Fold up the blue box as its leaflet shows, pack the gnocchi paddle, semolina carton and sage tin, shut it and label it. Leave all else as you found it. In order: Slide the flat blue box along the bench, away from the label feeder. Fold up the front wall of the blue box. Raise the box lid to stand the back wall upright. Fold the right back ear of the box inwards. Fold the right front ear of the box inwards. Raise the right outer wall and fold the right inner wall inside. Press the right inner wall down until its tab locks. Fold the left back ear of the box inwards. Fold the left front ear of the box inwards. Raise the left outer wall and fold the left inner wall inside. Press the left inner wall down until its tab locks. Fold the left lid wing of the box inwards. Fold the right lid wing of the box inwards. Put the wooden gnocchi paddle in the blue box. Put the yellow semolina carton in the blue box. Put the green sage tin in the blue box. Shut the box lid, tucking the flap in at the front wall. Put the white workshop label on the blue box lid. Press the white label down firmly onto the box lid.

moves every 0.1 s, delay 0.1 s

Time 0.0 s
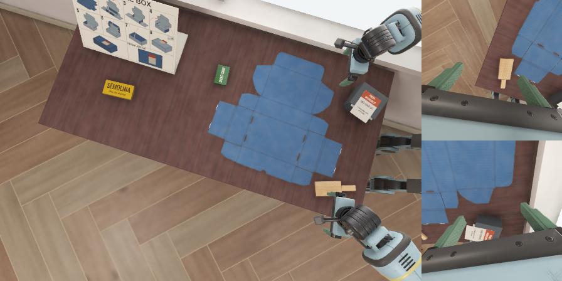C583 R621756349501600500514500599110e691714379 L600751222499600500514500599110e656692169

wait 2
B499503498
B498506496
B497508494
B496510493
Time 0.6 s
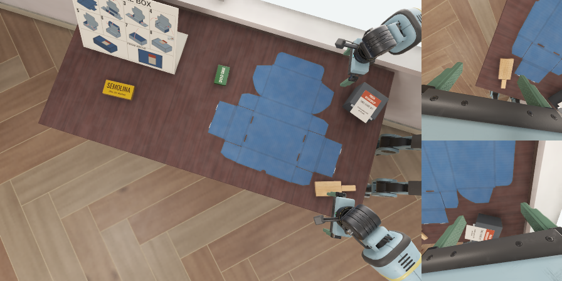C583 R622756349501600500515500599110e692714378 L599751221499600500515500599110e656692168

B495513491
B494516490
B493518488
B493521486
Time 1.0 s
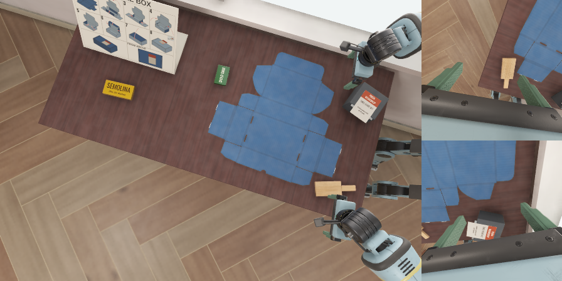C583 R626756346501600500518500598110e696714373 L600751219499600500518500598110e655692165

B492523484
B491525483
B490527482
B490529481
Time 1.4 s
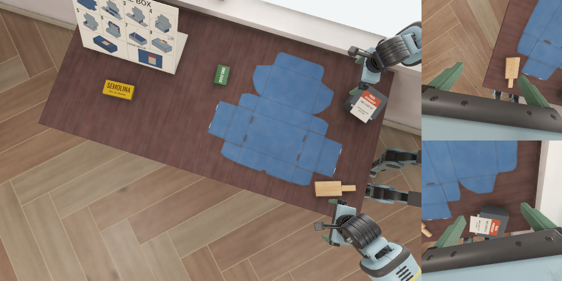C583 R632756341501600500523500597110e703714365 L599751215499600500523500597110e652692159

B489530480
B489532478
B488534477
B488535476
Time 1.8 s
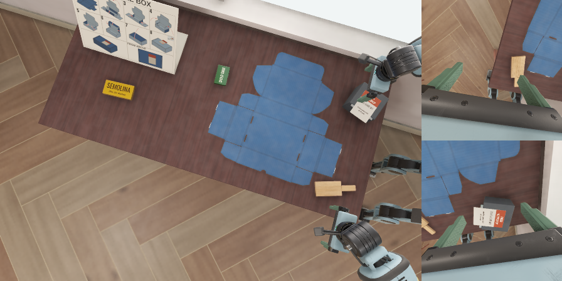C583 R640756333501600500529500596110e712714353 L599751210499600500529500596110e648692151

B487536476
B487537475
B487539474
B487539473
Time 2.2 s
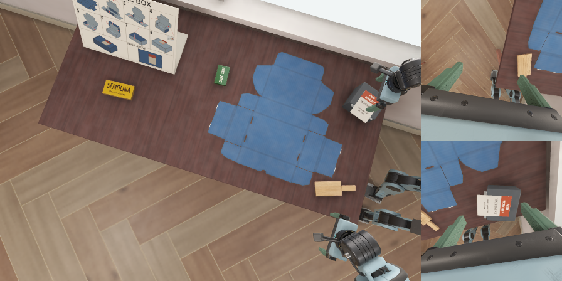C583 R648756324501600500536500593110e721714339 L598751204499600500536500593110e642692142

B486539473
B486540473
B486540473
B486540473
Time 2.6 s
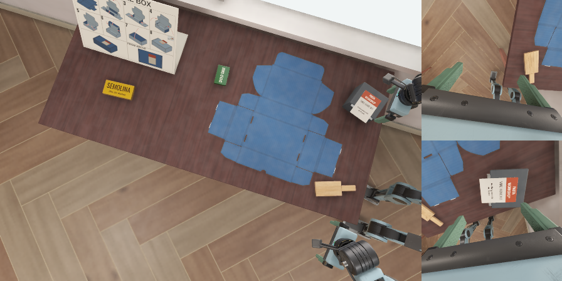C583 R656756313501600500544500590110e731714322 L597751198499600500544500590110e635692132

B486539474
B487539474
B487539474
B487538474
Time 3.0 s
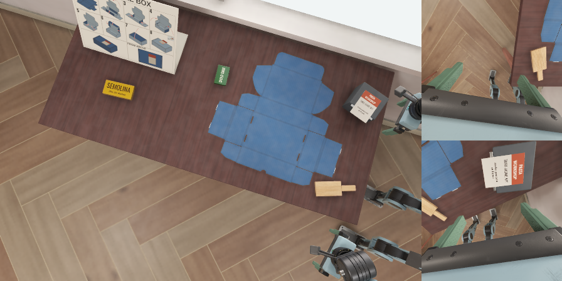C583 R663756302501600500551500586110e738714305 L595751192499600500551500586110e628692123

B487537475
B487536475
B488535477
B488533478
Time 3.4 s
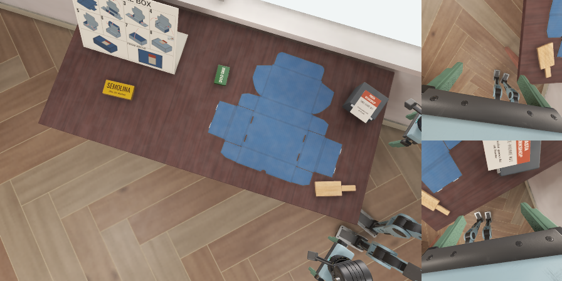C583 R669756291501600500557500582110e744714288 L592751187499600500557500582110e620692115

B489531479
B489530479
B490529480
B491527482
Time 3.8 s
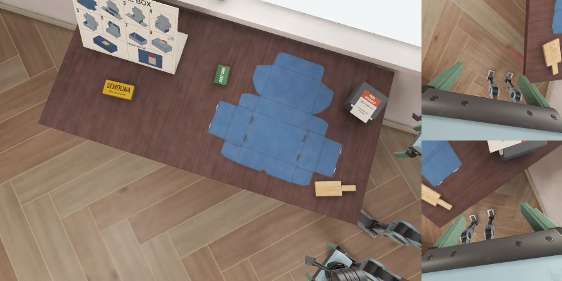C583 R673756282501600500562500578110e748714273 L590751183499600500562500579110e613692109

B491524484
B492521485
B493519487
B494517489
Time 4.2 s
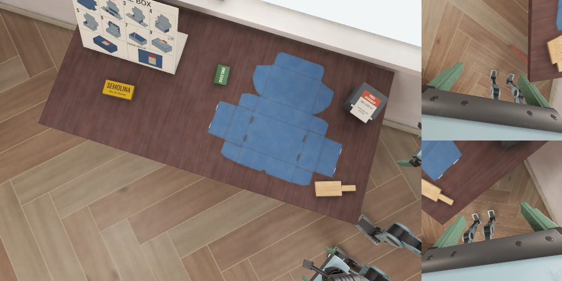C583 R676756274501600500566500575110e751714261 L588751179500600500566500575110e607692105

B494515490
B495513491
B497510493
B498507495
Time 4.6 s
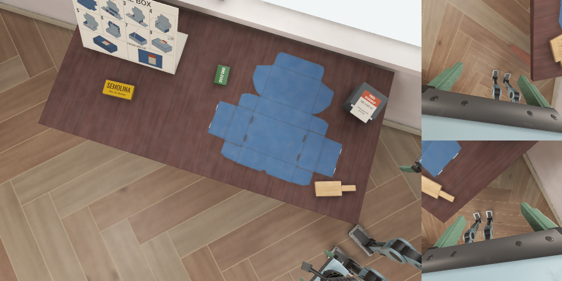C583 R678756269501600500569500573110e752714254 L587751177500600500568500573110e603692102

B498504497
hold
B500501500
B501502499
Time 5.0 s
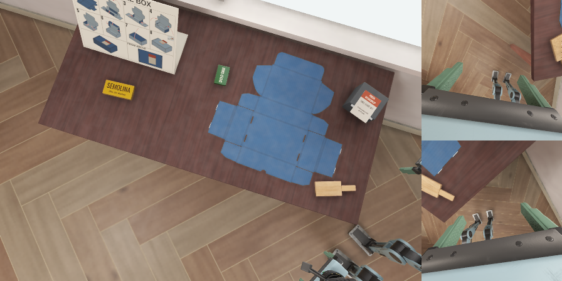C583 R678756268501600500569500572110e752714252 L586751177500600500569500572110e602692101

B501504498
B501505497
B502507496
B502508494
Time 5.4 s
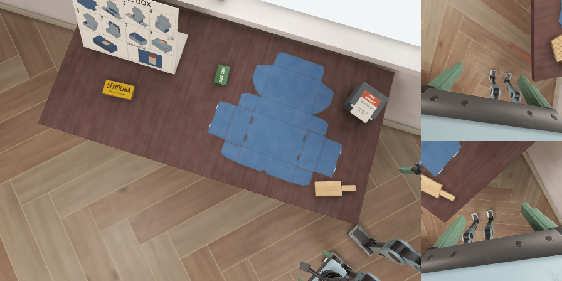C583 R678756268501600500570500572110e752714251 L585751177500600500569500572110e601692101

B502510493
B503511493
B503513492
B503514491
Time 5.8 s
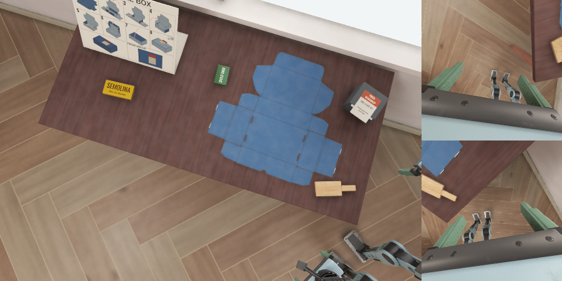C583 R677756266501600500571500570110e750714248 L582751177499600500571500571110e597692101

B504515490
B505517489
B505518488
B505519488
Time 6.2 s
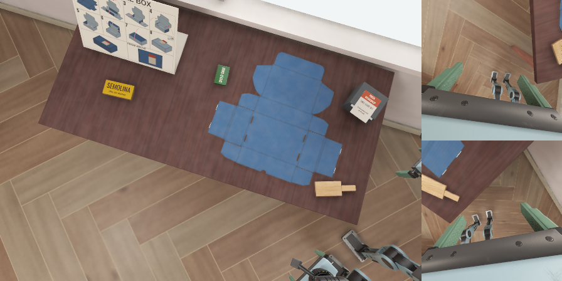C583 R675756264501600500573500568110e748714244 L578751178499600500573500568110e590692102

B505521487
B505522486
B506523485
B507524484
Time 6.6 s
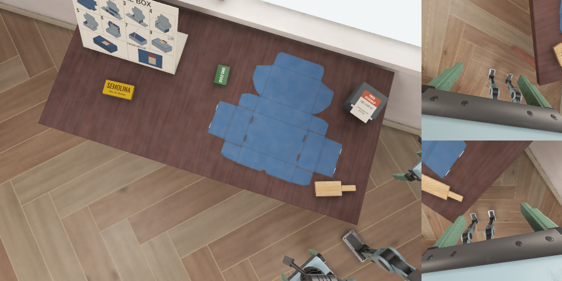C583 R672756261501600500576500565110e745714238 L572751179500600500576500565110e581692102

B507526483
B507527483
B507528482
B508529481
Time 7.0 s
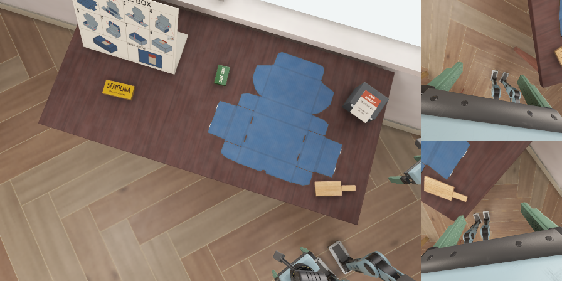C583 R669756258501600500579500561110e740714231 L564751181500600500579500561110e570692104

B508530480
B508532480
B509532480
B509533479
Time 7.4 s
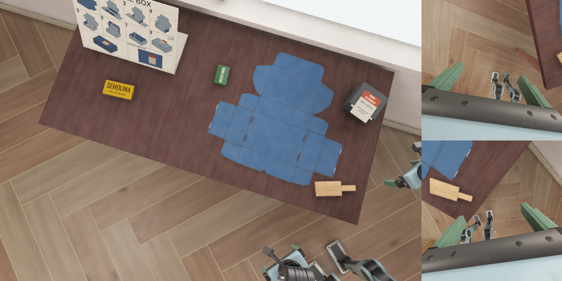C583 R665756254501600499583500556110e734714223 L555751184500600500583500556110e557692107

B509534478
B509535477
B510536477
B510536477
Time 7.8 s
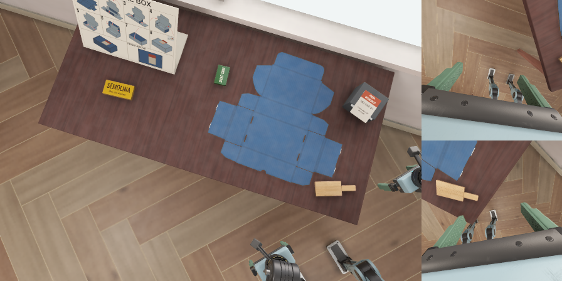C583 R660756250500600500586500550110e727714215 L546751188500600501586500550110e542692110

B510537476
B510537476
B510538475
B510538475
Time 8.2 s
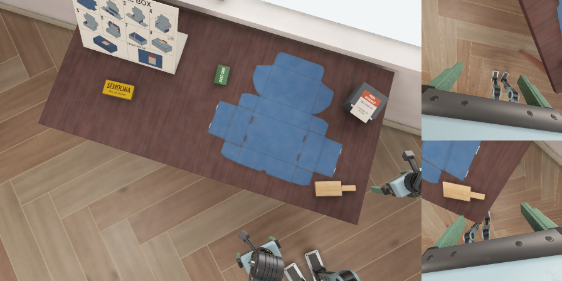C583 R654756247500600499590500544110e718714207 L536751193500600501590500544110e526692116

B511539475
B511539475
B511540474
B511540474
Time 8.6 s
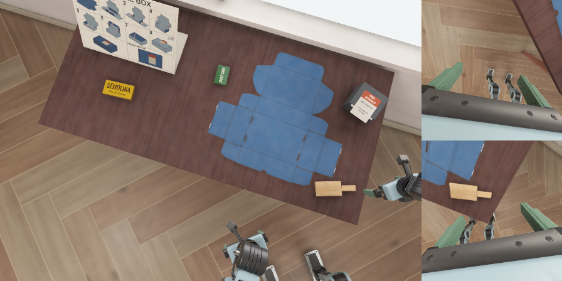C583 R648756243500600499593500537110e709714198 L526751199500600501593500537110e511692122

B511540474
B511540473
B511540474
B511541474
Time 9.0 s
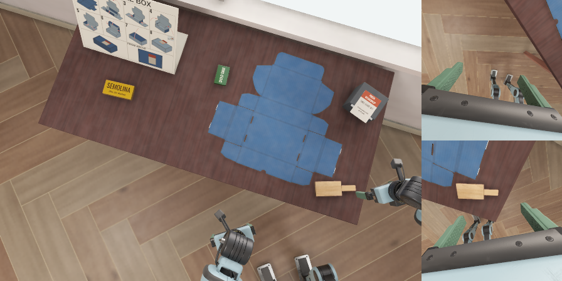C583 R641756240500600499596500529110e699714190 L516751206500600501596500529110e495692131

B511541474
B511541473
B511541473
B511540474
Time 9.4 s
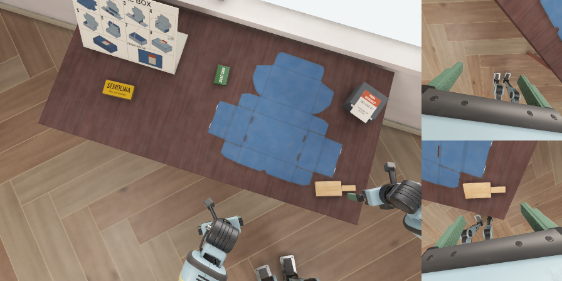C583 R634756237500600499598500521110e687714183 L507751213500600501598500521110e479692141

B511540474
B511540474
B511539475
B510539475
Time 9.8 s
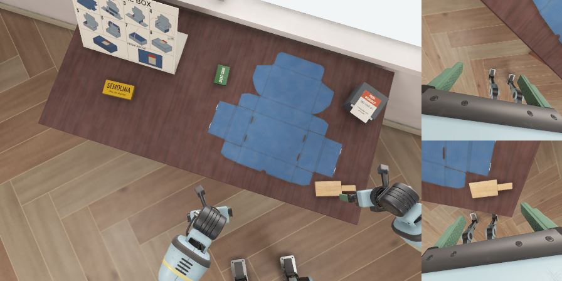C583 R627756236500600499599500513110e676714177 L498751222500600501599500513110e465692151

B510539475
B510539475
B510538475
B510537476
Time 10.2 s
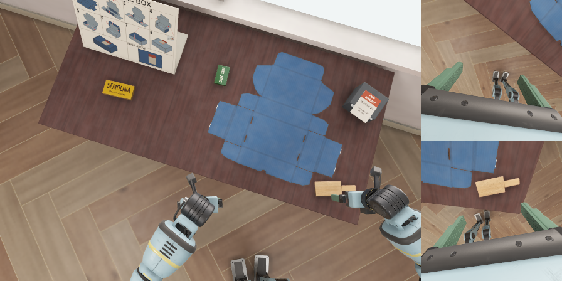C583 R620756234500600499600500506110e664714172 L490751230500600501600500506110e452692163

B510536476
B510536477
B510535477
B509534478
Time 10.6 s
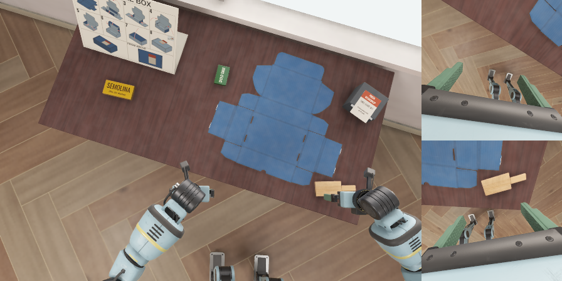C583 R613756233500600499600500498110e653714168 L484751239500600501600500499110e441692174

B509533479
B509533479
B508532479
B508531480
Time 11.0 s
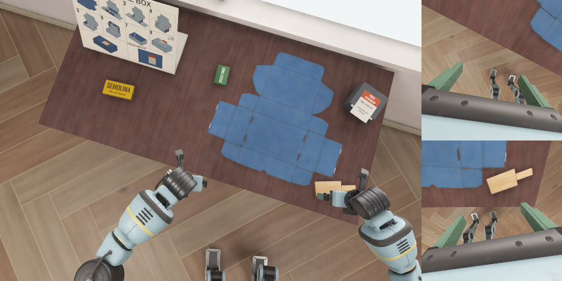C583 R607756233500600499600500492110e642714166 L479751247500600501600500492110e431692186

B508530481
B508529481
B507527482
B507526483
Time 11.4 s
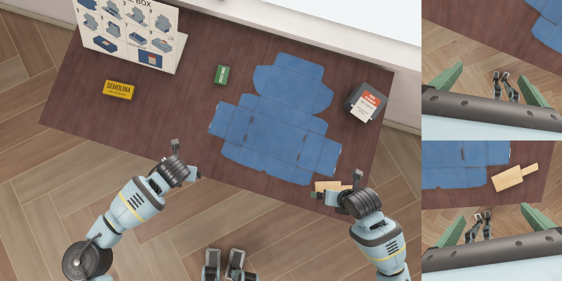C583 R602756233500600499599500486110e633714164 L474751255500600501599500486110e423692197

B507525484
B506524485
B506523485
B506522486
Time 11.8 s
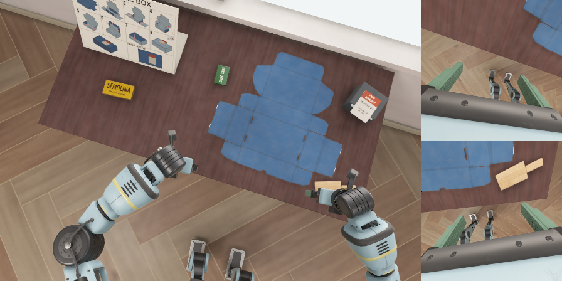C583 R597756234500600499598500481110e625714163 L471751261500600501598500481110e417692206

B505520487
B504518488
B504517489
B504516490
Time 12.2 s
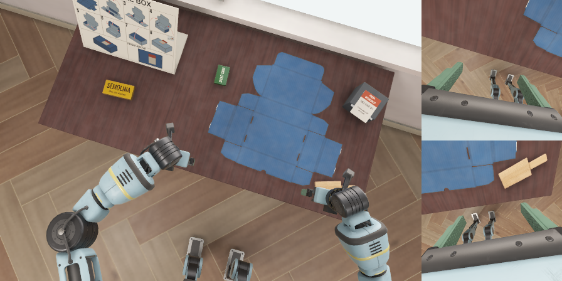C583 R594756234500600499597500477110e618714162 L469751267500600501597500477110e412692214

B504515490
B504514491
B503512492
B503510494
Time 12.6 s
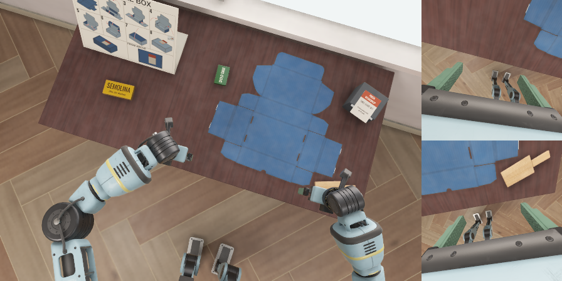C583 R591756235500600499597500475110e613714162 L467751271500600501597500475110e409692220

B502509494
B502507495
B501506496
B501505498
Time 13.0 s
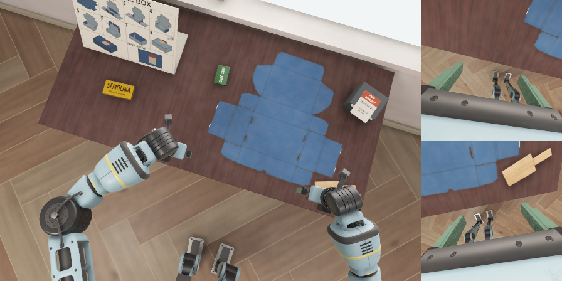C583 R590756235500600499596500473110e610714162 L466751273500600501596500473110e407692223

B501503498
hold
hold
hold
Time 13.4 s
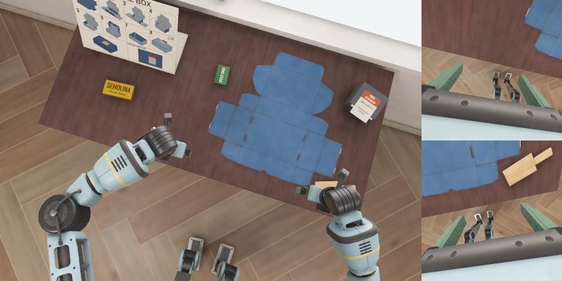C583 R589756235500600499596500472110e609714162 L466751274500600501596500473110e406692225

hold
hold
hold
hold
R510484514503487493460 L516485513507514503460
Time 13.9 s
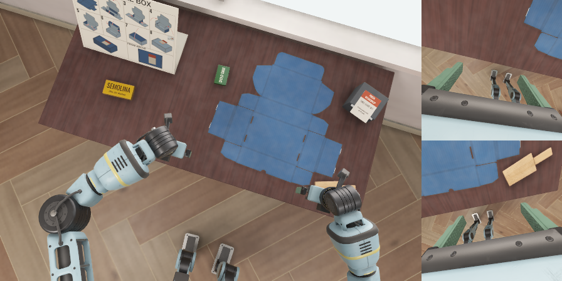C583 R589756235500600499596500472110e609714162 L466751274500600501596500473110e406692225

R520467528507473487460 L533471526513529506460
R525459534508468485460 L541464531515534508460
R525462532507468484460 L540466530516534508460
R524461533508468484460 L539464530516534508460
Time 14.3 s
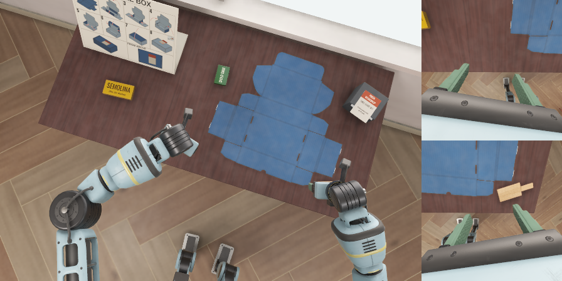C583 R596745245513599510599486504074e610705167 L477741283495599516581513443080e417687228

R523460533508468484460 L537465530516533508460e530478504
R523461533508468484462 L538465531516534507460e527479502
R524461533508469485500 L539465531516534507470e525482501
R524462532508469485500 L539466530516534508500
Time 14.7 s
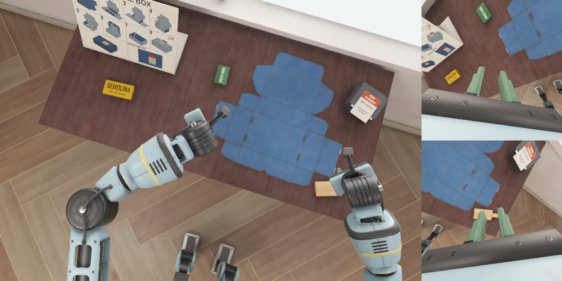C583 R606728260526591532580461545016e611694170 L493725296498591541541538417022e431678231

R524462532508468484500 L539466530516534508500
R524460533508468484500 L539464531516534507500
R522463530508470485500 L536467528514531506500
R513477519505481491500 L522480518509520504500
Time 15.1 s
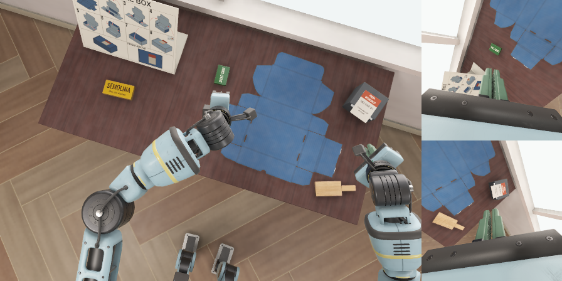C583 R617711274525580554541440569005e613686170 L510710310513580559491560420003e443672230

R504493506502494497500 L507494506504507501500
hold
R499500500 L499500500
hold
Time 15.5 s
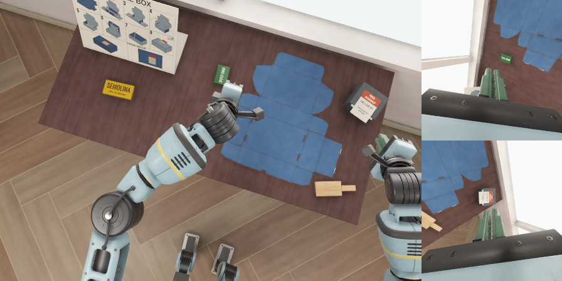C583 R620705279521576562524434572005e613684171 L516705315521576562475566429003e447671229

L500501500
R500507500 L500507500499500500500
R500515500499500501500e504514502 L500515501e498516506
R500521501e507524504 L501521501499500500500e495527512
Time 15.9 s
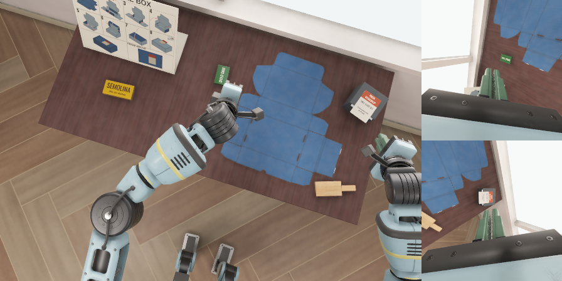C583 R620706279521575562524434571005e613684171 L516706315521576562476565428003e447671229

R500525501498500500500e509531506 L500526501498500501500e492533516
R500518501e510532505 L500518501e491532515
R500522499e509534504 L500522500e492536513
R501525499e507535503 L500525500e493538511
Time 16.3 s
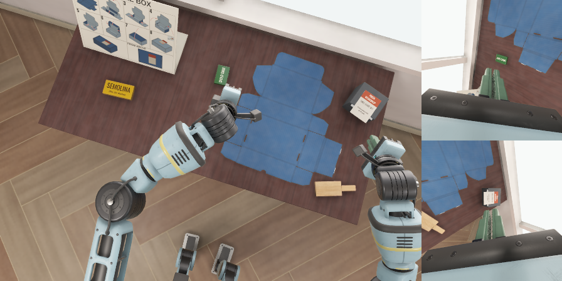C583 R620717280521577560525436573005e616697173 L516717315520577560475563427003e444685235

R500522500e506532503 L500522500e494534509
R500518501e505528503 L500519500e495530508
R500516500e504526503 L500516500e497528507
R500518499e504527502 L500518500e497528506
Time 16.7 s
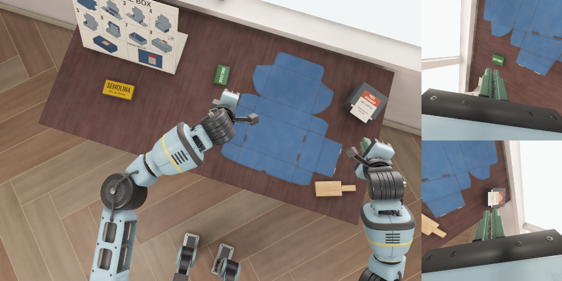C583 R620727279521577560525436573005e619711174 L516727315521577560475564427003e441700240

R500519500501500500500e504527502 L500518500501500500500e498528506
R500520500e503527502 L500520500e498528505
R500519500e502525502 L500519500e499527504
R500517500e501523503 L500517500e499526504
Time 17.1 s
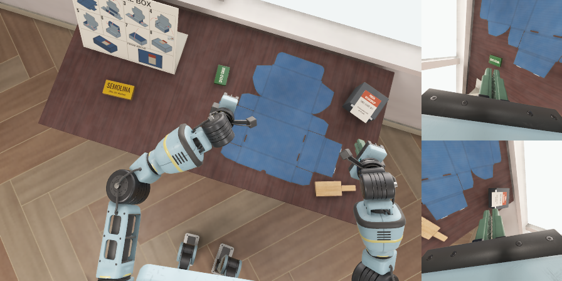C583 R620736279521576561525436572005e621723175 L516736315521577561475564428003e441713242

R500518500e501524503 L500518500e499526503
R500520500e501525502 L500520500e500526503
R500519501e501524502 L500519500e500526503
R500520500e501524501 L500521500501500499500e500527502
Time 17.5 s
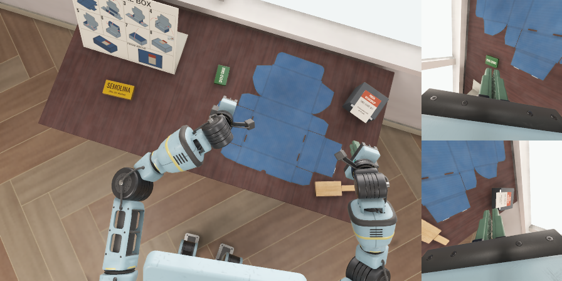C583 R620744279521576561525436572005e621734177 L516744315521577561475564428003e441724244

R499519500e501522501 L501518500e500524502
R500518500e501521501 L500517500e501522502
R501518500501500500500e501521501 L500518500e501523502
R500517500e501521501 L501518500e501522502
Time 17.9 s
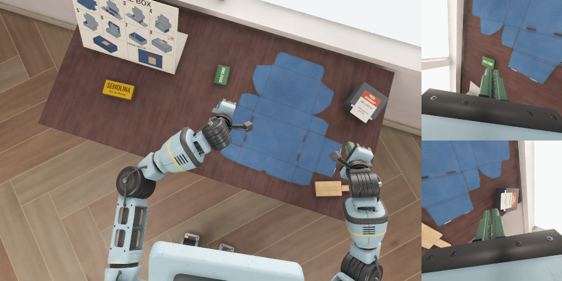C583 R620752279521576561525435572005e621744177 L516752315521576562476565428003e440735245

R500518500e501521502 L501518500e502523502
R500519500e501522502 L500519500e502525502
R500518500e501522502 L499518500e502525502
R500514500e501520503 L500514500e502523503
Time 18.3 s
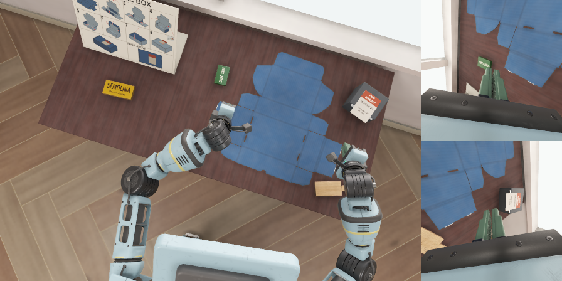C583 R620760279521576562525435572005e622753178 L516760315521576562476565428003e441745245

R500509500e500515503 L500509500e503518502
R500503500500500499500e499508502 Le502511500
L500500500501500500500
R499501500
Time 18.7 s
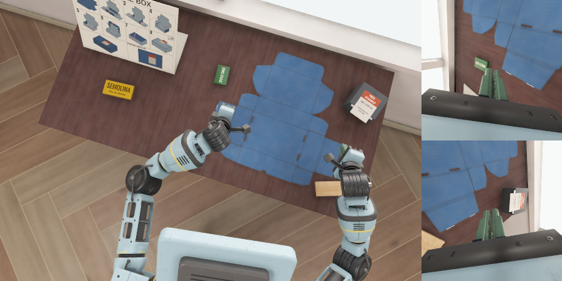C583 R620764279521576562524435572005e622760179 L516764315521576562476565428003e442753246

hold
hold
R501504502500500500495 L500504502500499500495
R505520511500502499500 L504519512500498502500
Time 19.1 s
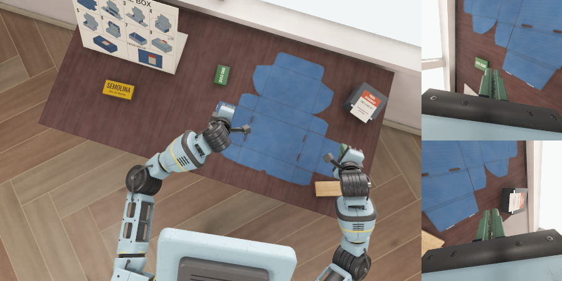C583 R620764279521576562524435572005e622760179 L516764315521575562476566429003e442753246

R509538522499504497500 L509535524501497504500
R511548527498505496500 L512543530501497504500
R510547526498505496500 L511543530502497504500
R509543523499505496500 L510540526502497504500
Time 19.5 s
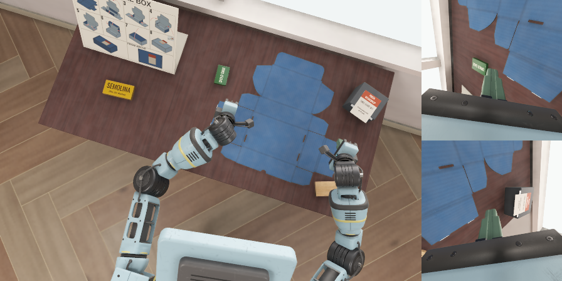C583 R623778287527576560525435571000e617763183 L519777324515576563476565428000e450755245

R508540520500504496500 L509537522502497504500
R505536514500503497500 L506532515
R503530507 L503527507
R501522502500500499500 L500521502
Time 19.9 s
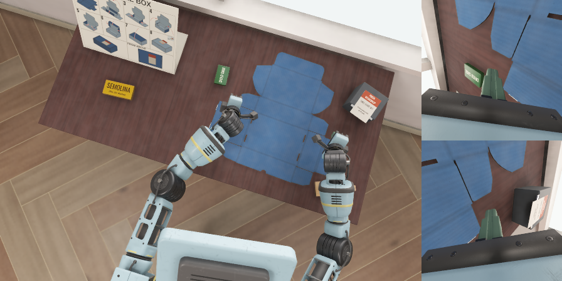C583 R626795296534575557526434571000e610767188 L522793333509575565475565428000e464755241

R500516499 L500516499
R495509500 L498510495
R488505502 L495504489
R474505503 L483502489
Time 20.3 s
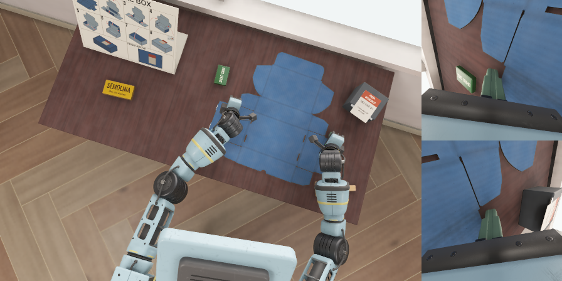C583 R626802296535574557525434570000e608769188 L522799333509575566475566429000e464758240

R459505502 L468502495
R456505501499500501500 L460503501499500501500
R459505500 L464503502e463505504
R466505500 L471502502e471503502
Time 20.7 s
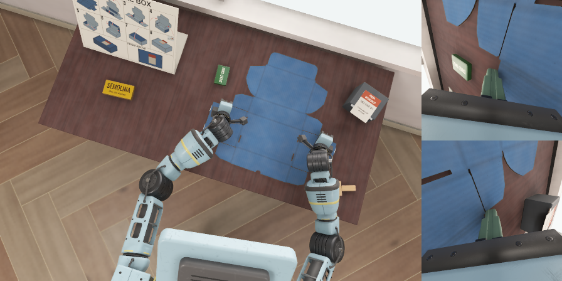C583 R614802296536574557525433570000e605772189 L511799330509575566475566429000e449764242

R473505500 L477502502e479502500
R478505501 L483502502
R482505501499500502500 L487502502
R487505501 L492502501
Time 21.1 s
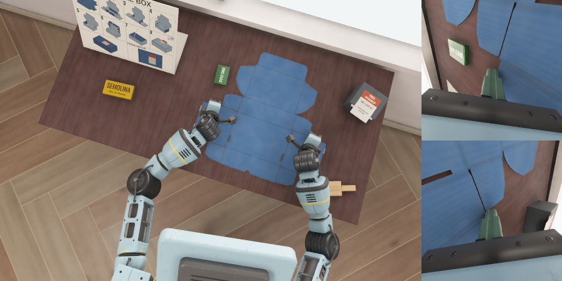C583 R604802295537574557526433570000e602774191 L501799330509575566474565429000e439765243

R491505501 L496502501
hold
hold
R488504488499500501500 L492503490500502500500
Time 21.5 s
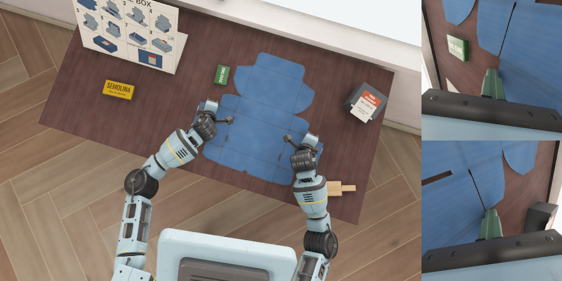C583 R602802295537574557527433570000e601774191 L499799330509575566474565429000e437766243

R482504476499501501500 L485503479500503500500
R482504468e513511482 L484503472
R486504467 L488503470
R488505466 L491503469
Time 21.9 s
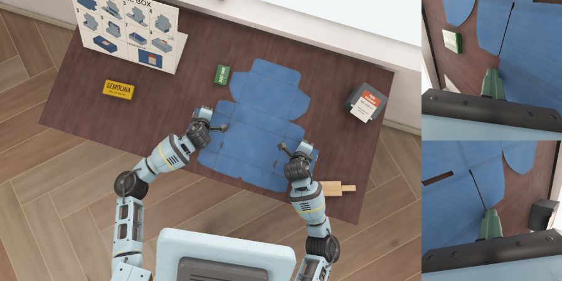C583 R596801286537573557527433569000e604777187 L494799321511574566473566430000e427769241

R488505466 L491503470
R489506470 L492503473
R491506474 L493503477
R493506479 L495503482
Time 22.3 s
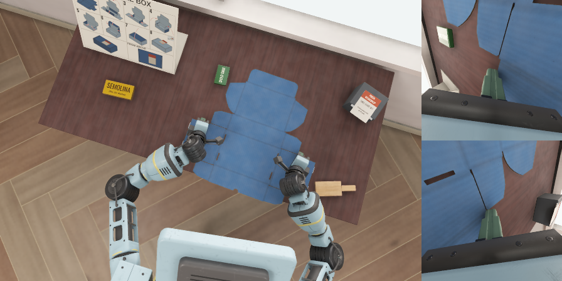C583 R592801274537573557528433569000e609781179 L490799309511574566473566430000e418772237

R495507484 L497503487
R497507490 L498503492
hold
hold
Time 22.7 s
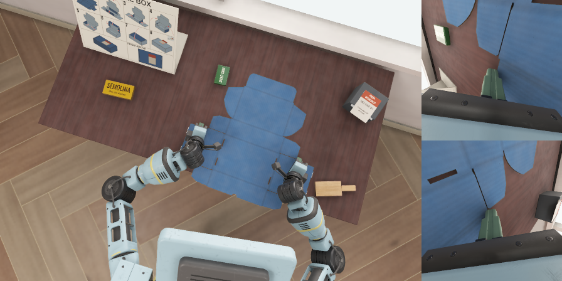C583 R590801269537573557528433568000e611783176 L489799305511574566473566430000e415773236

L501503499
R499505497
R499501497e497499499 L501498499e502498499
R500493497e495494499 L501490500e504494497
R500483498499501500500e494487499 L501480500e505489496
R500474500e495482500 L501473500e505486496
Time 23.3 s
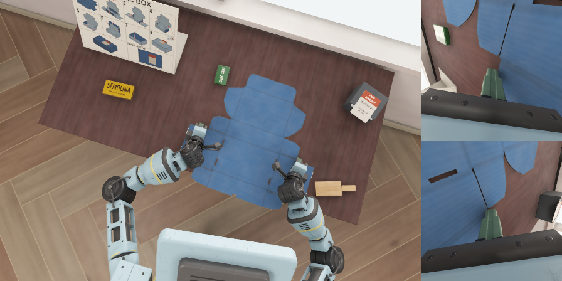C583 R590800268537574556528434570000e610782175 L489798305511575565473565430000e415772235

R500474500500500500500e495481501 L500474500e505485496
R500477501e496482499 L501478501e503484496
R500479500e496482499 L501480500e503483497
R500480500e497482499 L500480500501500500500e502483497
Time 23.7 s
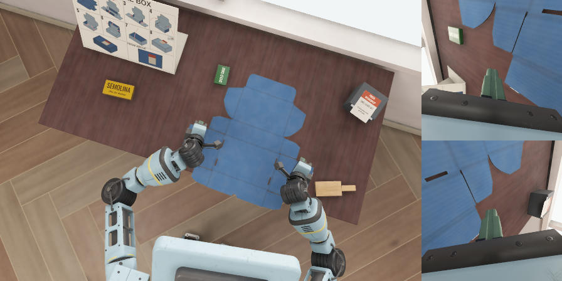C583 R590789268537574556528434569000e608774175 L489786305511575565473566430000e417765234

R500481500e497482499 L500480500e502484496
R500482500e497482498 L500482500e503484496
R500481500e496481498 L500481500e503483496
R500484500e496482497 L500484500499500500500e503484495
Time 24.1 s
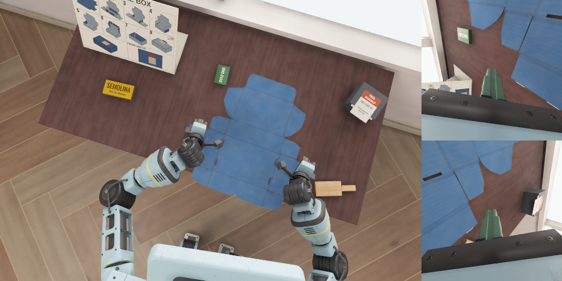C583 R590780268537574556528434569000e606766175 L489777305511574566473566430000e418757232

R500492499e495487496 L500491499e503489494
R500499499499500500500e496496497 L500499499e502497496
Le501502498
L500501500
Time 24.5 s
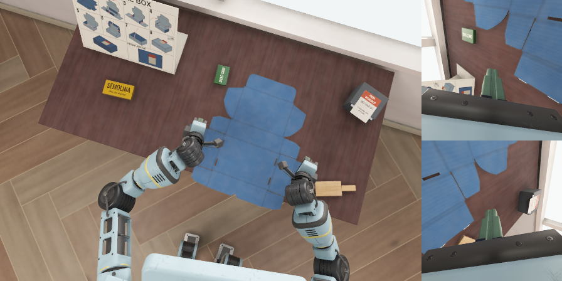C583 R590776268537575555528434570000e604760173 L489773305511575565473566430000e420753230

hold
hold
R486503486506498498530 L498497498494490493540
R472508471513497497500 L495495495488480486540
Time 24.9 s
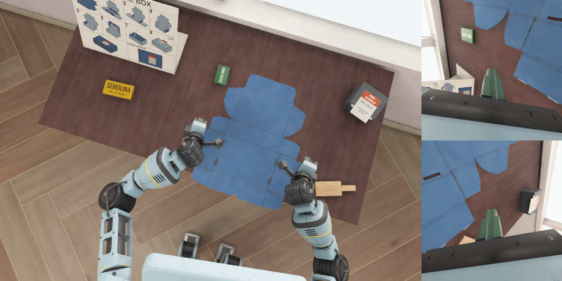C583 R590776268537575555528434570000e604761174 L489773305511575565473565430000e420753230

R466510464515497496500 L494494492486477483540
R465509464515496495500 L493494493486476482540
R465510465515496495500 L493495493486476482529
R466511465515497496500 L494495493486476483500
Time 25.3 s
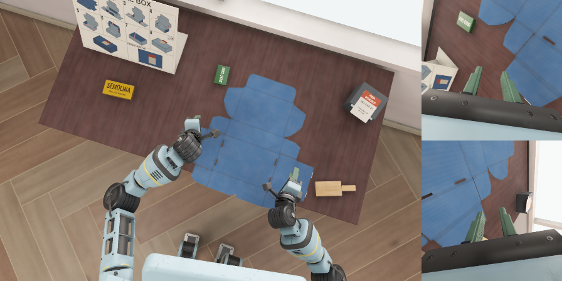C583 R577779254537559571521420556030e605770160 L487771302511584554513552416045e423755230

R466510464515497496500 L494494493486476483500
R466509465515496495500 L494494494486476483500
R465510465515496495500e491514472 L494495494486476483500
R466510465515497495500e490512474 L494495493486477483500
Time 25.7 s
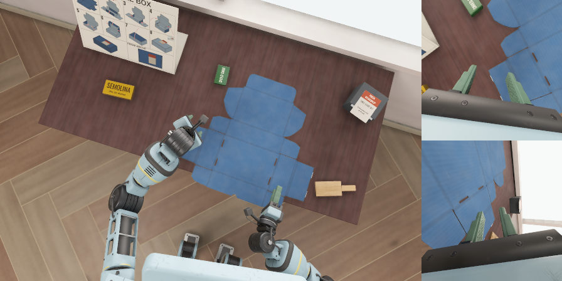C583 R562784238536539585513408537030e602778145 L484769299518590541555525420059e426757229

R466510465516497495500e487512474 L494495493486477483500
R466512468515497495500e484512478 L494494494487476483500
R465522478511497496500e479513487 L494495493486476483500
R467529492506498498500e475513497 L493495493486476483500e498508494
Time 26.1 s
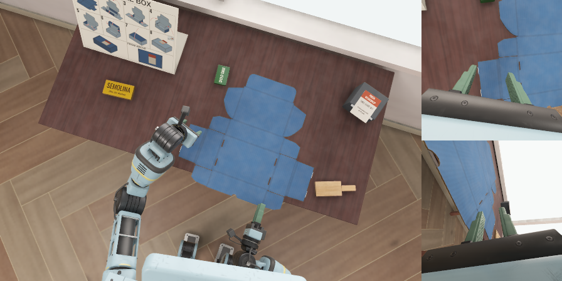C583 R548789222533517593506401516030e597784134 L482766296530590531582492443059e429761227

R481527512e480508508 L493495494486477483500e486503496
R496521528501500500500e489503517 L493494494486476483500e482503495
R505512531 L494495494486476483500e482505493
R508506524 L495496494487478484500e489508491
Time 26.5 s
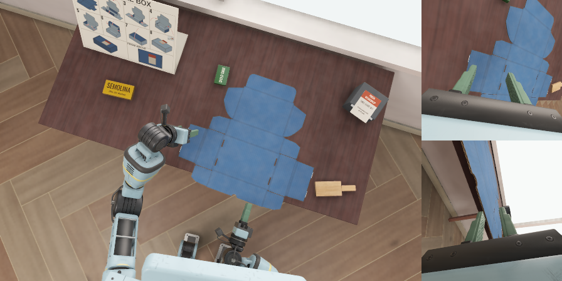C583 R539800225532510594504401509030e588787137 L479764293544586525590461480059e425763224

R505502513 L497496496492487490500e496506494
L499499498497495496500
L500500500
hold
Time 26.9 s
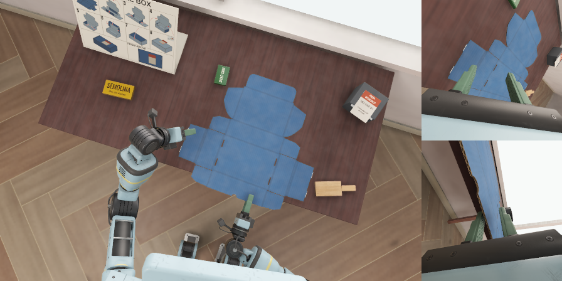C583 R540801232532510594504401509030e588787140 L477763291552582525584445505059e422765222

R500500500500500500470
hold
hold
hold
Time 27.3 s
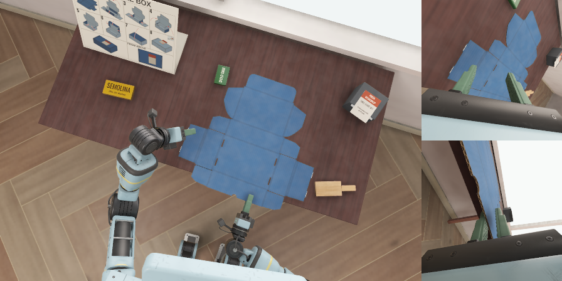C583 R540801232532510594504401509008e588787140 L477763291552582525584445505059e422765222

hold
Re506495512
Re512489524
R500500501e513486529
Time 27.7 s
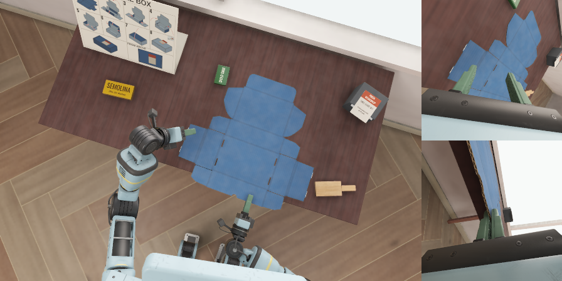C583 R540801232532510594504401509002e589786142 L477763291552582525584445505059e422765222

Re512485529
Re510484529
Re508484528
Re506483528
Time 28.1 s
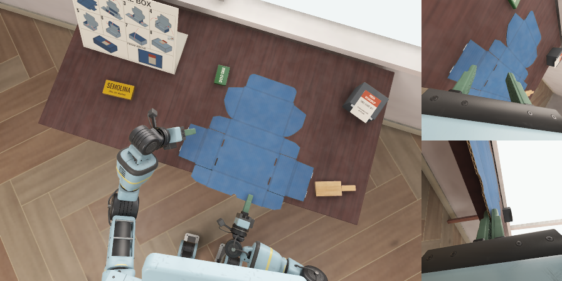C583 R540801232532510594504400509002e594780155 L477763291552582525584445505059e422765222

R499500500e504482528
Re502482528
Re501481528
R499499498496499502500e502482523 L501499500497498499500
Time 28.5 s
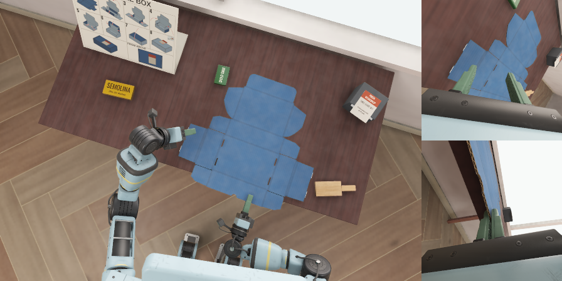C583 R540801232533510594503400509002e595772167 L477763291552582525584445505059e422765222

R496495493487499505500 L502498500489493497500e496491507
R494492487479499508500 L502499500482488496500e491485510
R493491486477499509500 L501498500480486495500e490484511
R493492487477499509500 L502498499480486494500e495487509
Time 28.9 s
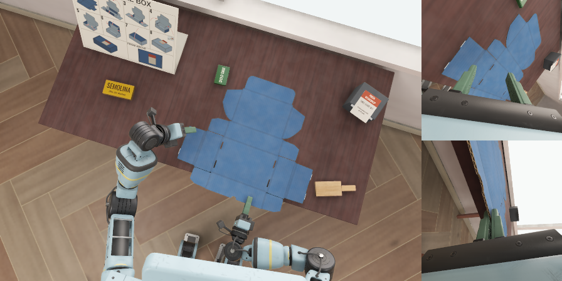C583 R539799229531527591509404526002e597766173 L478763291553583518580444521059e421762224

R494493487476499509500 L503499499480486494500e497489507
R494493488476499509500 L503498500480486495500e498489507
R495494488476499509500 L502498500479486495500e498490507
R495495489476499509500 L502499500479486494500e498491505
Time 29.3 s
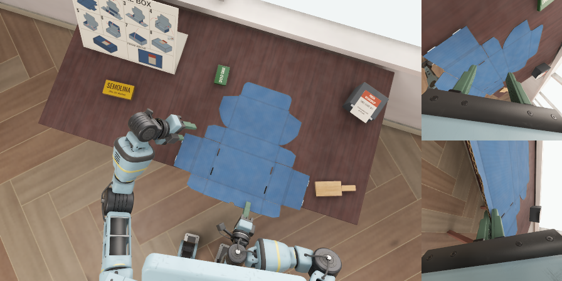C583 R537795223525559576519420556002e600764174 L479762291558581505567449554059e419756228

R495496490476499509500 L502498500480486494500
R494496490475499509500 L503498499480487495500
R494497490475499509500e499495507 L503499499480487495500
R496497493476499509500e503486512 L503499500480486495500e503500501
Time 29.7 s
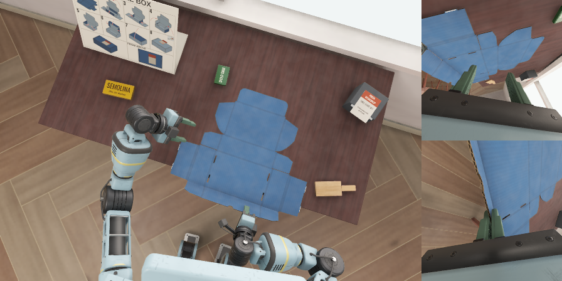C583 R535793219516585551526447581002e600762175 L480761291566575493549465580059e420754229

R499498499476499508500e507478516 L503499500480487494500e497498501
R500500503479500507500e507477514 L503498500479489494500
R500504503488500504500e506485508 L502498500478492494500
R500509501e504493503 L503498499477495494500
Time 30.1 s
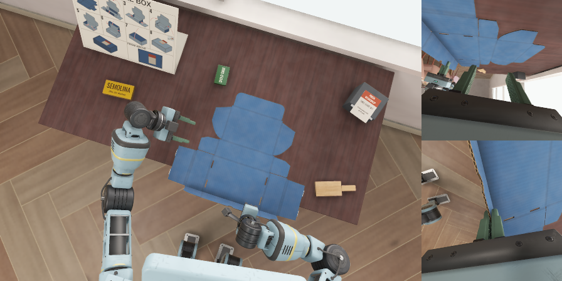C583 R534792218506598520529479594002e602754181 L481761291574565484529489595059e420753230

R501513500e504497500 L504498499476496493500e508490507
R501514502e503499498 L504497500476496493500e504488507
R502515503e502502497 L503499500476496494500
R502516505e501504497 L503499500477496494500
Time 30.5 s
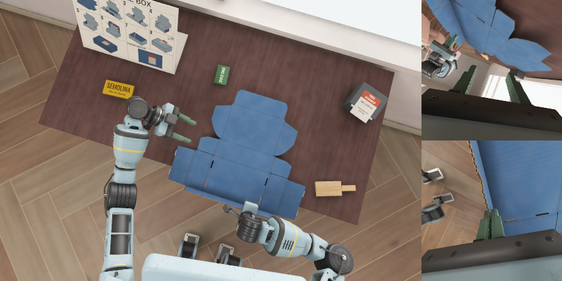C583 R534795219505598517529482594002e603752182 L483759290582548469523521595059e424749233

R502516506 L504498500477496493500
R503514507 L503498500476496493500
R503513508500500500500 L503499500476496493500
R503511508 L508498498480497495500
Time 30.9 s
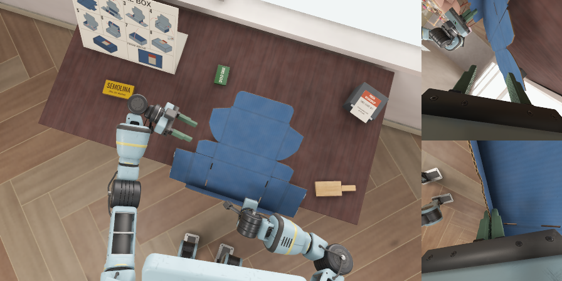C583 R535801221505598517529483594002e603753181 L484759290588526461522551583059e428747235

R502509507 L519499494489498497500
R502506505 L528500491
R501504503 L530501490
L530500490
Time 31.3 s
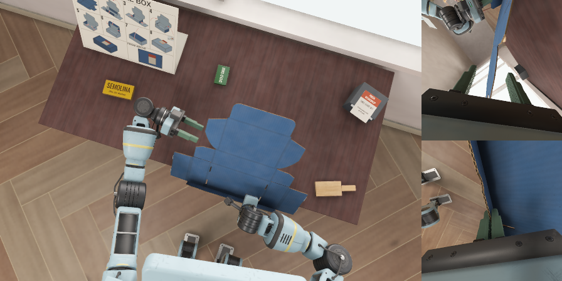C583 R536804224505598517529483594002e603754181 L492758288591513460523565573059e433751233

L530501490
L531501490
L531501491
L525500493
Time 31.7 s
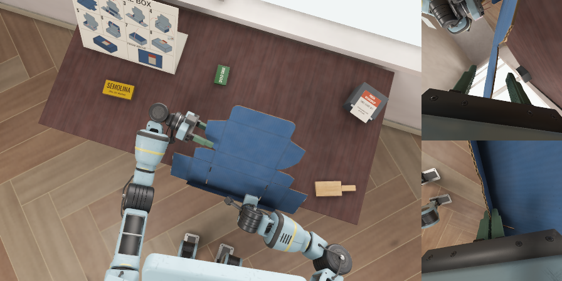C583 R536805224505598517529482594002e603754181 L505758284591513460523564573059e438756230

L513500496
L503500499
hold
hold
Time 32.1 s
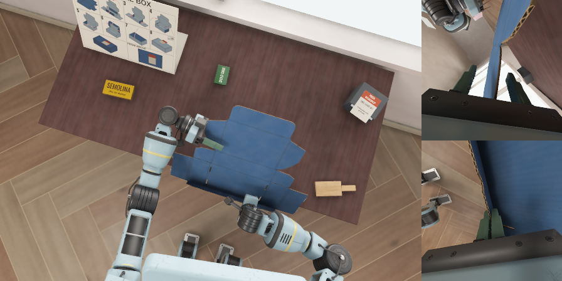C583 R536805224505598517529482594002e603754181 L512758282591513460523564573059e441757229

L500501500500500500460
L500501500500500500460
L500500500500500500460
L500500501500500500460
hold
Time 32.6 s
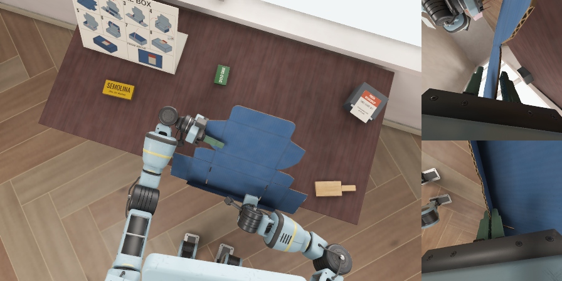C583 R536805224505598517529482594002e603754181 L512758282591513460523564573026e441757229

L500500500
hold
hold
R499500498499500500500 L500501500502500500500
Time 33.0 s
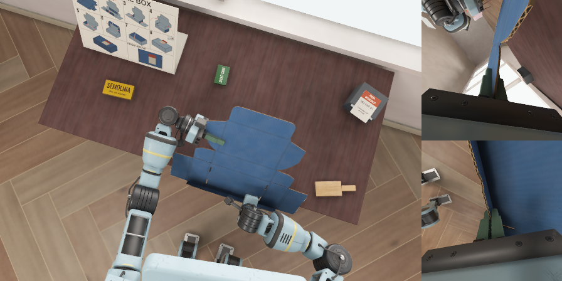C583 R536805224505598517529482594002e603754181 L512758282591513460523564573002e441757229

R498495494498500501500 L499502499505500498500
R498490491497500501500 L499502499508500497500
R498487492497500501500 L499501498510500497500
R497485494497500501500 L499501497510501497500
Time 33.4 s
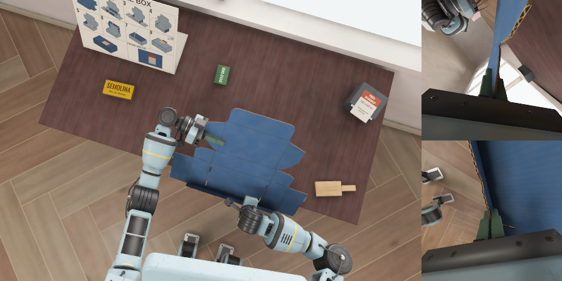C583 R535803222504599514529485595002e603754181 L512759282591514462524559578002e441759228

R498483495497500502500 L499503497510501497500
R498482498497500502500 L499504496510501498500
R499481501498501502500 L499505495510501498500
R500479503498501502500e502488507 L500506494510501498500
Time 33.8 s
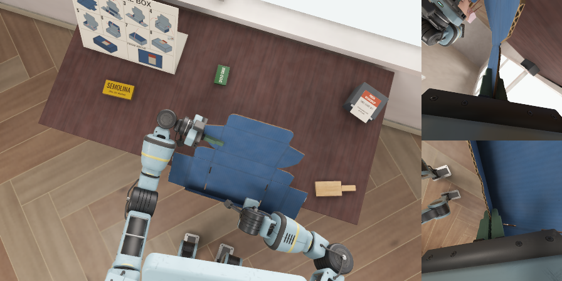C583 R534796218503600507528493596002e603752183 L511759281592515464526545585002e439761227

R500477505499501502500e504480510 L500507494510502498500
R501477507499501502500e504478510 L500506494509502498500
R502478509499501501500e503480509 L500506494509501498500
R502479510498501501500e503478509 L499507494509501498500
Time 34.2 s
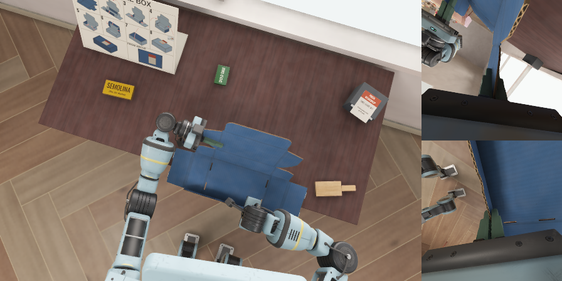C583 R535788219501600502528498596002e604745186 L511761280593516467527530591002e438764225

R503479512498501501500e503477509 L499507494509501498500
R504479514498501501500e501478509 L499507494509501498500
R504480516498501501500e501477508 L499507494509501497500
R505480517498501501500e500476508 L499507494509501497500
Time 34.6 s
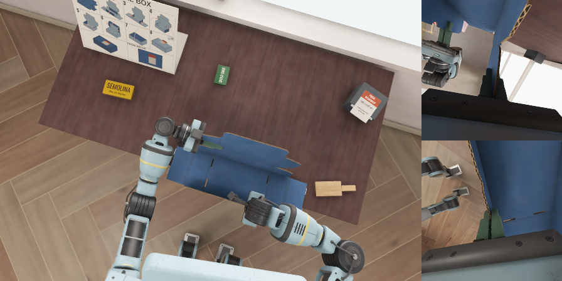C583 R536779223499600496528504596002e604736190 L510763278594517469528515595002e437767222

R506481519498501501500e499481507 L499507494509501497500
R505488515 L500507495507501498500
R501503504505501498500 L500504497
R497517494511501497500 L500502498
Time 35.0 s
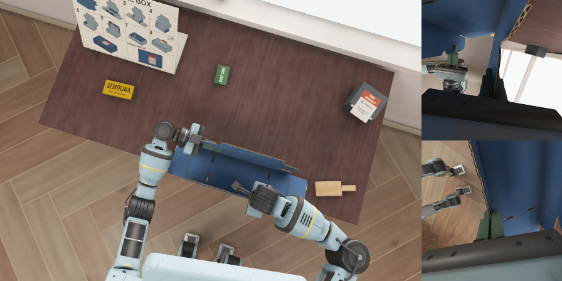C583 R538772230497600492528508596002e604728193 L510766276594518472529501596002e435770219

R496523490512501496500 L501502498500501500500
R497523491511501496500 L501502499
R497523492511500496500 L501502499
R498524493511500496500 L500502499
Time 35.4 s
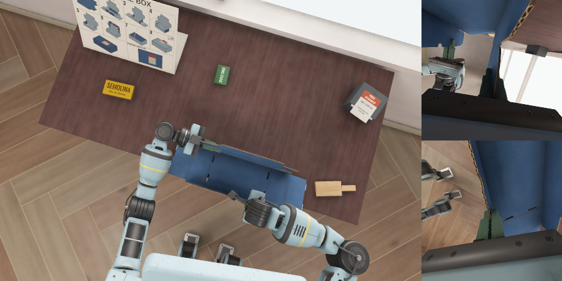C583 R536781226502600508529492595002e606733190 L510767276594518471529499596002e436770219

R498524494511500496500 L500502499
R498520495509500497500 L500502499
R499511497505500498500 L500503499
L500504500
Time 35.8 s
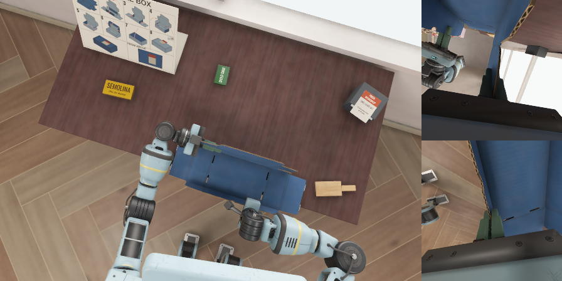C583 R536791223507597524528475593002e606739188 L510768276594518471529500596002e436771218

hold
hold
hold
L500502499
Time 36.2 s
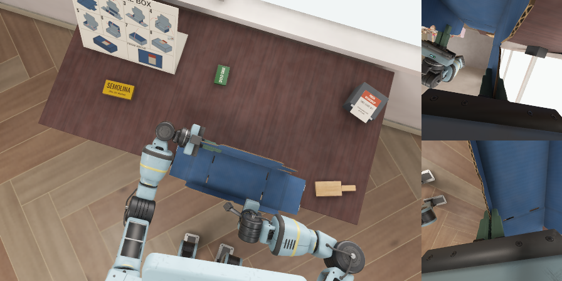C583 R536792223507597525528474592002e606739188 L510769276594517471529500596002e436771218

L500504499
L500504499
hold
R500500501
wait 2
L500504500
L500505500
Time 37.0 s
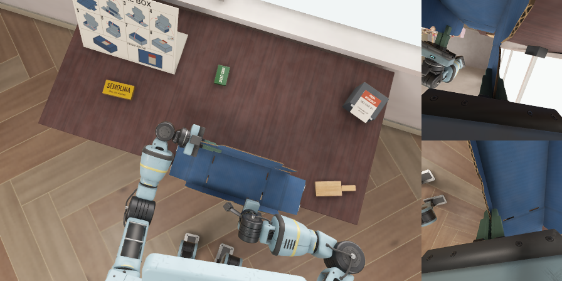C583 R536792223507597525528474593002e606739188 L510769276594517471529499596002e436771218

hold
hold
R500500501500501500520
hold
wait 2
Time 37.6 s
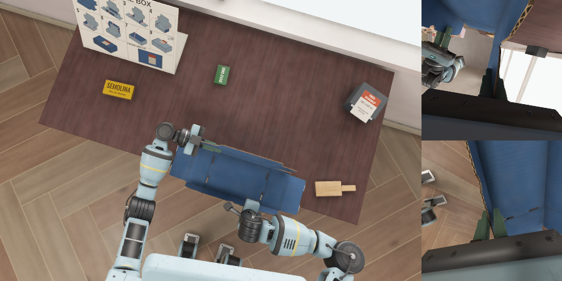C583 R536792223507597525528474592016e606739188 L510769276594517471529499596002e436771218

R499489497
R498470492
R504465494500504504500e511483498 L500505499
R516476500498512512500
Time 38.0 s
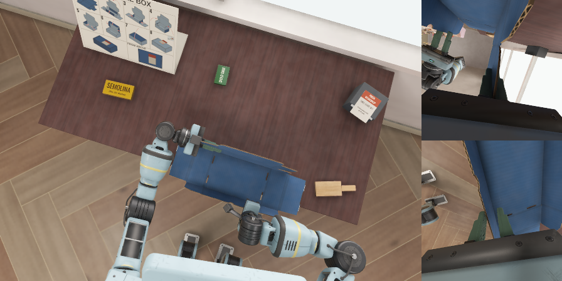C583 R535785222507597525529474592022e606737189 L510769276594517471529499596002e436771218

R528488506497518518500
R534497510496521521500
R536501512496523522500
R536502513496524522500
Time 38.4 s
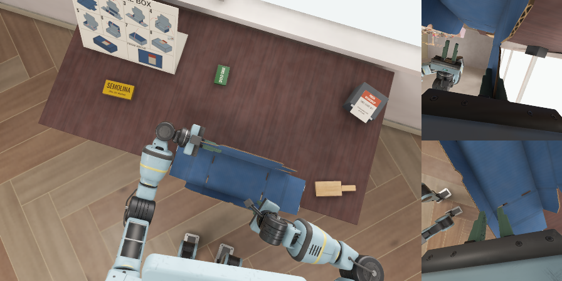C583 R545779224490597521555488583022e619735177 L510769276594517471529499596002e436770218

R536502513496523522500
R536502512496523522500
R536501512497523522500
R536501513497523522500
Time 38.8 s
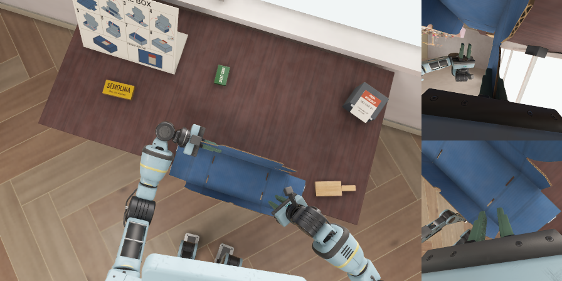C583 R561779229466591522580516558022e630737159 L510769276594517471529499596002e436770218

R535502513496523522478
R536502512496523522500e508499473
R536502512496523522500e507498475
R536501512497524522500
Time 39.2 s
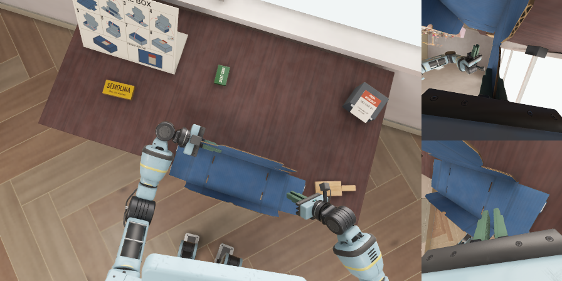C583 R576780235447578532584547526002e634737145 L510769276594517471529499596002e436771218

R527501510498518517500
R513501505499508508500
hold
hold
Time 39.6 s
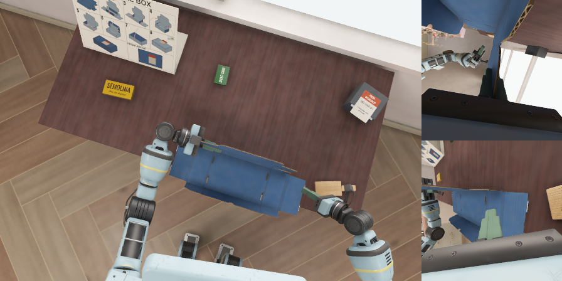C583 R588780239439566544574567503000e635738139 L510769276594517471529499596002e436771218

hold
hold
R501508522
R502515543
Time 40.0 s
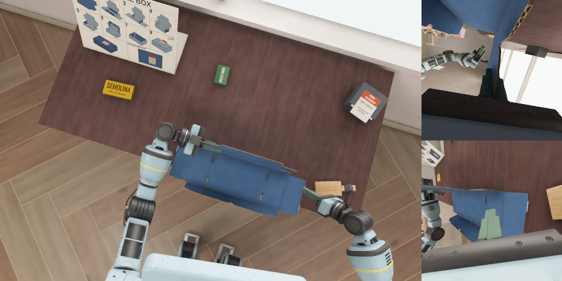C583 R588781240439566544575566503000e635738139 L510769276594517471529499596002e436771218

R499519551
R493519547
R474519532500500500500
R460518514e487509517
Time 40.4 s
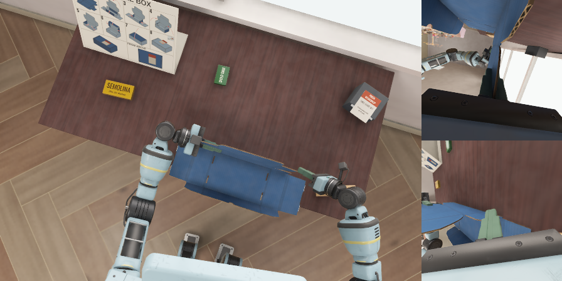C583 R585789260439566544574567503000e627746157 L510769276594517471529499596002e436771218

R469511491500501498500
R486503473501501496500
R489501467502502496500
R483501471502502495500
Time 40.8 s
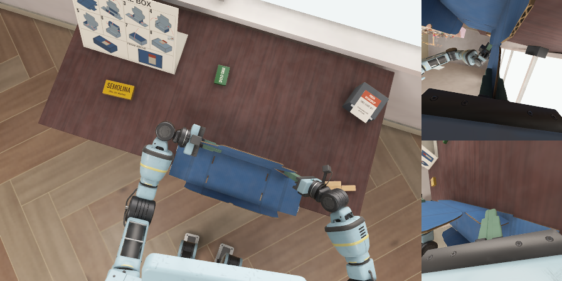C583 R574792254442568545577564503000e626747157 L510769276594517471530499595002e436771218

R476501479502501495500
R471501485502501495500
R468501493501502494500
R467500501501503493500
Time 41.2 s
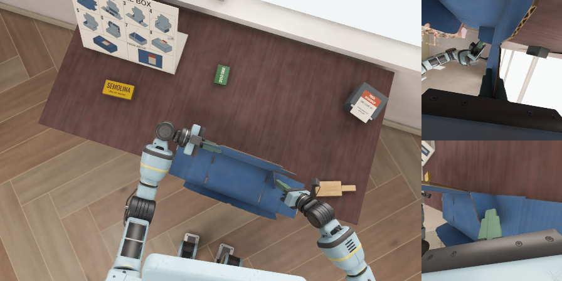C583 R563793245449570549582558503000e629746151 L510769275594517470531499595002e436770219

R470500509502504491500
R474500514503504490500
R480499520502505491500e482507528
R484500525502505491500
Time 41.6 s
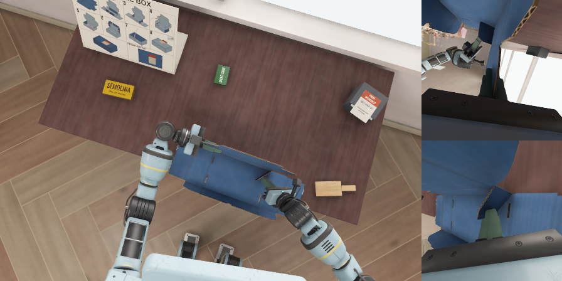C583 R551792249461575554589546500000e623751159 L510769276594517470530499595002e436770219

R490500525502504492500
R496498517501503494500
R505488492496501499500
R512479464491500504500
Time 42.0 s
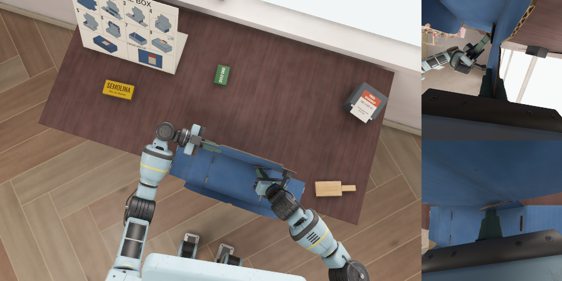C583 R547791257472577557593537496000e615752169 L510769276594517471530499595002e436771218

R520479451489499507500
R526485449488499507500
R527491448488499507500e529477458
R526496447488499507500
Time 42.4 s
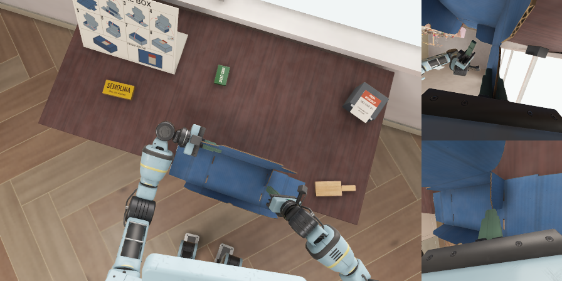C583 R557783236465583544589544489000e626745158 L510769276594517471530499595002e436771218

R525502446488499507500
R521509445487498507500
R511517449487498508500
R499524457488499508500
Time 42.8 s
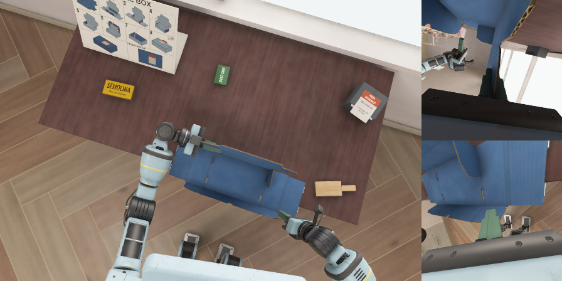C583 R567785213456585528585550482000e636736138 L510769276594517471530499595002e436771218

R483527479490499506500
R473524503492499504500
R486511518495500500500
R505496523498500497500e496502522
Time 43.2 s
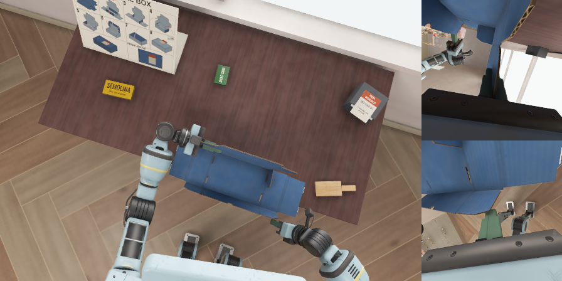C583 R560795207449585515581553476000e635740136 L510769276594517471530499595002e436771218

R510489526499500496500
R505488529498500495500
R497489529498500495500
R491490527499500495500
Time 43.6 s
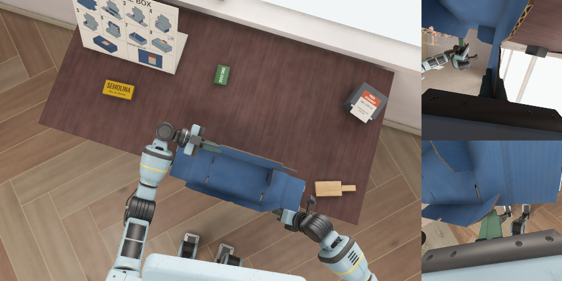C583 R562791219455588513585547475000e632741147 L510769276594517471529499596002e436771218

R484492524499500495500
R479494521498501495500
R477497516498501495500
R477499510499500494500
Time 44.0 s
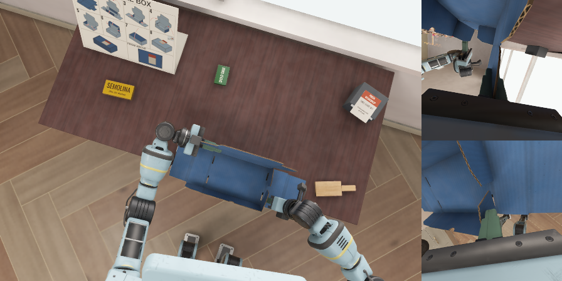C583 R554788229462592511588540473000e626743162 L510769276594517471529499596002e436771218

R475501505499500495500
R474503501499500495500e485501521
R475506494498500495500
R477507490498500495500
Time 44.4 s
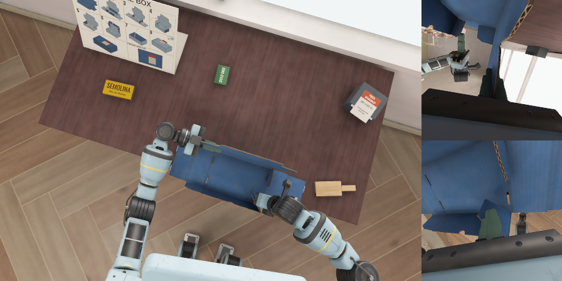C583 R544789230470595510591532473000e618744172 L510769276594517471530499596002e436771218

R485505493
hold
R500501500
hold
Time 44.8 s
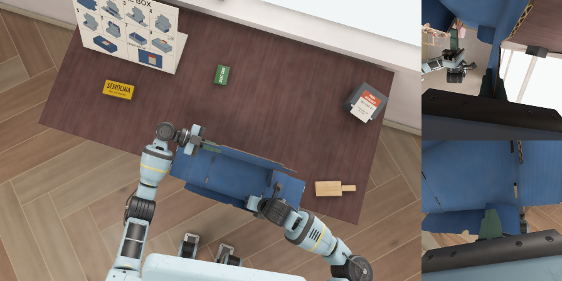C583 R539790227473596508592528473000e615745176 L510769276594517471530499596002e436771218

hold
hold
R514486507494511505540
R528472511489523511540
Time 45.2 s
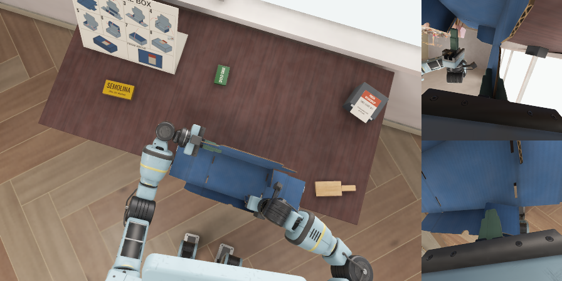C583 R539790227472596507591529471000e615745176 L510769276594517471530499596002e436771218

R537475499487528513540
R540485482487527513540
R540491472488526513540e531492450
R540495469488526512538e529488446
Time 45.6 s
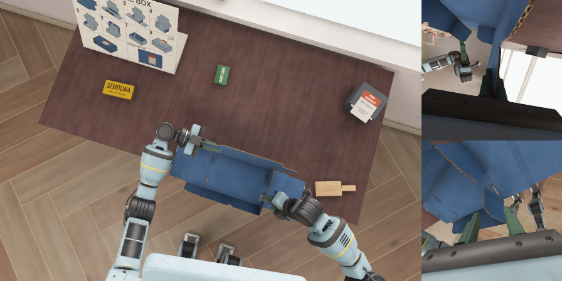C583 R556780225457590504565534432054e624742165 L510769276594517471530499596002e436771218

R540502470487526512500
R540510473487526513500
R537519476487525512500
R536526478488525512500
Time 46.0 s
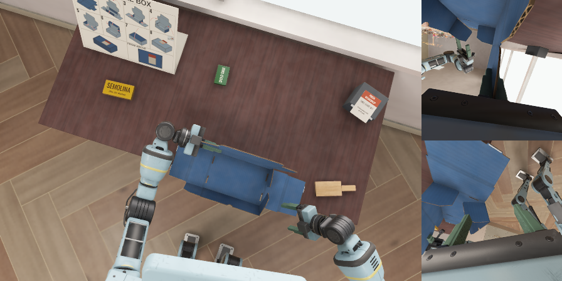C583 R573782212443582507526526407084e635737141 L510769276594517471530499596002e436771218

R536529480488525512500
R535530481488525511500
R527533483489523510500
R515536488491519509500
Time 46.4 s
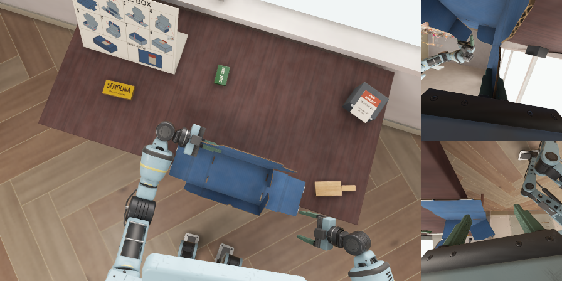C583 R589795203434574516486509401084e638732124 L510769276594517471530499596002e436771218

R493538499494511506500
R475534507498504502500
R475509508e498508510
R484482505e503492504
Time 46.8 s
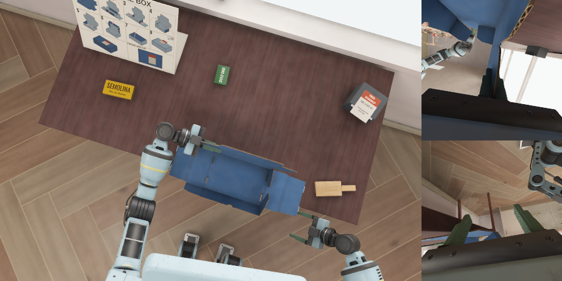C583 R584810203431570520471500404084e637738123 L510769276594517471530499596002e436771218

R490466503
R487461503
R483459506500499499500
R479460507499499498500
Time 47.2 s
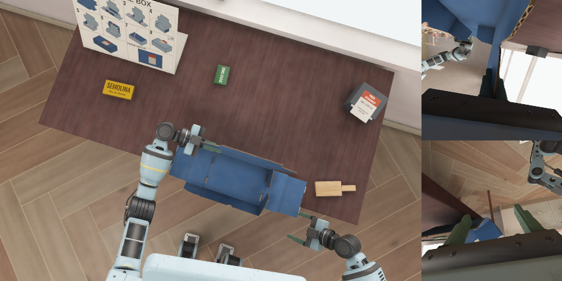C583 R580795204433571521470500405084e638733122 L510769276594517471530499595002e436771218

R475463508498499495500
R472468509497499493500
R469473510497499491500
R470477510497499490500
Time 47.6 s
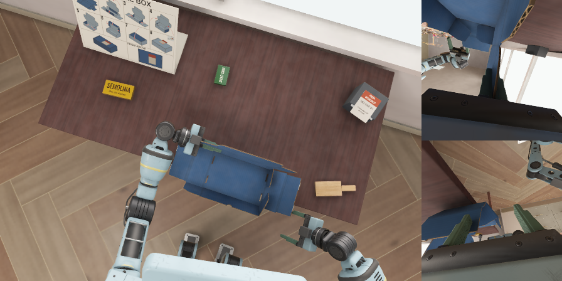C583 R569780208439577519471500404084e639732128 L510769276594517471530499596002e436771218

R469483510497499490500
R469490511500500490507
R476507514518498495500
R484520516535496500512e501511474
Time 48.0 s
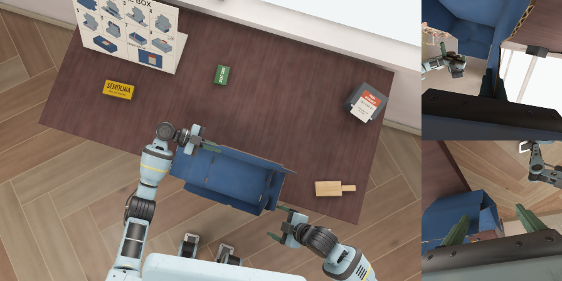C583 R555774213451585520472506404091e635736145 L510769276594517471530499595002e436771218

R490520514533503504500
R492514514523512507500
R493511515517516508504
R497506518510511505500
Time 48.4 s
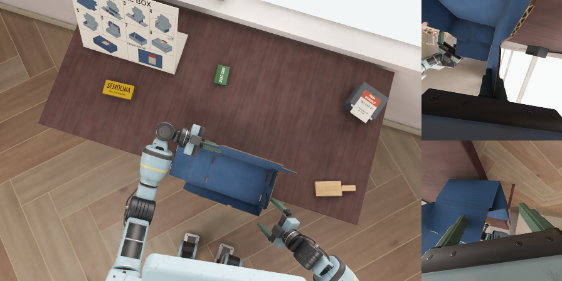C583 R551782219450565557461542418107e634743135 L510769276594517471530499595002e436771218

R503503522502505502500e491518505
R507500526497504498500e488518515
R507500525495504495500e487518521
R500499518497500493500e490512522
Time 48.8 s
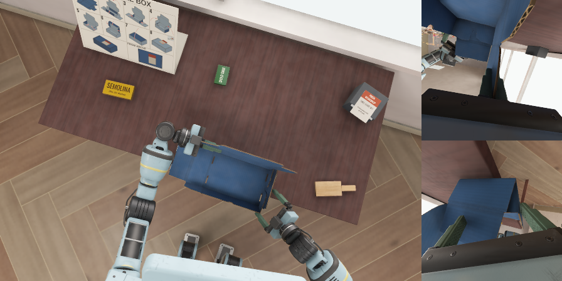C583 R552782228455563563453544423107e629752136 L510769276594517471530499595002e436770218

R492500510498494493500
R487501506496491492500
R485504505493490492493
R484507505488493491500
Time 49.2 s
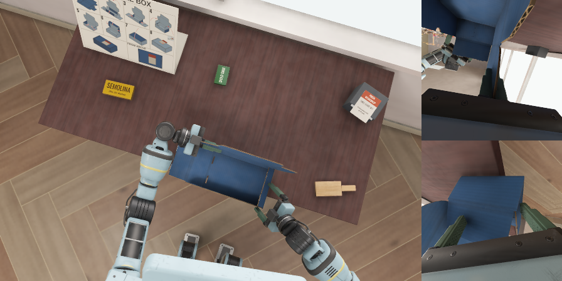C583 R549782232458572556465544417107e626755146 L510769276594517471530499595002e436771218

R486509505485497490490
R488510506484500489500
R490511505484502489500
R493509504489502492500
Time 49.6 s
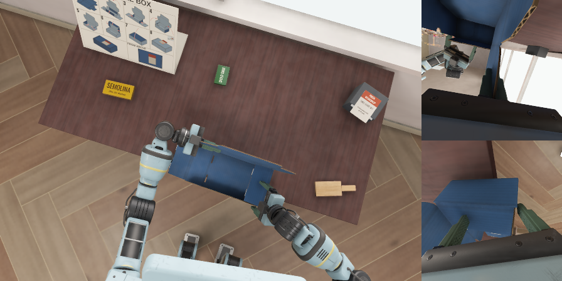C583 R544786233470588537473529408096e619754162 L509769276594517471530499595002e436771219

hold
hold
hold
R498504497495496501514
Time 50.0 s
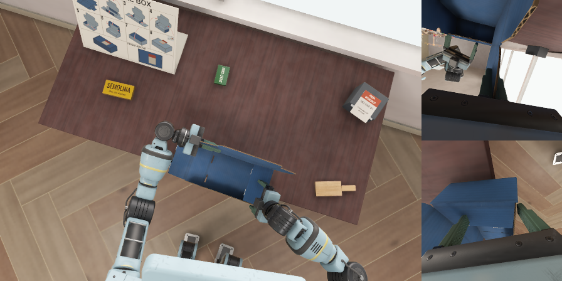C583 R543786234476591532472525407096e615754169 L509769276594517471530499595002e436771219

R499503494492493501500
R505504495493485499500
R510504497496477497500e507488501
R513505498498472495500e507486503
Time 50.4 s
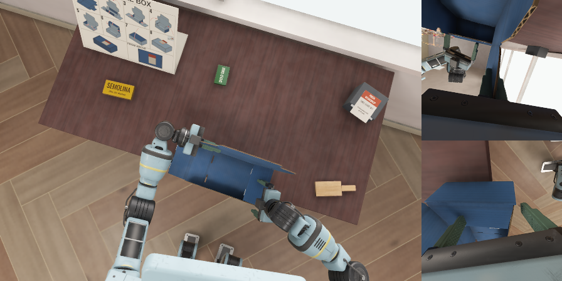C583 R545786232473594522487519403110e615752170 L509769276594517471530499595002e436771219

R516505501498470492495
R518505505500467488500
R518505509503464484476
R516505514508463482500
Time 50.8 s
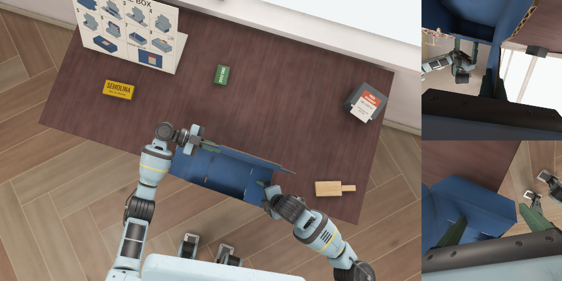C583 R551786233478597513535520408097e617746172 L509769276594517471530499595002e436771218

R513505516512462481473
R508503520519464486500e505490500
R503503519521467493478
R498502516519473498500
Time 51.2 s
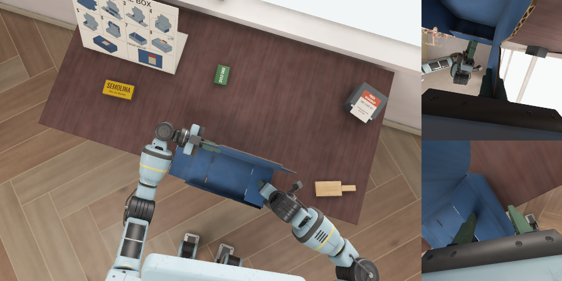C583 R554787241489596527581525447056e617742175 L509769276594517471530499596002e436771218

R496505511514480499500
R497509507507489496500
R499514503501497493500
R500518501498500491500
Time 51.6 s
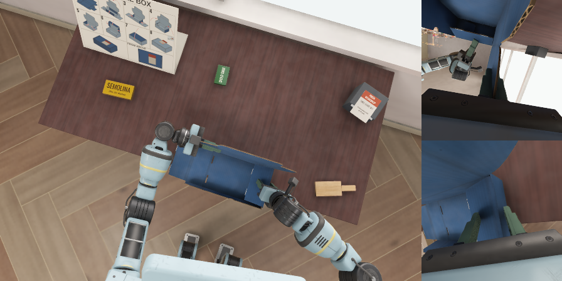C583 R552789244483590539592529473047e620742172 L509769276594517471529499596002e436771218

R502521500498501490492
R503522499498501484500
R505522498499501478487e482501520
R504516499501501483500
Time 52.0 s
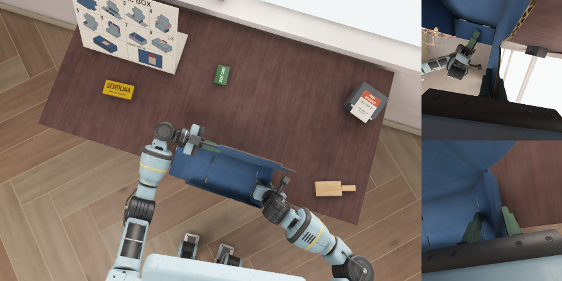C583 R553795244502592538595510472035e615744176 L509769276594517471529499596002e436771218

R503510500504500493495
R504504499506500497500
R503503499506500498490
R505502498505500499490
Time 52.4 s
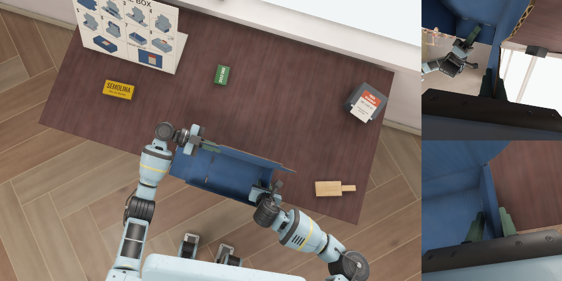C583 R554798244514588545596500471025e612745179 L509769276594517471529499596002e436771218

R504501498504500499490
R505501498502500498490
R506502499501500498490
hold
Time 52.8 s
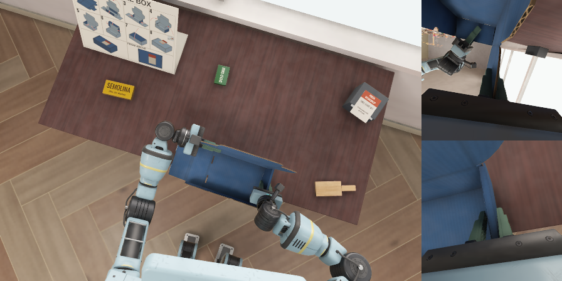C583 R555798244512586549596503471020e614746177 L509769276594517471530499596002e436771218

R505502499
hold
hold
R504502499500500496490
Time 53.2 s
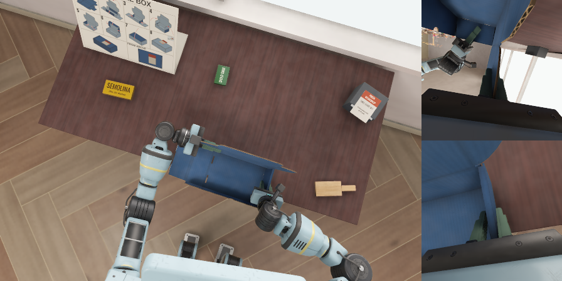C583 R555798244512586550596504471018e614746176 L509769276594517471530499596002e436771218

hold
hold
hold
hold
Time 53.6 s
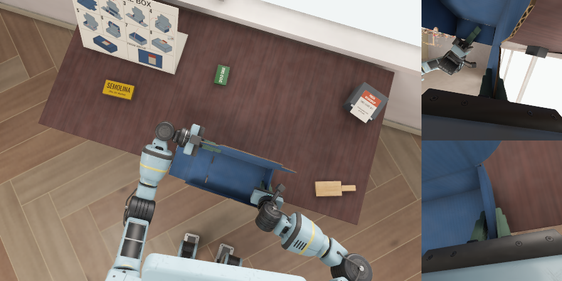C583 R555798243512586550596503471016e614746176 L509769276594517471530499596002e436771218

hold
R500500500500500500500
hold
hold
hold
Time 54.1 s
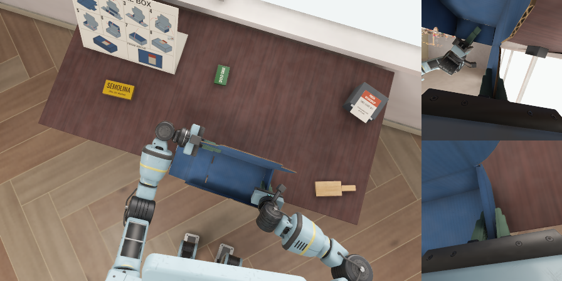C583 R555798243511586550596505471015e615746175 L509769276594517471530499595002e436771218

R500500501500500499510
R500500501500500499507
hold
hold
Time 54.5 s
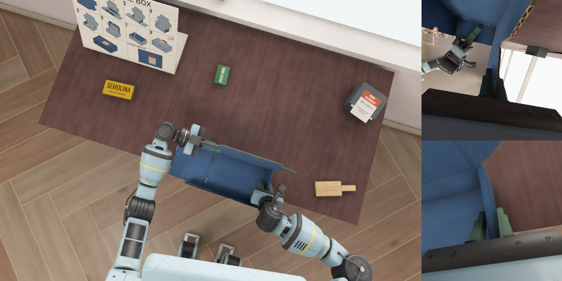C583 R555798243511586550596505471022e615746176 L509769276594517471530499595002e436771218

R502502500499500499500
R503505500499500498500
R504508500500500497500
R503508500500500497500
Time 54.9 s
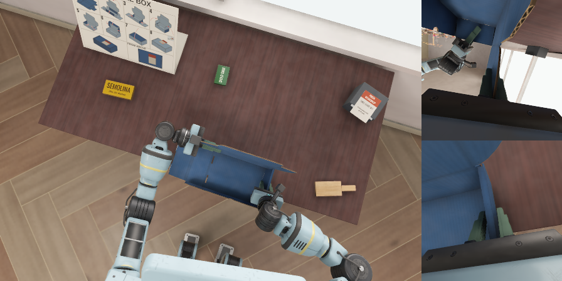C583 R555798244512586550596503471022e614746176 L509769276594517471530499595002e436771218

hold
R501505499500500499478
hold
R502505499
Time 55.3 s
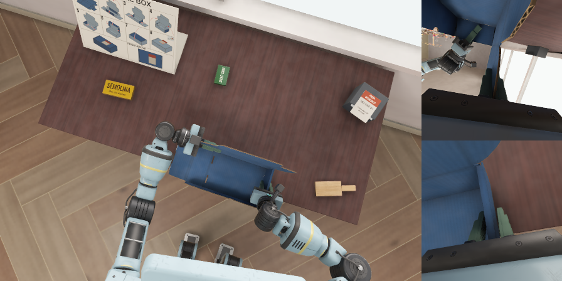C583 R555799244514585550596501472020e614746176 L509769276594517471530499595002e436771218

hold
hold
hold
hold
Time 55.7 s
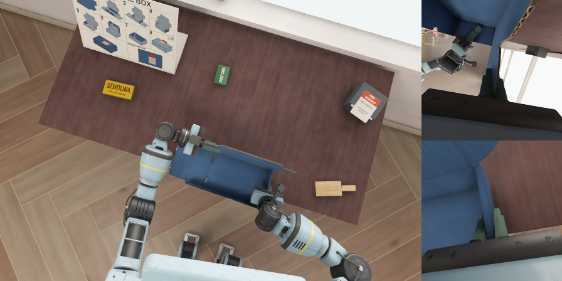C583 R556799243514586549596501471010e614746176 L509769276594517471530499595002e436771218

R500501501500500500500
hold
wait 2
R500500500500500500500
hold
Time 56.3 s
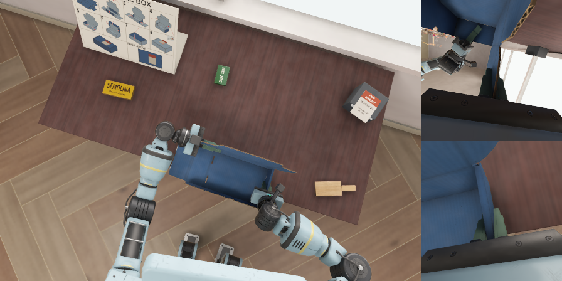C583 R556799243515586549596501471009e614746176 L509769276594517471530499596002e436771218

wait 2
R500500501500500500510
R500500501500500500503
R500502500
R500508500
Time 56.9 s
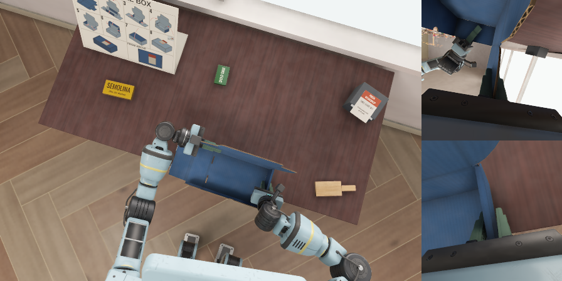C583 R556799243515586549596501471018e614746176 L509769276594517471530499595002e436771218

R500514500500499500500
R500514500
hold
hold
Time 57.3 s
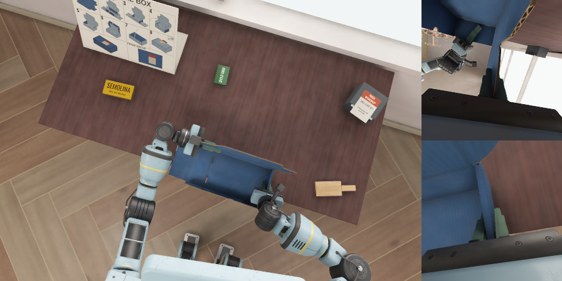C583 R556799243514586549596501471012e614747176 L509769276594517471530499596002e436770218

hold
R501512500501500499487
hold
hold
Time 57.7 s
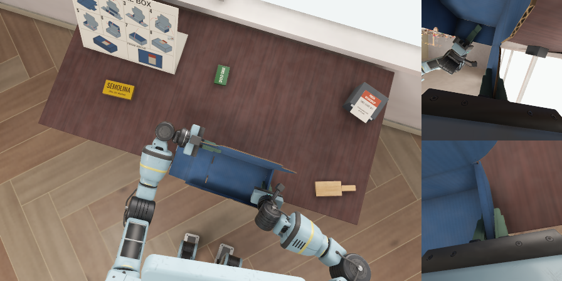C583 R556800243514586548596501471010e614747176 L509769276594517471530499596002e436771218

hold
R500513501
R500515501
R500516501502499500510
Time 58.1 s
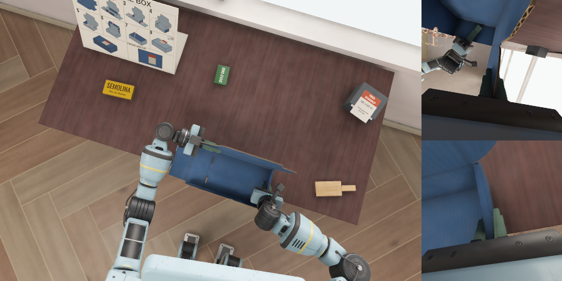C583 R556800243515586548596500471009e613747176 L509769276594517471530499596002e436771218

R500516501502499500503
hold
R501515501
hold
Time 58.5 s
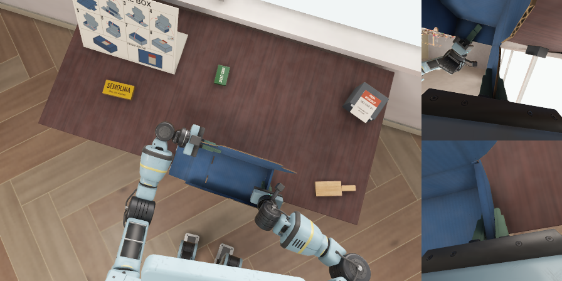C583 R556800243514587548596501471012e614747176 L509769276594517471530499596002e436771218

hold
R501511501502500499518
R501503500
R500485496
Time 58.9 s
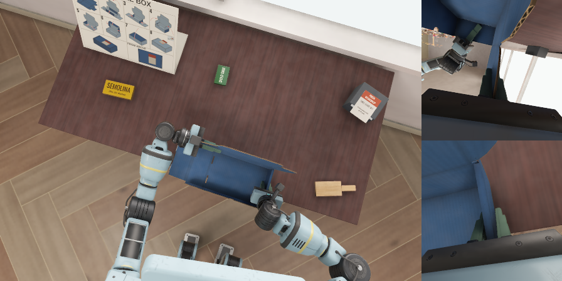C583 R556800243513587547596501471023e614747176 L509769276594517471530499596002e436771218

R499466491e507486501
R497454487e508480503
R496454485501498499515e508480503
R500457491499486498500e513476498
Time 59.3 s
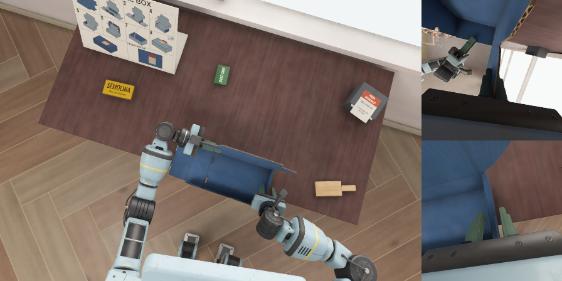C583 R555785238514586549596501472037e616742177 L509769276594517471530499595002e436770218

R504460499496473497500e520470491
R507460504495467497500e520467488
R507460505495466497500e518467488
R506460504495466498500e513472490
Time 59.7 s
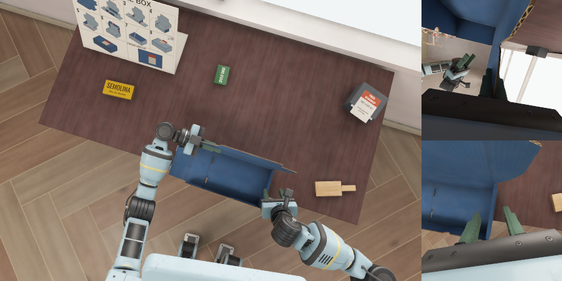C583 R557767238498588547599496511045e623729174 L509769276594517471530499595002e436771218

R506461505495466498500e508476494
R508465510495466497500
R509469516495466497500
R511474523495466497500
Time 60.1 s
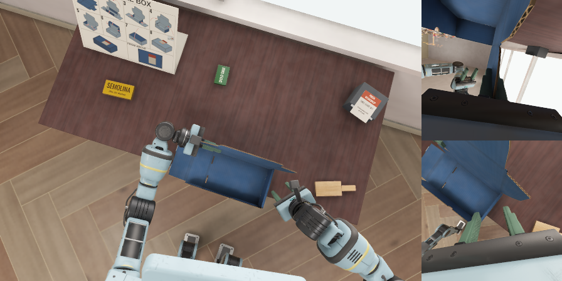C583 R560750241480592535581496559045e627718172 L509769276594517471530499595002e436771218

R513477529495466497500
R511481531496466497500
R504483530496468497500
R482490528497479498500
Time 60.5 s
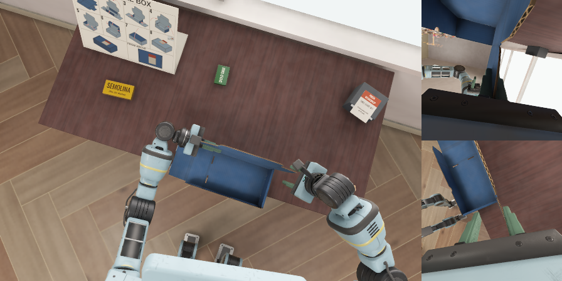C583 R564740254470594515542499591045e620713181 L509769276594517471530499595002e436771218

R458496527499491499500e462490534
R445501524e460491532
R445501520501500499460
R465502512501500499460
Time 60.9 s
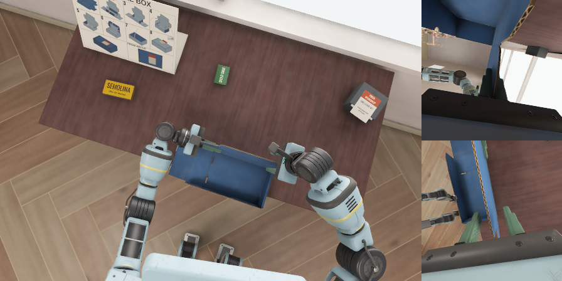C583 R545738264470595508529501596044e604708195 L509769276594517471530499596002e436771218

R489501504501500500462
hold
hold
hold
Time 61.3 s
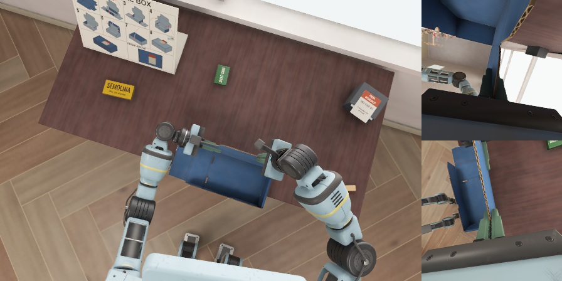C583 R539738266470595509529500596002e597708199 L509769276594517471530499596002e436771218

hold
hold
L500500500500500500500
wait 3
L500501501500500500533
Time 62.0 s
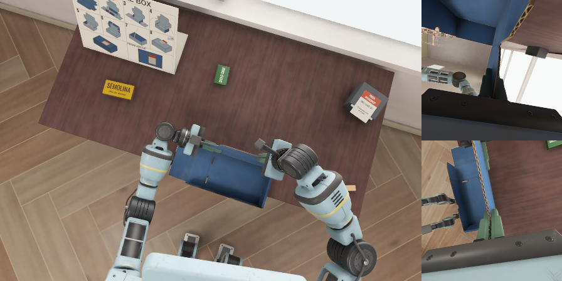C583 R539738266470595509529500596002e597708199 L510769276594518471530500596002e436771218

hold
hold
hold
hold
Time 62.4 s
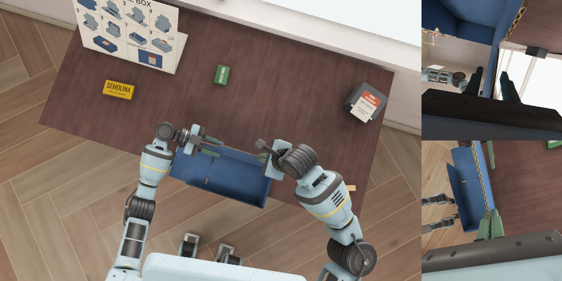C583 R540738266470595509529500596002e597708199 L509769276594518471530500596035e436771218

hold
R501501501 L493499502
R502503504 L474497508
R502506506 L457496514
R502508507 L451495516
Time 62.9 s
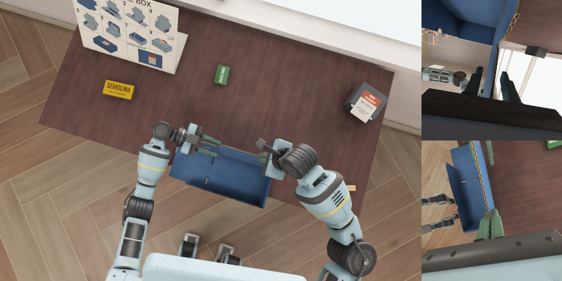C583 R540738266470595509529500596002e597708199 L505769277594518471529500596035e433770219

R503509507 L456496516505501501481
L471502514518504504500
L485509513529507506500
L493514512535508507500
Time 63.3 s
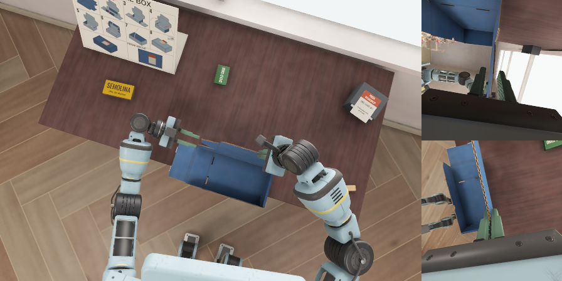C583 R540739269470595510528499596002e595708200 L486768283593523471532489594017e425765223

L496516511537508508500
L498517510538509508500
L500519509538509508484
L506524507536508508500
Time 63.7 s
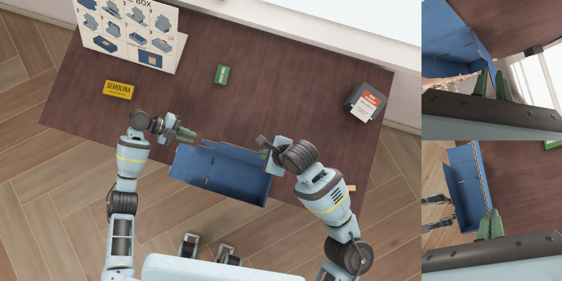C583 R540739269470595510528499596002e595708200 L484774288585548480547448571016e422762225

L514528503533508508500
L524534497528507507500
L523532488524508506500
L505516475519509504500
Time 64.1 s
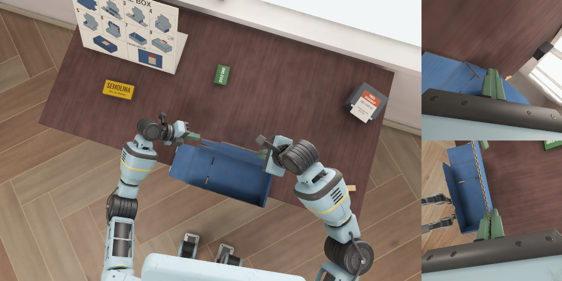C583 R540739269470595510528499596002e595708200 L489786289576565499561428533000e420768219

L490502466519511503500
L491498466521514504500
L500499468523517505500
L510500471524519505500
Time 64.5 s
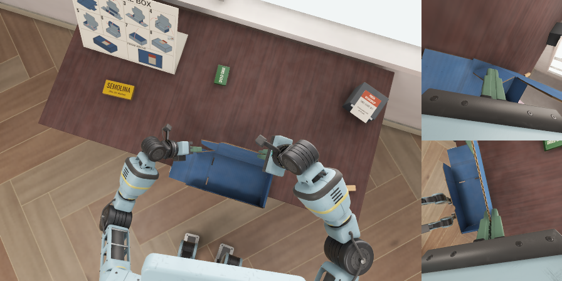C583 R540739269470595509528499596002e595708200 L489790276572569507569428498000e412774209

L517500473523518505500
L524500478520513506500
L528500484516508507500
L530500491512502507500
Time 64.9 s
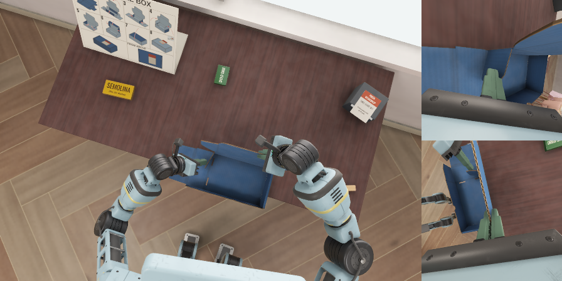C583 R540739269470595509527499596002e595708200 L496790265568572515570442458000e408776204

L530500499509497507500
L529501506507495507500
L526501512506496506500
L521502515506497505500
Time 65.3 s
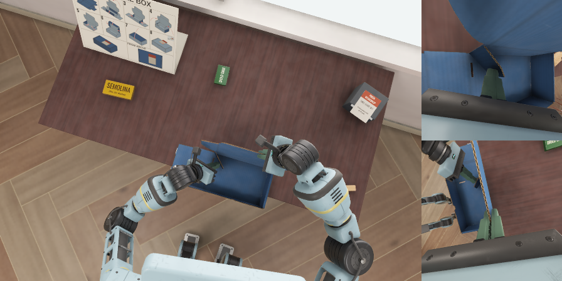C583 R540739269470595509528499596002e595708200 L508790264559576527576457451000e418778207

L514501513504497503500
L507501507502498501500
L502500503
hold
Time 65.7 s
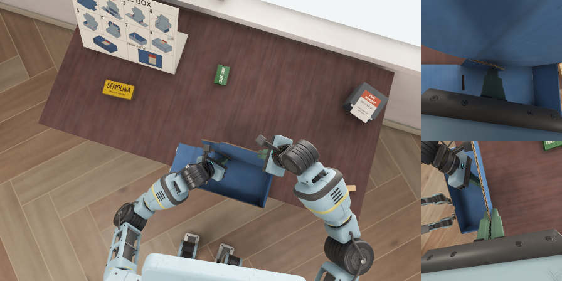C583 R540739269470595510528499596002e595708200 L515790268554577534580464452000e425777210

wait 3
L501501501
L501502502
hold
hold
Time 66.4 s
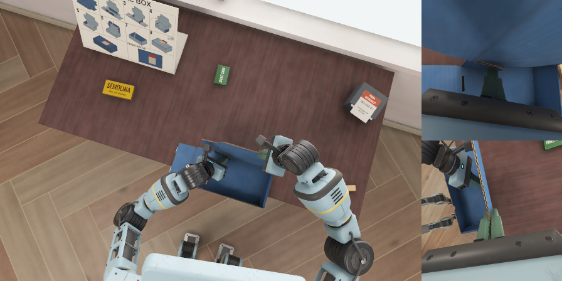C583 R540739269470595510528499596002e596708200 L515790269554577534580464452000e426777210

hold
L485489487494500501500
L468479474488501501500
L458479472487501501500
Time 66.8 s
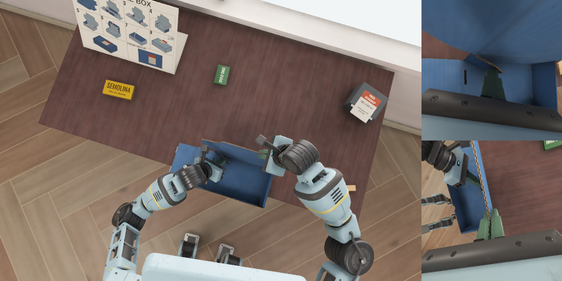C583 R540739269470595510528499596002e595708200 L510787265554579529580462454000e424777210

L454485475486501502500
L451490477486501502500
L451493478486501502500
L450500477486501502500
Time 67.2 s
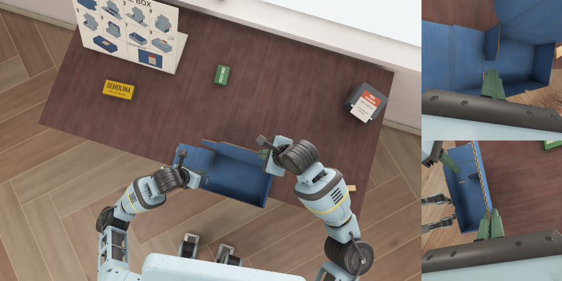C583 R540739269470595510528499596002e596708200 L490781254553584513581455462000e410774208

L452507476486501502500
L458514472485501502500
L471518470485501502500
L499520476488501501500
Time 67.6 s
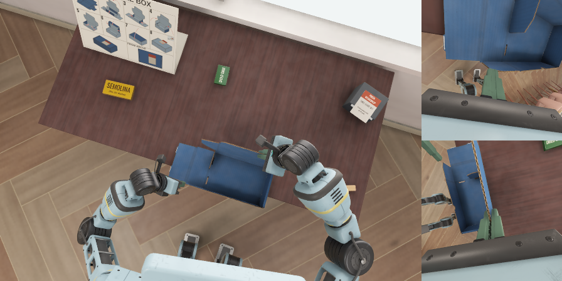C583 R540739269470595510528499596002e596708200 L472784242551586494581449471000e395772199

L523519487492501501500
L523511505496501502500
L512503521499500503500
L510499527501500505500
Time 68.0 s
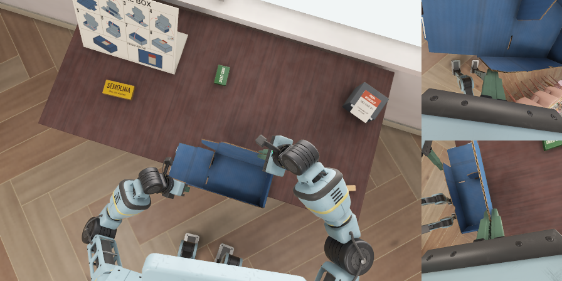C583 R540739269470595510528499596002e595708200 L478790240550586485582448475000e398774198

L514499525502500506500
L520499521502500505500e518489526
L525499517502500505500e519488526
L529499511502500506500
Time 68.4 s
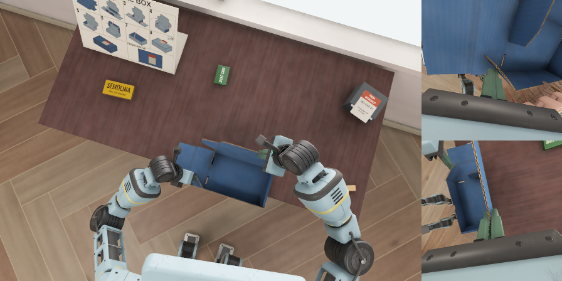C583 R540739269470595510529499596002e596708200 L484790249542590486586455474000e406771209

L531500504503500506500
L529500498503500505500
L526500493502500505500e519495511
L523501487502499505500e514492512
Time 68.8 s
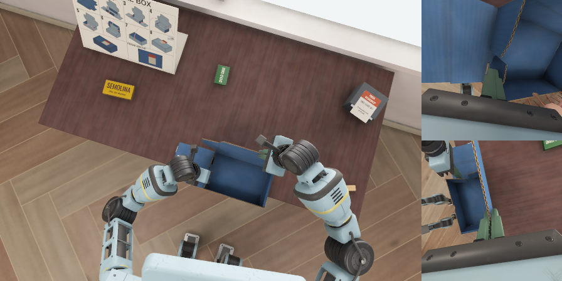C583 R540739269470595510529499596002e596708200 L497789250534593490589464473000e417769217

L520501482502499505500e510491511
L516501476501500505500e507492508
L510498476501500505500e503491508
L498485493500497500500e491486510
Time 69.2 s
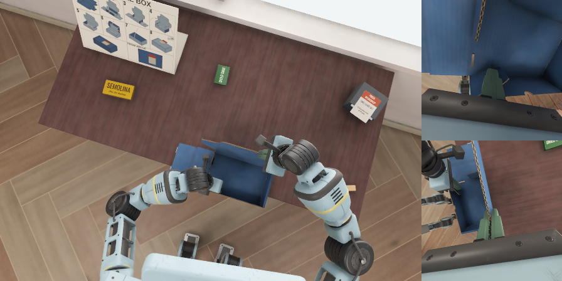C583 R540739269470595510528499596002e596708200 L505790242526596492592472472000e422765222

L486472514499495494500e479485508
L471474520498493491500
L461484515498493491500
L455492510499493491500
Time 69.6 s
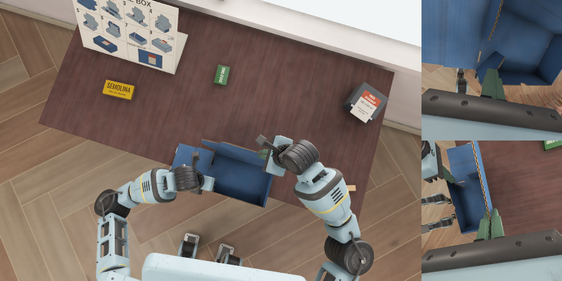C583 R540739269470595510528499596002e596708200 L496780246535593494591464480000e414760224

L454497508499494492500
L454502508499494492500
L455507509499494492500e455495466
L457516509498494492500e461496464
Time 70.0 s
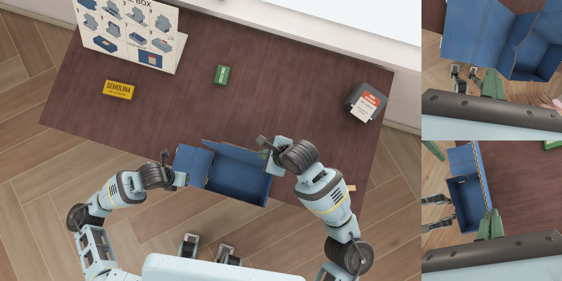C583 R540739269470595510528499596002e596708200 L476779249547588497587453489000e391758213

L460523510498493492500
L461526510499493492500
L463528510499494493500
L469532510499494493500
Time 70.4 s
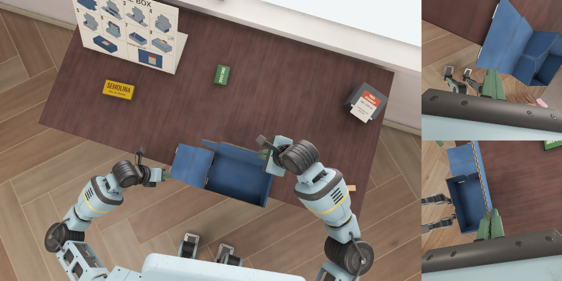C583 R540739269470595510528499596002e596708200 L458789252558581500581442498000e376755197

L480536509499494493500
L501538506
L520536503
L519522501
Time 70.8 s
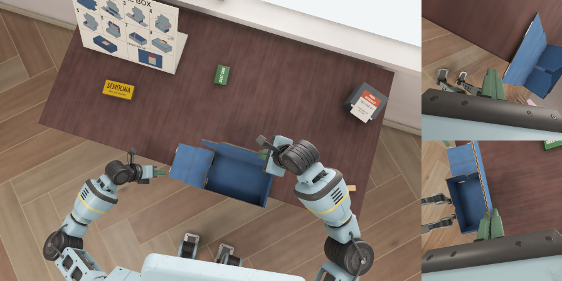C583 R540739269470595510528499596002e596708200 L453804255564577503576436504000e374758189

hold
L501501500
hold
hold
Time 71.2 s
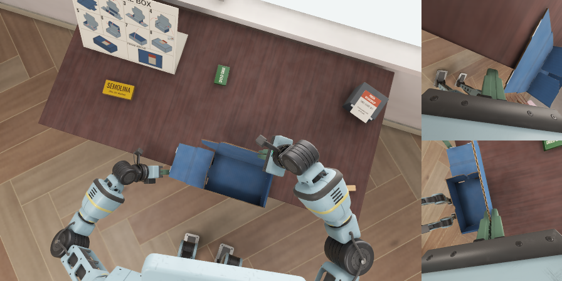C583 R540739269470595510528499596002e596708200 L456808255564577503577436504000e378762190

L500500501
L502493500
L507481499
L509472499502502500515
L507467501506505500500
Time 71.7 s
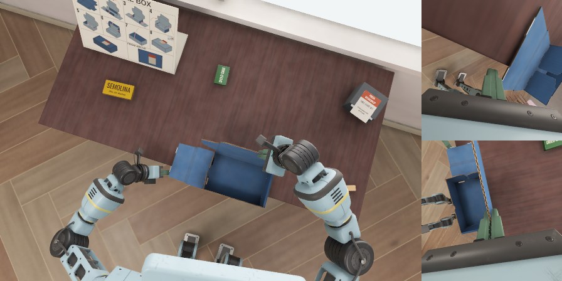C583 R540739269470595510528499596002e596708200 L457804255564577503577436504000e377761190

L512464504508508499527
L516466507509510499500
L521468509509510500516
L525471508509509502500
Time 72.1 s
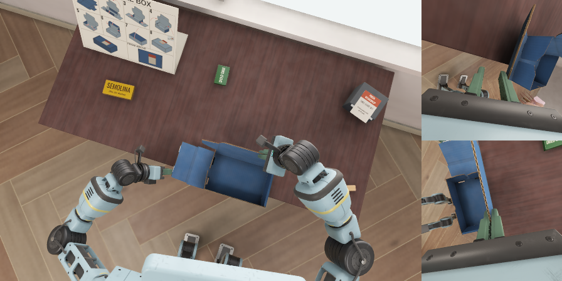C583 R541739269470595510528499596002e596708200 L462789256565576505576436488029e377758195

L530474509510508503506
L533478511510507504500
L538484513510507504500
L539487512510508503500
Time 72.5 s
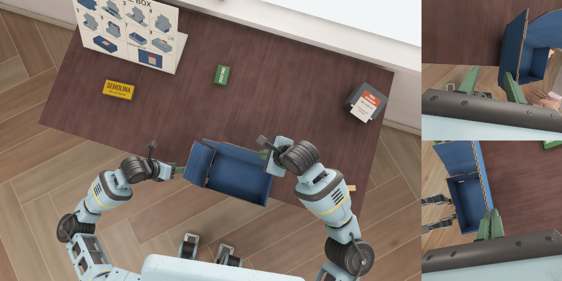C583 R541739269470595510529499596002e596708200 L473777260562578508576443470049e385758206

L536492509508506502500
L533497506504502501500
L530504501501499501500
L527509497501499502500
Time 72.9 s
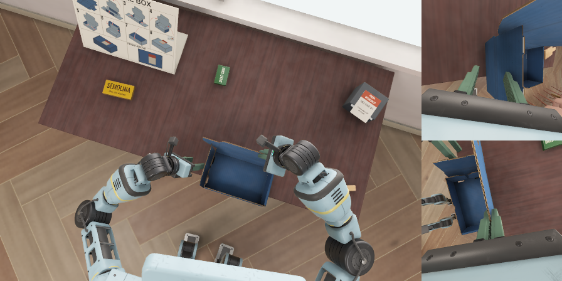C583 R541739269470595510529499596002e596708200 L489773264559580512575450458049e399760216

L523514495501499503500
L517517495501498503500
L513520495499493504500
L511520493496486506500
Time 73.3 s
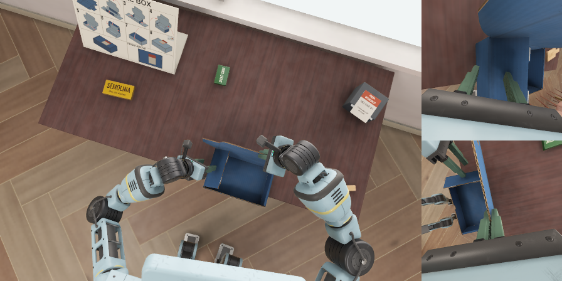C583 R541739269470595510529499596002e596708200 L499778262557581514578453458049e407763218

L508517494497485509500
L505514497502492512500
L502512501505497513500
L501513501504499512500
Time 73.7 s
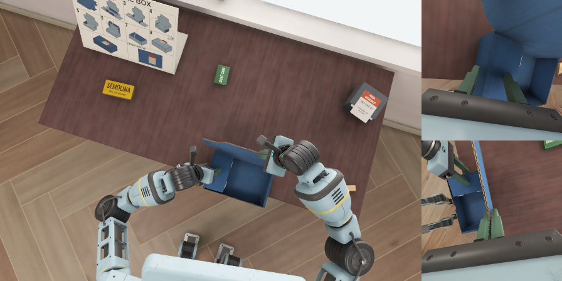C583 R541739269470595510529499596002e596708200 L502784259543588520588463472049e413765219

L501515501504499510497
L499518502504499509500
L498521502506499511494
L496523502510500517500
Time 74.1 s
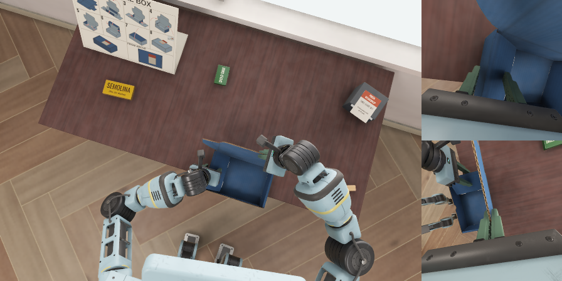C583 R541739269470595510529499596002e596708200 L503789259529592527593478471046e418765221

L495519502511500516494
L496510502509499508500
L495504502507499501495
L495502502507500498500
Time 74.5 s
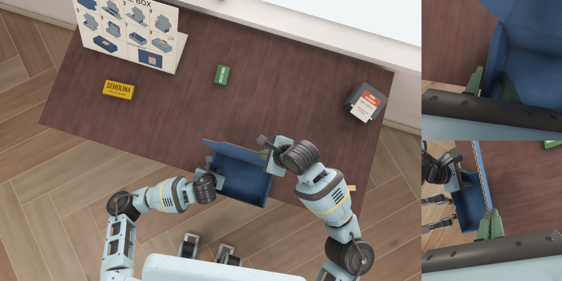C583 R541739269470595510529499596002e596708200 L502796260512591540596500471034e422766221

L494501502506500499488
L492500503505499500500
L491500504504499500490
L490501504503499501490
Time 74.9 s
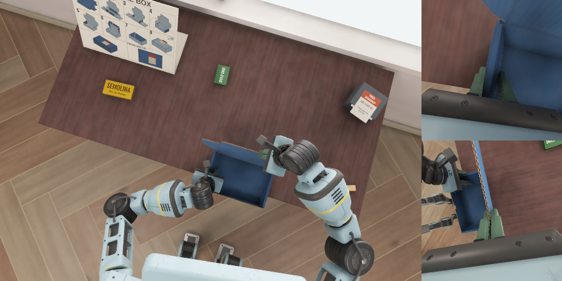C583 R541739269470595510529499596002e596708200 L501796260516587547595498470024e419767220

L490501504502499503490
L491502504502499504500
hold
hold
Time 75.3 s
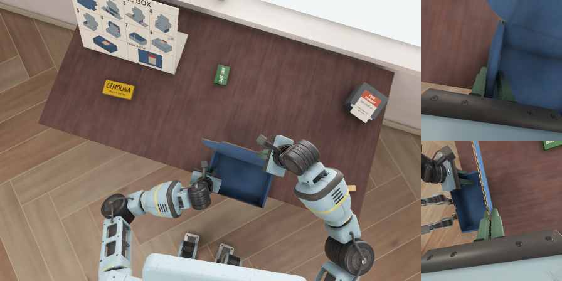C583 R541739269470595510529499596002e596708200 L500795260518586548595496470020e417767219

L500500501500500500490
hold
hold
hold
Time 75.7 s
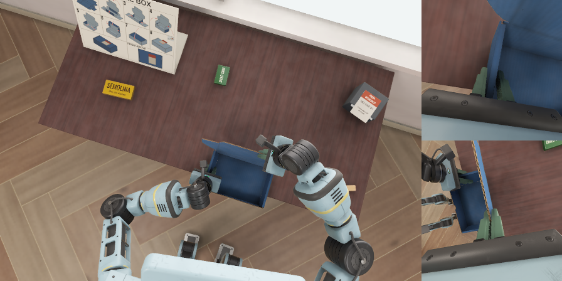C583 R540739269470595510529499596002e596708200 L500795260520586547595495470019e417767218

L501500500500500500500
hold
L501501501
hold
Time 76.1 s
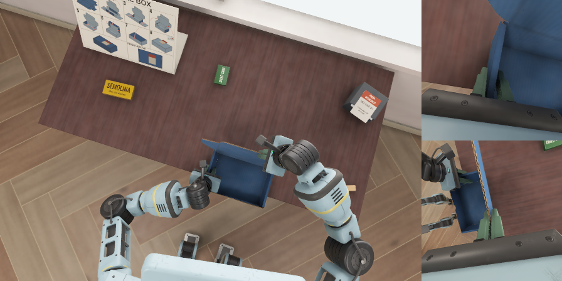C583 R540739269470595510529499596002e596708200 L500795260520586547595494470018e416767218

hold
L501501501500500501510
L501501500500500501508
hold
hold
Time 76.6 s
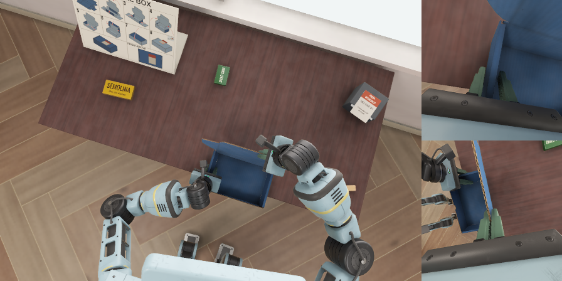C583 R541739269470595510529499596002e596708200 L501795260520586547595494470026e417767218

L500500501
hold
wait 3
L497506502502500503500
L494510504503499505474
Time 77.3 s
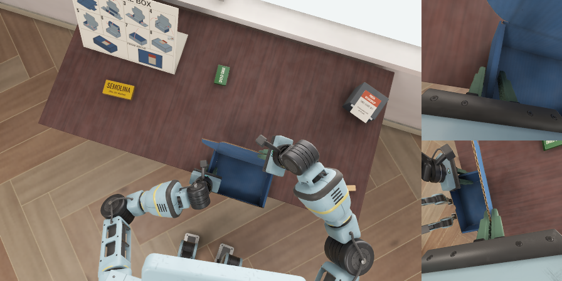C583 R541739269470595510529499596002e596708200 L500795260519586547595495470026e417767219

L494508503
L493507504
L491507504500499503500
hold
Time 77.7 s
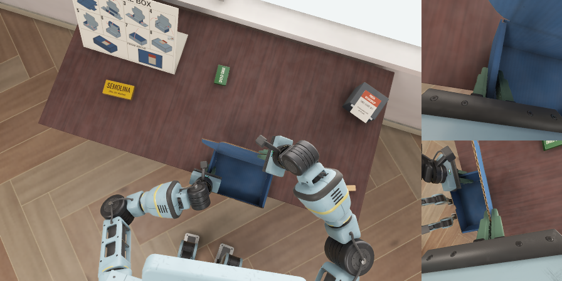C583 R540739269470595510529499596002e595708200 L500796260519585549595496470016e416768218

hold
hold
hold
hold
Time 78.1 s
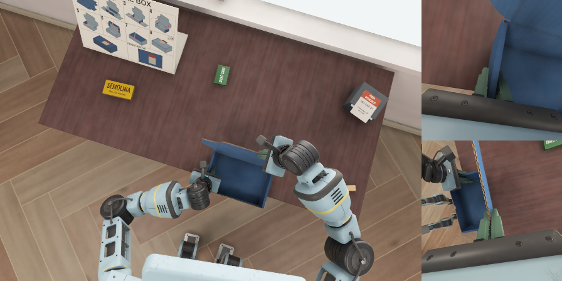C583 R540739269470595510529499596002e595708200 L500796260519585549595496470014e416768218

hold
hold
hold
L494506503501498504510
L494505503501498504507
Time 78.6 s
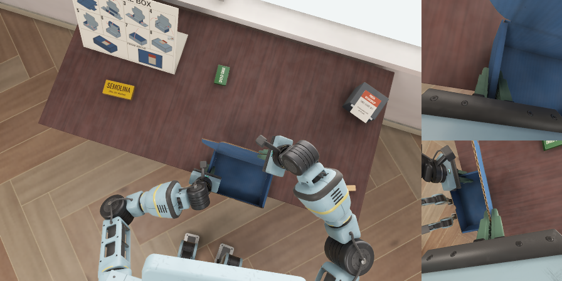C583 R540739269470595510529499596002e595708200 L500796260519585549595496470013e416768218

L496503502
L497502502500499503476
hold
L494502503
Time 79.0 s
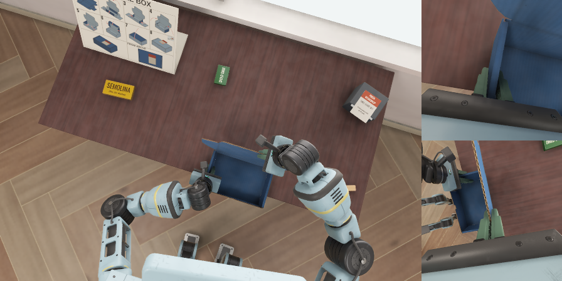C583 R540739269470595510529499596002e595708200 L500797261517585549596498470013e417768218

hold
hold
hold
L496502502500499502510
L496503502500499502503
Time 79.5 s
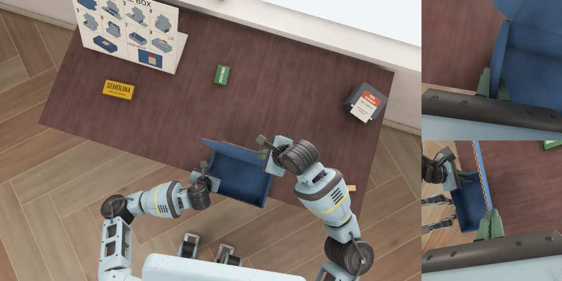C583 R540739269470595510529499596002e596708200 L499797261516585550596499471009e416768218

L499506501500500501500
L498509501
L497512501
L497515501
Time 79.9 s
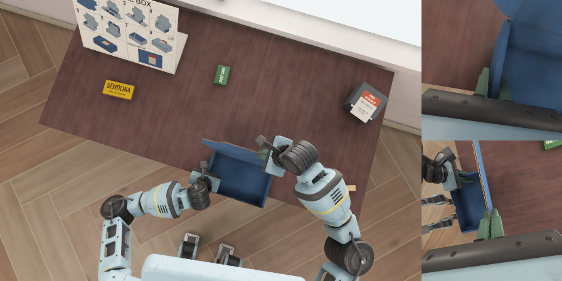C583 R540739269470595510529499596002e595708200 L499797261516585550596499470012e416768218

hold
hold
hold
L497513502501499501487
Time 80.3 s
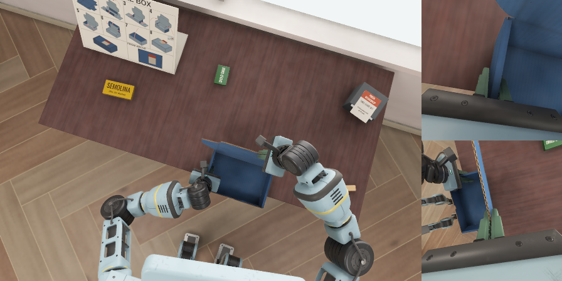C583 R540739268470595510529499596002e595708200 L499798261516586549596499471012e416768218

hold
hold
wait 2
L497514502
L497516502501499501510
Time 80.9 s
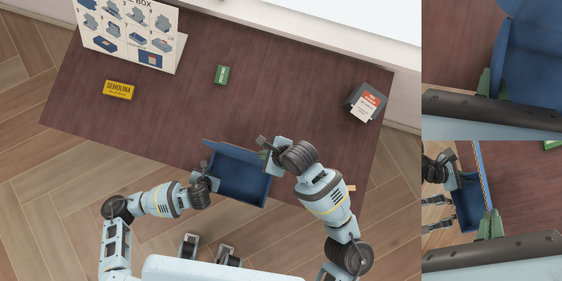C583 R540739268470595510529499596002e595708200 L499798261516586549595499470009e417768218

L496516502501499501503
hold
L497516503
hold
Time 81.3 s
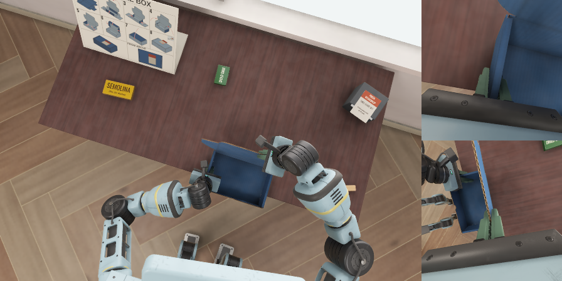C583 R540739268470595510529499596002e595708200 L499798260515587548596499471012e417768218

hold
L498514503
L498514503503500500488
L498513503
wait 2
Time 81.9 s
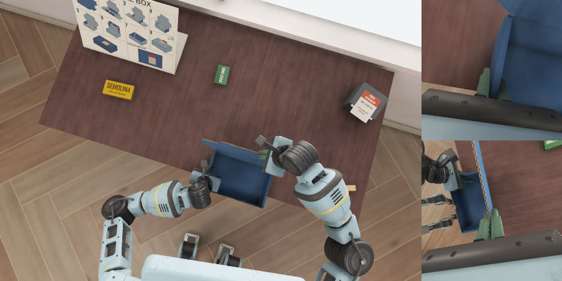C583 R540739268470595510529499596002e595708200 L499799260515587547596499470009e417768218

hold
L497515503
L497517503503499499510
L497517503503499499503
hold
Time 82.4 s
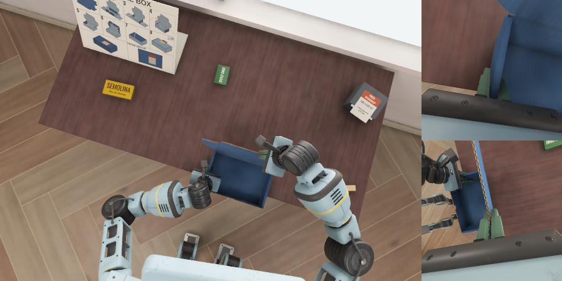C583 R540739268470595510529499596002e595708200 L499799260515587547596500471011e417768218

L498517503
hold
hold
L498513503503500500518
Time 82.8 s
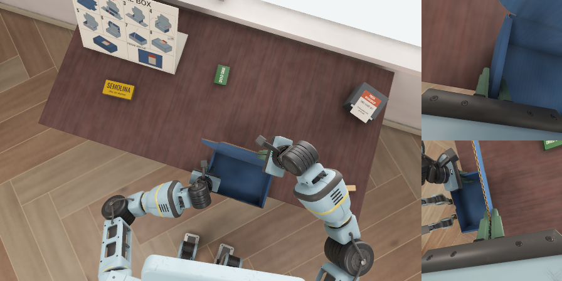C583 R540739268470595510529499596002e595708200 L499799260515587547596499471011e417768218

L497505503
L494486500e492494503
L491465496e491489508
L493451489e496487510
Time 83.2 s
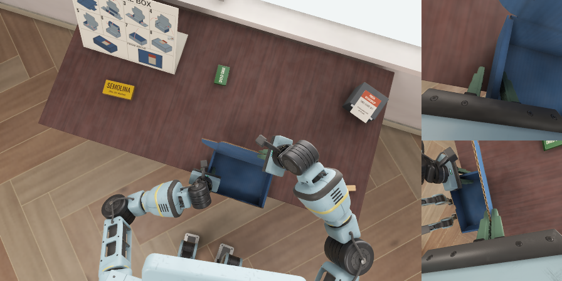C583 R540739269470595510529499596002e595708200 L498798260514587547596501471029e416767219

L493453486499498498540
L488464497488490494540e500488510
L484477510477481490534e491478514
L482482517472477488500e481466517
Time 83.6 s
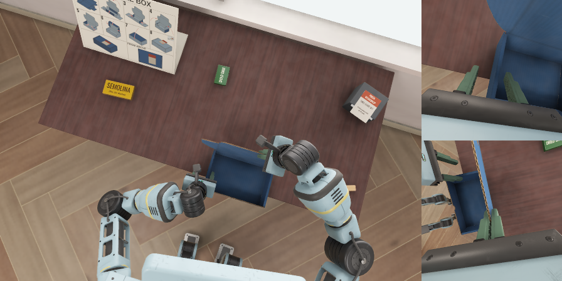C583 R540739269470595510528499596002e596708200 L493777256515589544597494477058e415762223

L481482518471476487500e476464515
L481482517470475486500e481477507
L482483517470476486500e485484503
L486486519470477487500e489487502
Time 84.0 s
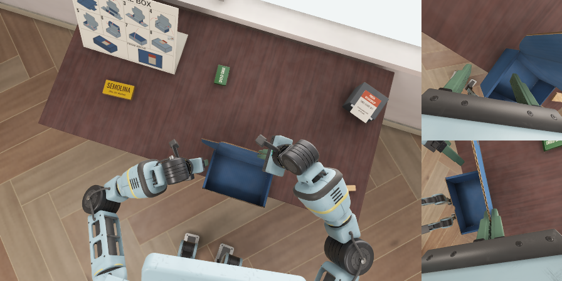C583 R540739269470595510528499596002e596708200 L484769263525596510594473521078e407749229

L489489522471476487500
L495493524471476487500
L500498526471476487500
L505501528471476487500
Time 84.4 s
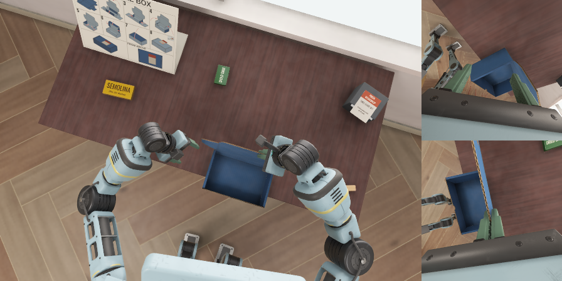C583 R540739269470595510528499596002e596708200 L479764272547587482573474564078e406746230

L507504530471476487500
L507504531472476487500
L507504531474478488500
L509504529484486493500
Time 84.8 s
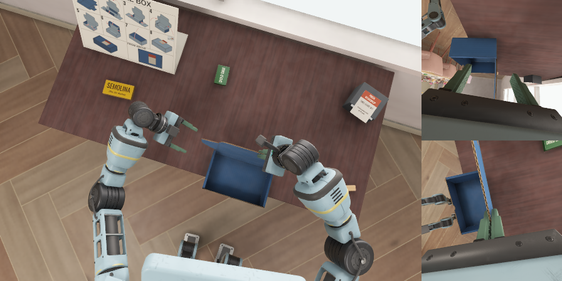C583 R540739269470595510528499596002e596708200 L481764285572562470540497592078e413748232

L512504527495495498500
L512504526500499500500
L516503521
L524503514
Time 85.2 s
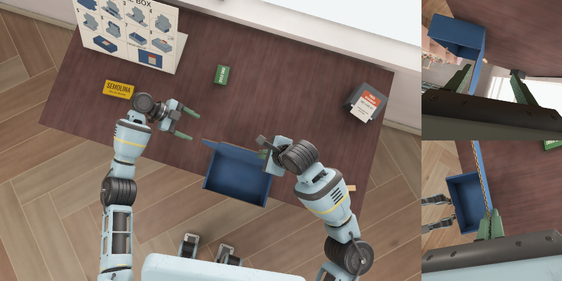C583 R540739269470595510528499596002e596708200 L485765297580552471529509595078e426741238

L528502504
L527501493
L518501484
L505499478
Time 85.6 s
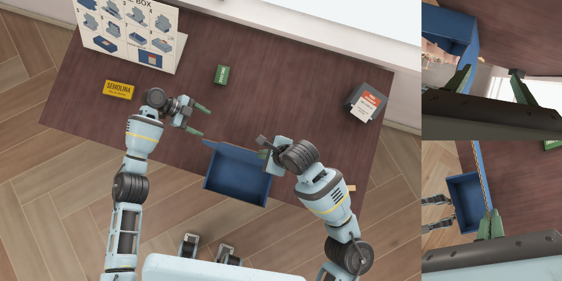C583 R540739269470595510528499596002e596708200 L496766299580553471529508595078e435737240

L498498475e470526487
L496498474
L500499474
L505498474
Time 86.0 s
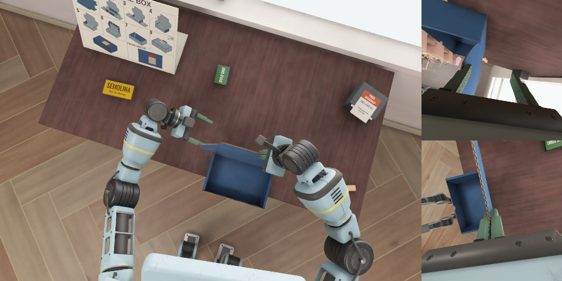C583 R540739268470595509527500596002e595708200 L497765289580553472528508596077e423749234

L512499477
L519500480
L524500485
L526501489
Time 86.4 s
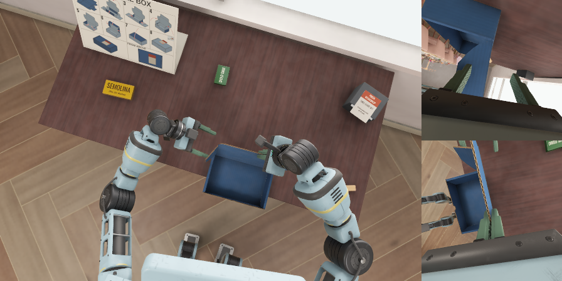C583 R540739268470595509526500596002e595708200 L501764279580553472528508596078e420755229

L525501493500500500487
L522500496500500500500
L515500498500500500460
L507501500500500500460
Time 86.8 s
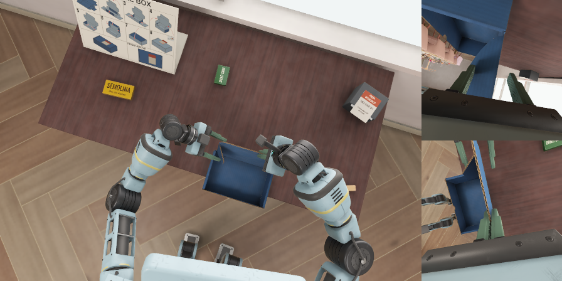C583 R540739269470595510528499596002e596708200 L511764275580553471529508595065e425756230

L502501501500500500460
L501500502500499500463
hold
L500500500
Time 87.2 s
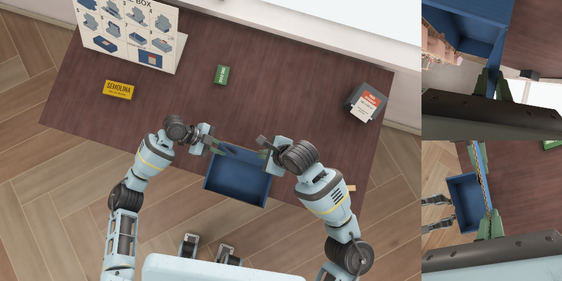C583 R540739269470595510528499596002e596708200 L513765275580553471529508595008e426756230

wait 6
L499499501
hold
hold
R501508498504501498500 L499501501
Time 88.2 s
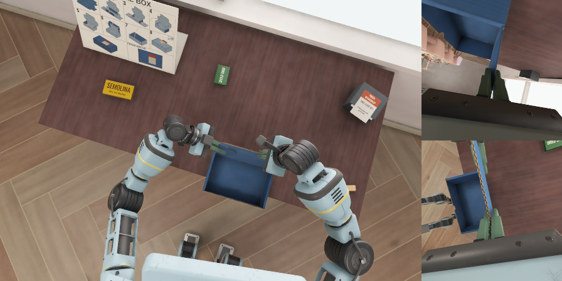C583 R540739269470595509528499596002e596708200 L513765274580553471529508595006e426756230

R501509496511501496500 L499503501
R501510495519501493500
R500511494526501490500
R500511493529502489500
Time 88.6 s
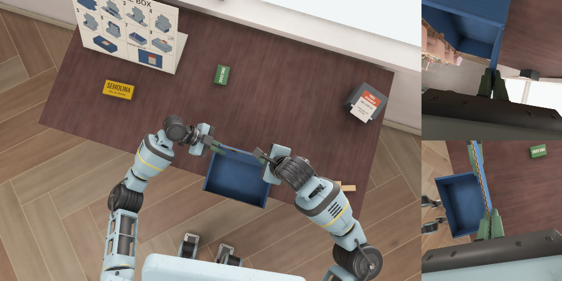C583 R540739267476592530527476593002e602709197 L513765275580553472529507595006e426756230

R500513493530502489500e523504482
R501514494530502488500e518505485
R501514494530502488500e512513489
R501515496528502489500
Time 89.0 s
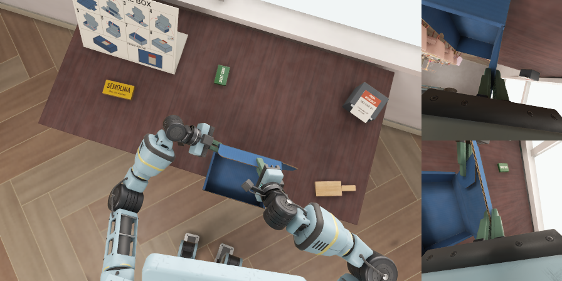C583 R539741263487568572521431569002e613711189 L513765275580553472529507595006e426756230

R502515497525502490500 L499503501
R502515498524503491500
R502515499525503491500
R503515499525503491500e494530498
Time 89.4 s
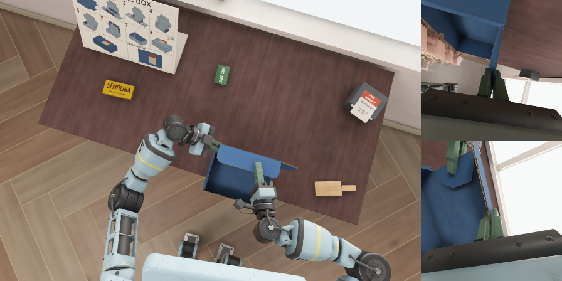C583 R538744262494531595510406532002e615722185 L513765275580553472529507595006e426756230

R503515500525503491500e493528498
R503514501525504491500e491529498
R504514502526504491500e488529499
R504514502526504492533e486526501
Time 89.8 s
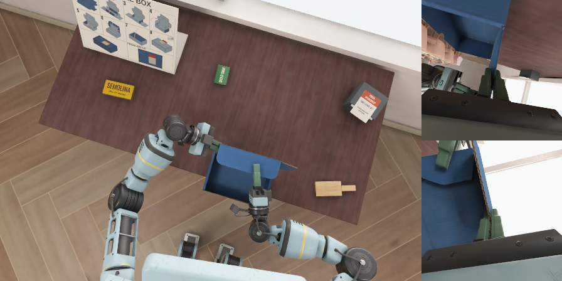C583 R538747261494488599497401488002e613735183 L513765275580553471529508595006e426756230

R503512501517504495500
hold
R501503499499502500500
hold
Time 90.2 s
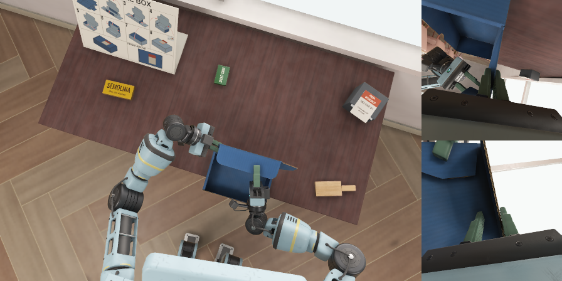C583 R539750262495467594490406467035e609742183 L513765275580553472529507595006e426756230

hold
R500502498
R500507484
R501512469
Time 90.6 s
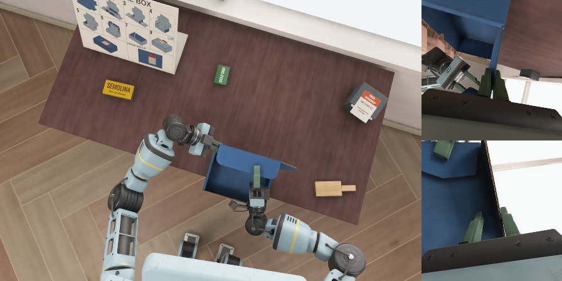C583 R539751261496468595490406468035e609742183 L513765275580553472529507595006e426756230

R501510474e506519482
R500504489e503525479
Re500528477
R500500500e497528477
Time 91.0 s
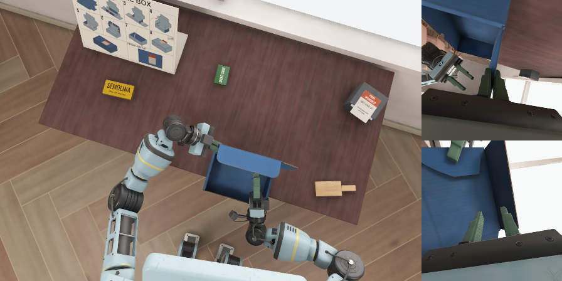C583 R539754252496469595490406468035e612750176 L513765275580553472529508596005e426756230

Re495528477
Re493527477
Re491526477
Re489526477
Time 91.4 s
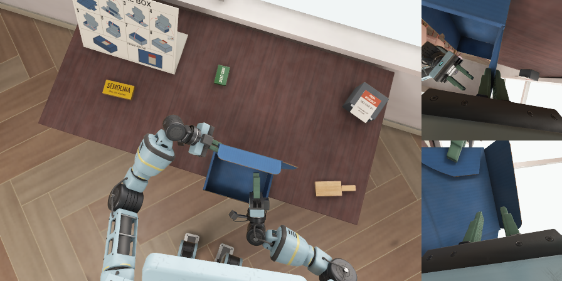C583 R539754252496469595490406468035e610762166 L513765275580553472528508596005e426756230

Re487525477
Re485525477
R500500500e482524478
Re480523477
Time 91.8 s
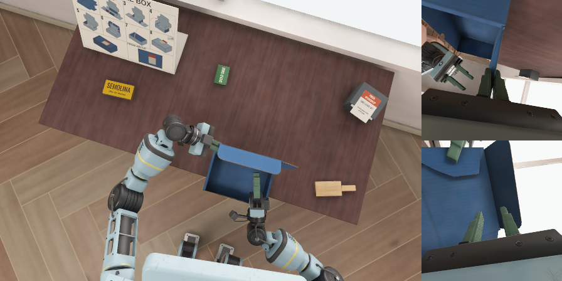C583 R539754252496469595490406468035e605773156 L513765275580553472528508596005e426756230

Re477522478
R500501500e475521478
Re473520479
Re470519479
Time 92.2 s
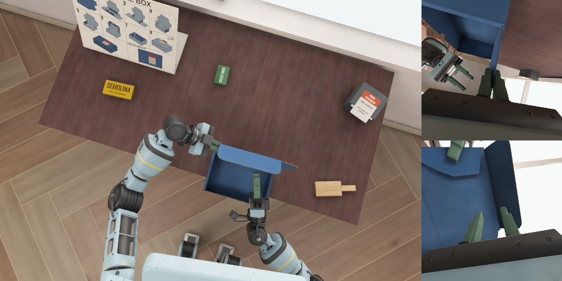C583 R539754252496468595491406468035e595783146 L513765275580553472528508596005e426756230

Re468517480
Re466515481
R500501500e464513482
Re462511484
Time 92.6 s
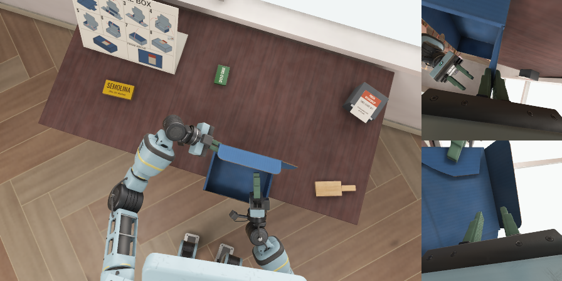C583 R539754252496468595491406468035e581790137 L513765275580553472528508596005e426756230

Re462508486
R500500500e463506488
Re465504490
R500501500e470502492
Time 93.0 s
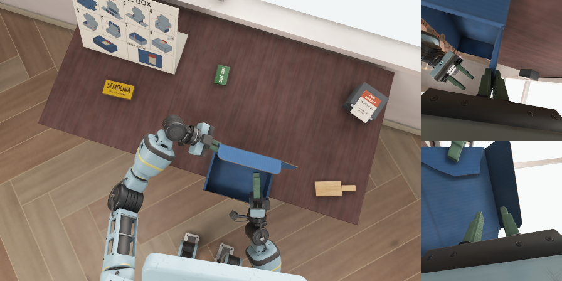C583 R539754252496468595491406468035e565794131 L513765275580552472528508596005e426756229

Re475500495
Re480500496
Re485500498
R500500500500501500540e489499498
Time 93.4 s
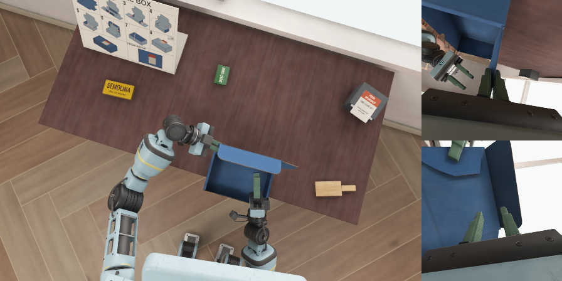C583 R539754252496468595491406468035e554794128 L513765275580552472528508596005e426756230

R504500498495499502540e518500500
R510503494487496505540e556499503
R513506491481494507500e573494506
R515507489477493509500
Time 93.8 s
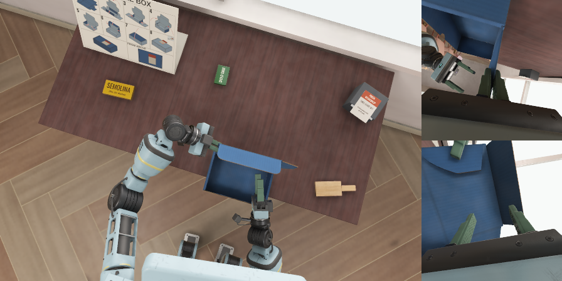C583 R542755250494480598496402480074e563794128 L513765275580552472528508596005e426756229

R516508487473491511500e582474516
R517510486470489512500e589460521
R518511486470490511500e582451520
R519510486471491510500e564451515
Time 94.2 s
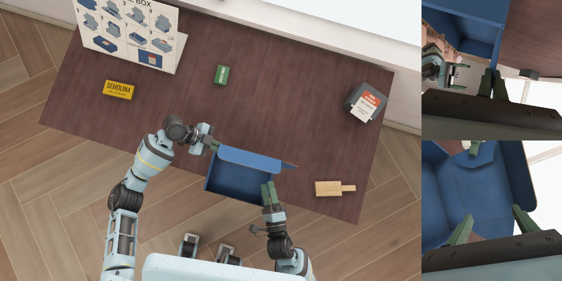C583 R549759244480519596511403521077e598783135 L513765275580553472528508596005e426756229

R518509487472491510500e548455509
R517508487473491511500e538458506
R520508491473493513500
R524507497473495515500e517475506
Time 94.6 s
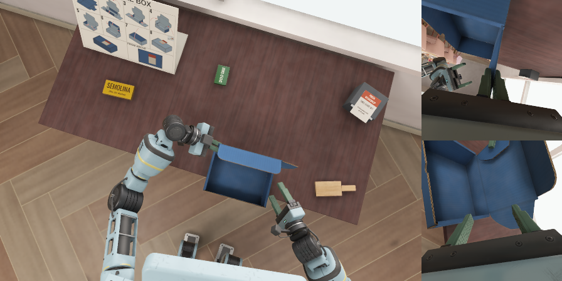C583 R558763239464552577519423561077e621763140 L513765275580552472528508596005e426756229

R526507500472496516500e506488510
R528507500471495518500e503491515
R523505500476496516500e502492515
R511501500488498508500e501495509
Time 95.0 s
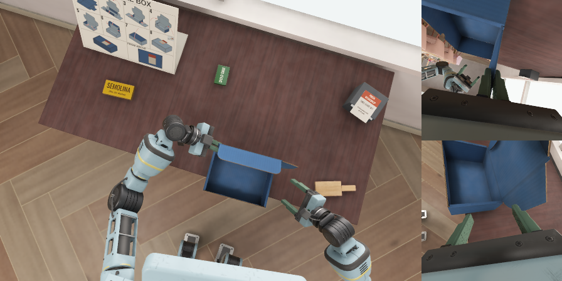C583 R570766239445568549528460587077e626756144 L513765275580552472528508596005e426756230

hold
hold
R499501501500500500500
R499501501
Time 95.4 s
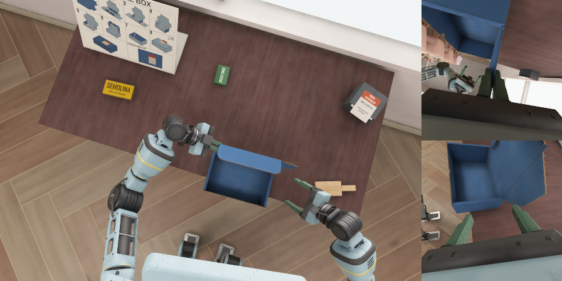C583 R571766239442569544528467590077e626754146 L513765275580552472528508596005e426756230

R504500503495499504500
R514500509485498511500
R521500518480497516500
R521502528484498517500
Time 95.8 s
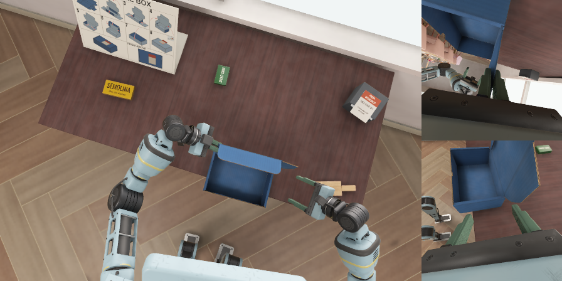C583 R575766241434568532529483594077e625754150 L513765275580552472528508596005e426757229

R518504534490499515500
R516504534492500513500
R514504532493501512500
R511504532496501507500
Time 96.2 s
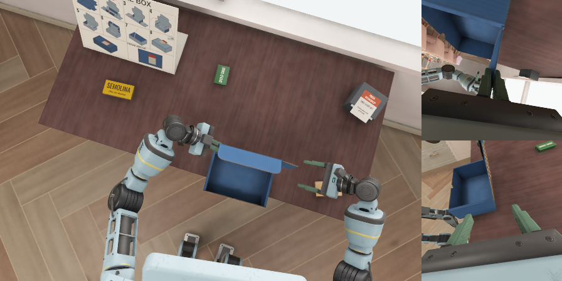C583 R583767256419556520528506596077e618751167 L513765275580553472528508596005e426756230

R509504534
R505504534
R494504529
R483503523
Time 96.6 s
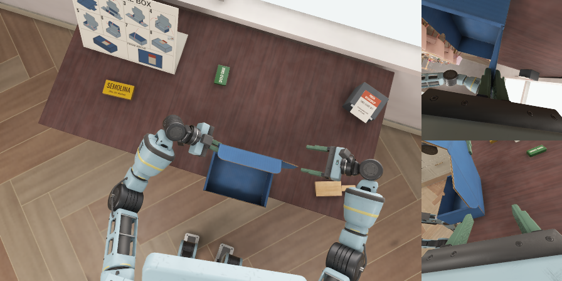C583 R585768269417552519528510595077e609743184 L513765275580552472528508596005e426756230

R476502513
R475500503500500500500
R480500490
R486498481
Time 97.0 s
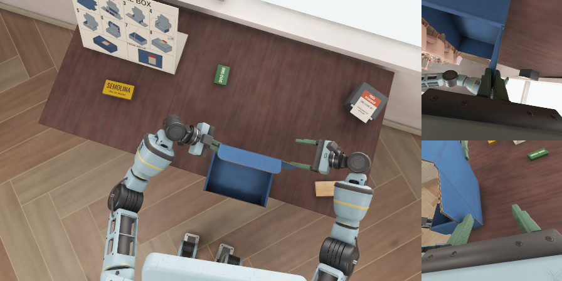C583 R575768273417553519528510596077e603742188 L513765275580552472528508596005e426756230

R488498477e516519473
R486498477
R481498480
R477498485
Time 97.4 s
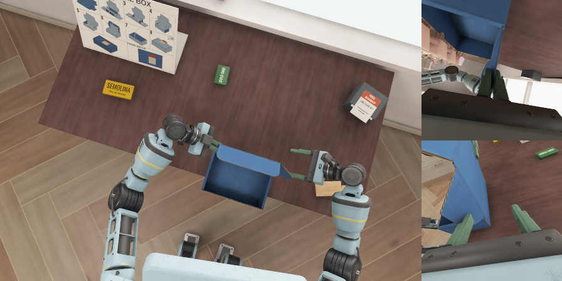C583 R570768263417553519528509595077e609751178 L513765274579552470531508595005e426756230

R474498492
R473499498
R473500504
R474500507500500500487
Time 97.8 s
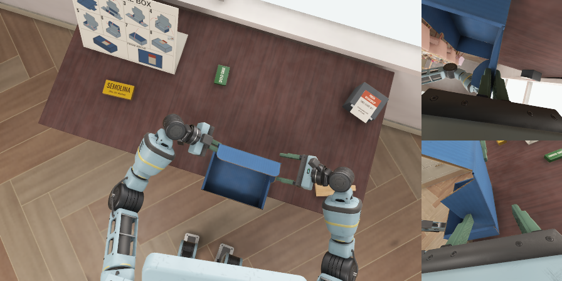C583 R559767260417553519528509595078e609755175 L513765275580552471530508595005e426756230

R478500509
R483501508500500500460
R492501505500501500460
R498501502500501500460
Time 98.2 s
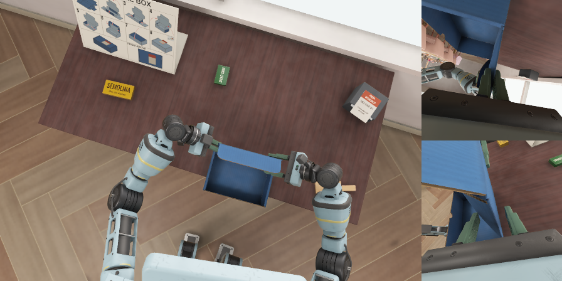C583 R550767263417553519528509596043e605756178 L513765275580553472528508596006e426756230

R501501501500500500463
R501500500 L500503499499501501500
hold
hold
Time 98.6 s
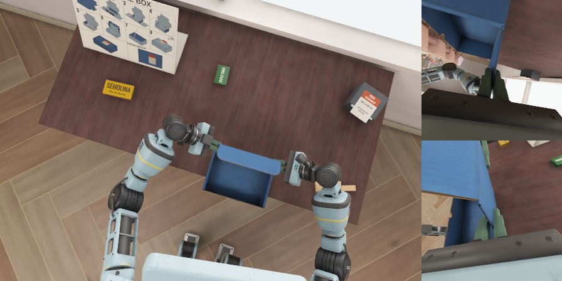C583 R550767263417553518527510596008e604756179 L513765275580553471530508595005e426756230

hold
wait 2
R501500502
hold
hold
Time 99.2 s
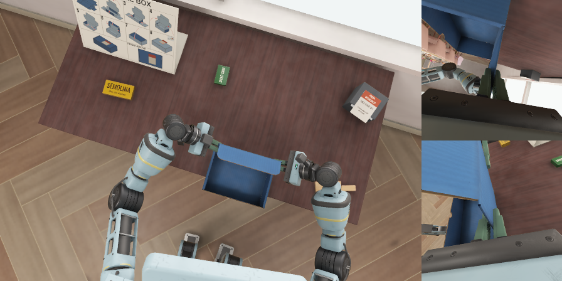C583 R550767263417553517526510596007e604756179 L513765275580553471530508595005e426756230

R501500503 L501503501
R503500508502503499500 L503503507501499500500
R505500514503503499500 L505502513503499500500
R506500518504502499500 L506502516503499500500
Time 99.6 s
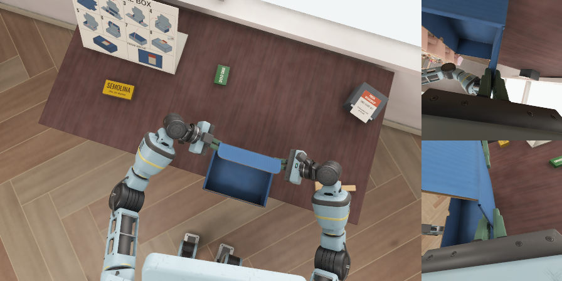C583 R550767265417553518527509596007e603755180 L513765277580552471530506595005e427756230

R506500519504502499500 L505502517504499500500
R505500518505503498500 L505502516504499499500
R505500516504503498533 L505501515504499499534
R504500511503503499500 L504501510
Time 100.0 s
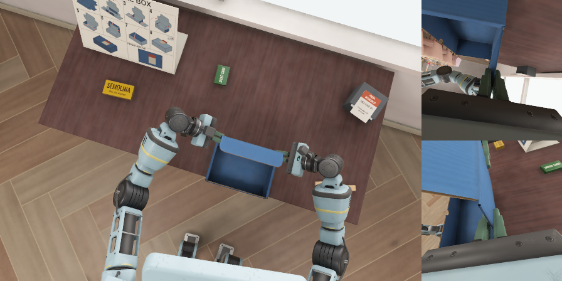C583 R552767272418553521526503596007e600752185 L515765284581553474530501595005e432752233

hold
hold
hold
R499501500
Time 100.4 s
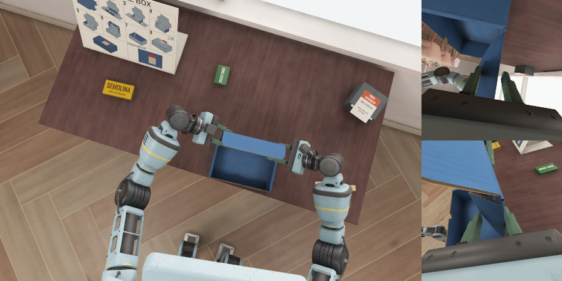C583 R553767274419553524528501596040e600751186 L516765286581553476529500596039e433751234

hold
hold
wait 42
R499500499500500500540 L500500499500500500540
R498500495500500500540 L498500495500500500540
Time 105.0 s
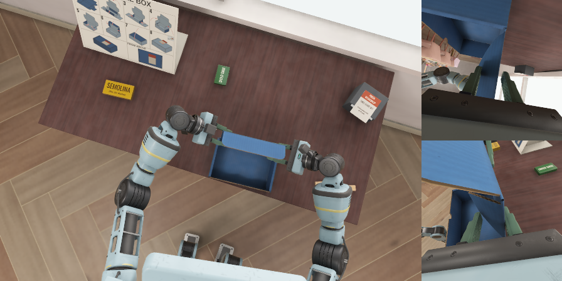C583 R553767274419553524529501596040e600751185 L516765286581553476529500596039e433751234

R496500490500500500540 L497500490500500500540
R496500487500500500540 L496500487500500500540
R499499487500500500540 L493499488500500500527
R513490488500500501540 L481490498
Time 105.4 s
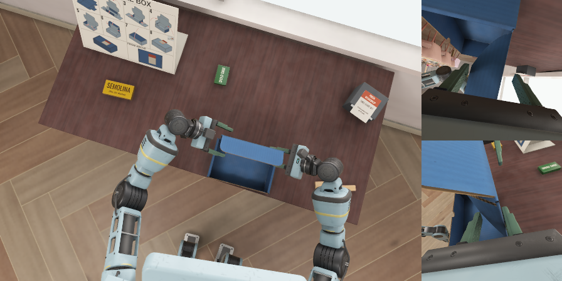C583 R552767270419553524529500596040e602754182 L515765281581553476529499596094e430754232

R529480488500500501540e519490490 L470481507
R536475488500500500539 L464476512
R535477489 L466478511
R521486493 L479486507
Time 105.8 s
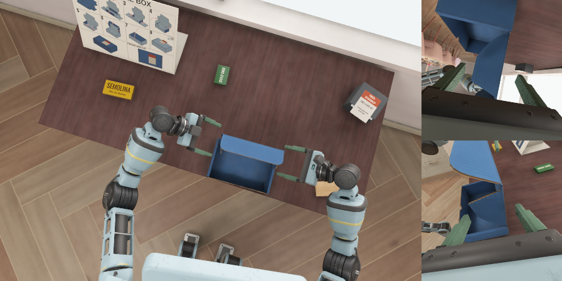C583 R564759265419553524529500596096e609751178 L502757284581553476529499596099e423751232

hold
hold
hold
L500500500
hold
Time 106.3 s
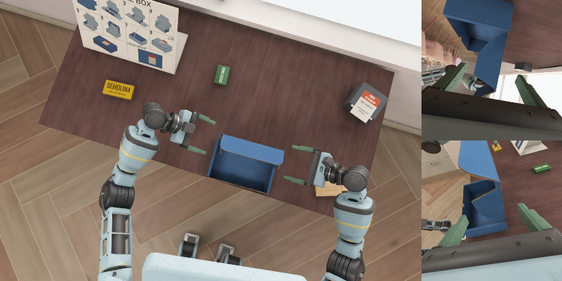C583 R568756264419553524529501596099e611749177 L498754285581553476529499596099e420749233

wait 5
R519509491498497493490
R539518483497494486500
R548521480498493483500
R547521479498493483500
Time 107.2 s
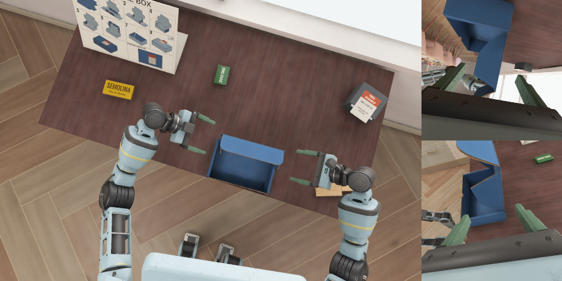C583 R576760260424561519524500597089e614747175 L498754285581553476529499596099e420749233

R546521480497493483500
R546521480497494483500
R546521480497494482500
R546520480497493482500
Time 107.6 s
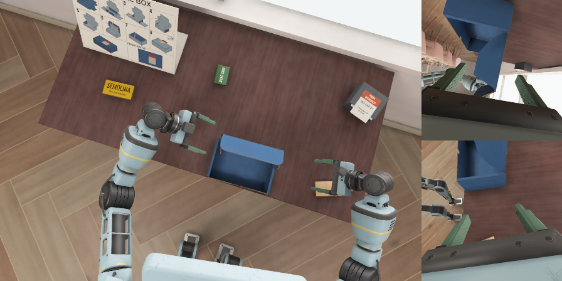C583 R597770252440579510514498599089e620742171 L498754285581553476529499596099e420749233

R546520480497493483500e512489490
R546521480497493483500
R546520481498494483500
R540518483498495485500
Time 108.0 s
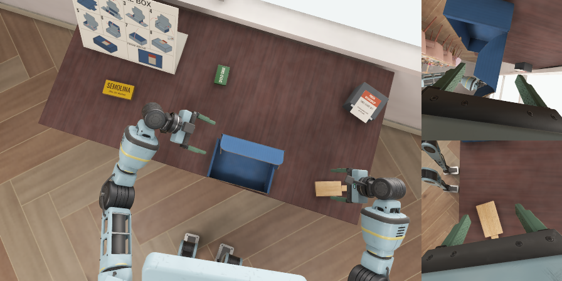C583 R617779243462593502503499600089e625738167 L498754285581553476529500596099e420750233

R524511489498497491500
hold
R500500500
hold
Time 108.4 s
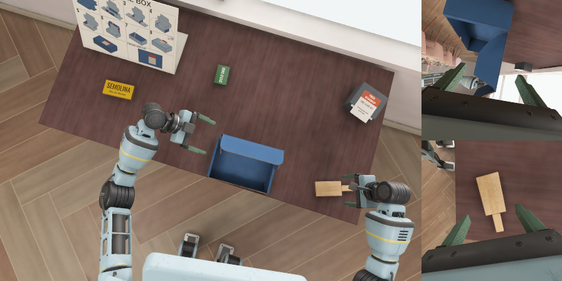C583 R629783239476597498498501600089e627737164 L498754285581553476529499596099e420749233

R499503500500499500487
R494520501501499500500
R490537502502499500500
R492539501
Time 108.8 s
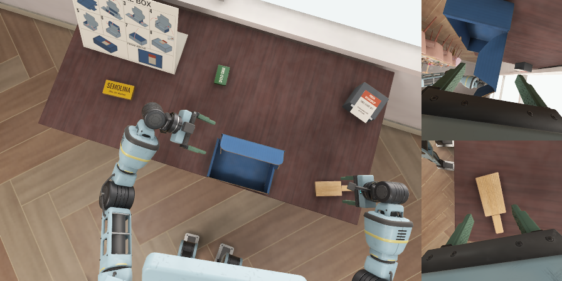C583 R627787239476597499497501600076e627739164 L498754285581553476529499596099e420749233

R497532500
R499523500
R500516500
R500509501
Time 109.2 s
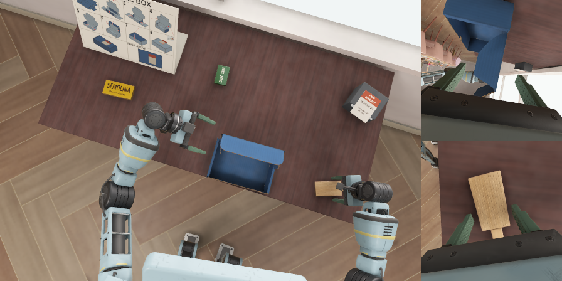C583 R625801239476597500496500600076e624745163 L498754285581553476529499596099e420749233

hold
hold
hold
R500502500500500500497
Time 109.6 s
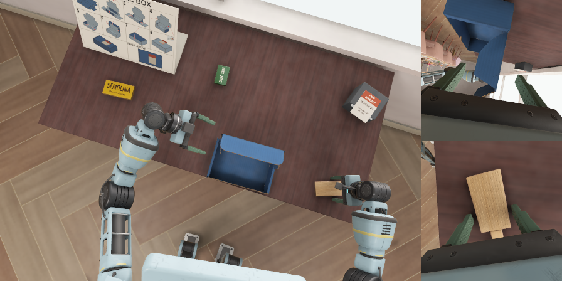C583 R625802239476597499496500600077e624745164 L498754285581553476529499596099e420749233

R500500500
R500499501501500500497
hold
R500499500501500500497
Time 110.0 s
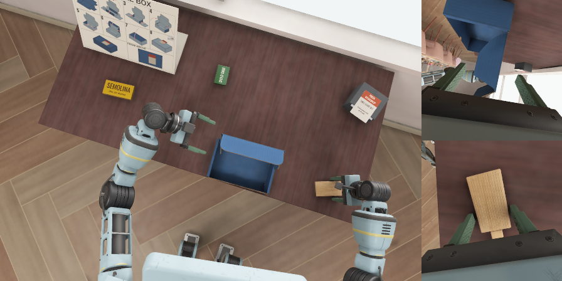C583 R625802239476597499496501600071e624745164 L498754285581553476529500596099e420749233

hold
R500500500500500500497
hold
R500500501500500500497
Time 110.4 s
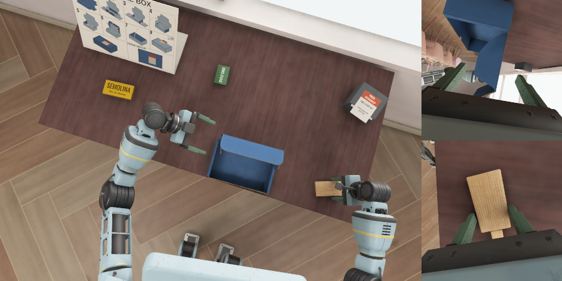C583 R625802239476597499496500600065e624745164 L498754285581553476529499596099e420749233

hold
R500500500500500500497
hold
R500500500500500500497
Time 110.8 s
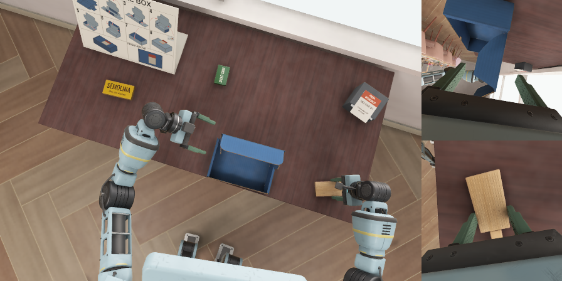C583 R625802239476597499496500600059e624745164 L498754285581553476529499596099e420749233

hold
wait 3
R502476500
R501454499500501500500
R483455499500506500500e510485492
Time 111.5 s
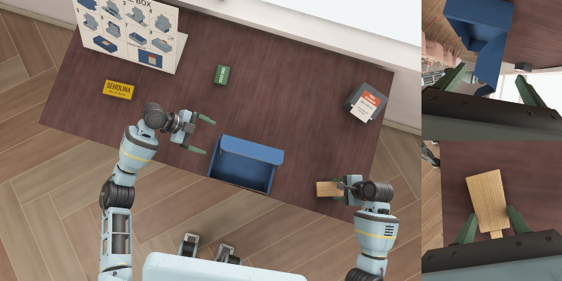C583 R626795239476597500497500600059e624744164 L498754285581553476529500596099e420749233

R459472498500512500500e506497490
R447483499500514500500
R443488499500514501500
R442490499500514501500
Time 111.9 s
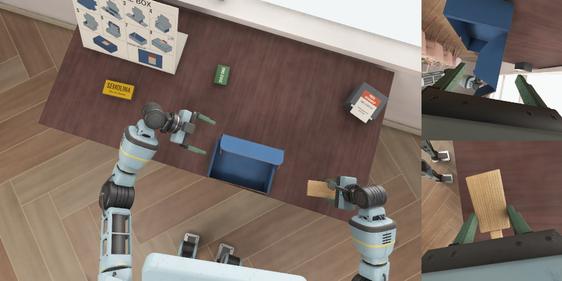C583 R608784238477597504513499599059e627741160 L498754285581553476529499596099e420749233

R442490499500514501500
R443491499499513501500
R443491499499513501500
R443490499500514501500
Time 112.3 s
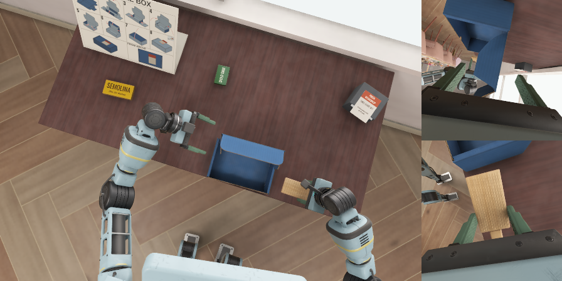C583 R583779237478597508533500594059e624746163 L498754285581553476529499596099e420749233

R443490498500514501500
R443491498500514501500
R443490499500514500500e477504527
R445490499500513500500e480494529
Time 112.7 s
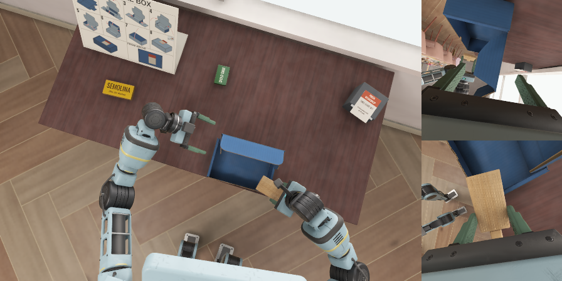C583 R558775236479597513553499585059e615750171 L498754285581553476529499596099e420749233

R450491500500512501500e479493527
R470494500500507501500
R490498499
hold
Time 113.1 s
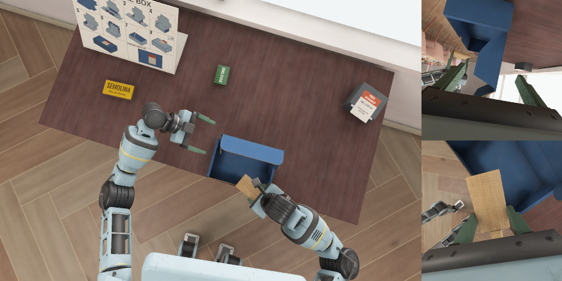C583 R541772236482597516564499577059e607749182 L498754285581553476529499596099e420749233

hold
hold
hold
R493504518
R485508535
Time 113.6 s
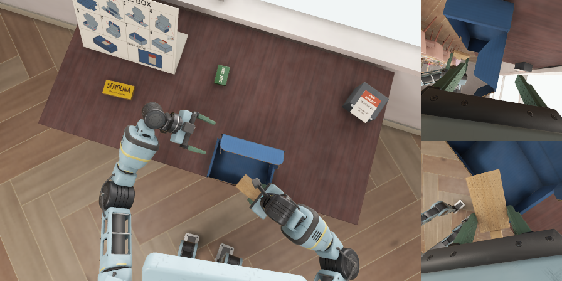C583 R541772235481597516564499577059e607749182 L498754285581553476529499596099e420749233

R481510541
R482511539500500500500
R485518533
R488526526
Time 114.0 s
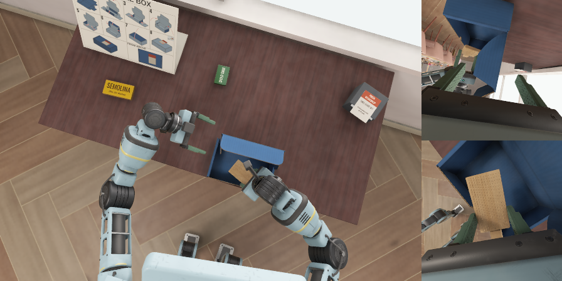C583 R534776251481597515564500577059e596747190 L498754285581553476529500596099e420749233

R493536515
R498541506
R500537501
R500529500
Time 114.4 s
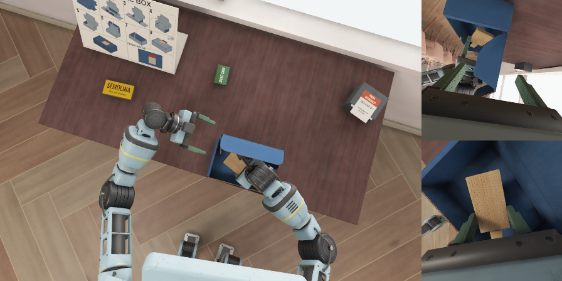C583 R530791258481597515564500577059e589752191 L498754285581553476529499596099e420749233

R500521500
R500515500500500500516
R500508500
hold
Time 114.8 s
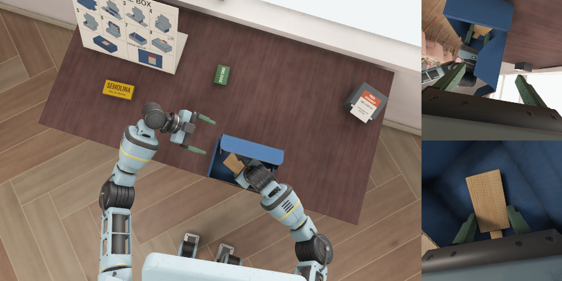C583 R530801258481597516564500577066e588756189 L498754285581553476529499596099e420749233

hold
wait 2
R500476499 L476507501502500508491
R499453497e508481509 L452513503504499517500
R497446489 L442514504506499520500
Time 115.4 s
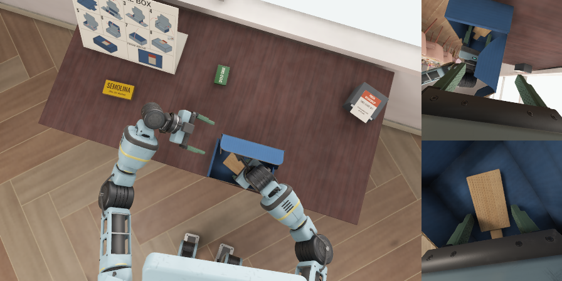C583 R531798258481597515564500577075e589755190 L495756285579557476529500596092e418749232

R498453479 L442515503506499520500e467485496
R509467468 L444515503505499520500
R521481459 L443515503505499521500
R531491456 L444516503506499521500
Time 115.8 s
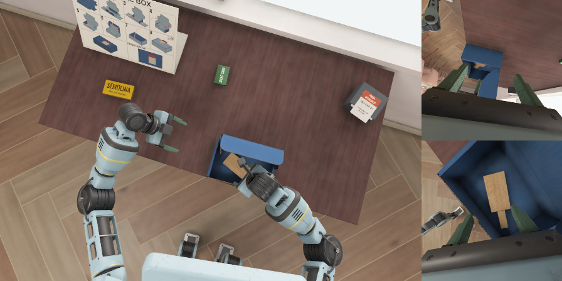C583 R531778250481597516564499577075e595749190 L469762286558580483527501596090e404743230

R536494457 L444515504506499520500
R537495458 L443515504505499520500
R538495459 L443515503505499520500
R538495459 L444516503506499520500
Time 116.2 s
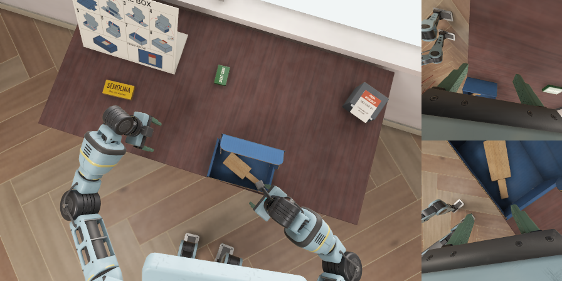C583 R546774231481597516564499577075e611750176 L444769287531595491525501597090e393739226

R538495459 L444516503506499520500
R537496460 L444515504506499520500e481491489
R533496464 L444515504505499521500e482491488
R519497478 L445514503505499520500
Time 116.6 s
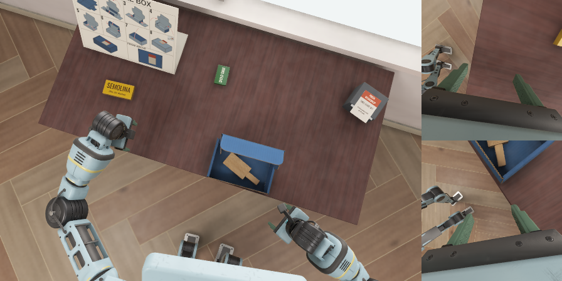C583 R563772214481597516564500577075e626747157 L419776288501600499523500597090e384735221

R507499493 L450513503505499518500
L470509503503499511500
R500501501 L490503501
hold
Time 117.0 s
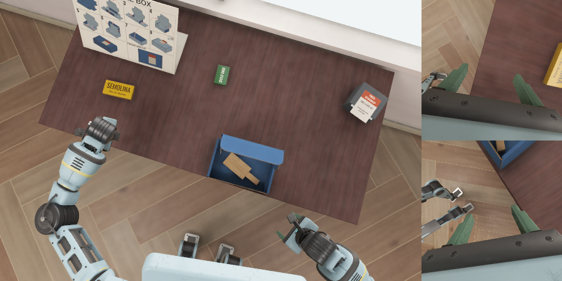C583 R568771208481597516564500577075e630744149 L399781289477597505521500598090e379734217

hold
hold
hold
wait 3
B503501500
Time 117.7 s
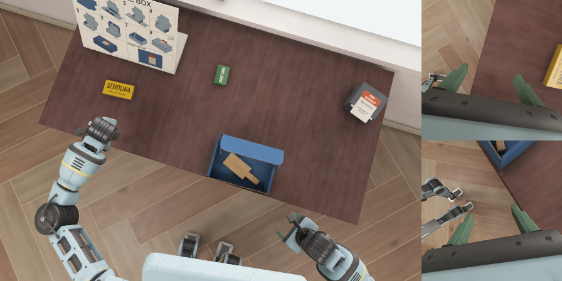C583 R568771208481597515564500577075e630744149 L399781289476597505521500598090e379734217

B513503500
B526506499
L501503503 B539509498
B550511498
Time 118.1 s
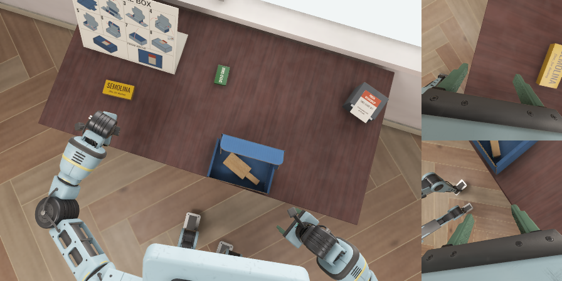C583 R569771215481597516564500577075e631744155 L400780296476597506521500598090e379733222

L500502501 B556513498
B559513497
B558513497
B553512498
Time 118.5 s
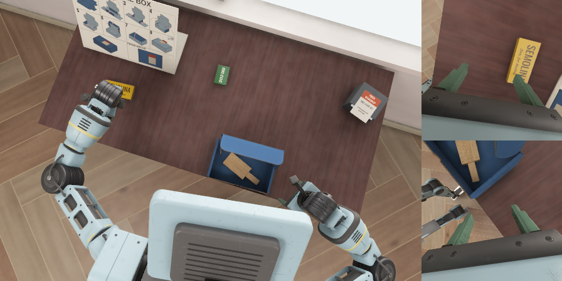C583 R571771241481597516564500576075e632744178 L403781322476597505522500598090e381734247

B545510498
B534508498
B522505499
hold
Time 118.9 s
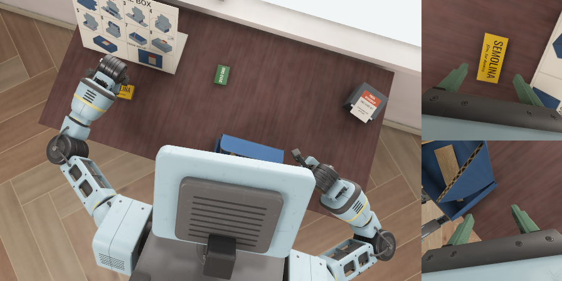C583 R573771260481597515565500576075e634744198 L405781342476597505522500597090e384734269

hold
hold
hold
hold
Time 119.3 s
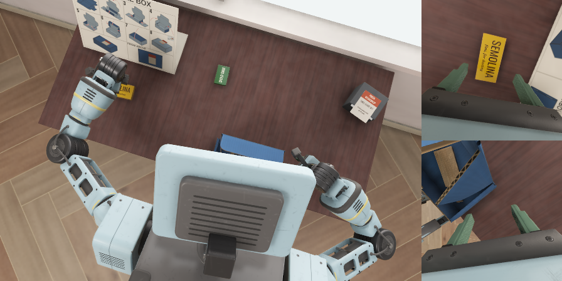C583 R573771259481597516565500576075e634744200 L405781342476597506522500597090e384734271

hold
hold
hold
hold
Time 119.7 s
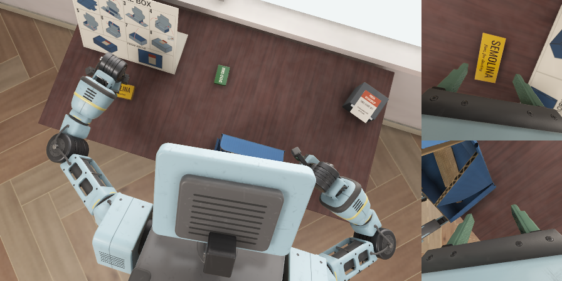C583 R573771260481597516565500576075e634744200 L405781342476597505522500597090e384734271

L493520500500500500487
L487538500
L489540500
L495531500
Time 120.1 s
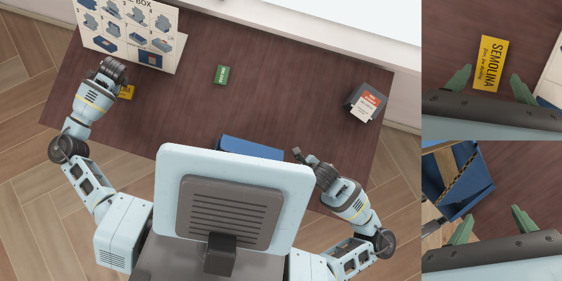C583 R573771260481597516565500576075e634744200 L402791343476597505522500597077e383736269

L499524499
L501517500
L500508500
L500502500
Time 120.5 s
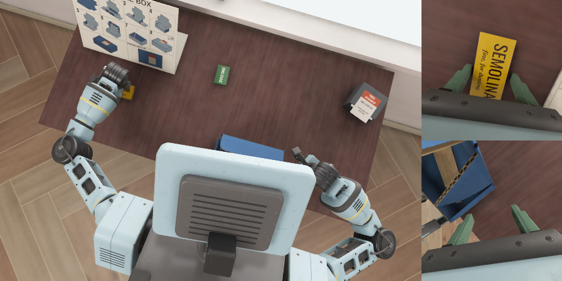C583 R573771260481597516565500576075e634744200 L401801343476597505522500597077e385740269

hold
hold
L500500500500499500497
hold
L500500500500500500497
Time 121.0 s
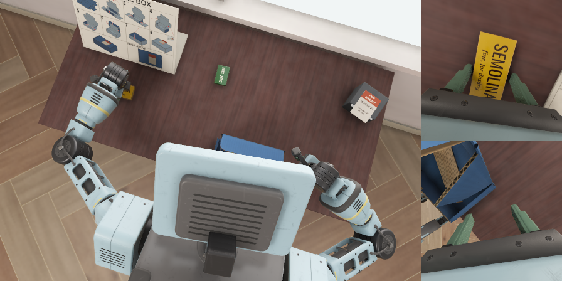C583 R573771260481597516565500576075e634744200 L401801342476597505522500598074e385740269

hold
L500500500500500500497
hold
L500500500500500500497
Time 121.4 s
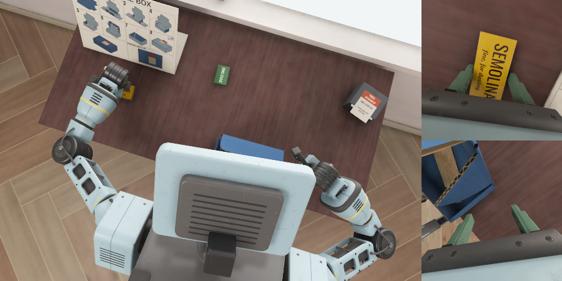C583 R573771260481597516565500576075e634744200 L401801342476597505522500598068e385740269

hold
L500500500500500500497
hold
L500500500500500500497
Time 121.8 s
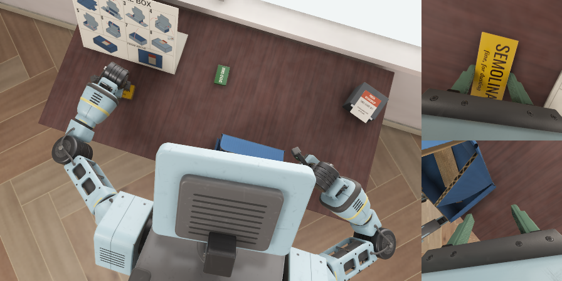C583 R573771260481597516565500576075e634744200 L401801342476597505522500598062e385740269

hold
L500500500500500500497
hold
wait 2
L505475499
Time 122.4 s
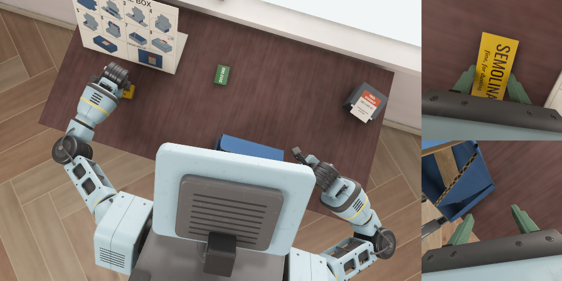C583 R573771260481597516565500576075e634744200 L401801342476597505522500598059e385740269

L510450498500502500500
L509439499500513500500e490476500
L506442499500524500500
L501442500500532500500
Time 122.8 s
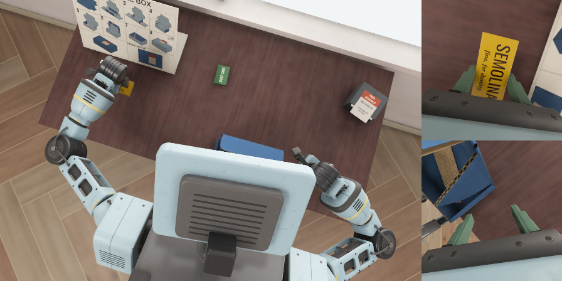C583 R573771260481597516565500576075e634744200 L405781342477597509535500594059e382734269

L500442500499536500500
L500440500499537500500
L501442499500537500500
L504450492500537499500
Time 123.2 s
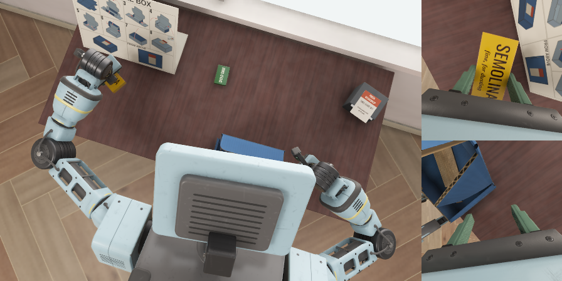C583 R573771260481597516565500576075e634744200 L405755342485597519578500563059e377725267

L507461482500536500500
L514477468500537500500
L520490456500537500500
L522497449499537500500
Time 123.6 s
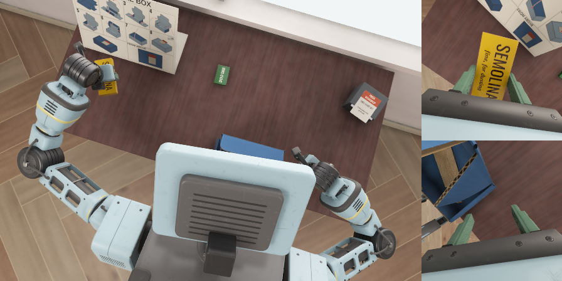C583 R573771260481597516565500576075e634744200 L410741331497597525599500511059e372718261

L523499447499537500500
L524500446499537499500
L523502447499537499500
L520510455499536499500e490481471
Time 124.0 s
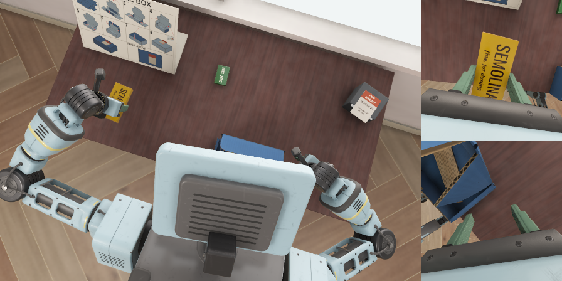C583 R573771260481597516565500576075e634744200 L420741308510597522590501457059e363709245

L516521464499536499500e493487476
L509536479499537499500e496493485
L504549491500537499500
L501554497500535500500
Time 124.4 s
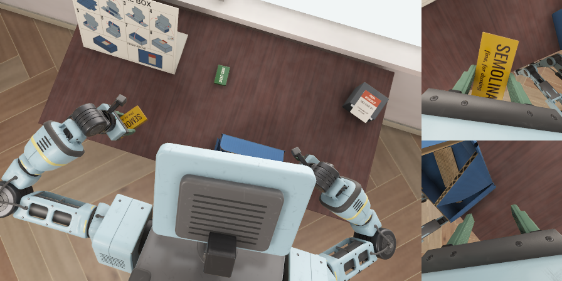C583 R573771260481597516565500576075e634744200 L426752296520597513553500415059e360702235

L500550499500532500500
L500531500500520500500
L499510500500507500500
hold
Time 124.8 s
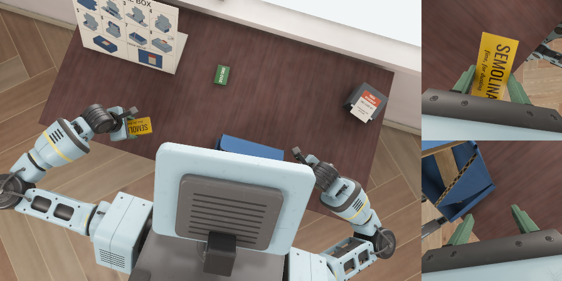C583 R573771260481597516565500576075e634744200 L426770295524597504519500402059e361705238

hold
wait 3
L501499500
hold
hold
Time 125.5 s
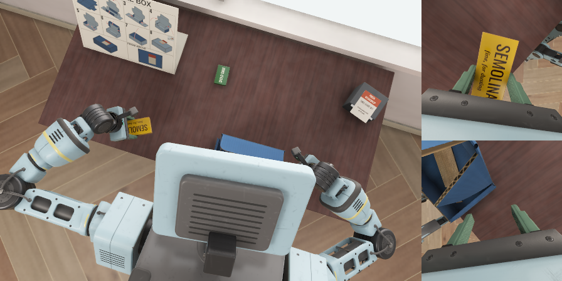C583 R573771260481597516565500576075e634744200 L426769295524597504519500402059e361705238

hold
B496498500
B485492500
B471485500
B461479501
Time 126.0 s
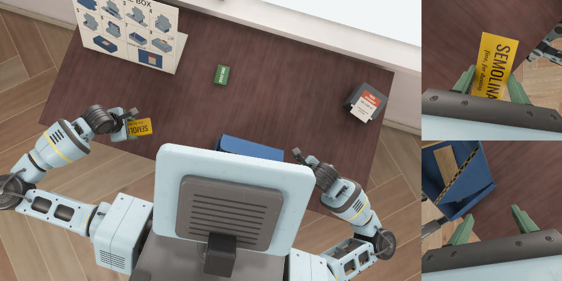C583 R573771258481597515565501576075e635744197 L427770294524597504519499402059e361705235

B458477501
B462479501
B473485500
B488494500
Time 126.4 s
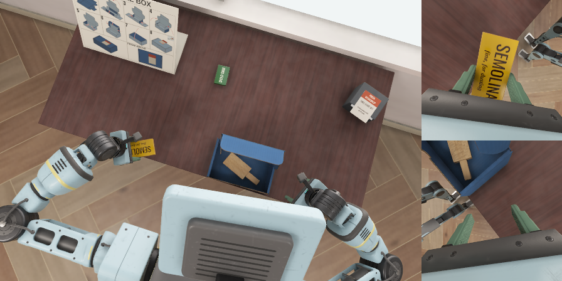C583 R577771238481597516565500576075e638744178 L431769273524597505519500402059e365705216

L499501503
hold
hold
hold
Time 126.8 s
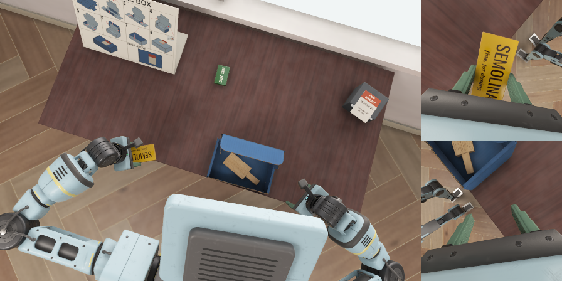C583 R577771235481597516565500576075e639744175 L431770270524597504519500402059e365705212

hold
hold
hold
L525500492
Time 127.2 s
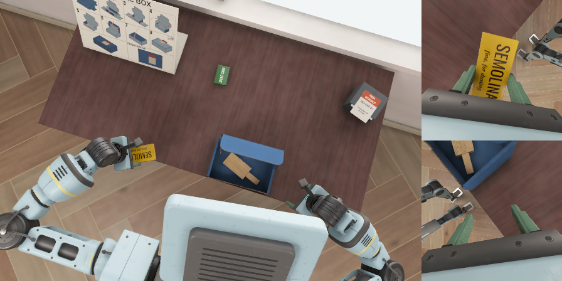C583 R578771235481597516565500576075e639744175 L431769270524597504519500402059e365705212

L550499483
L560500480
L559500481
L559500480
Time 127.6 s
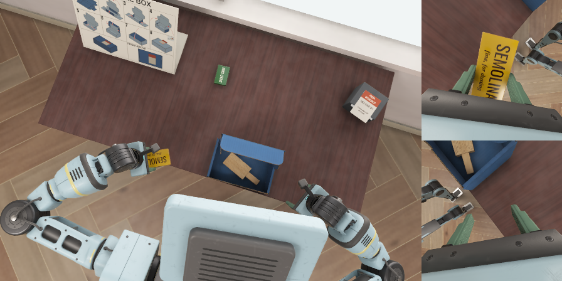C583 R578771235481597516565500576075e639744175 L448769265524597504519500402059e369714223

L559499480e541539549
L559499481e551534549
L559499481
L559500480
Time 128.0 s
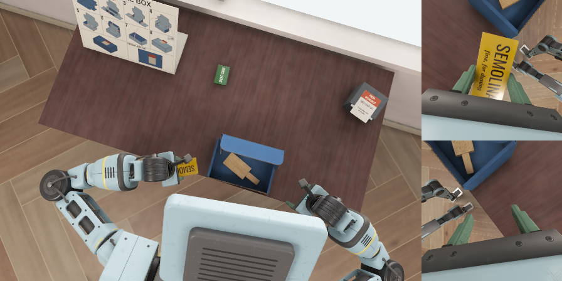C583 R578771235481597516565500576075e639745175 L474769257523597505519500402059e386731244

L559500480
L558499481
L552499482
L532500489
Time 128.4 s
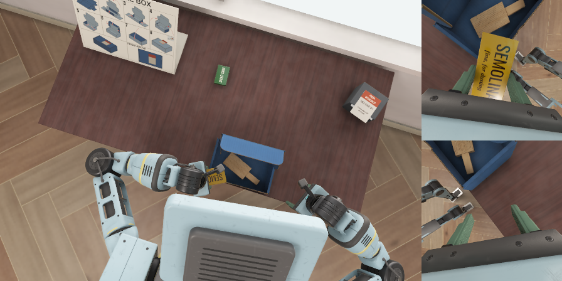C583 R578771235481597516565500576075e639744175 L500769249523597504519500402059e416742260

L510500496
hold
L499500500
L503500502
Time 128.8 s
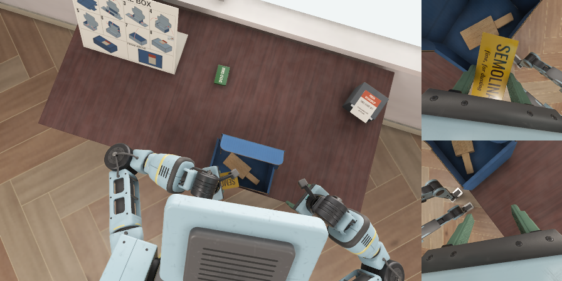C583 R577771235481597516565500576075e639744175 L508769246524597504519500402059e426744263

L516503510500501500500
L530507518500502500500
L536510522
L536511523500501499500
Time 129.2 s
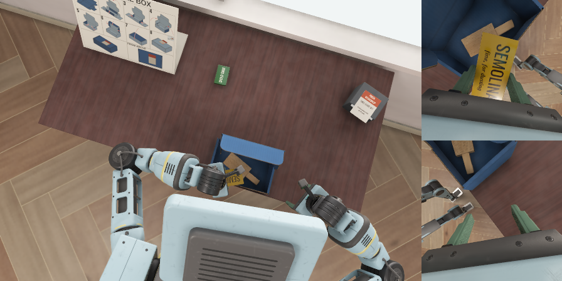C583 R578771235481597516565500576075e639744175 L515771250524597504517500402059e431744264

L532516520
L527523517501501500500
L515532510501501500500e508509496
L505538503e497513493
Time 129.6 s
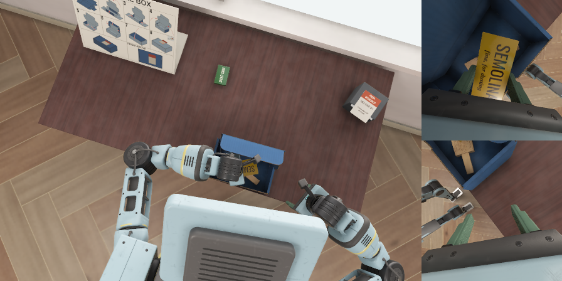C583 R578771235481597516565500576075e639744175 L529779259524597504516500401059e442747264

L500536500
L499528500
L499521500
L500515500500500500516
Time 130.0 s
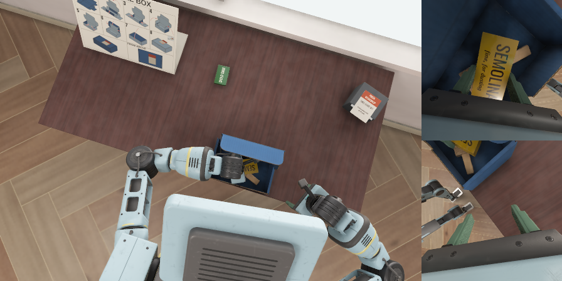C583 R577771235481597516565500576075e639744175 L530793260524597504516500401059e441752261

L500508500
hold
hold
hold
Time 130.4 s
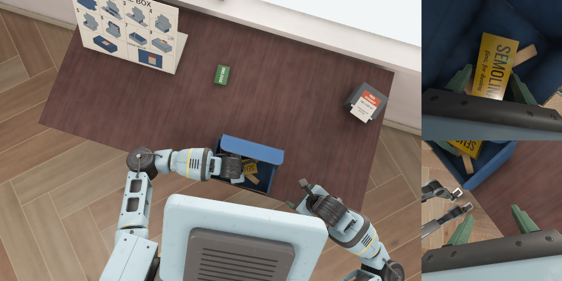C583 R578771235481597516565500576075e639744175 L530798260524597504516500401075e440754260

hold
L500474500
L498449497
L492445487
L482457477500500500506
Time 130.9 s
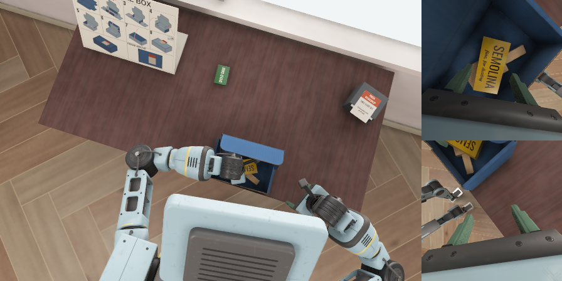C583 R578771235481597516565500576075e639744175 L529784259524597504516500401075e441750262

L463475481e472489503
L447490489
L440498494
L438500496
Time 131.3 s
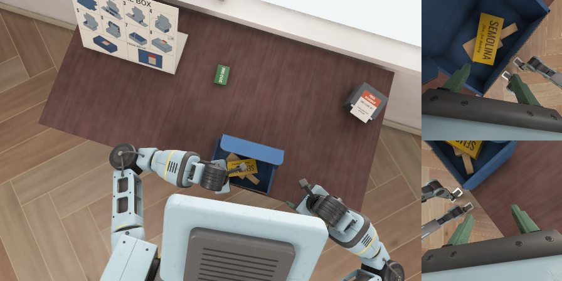C583 R578771235481597516565500576075e639745175 L512774252524597504516500401081e429745263

L438501497
L441501500
L450501512501496499500
L464502528502491497500
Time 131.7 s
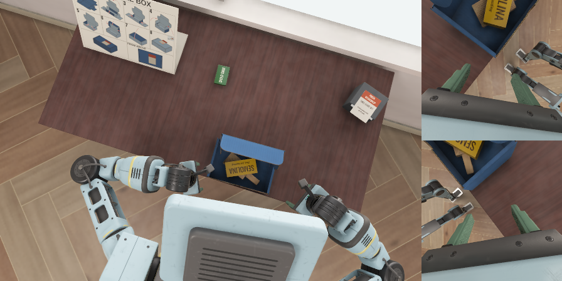C583 R578771235481597516565500576075e639744175 L486774251525597505516501401081e401740253

L489503543503486496500
L510504553505483495500
L520504557505483495500e518508512
L522504558505482494500e521508514
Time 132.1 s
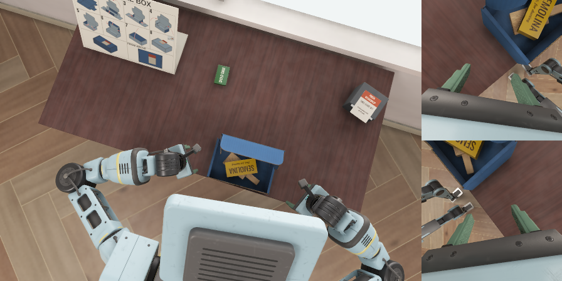C583 R578771235481597516565500576075e639744175 L482776270529594516537504407081e391737246

L522503558506482494500
L521503558506482494500
L522503558506482494500
L522504558506482494500
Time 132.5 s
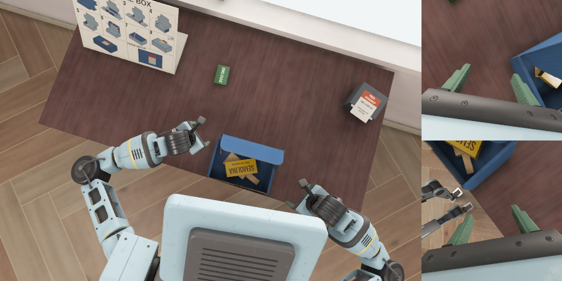C583 R578771235481597516565500576075e639744175 L491777296531590531561506421081e401741252

L522503557506482494500
L522502557506482494500e535506514
L523503558506482494500e538503514
L523503558506483494500
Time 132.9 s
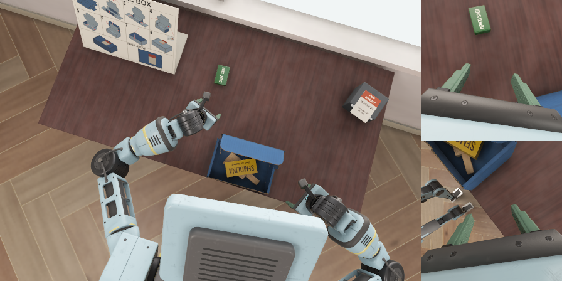C583 R578771235481597516565500576075e639745175 L499779321528584546580506440081e415745258

L523503557506483494500
L522503556506482494500
L521502552506483495500
L520502548506485495500
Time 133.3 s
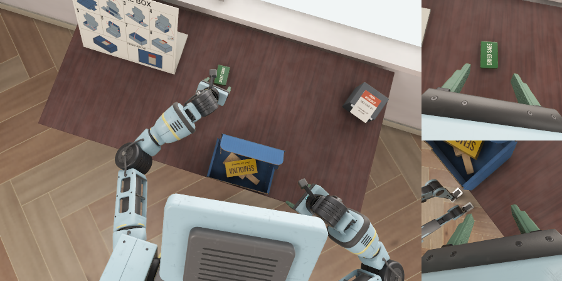C583 R578771235481597516565500576075e639745175 L507780346522578559593502463081e434746264

L514501533504490496500
hold
L502498502501499500500
L501499500
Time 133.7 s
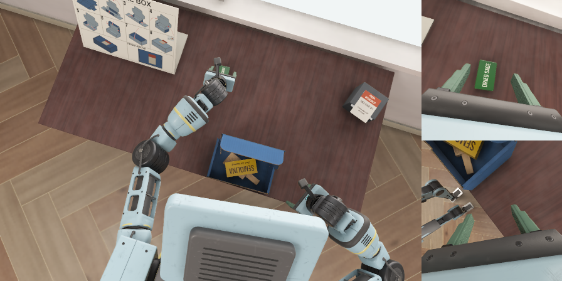C583 R578771235481597516565500576075e639745175 L511780357517575564597500474081e449743266

L502500500501500500487
L501514502
L499533506500499500500
L499540506
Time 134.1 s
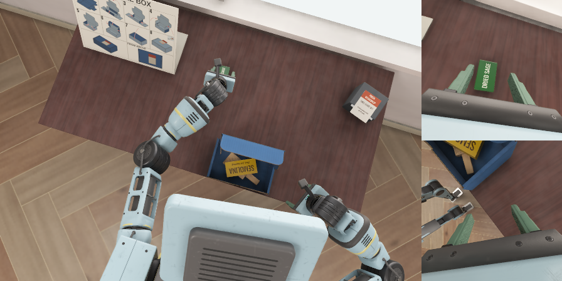C583 R578771235481597516565500576075e639745175 L511785358517574565597500475068e450744265

L500535503500499500500e512506496
L500526500
L500518500
L501510499
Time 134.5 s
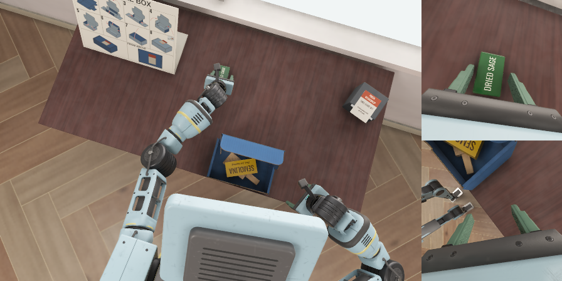C583 R578771235481597516565500576075e639745175 L511798359516574565597500476068e455747263

L500504499
hold
hold
L500502500499500500497
L500501500
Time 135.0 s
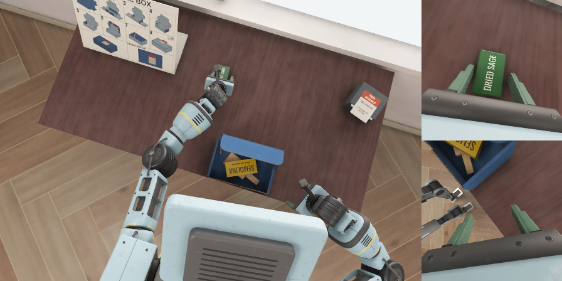C583 R578771235481597516565500576075e639745175 L512800359516574565597500476068e456748263

L500501500500500500497
hold
L500501500500500500497
hold
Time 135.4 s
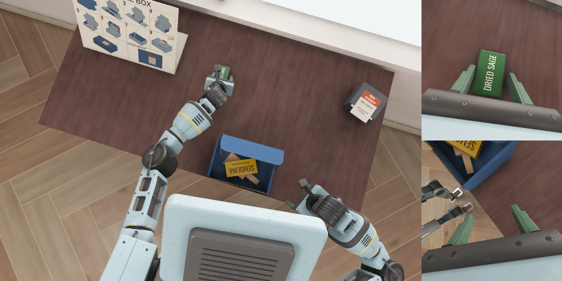C583 R578771235481597516565500576075e639745175 L512800359516574565597500476060e456748263

L499501500499500500497
hold
L500501500500500500497
hold
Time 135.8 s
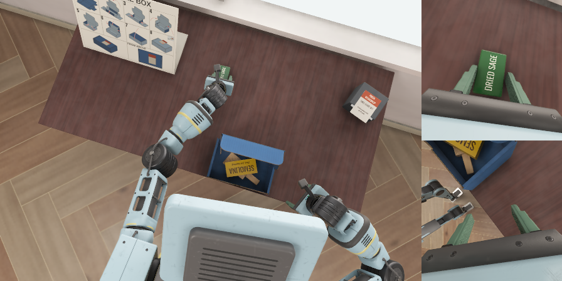C583 R578771235481597516565500576075e639745175 L511800359516574565597500476054e456748263

L501501500500500500497
hold
L500501500500500500497
hold
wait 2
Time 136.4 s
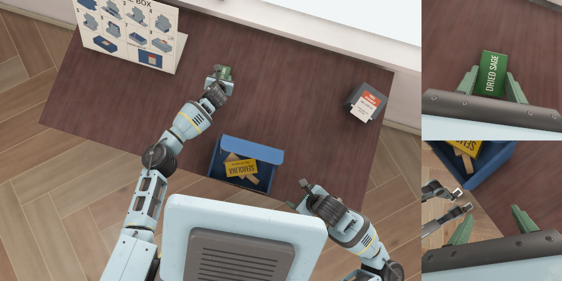C583 R578771235481597516565500576075e639745175 L511800359516574565597500476051e456748263

hold
R487478504506495493475 L499481497
R474455509512490486500 L497462493500502500500
R469445514514488483500 L496462495500509499500
R472447519514488483500 L497476496499518500500
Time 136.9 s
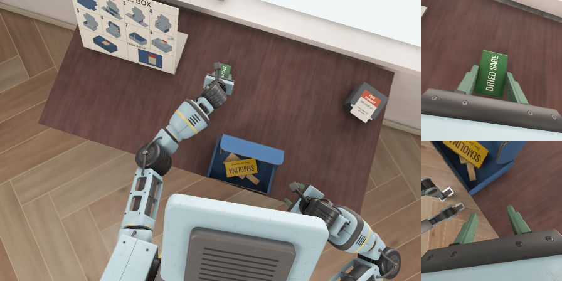C583 R571758237492596526556483581051e636742186 L511789357518574565596500473051e451747264

R478449529514488483500e476456555 L500487499500525500500
R482453536514488483500e484440540 L500495500500526499500
R485456539514488483500e490434526 L500499500500517499500
R488460536512489485500e490439516 L500499500
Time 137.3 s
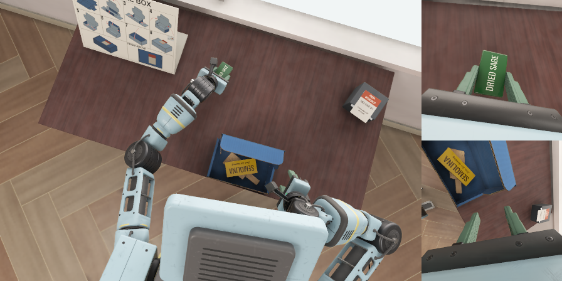C583 R561737251509588547532453582050e625724209 L510785357539574555582499443051e443744265

R493475521507494492500e494464507
R498492507503498498500e500488500
hold
hold
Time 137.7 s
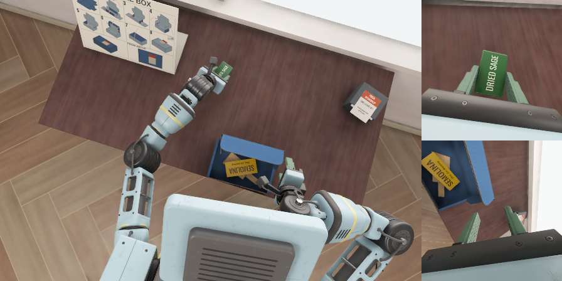C583 R558728258514582555520443579050e622707214 L510785357540574554581499441051e442744265

R500500500
hold
L500501500
hold
hold
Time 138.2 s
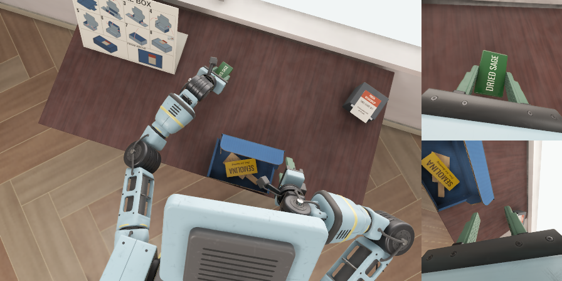C583 R558728258514582556520443579050e623707213 L510785357540574554581499441051e442744265

L500500500
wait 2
B498502499
B492509497
B483518495
B476524493
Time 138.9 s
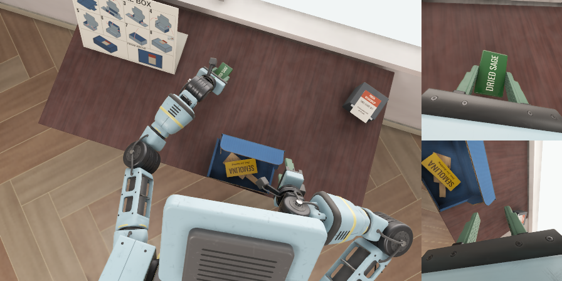C583 R557729257514582555521443579050e621707212 L509786356540574553580500440051e441744264

B474527492
B476526493
B481520494
B489511497
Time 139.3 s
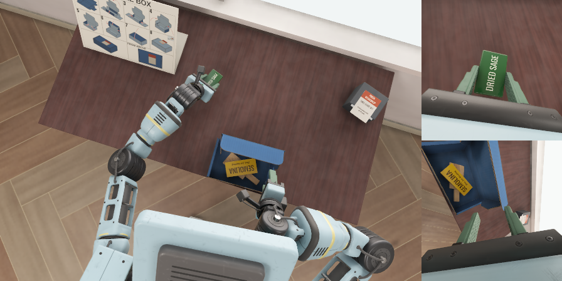C583 R544728248516582555522443579050e609707203 L499785348541574553579499439051e429744259

hold
L503501500500500501500
L502501501
hold
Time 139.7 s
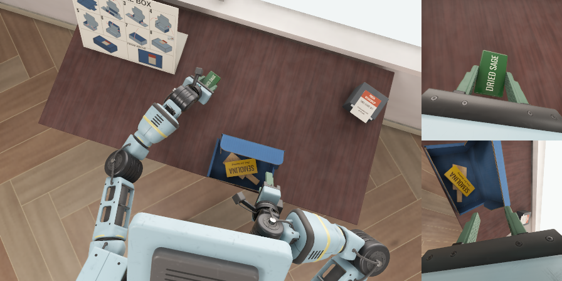C583 R543728247516582555523443579050e605707200 L498785347541574553579500438051e427744257

hold
hold
hold
L500474500
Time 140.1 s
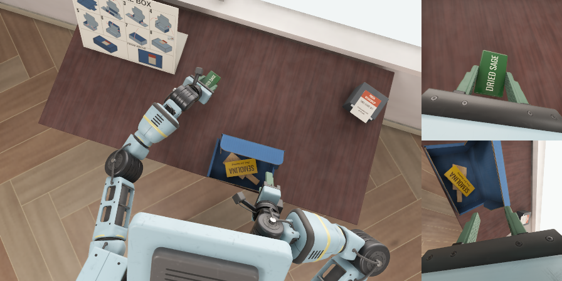C583 R543728247516582555523443579050e606707200 L498785347541574553579500438051e427744257

L500448500
L500436501
L500439500
L500439500
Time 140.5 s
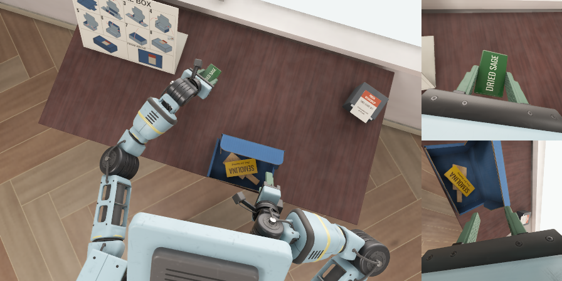C583 R543728247516582555523443579050e606707200 L497764347541574553579500439051e425737260

L500439501e503467508
L501438501
L501439499
L501440495
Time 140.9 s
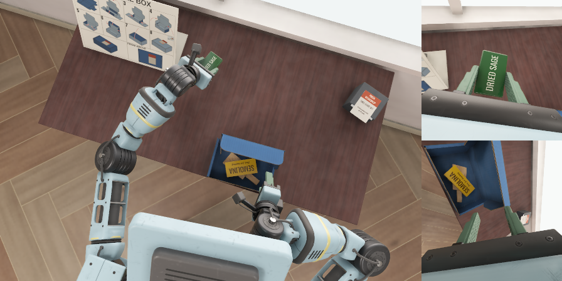C583 R543728247516582555523443579050e606707200 L498737347541574553579500438051e426724263

L501444489
L503461472
L505479454e480501500
L504493444
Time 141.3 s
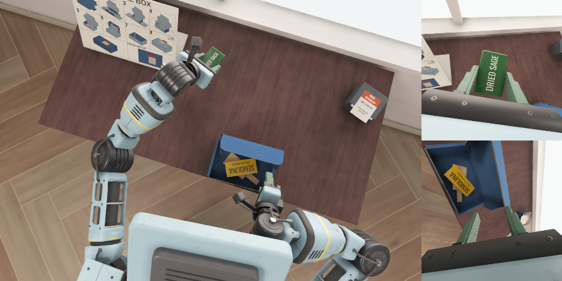C583 R543728247516582555523443579050e606707200 L499716338541574553579500439051e427713264

L505499440
L506501439
L506502439
L505502439e494504499
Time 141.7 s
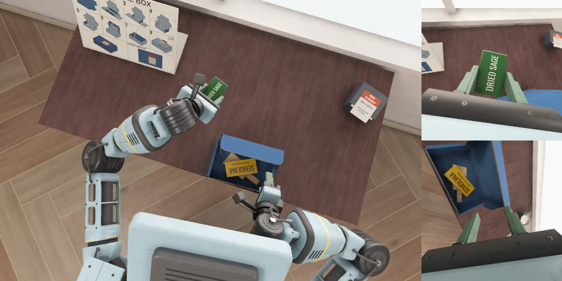C583 R543728247516582555523443579050e606707200 L502715312541574553579500439051e419718264

L506502438
L506501438
L507501438e503488502
L507500438e502472502
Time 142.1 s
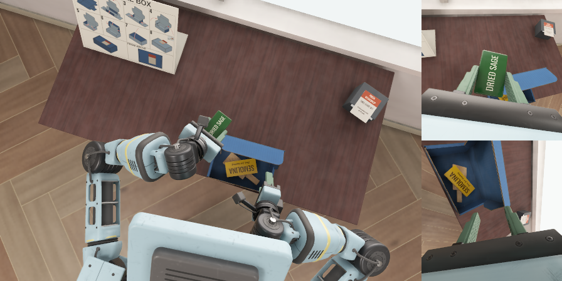C583 R543728247516582555523443579050e606707200 L505716285541574553579500439051e418719263

L506501438e504463501
L506504439e509460499
L506511442e513464498
L504529458e512487499
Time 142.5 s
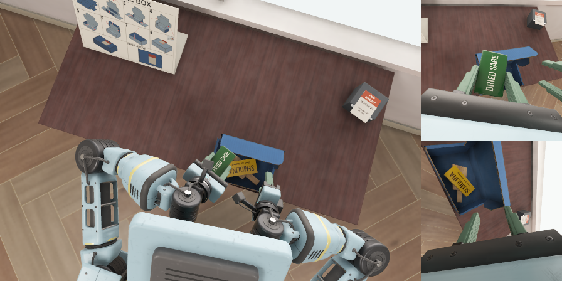C583 R543728247516582555523443579050e605707200 L508716259541574554579500439051e420705264

L502548476e507515502
L501560490e501530503
L501560497
L500561499
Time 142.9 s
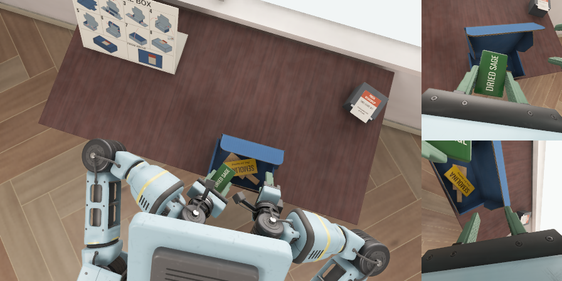C583 R543728247516582555523443579050e606707200 L509737250541574553579500439051e424707264

L499561499
L499558500e493536496
L500554499e495530495
L500534499
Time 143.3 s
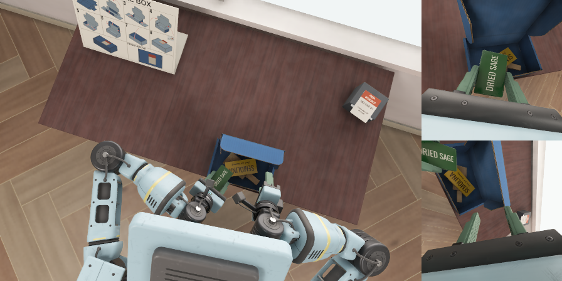C583 R543728247516582555523443579050e606707200 L509764249541574553579500439051e422724263

L500512499
hold
hold
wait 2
L500499501
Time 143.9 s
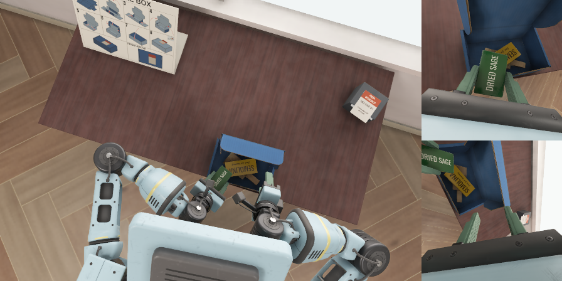C583 R543728247516582555523443579050e606707200 L509770249541574552579500438051e421729262

hold
L500499500
hold
hold
L518504509
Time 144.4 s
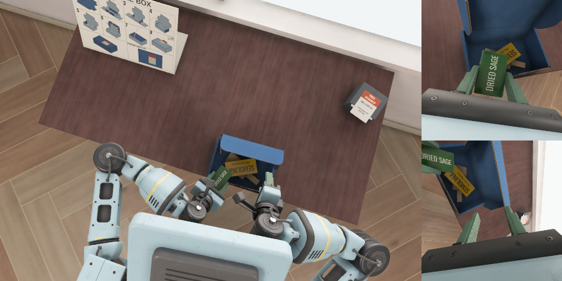C583 R543728247516582555523443579050e606707200 L509769249541574552579500438051e421729262

L536509519500499500500
L543511522
L541512521500499500500e532503497
L534519517e526506496
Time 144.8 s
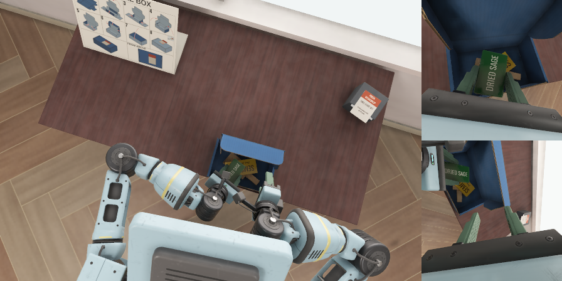C583 R543728247516582555523443579050e606707200 L523773257540575553580500439051e430731262

L525528513501499500500e519511495
L514532507
L505530502
L500523500
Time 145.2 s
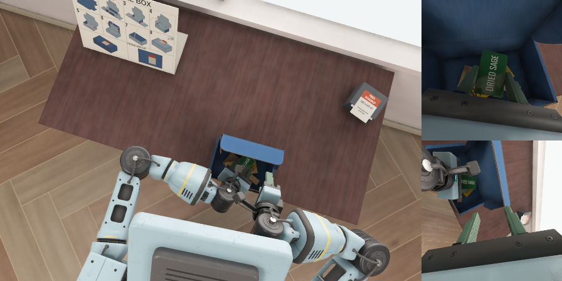C583 R543728247516582555523443579050e605707200 L532785262539574554580501441051e439735260

L499517500500500499516
L500509500
L500503500
hold
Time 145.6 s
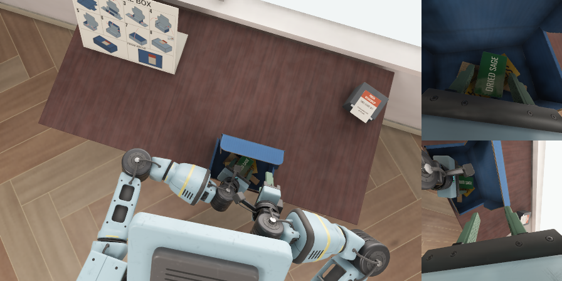C583 R543728247516582555523443579050e605707200 L532791262540574554580500441067e438740258

hold
hold
R486500518e489485509 L499475496e501485505
R473500537500499500500e477472518 L495453491499500500460e498475509
R467499544e469478523 L479456489493500497460e478479509
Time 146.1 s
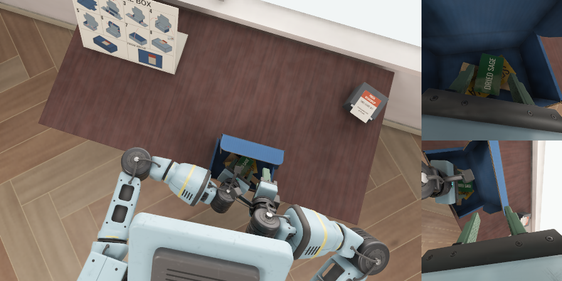C583 R539728252516582555522443579050e604704202 L532783261540574554580500440067e439737259

R468500543500499500500e466491525 L463473491485499495460
R468500542500498500500e466496523 L452484502479499492460
R472499538 L447491512475499491462
R482499523 L445493518474498490500
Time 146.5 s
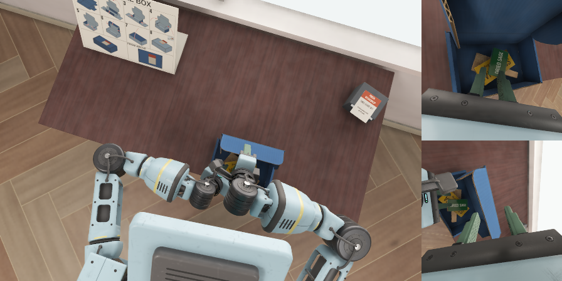C583 R525728270515582555521443580050e589698212 L515772259547581536580478444016e420731262

R494500508 L446495519473498490500
L456495525472499489500e440503473
L467495534472498489500e464518476
L485497541473498489500e495523490
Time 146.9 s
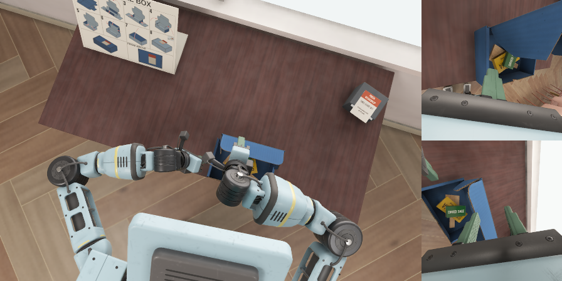C583 R522728274515582555521443579050e584698215 L494770269560580504575446462000e388730252

L503499544475499490500e519520504
L513500543478499491500
L514500540481499493500
L513500537483499494500
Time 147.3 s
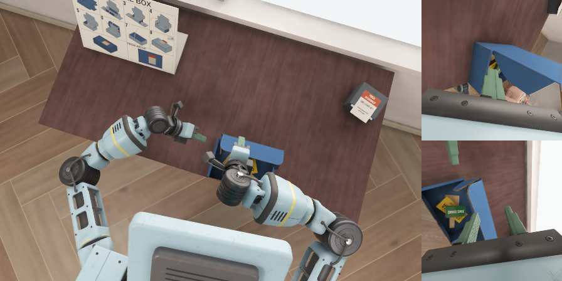C583 R522728274515582555521443579050e584698215 L494769287571567478565426486000e392739251

L508500524489499496500
hold
hold
hold
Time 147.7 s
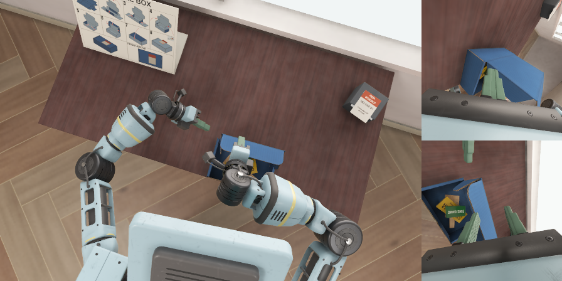C583 R522728274515582555521443579050e584698215 L497769296575559470561421497000e404741255

hold
hold
R501501500 L500501500
L500501500
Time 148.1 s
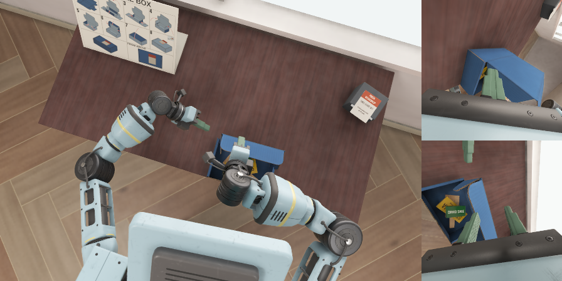C583 R522728274515582555521443579050e584698215 L497769296575560471562421497000e404741255

R501500500 L500501500
hold
hold
R502506510 L518510499
R505513519 L536519498
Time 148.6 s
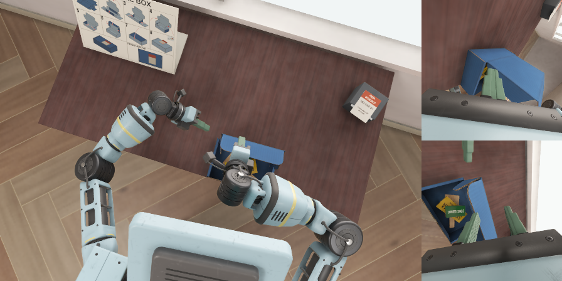C583 R522728275515582555521443579050e584698214 L497770296575560471562421497000e404741255

R505518517500501500500 L544523498500501500500
R502518507 L542522498
R496514491 L541521494e536505501
R493511479 L537520491e531504500
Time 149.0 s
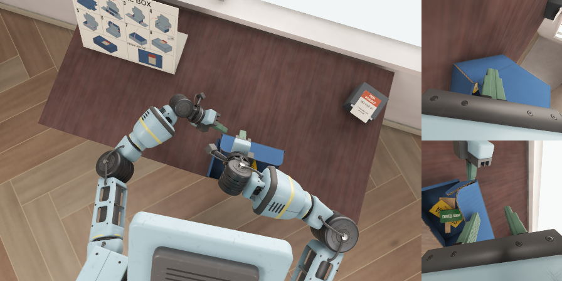C583 R523736280515582555521443579050e583702215 L516780295574559470561421496000e419745257

R492510474 L522512490
R492511473 L505505490
R491518470 L496501490
R490526467 L496502490
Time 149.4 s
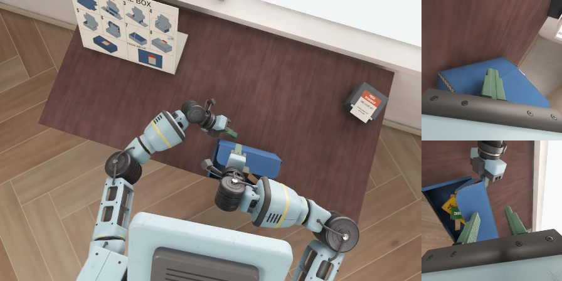C583 R520740268515582556521442579050e585704215 L524784291574560470562421496000e426747256

R491530470e499515501 L498501494
R493532477e499514501
R495534485
R497535491
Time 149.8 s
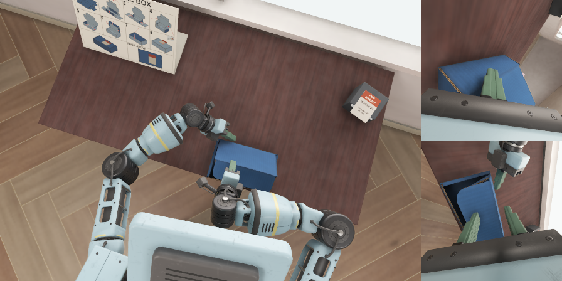C583 R517754256515582556521442579050e585710215 L523785288575560470562421496000e423748255

R499533497
R500531501 L500500500
R501528504
R501525505
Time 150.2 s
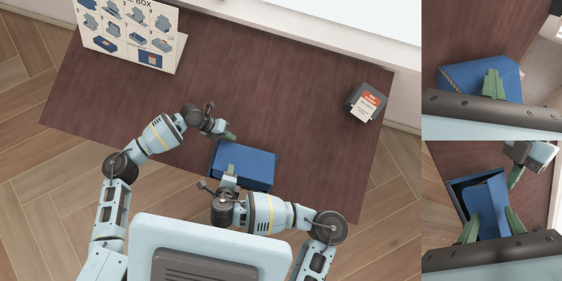C583 R516767254515582555521443579050e585719215 L523784288575560470562421496000e423748256

R501523502
R500522499499500500500e499509499
R498517493494500502500
R498512490488500504500
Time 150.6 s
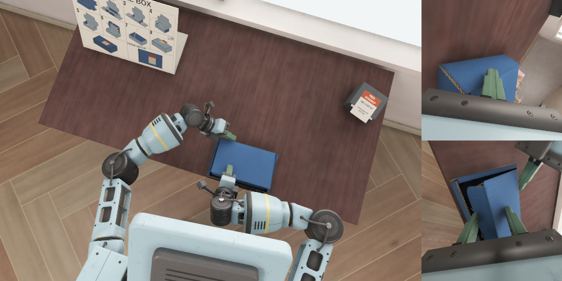C583 R516777253514583554521444580051e584724214 L523784288575560471562421496000e423748256

R498508491484500505500
R498507494484500504500
R499507496484500504500
R499506497484500505500
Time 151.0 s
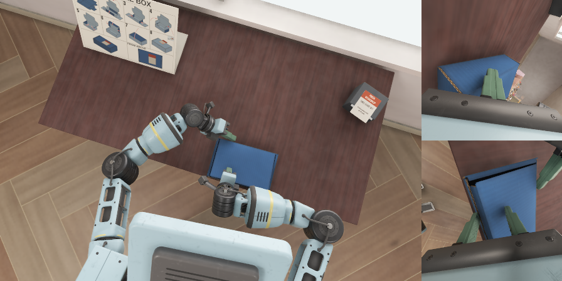C583 R515780250509594534524465590050e585726214 L523784288575560470562421496000e423748256

R499506497484500505500
R500507498485500504500
R500507499485500504500
R500507499485500504500
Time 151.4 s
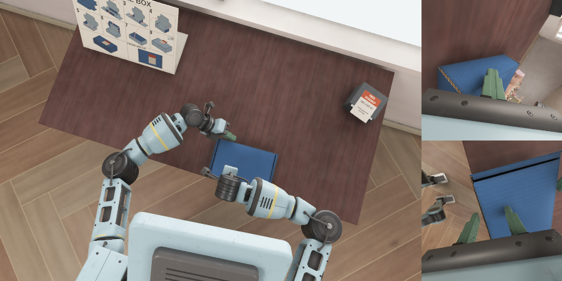C583 R515783249503599511526488596050e585728213 L523784288575560470562421496000e423748256

R500508500491500503500
R500508500
R500505500
hold
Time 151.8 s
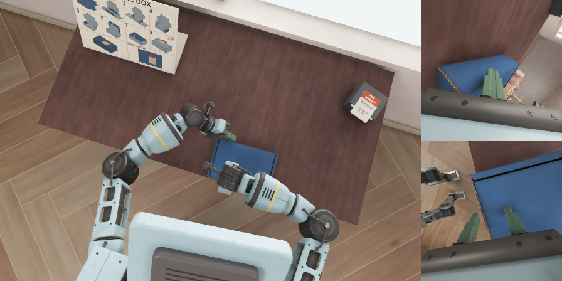C583 R515785249500600500526500597050e584730213 L523784288575560470562421496000e423748256

hold
hold
R509484503501501499496e506487500 L490484508
R520466507503502498500e513476498 L479467515
R536469514507503497500 L469460512
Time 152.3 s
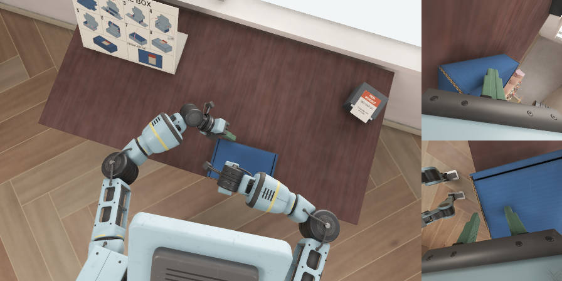C583 R516783250501600501526499596047e584729213 L522782289574560470562421496000e422747256

R548487518510504495500 L466467503
R555495521512505494500 L477480500
R555496521512504494500
R555497521511504494500
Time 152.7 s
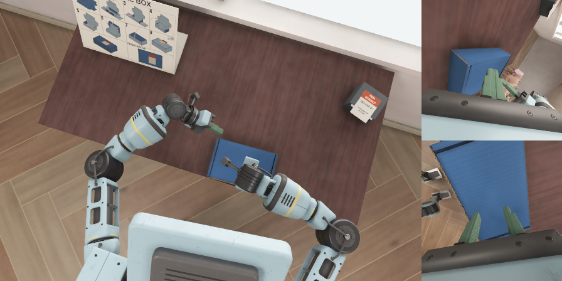C583 R535774257507599515531484594046e596722207 L509768292575560471562421496000e411741257

R555497521511504493500e524492479
R555497521512505493500
R555497521512505494500 L499500500
R555497520512504494500
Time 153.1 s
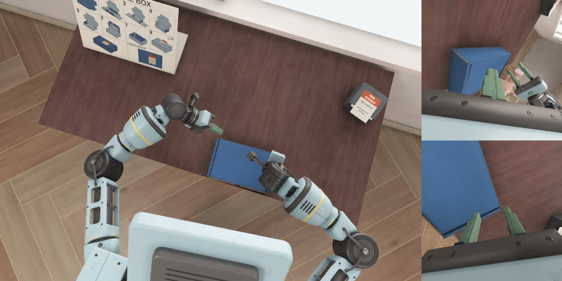C583 R559773267518593531535465587046e607720198 L509768292575560470561421496000e411741257

R554497520512504494500
R554497520511505494500
R555497521511505494500e510499486
R554497521512504494500e510499485
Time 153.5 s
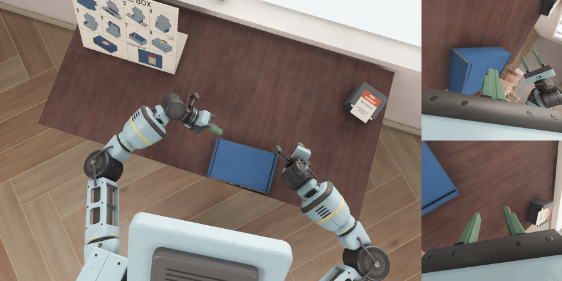C583 R583772277528585545537447577046e614720190 L509768292575560470561421496000e411741257

R554497520512504494500e508502487
R554497520512505494500e505504491
R554497521512505494500
R555497521512504494500
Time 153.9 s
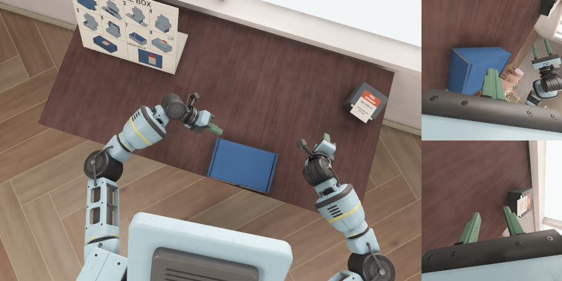C583 R607771286538573557536432563046e617721185 L509768292575560470562421496000e411741257

R554497520512504494500
R553497520512504494500
R548497519510504495500
R529498512506503497500
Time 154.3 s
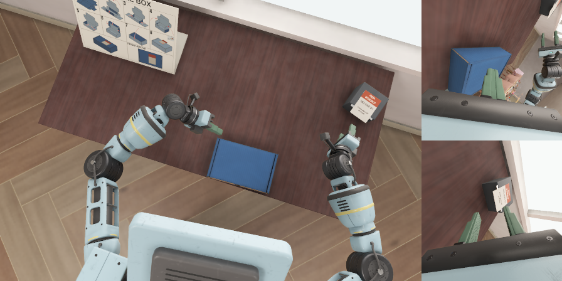C583 R631769296548558566533419548046e617724184 L509768292575560470562421496000e411741257

R508499504503501499500
R499500501
hold
R500502502501500499500
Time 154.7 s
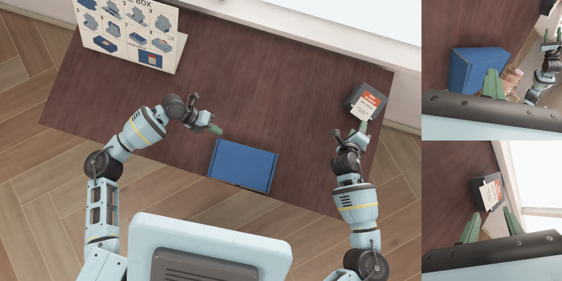C583 R638769299551553568532415543046e616725186 L509768292575560470562421496000e411741257

R504512507505500496500
R508523512510500493500
R511527516511500492500e484525512
R511524517509499492500e481522517
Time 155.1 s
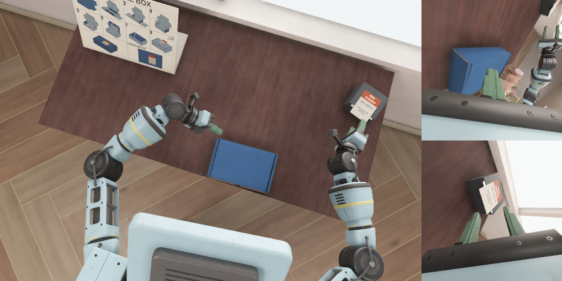C583 R640774302553545572527411536046e613731187 L509768292575560470562421496000e411741257

R511517516505499495500
R511511515
R510505513
R507504510
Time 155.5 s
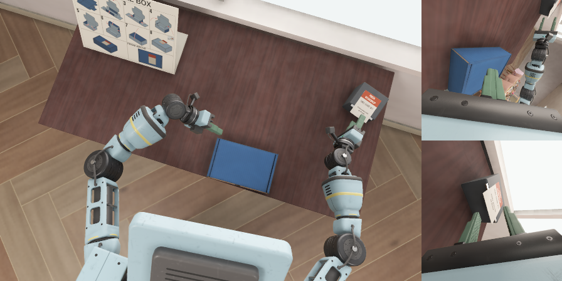C583 R645782309555535576520406528046e605737195 L509768292575560470562421496000e411741257

R504502506
hold
hold
R500500500501500500460
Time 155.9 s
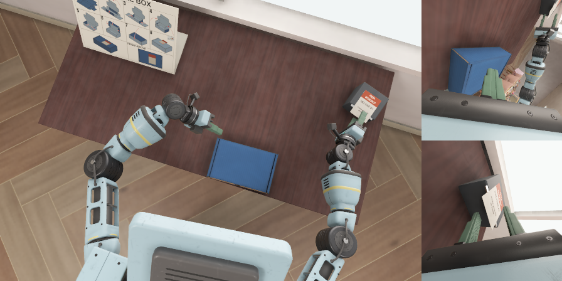C583 R647783312556535576520406528046e600738199 L509768292575560470562421496000e411741257

R500500500501500500460
R500500500500500500460
R500500500500500500470
hold
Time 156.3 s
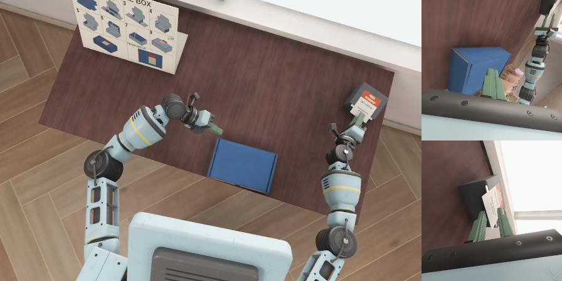C583 R647783312555534576520406527016e600738199 L509768292575560470562421496000e411741257

hold
hold
hold
R500493500
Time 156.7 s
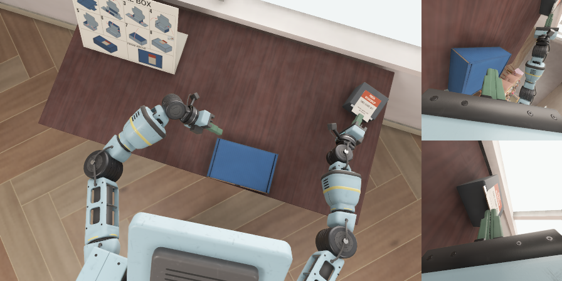C583 R647782312556533576519406527000e600738199 L509768292575560470561421496000e411741257

R500484500
R501477501
R501477502
R503476503
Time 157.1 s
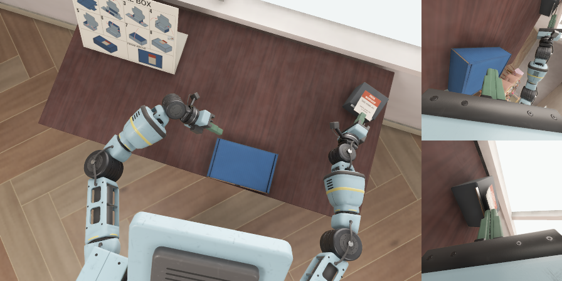C583 R647777312556534576520406527000e603735198 L509768292575560470561421496000e411741257

R503479503
R502478503
R502479503
R502486502
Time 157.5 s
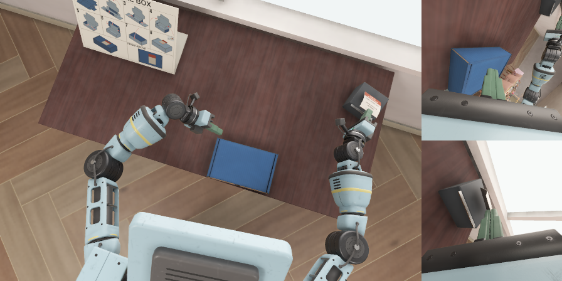C583 R648767314555534576520406527000e605730198 L509768292575560470561421496000e411741257

hold
hold
hold
R484500492500499500500e512497488 L502499491505501508500
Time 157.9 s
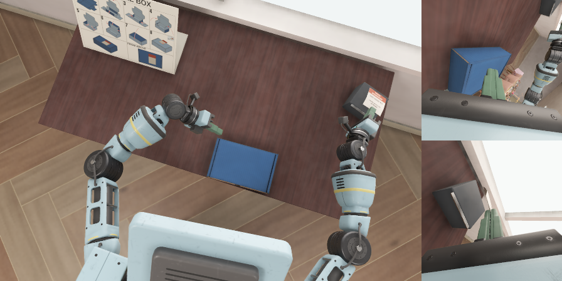C583 R649763314555534576520406527000e605728198 L509768292575560470562421496000e411741257

R468500484500497500500 L503498481511502516500
R462499479500497500500 L504497475514502520500
R456500476500496500500 L504498471515502524500
R448499474500495500500 L504497472516502524500e517470510
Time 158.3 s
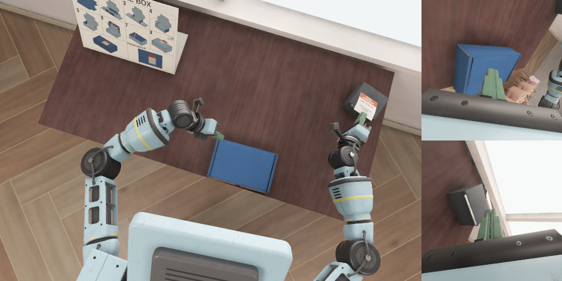C583 R638763308553534577519406528000e612728190 L510768285560577478576436486000e411735259

R446500472500495500500 L502498483510501515500e512480506
R446499472500495500500 L501499494503500505500
R445501473500495500500 L499501500
R444500473500495500500e504502492
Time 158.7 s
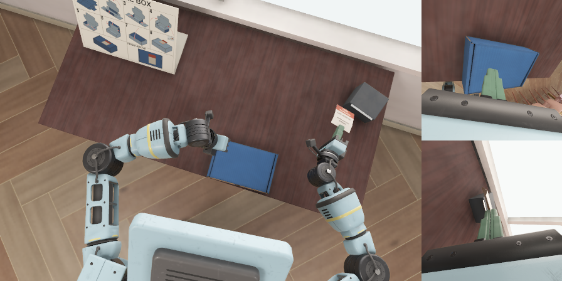C583 R616763296547534581517406530000e618729181 L512767277540591489588458477000e416727262

R446500472500495500500e502502496
R446499472500495500500e499505499
R445500472500495500500e497507502
R445500472500495500500e494509506
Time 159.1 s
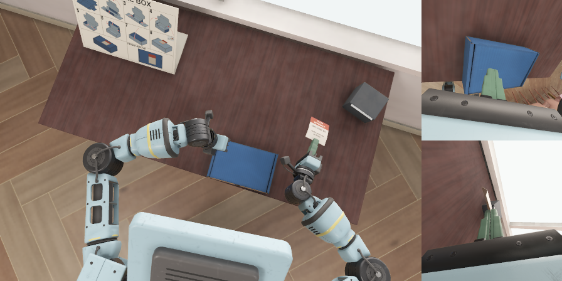C583 R595763284542534584515406531000e619730178 L511767277541591489588458477000e416727262

R445500472500495500500e492510510
R446500473500495500500e489511514
R446501473500495500500e485513518
R446500473500495500500e481514521
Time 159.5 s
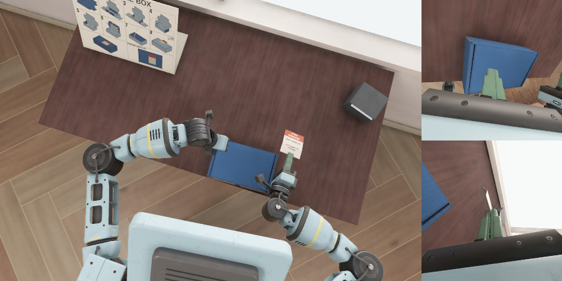C583 R569762270534534587512406532000e615735182 L511767277541591489588458477000e416727262

R445500472500495500500e477515523
R446500473500495500500e473517525
R448500473500495500500e469518526
R454500476500496500500e468517524
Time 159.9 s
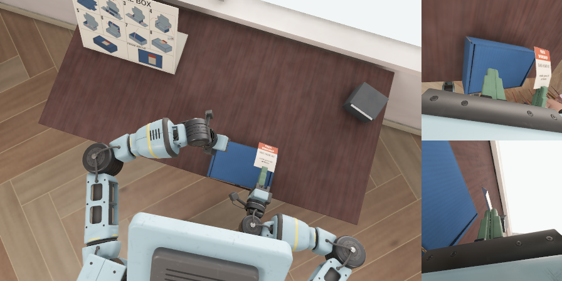C583 R545762257528534590510406532000e606741192 L511767278541591489588458477000e416727262

R473499486500498500500e480509514
hold
R500501500
hold
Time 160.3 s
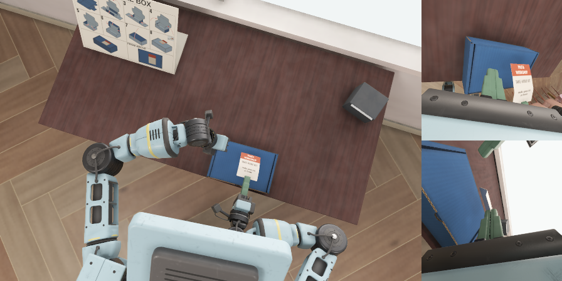C583 R532762250524534591508406533000e597746198 L511767277541591489588458477000e416727262

R500502502 L503500499
R503509506 L514502495
R506516508 L526504491
R505518506 L531505489
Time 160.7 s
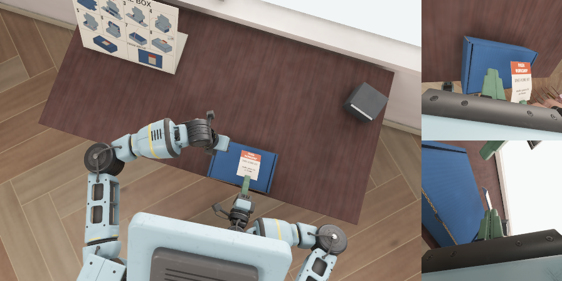C583 R533764251524534591509406533000e597746198 L514767277541591489588458477000e418727262

R502516502 L531505490
R499515497 L531507491
R498516494 L531509492e528500498
R498516493 L530510493500501500500
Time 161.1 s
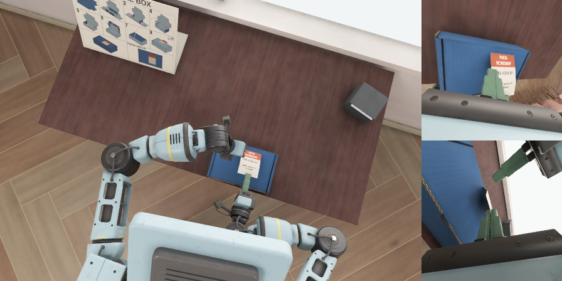C583 R534771252524534591509406533000e598749195 L528770273541591489588458477000e431729262

R498516493e497507498 L527512495
R498515494e497506499 L516518497
R498512496e497505498 L504521499
R499507498 L499519500
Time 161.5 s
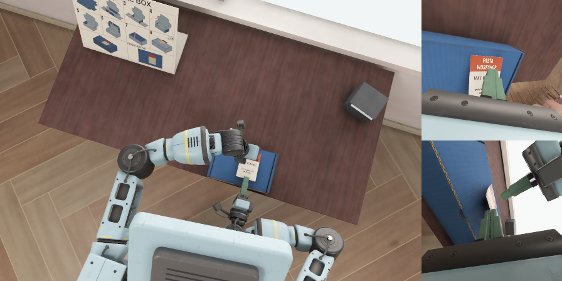C583 R533778249524534591509406533000e597752194 L539776270540591488588458476000e441731261

L499514500
L500507500
hold
hold
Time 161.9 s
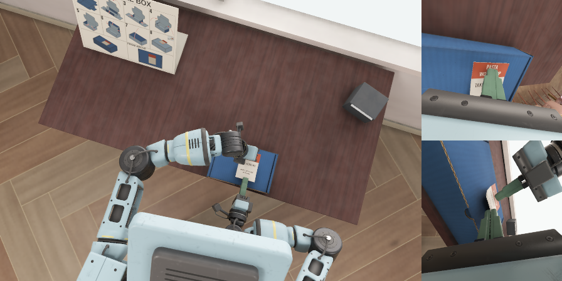C583 R533780249524534591509406533000e596753193 L538782270540591489588458476000e441733260

R500500500 L500501500
L500502500
L500504500
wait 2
R500500500500501500512
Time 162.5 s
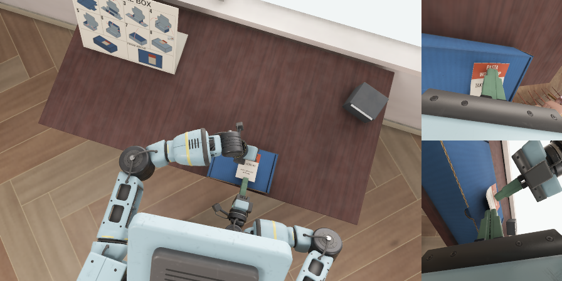C583 R533780249524534591509406533000e596753193 L538782270541591489587458476000e441734260

hold
hold
hold
R499500497
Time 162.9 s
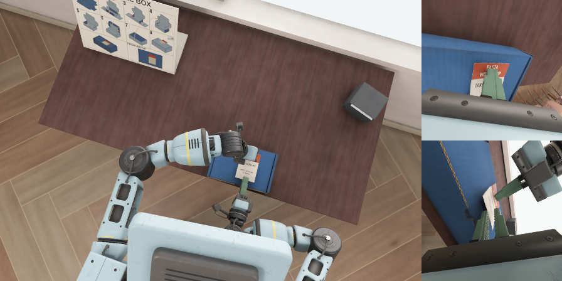C583 R533780249525534591509406533012e596753193 L538782270541591489587458476000e441734260

R498499492
R496498485
R494497478
R493495475500500500538e494515492 L500500500
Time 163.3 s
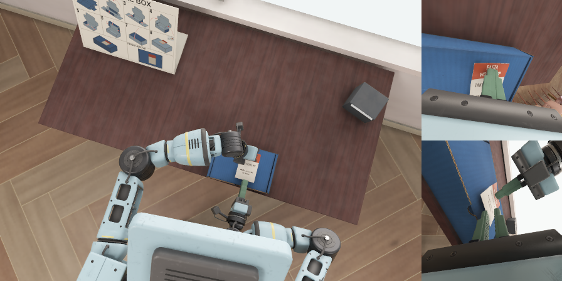C583 R532779245525534591509406533012e595755193 L538782270541591489587458476000e441734260

R493493476e494519488 L500493500
R493493478e493520487 L498489491
R494493479500500500500e492519487 L493490476
R494493479e491523483 L491501472
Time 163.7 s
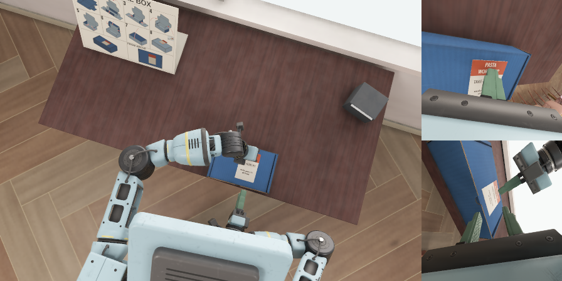C583 R529776234525534591509406533049e593762188 L538779269541591489588458476000e440732260

R493492479e488528475 L495513482
R495495484e489523477 L498515493500500500500
R499498493e495510489 L500508499
Re499502498 L500500500
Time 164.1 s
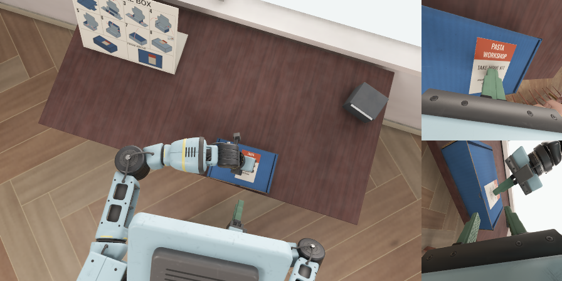C583 R527773226525535591509406533050e588772179 L536782261541591489587458476000e437735260

L500492500
R500500501 L497488491
L493489475
L492500472
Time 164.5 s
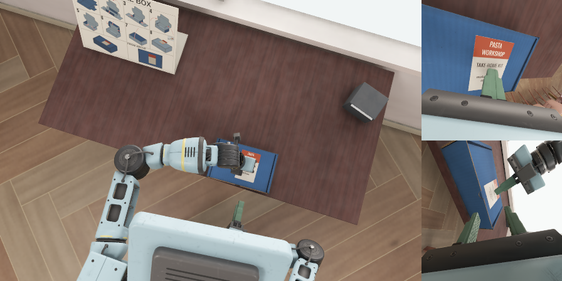C583 R527773226525534591509406533050e588773179 L535779259541591489587458476000e436734261

L494514483
L498517494e497506498
L500509498
hold
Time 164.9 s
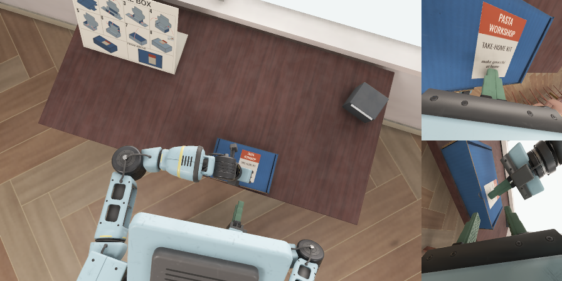C583 R527773226525534591509406533050e588772179 L533783251541591489587458476000e434736260

hold
hold
L497483503500500500540
L493464508500500500540
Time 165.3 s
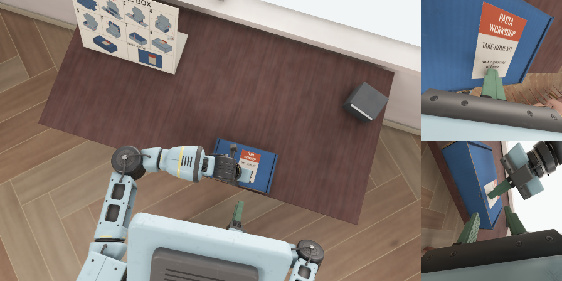C583 R527773226525534591509406533050e588772179 L533782251541591489588458476000e434736260

L484458518500500500540
L476464526499500500539
L472468529e475480505
L474472527
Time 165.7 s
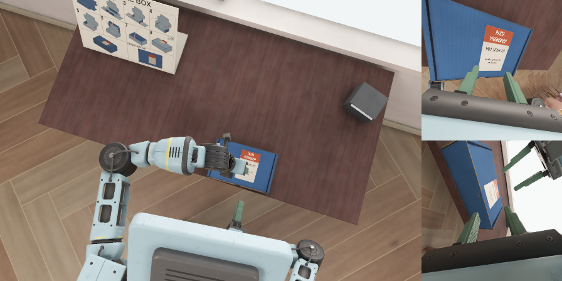C583 R527773226524534591509406533050e588772179 L525765260541590489587457477056e427728262

L484482517
L495494506
hold
hold
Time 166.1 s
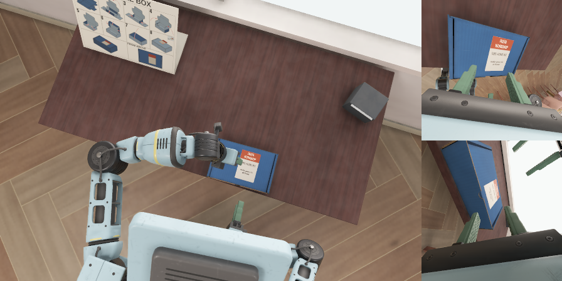C583 R527773226525534591509406533050e588773179 L519759265541590489587457476059e421723263

hold
hold
hold
hold
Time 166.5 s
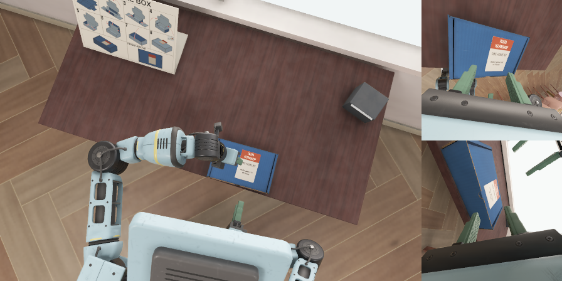C583 R527773226525534591509406533050e588773179 L519759266541591489587457476059e421723263

hold
hold
hold
hold
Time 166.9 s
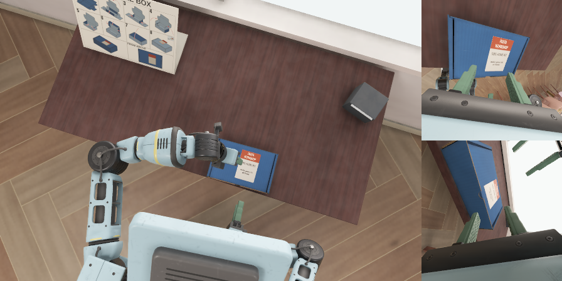C583 R527773226525534591509406533050e588773179 L519759266541591489587457476059e421723263

done
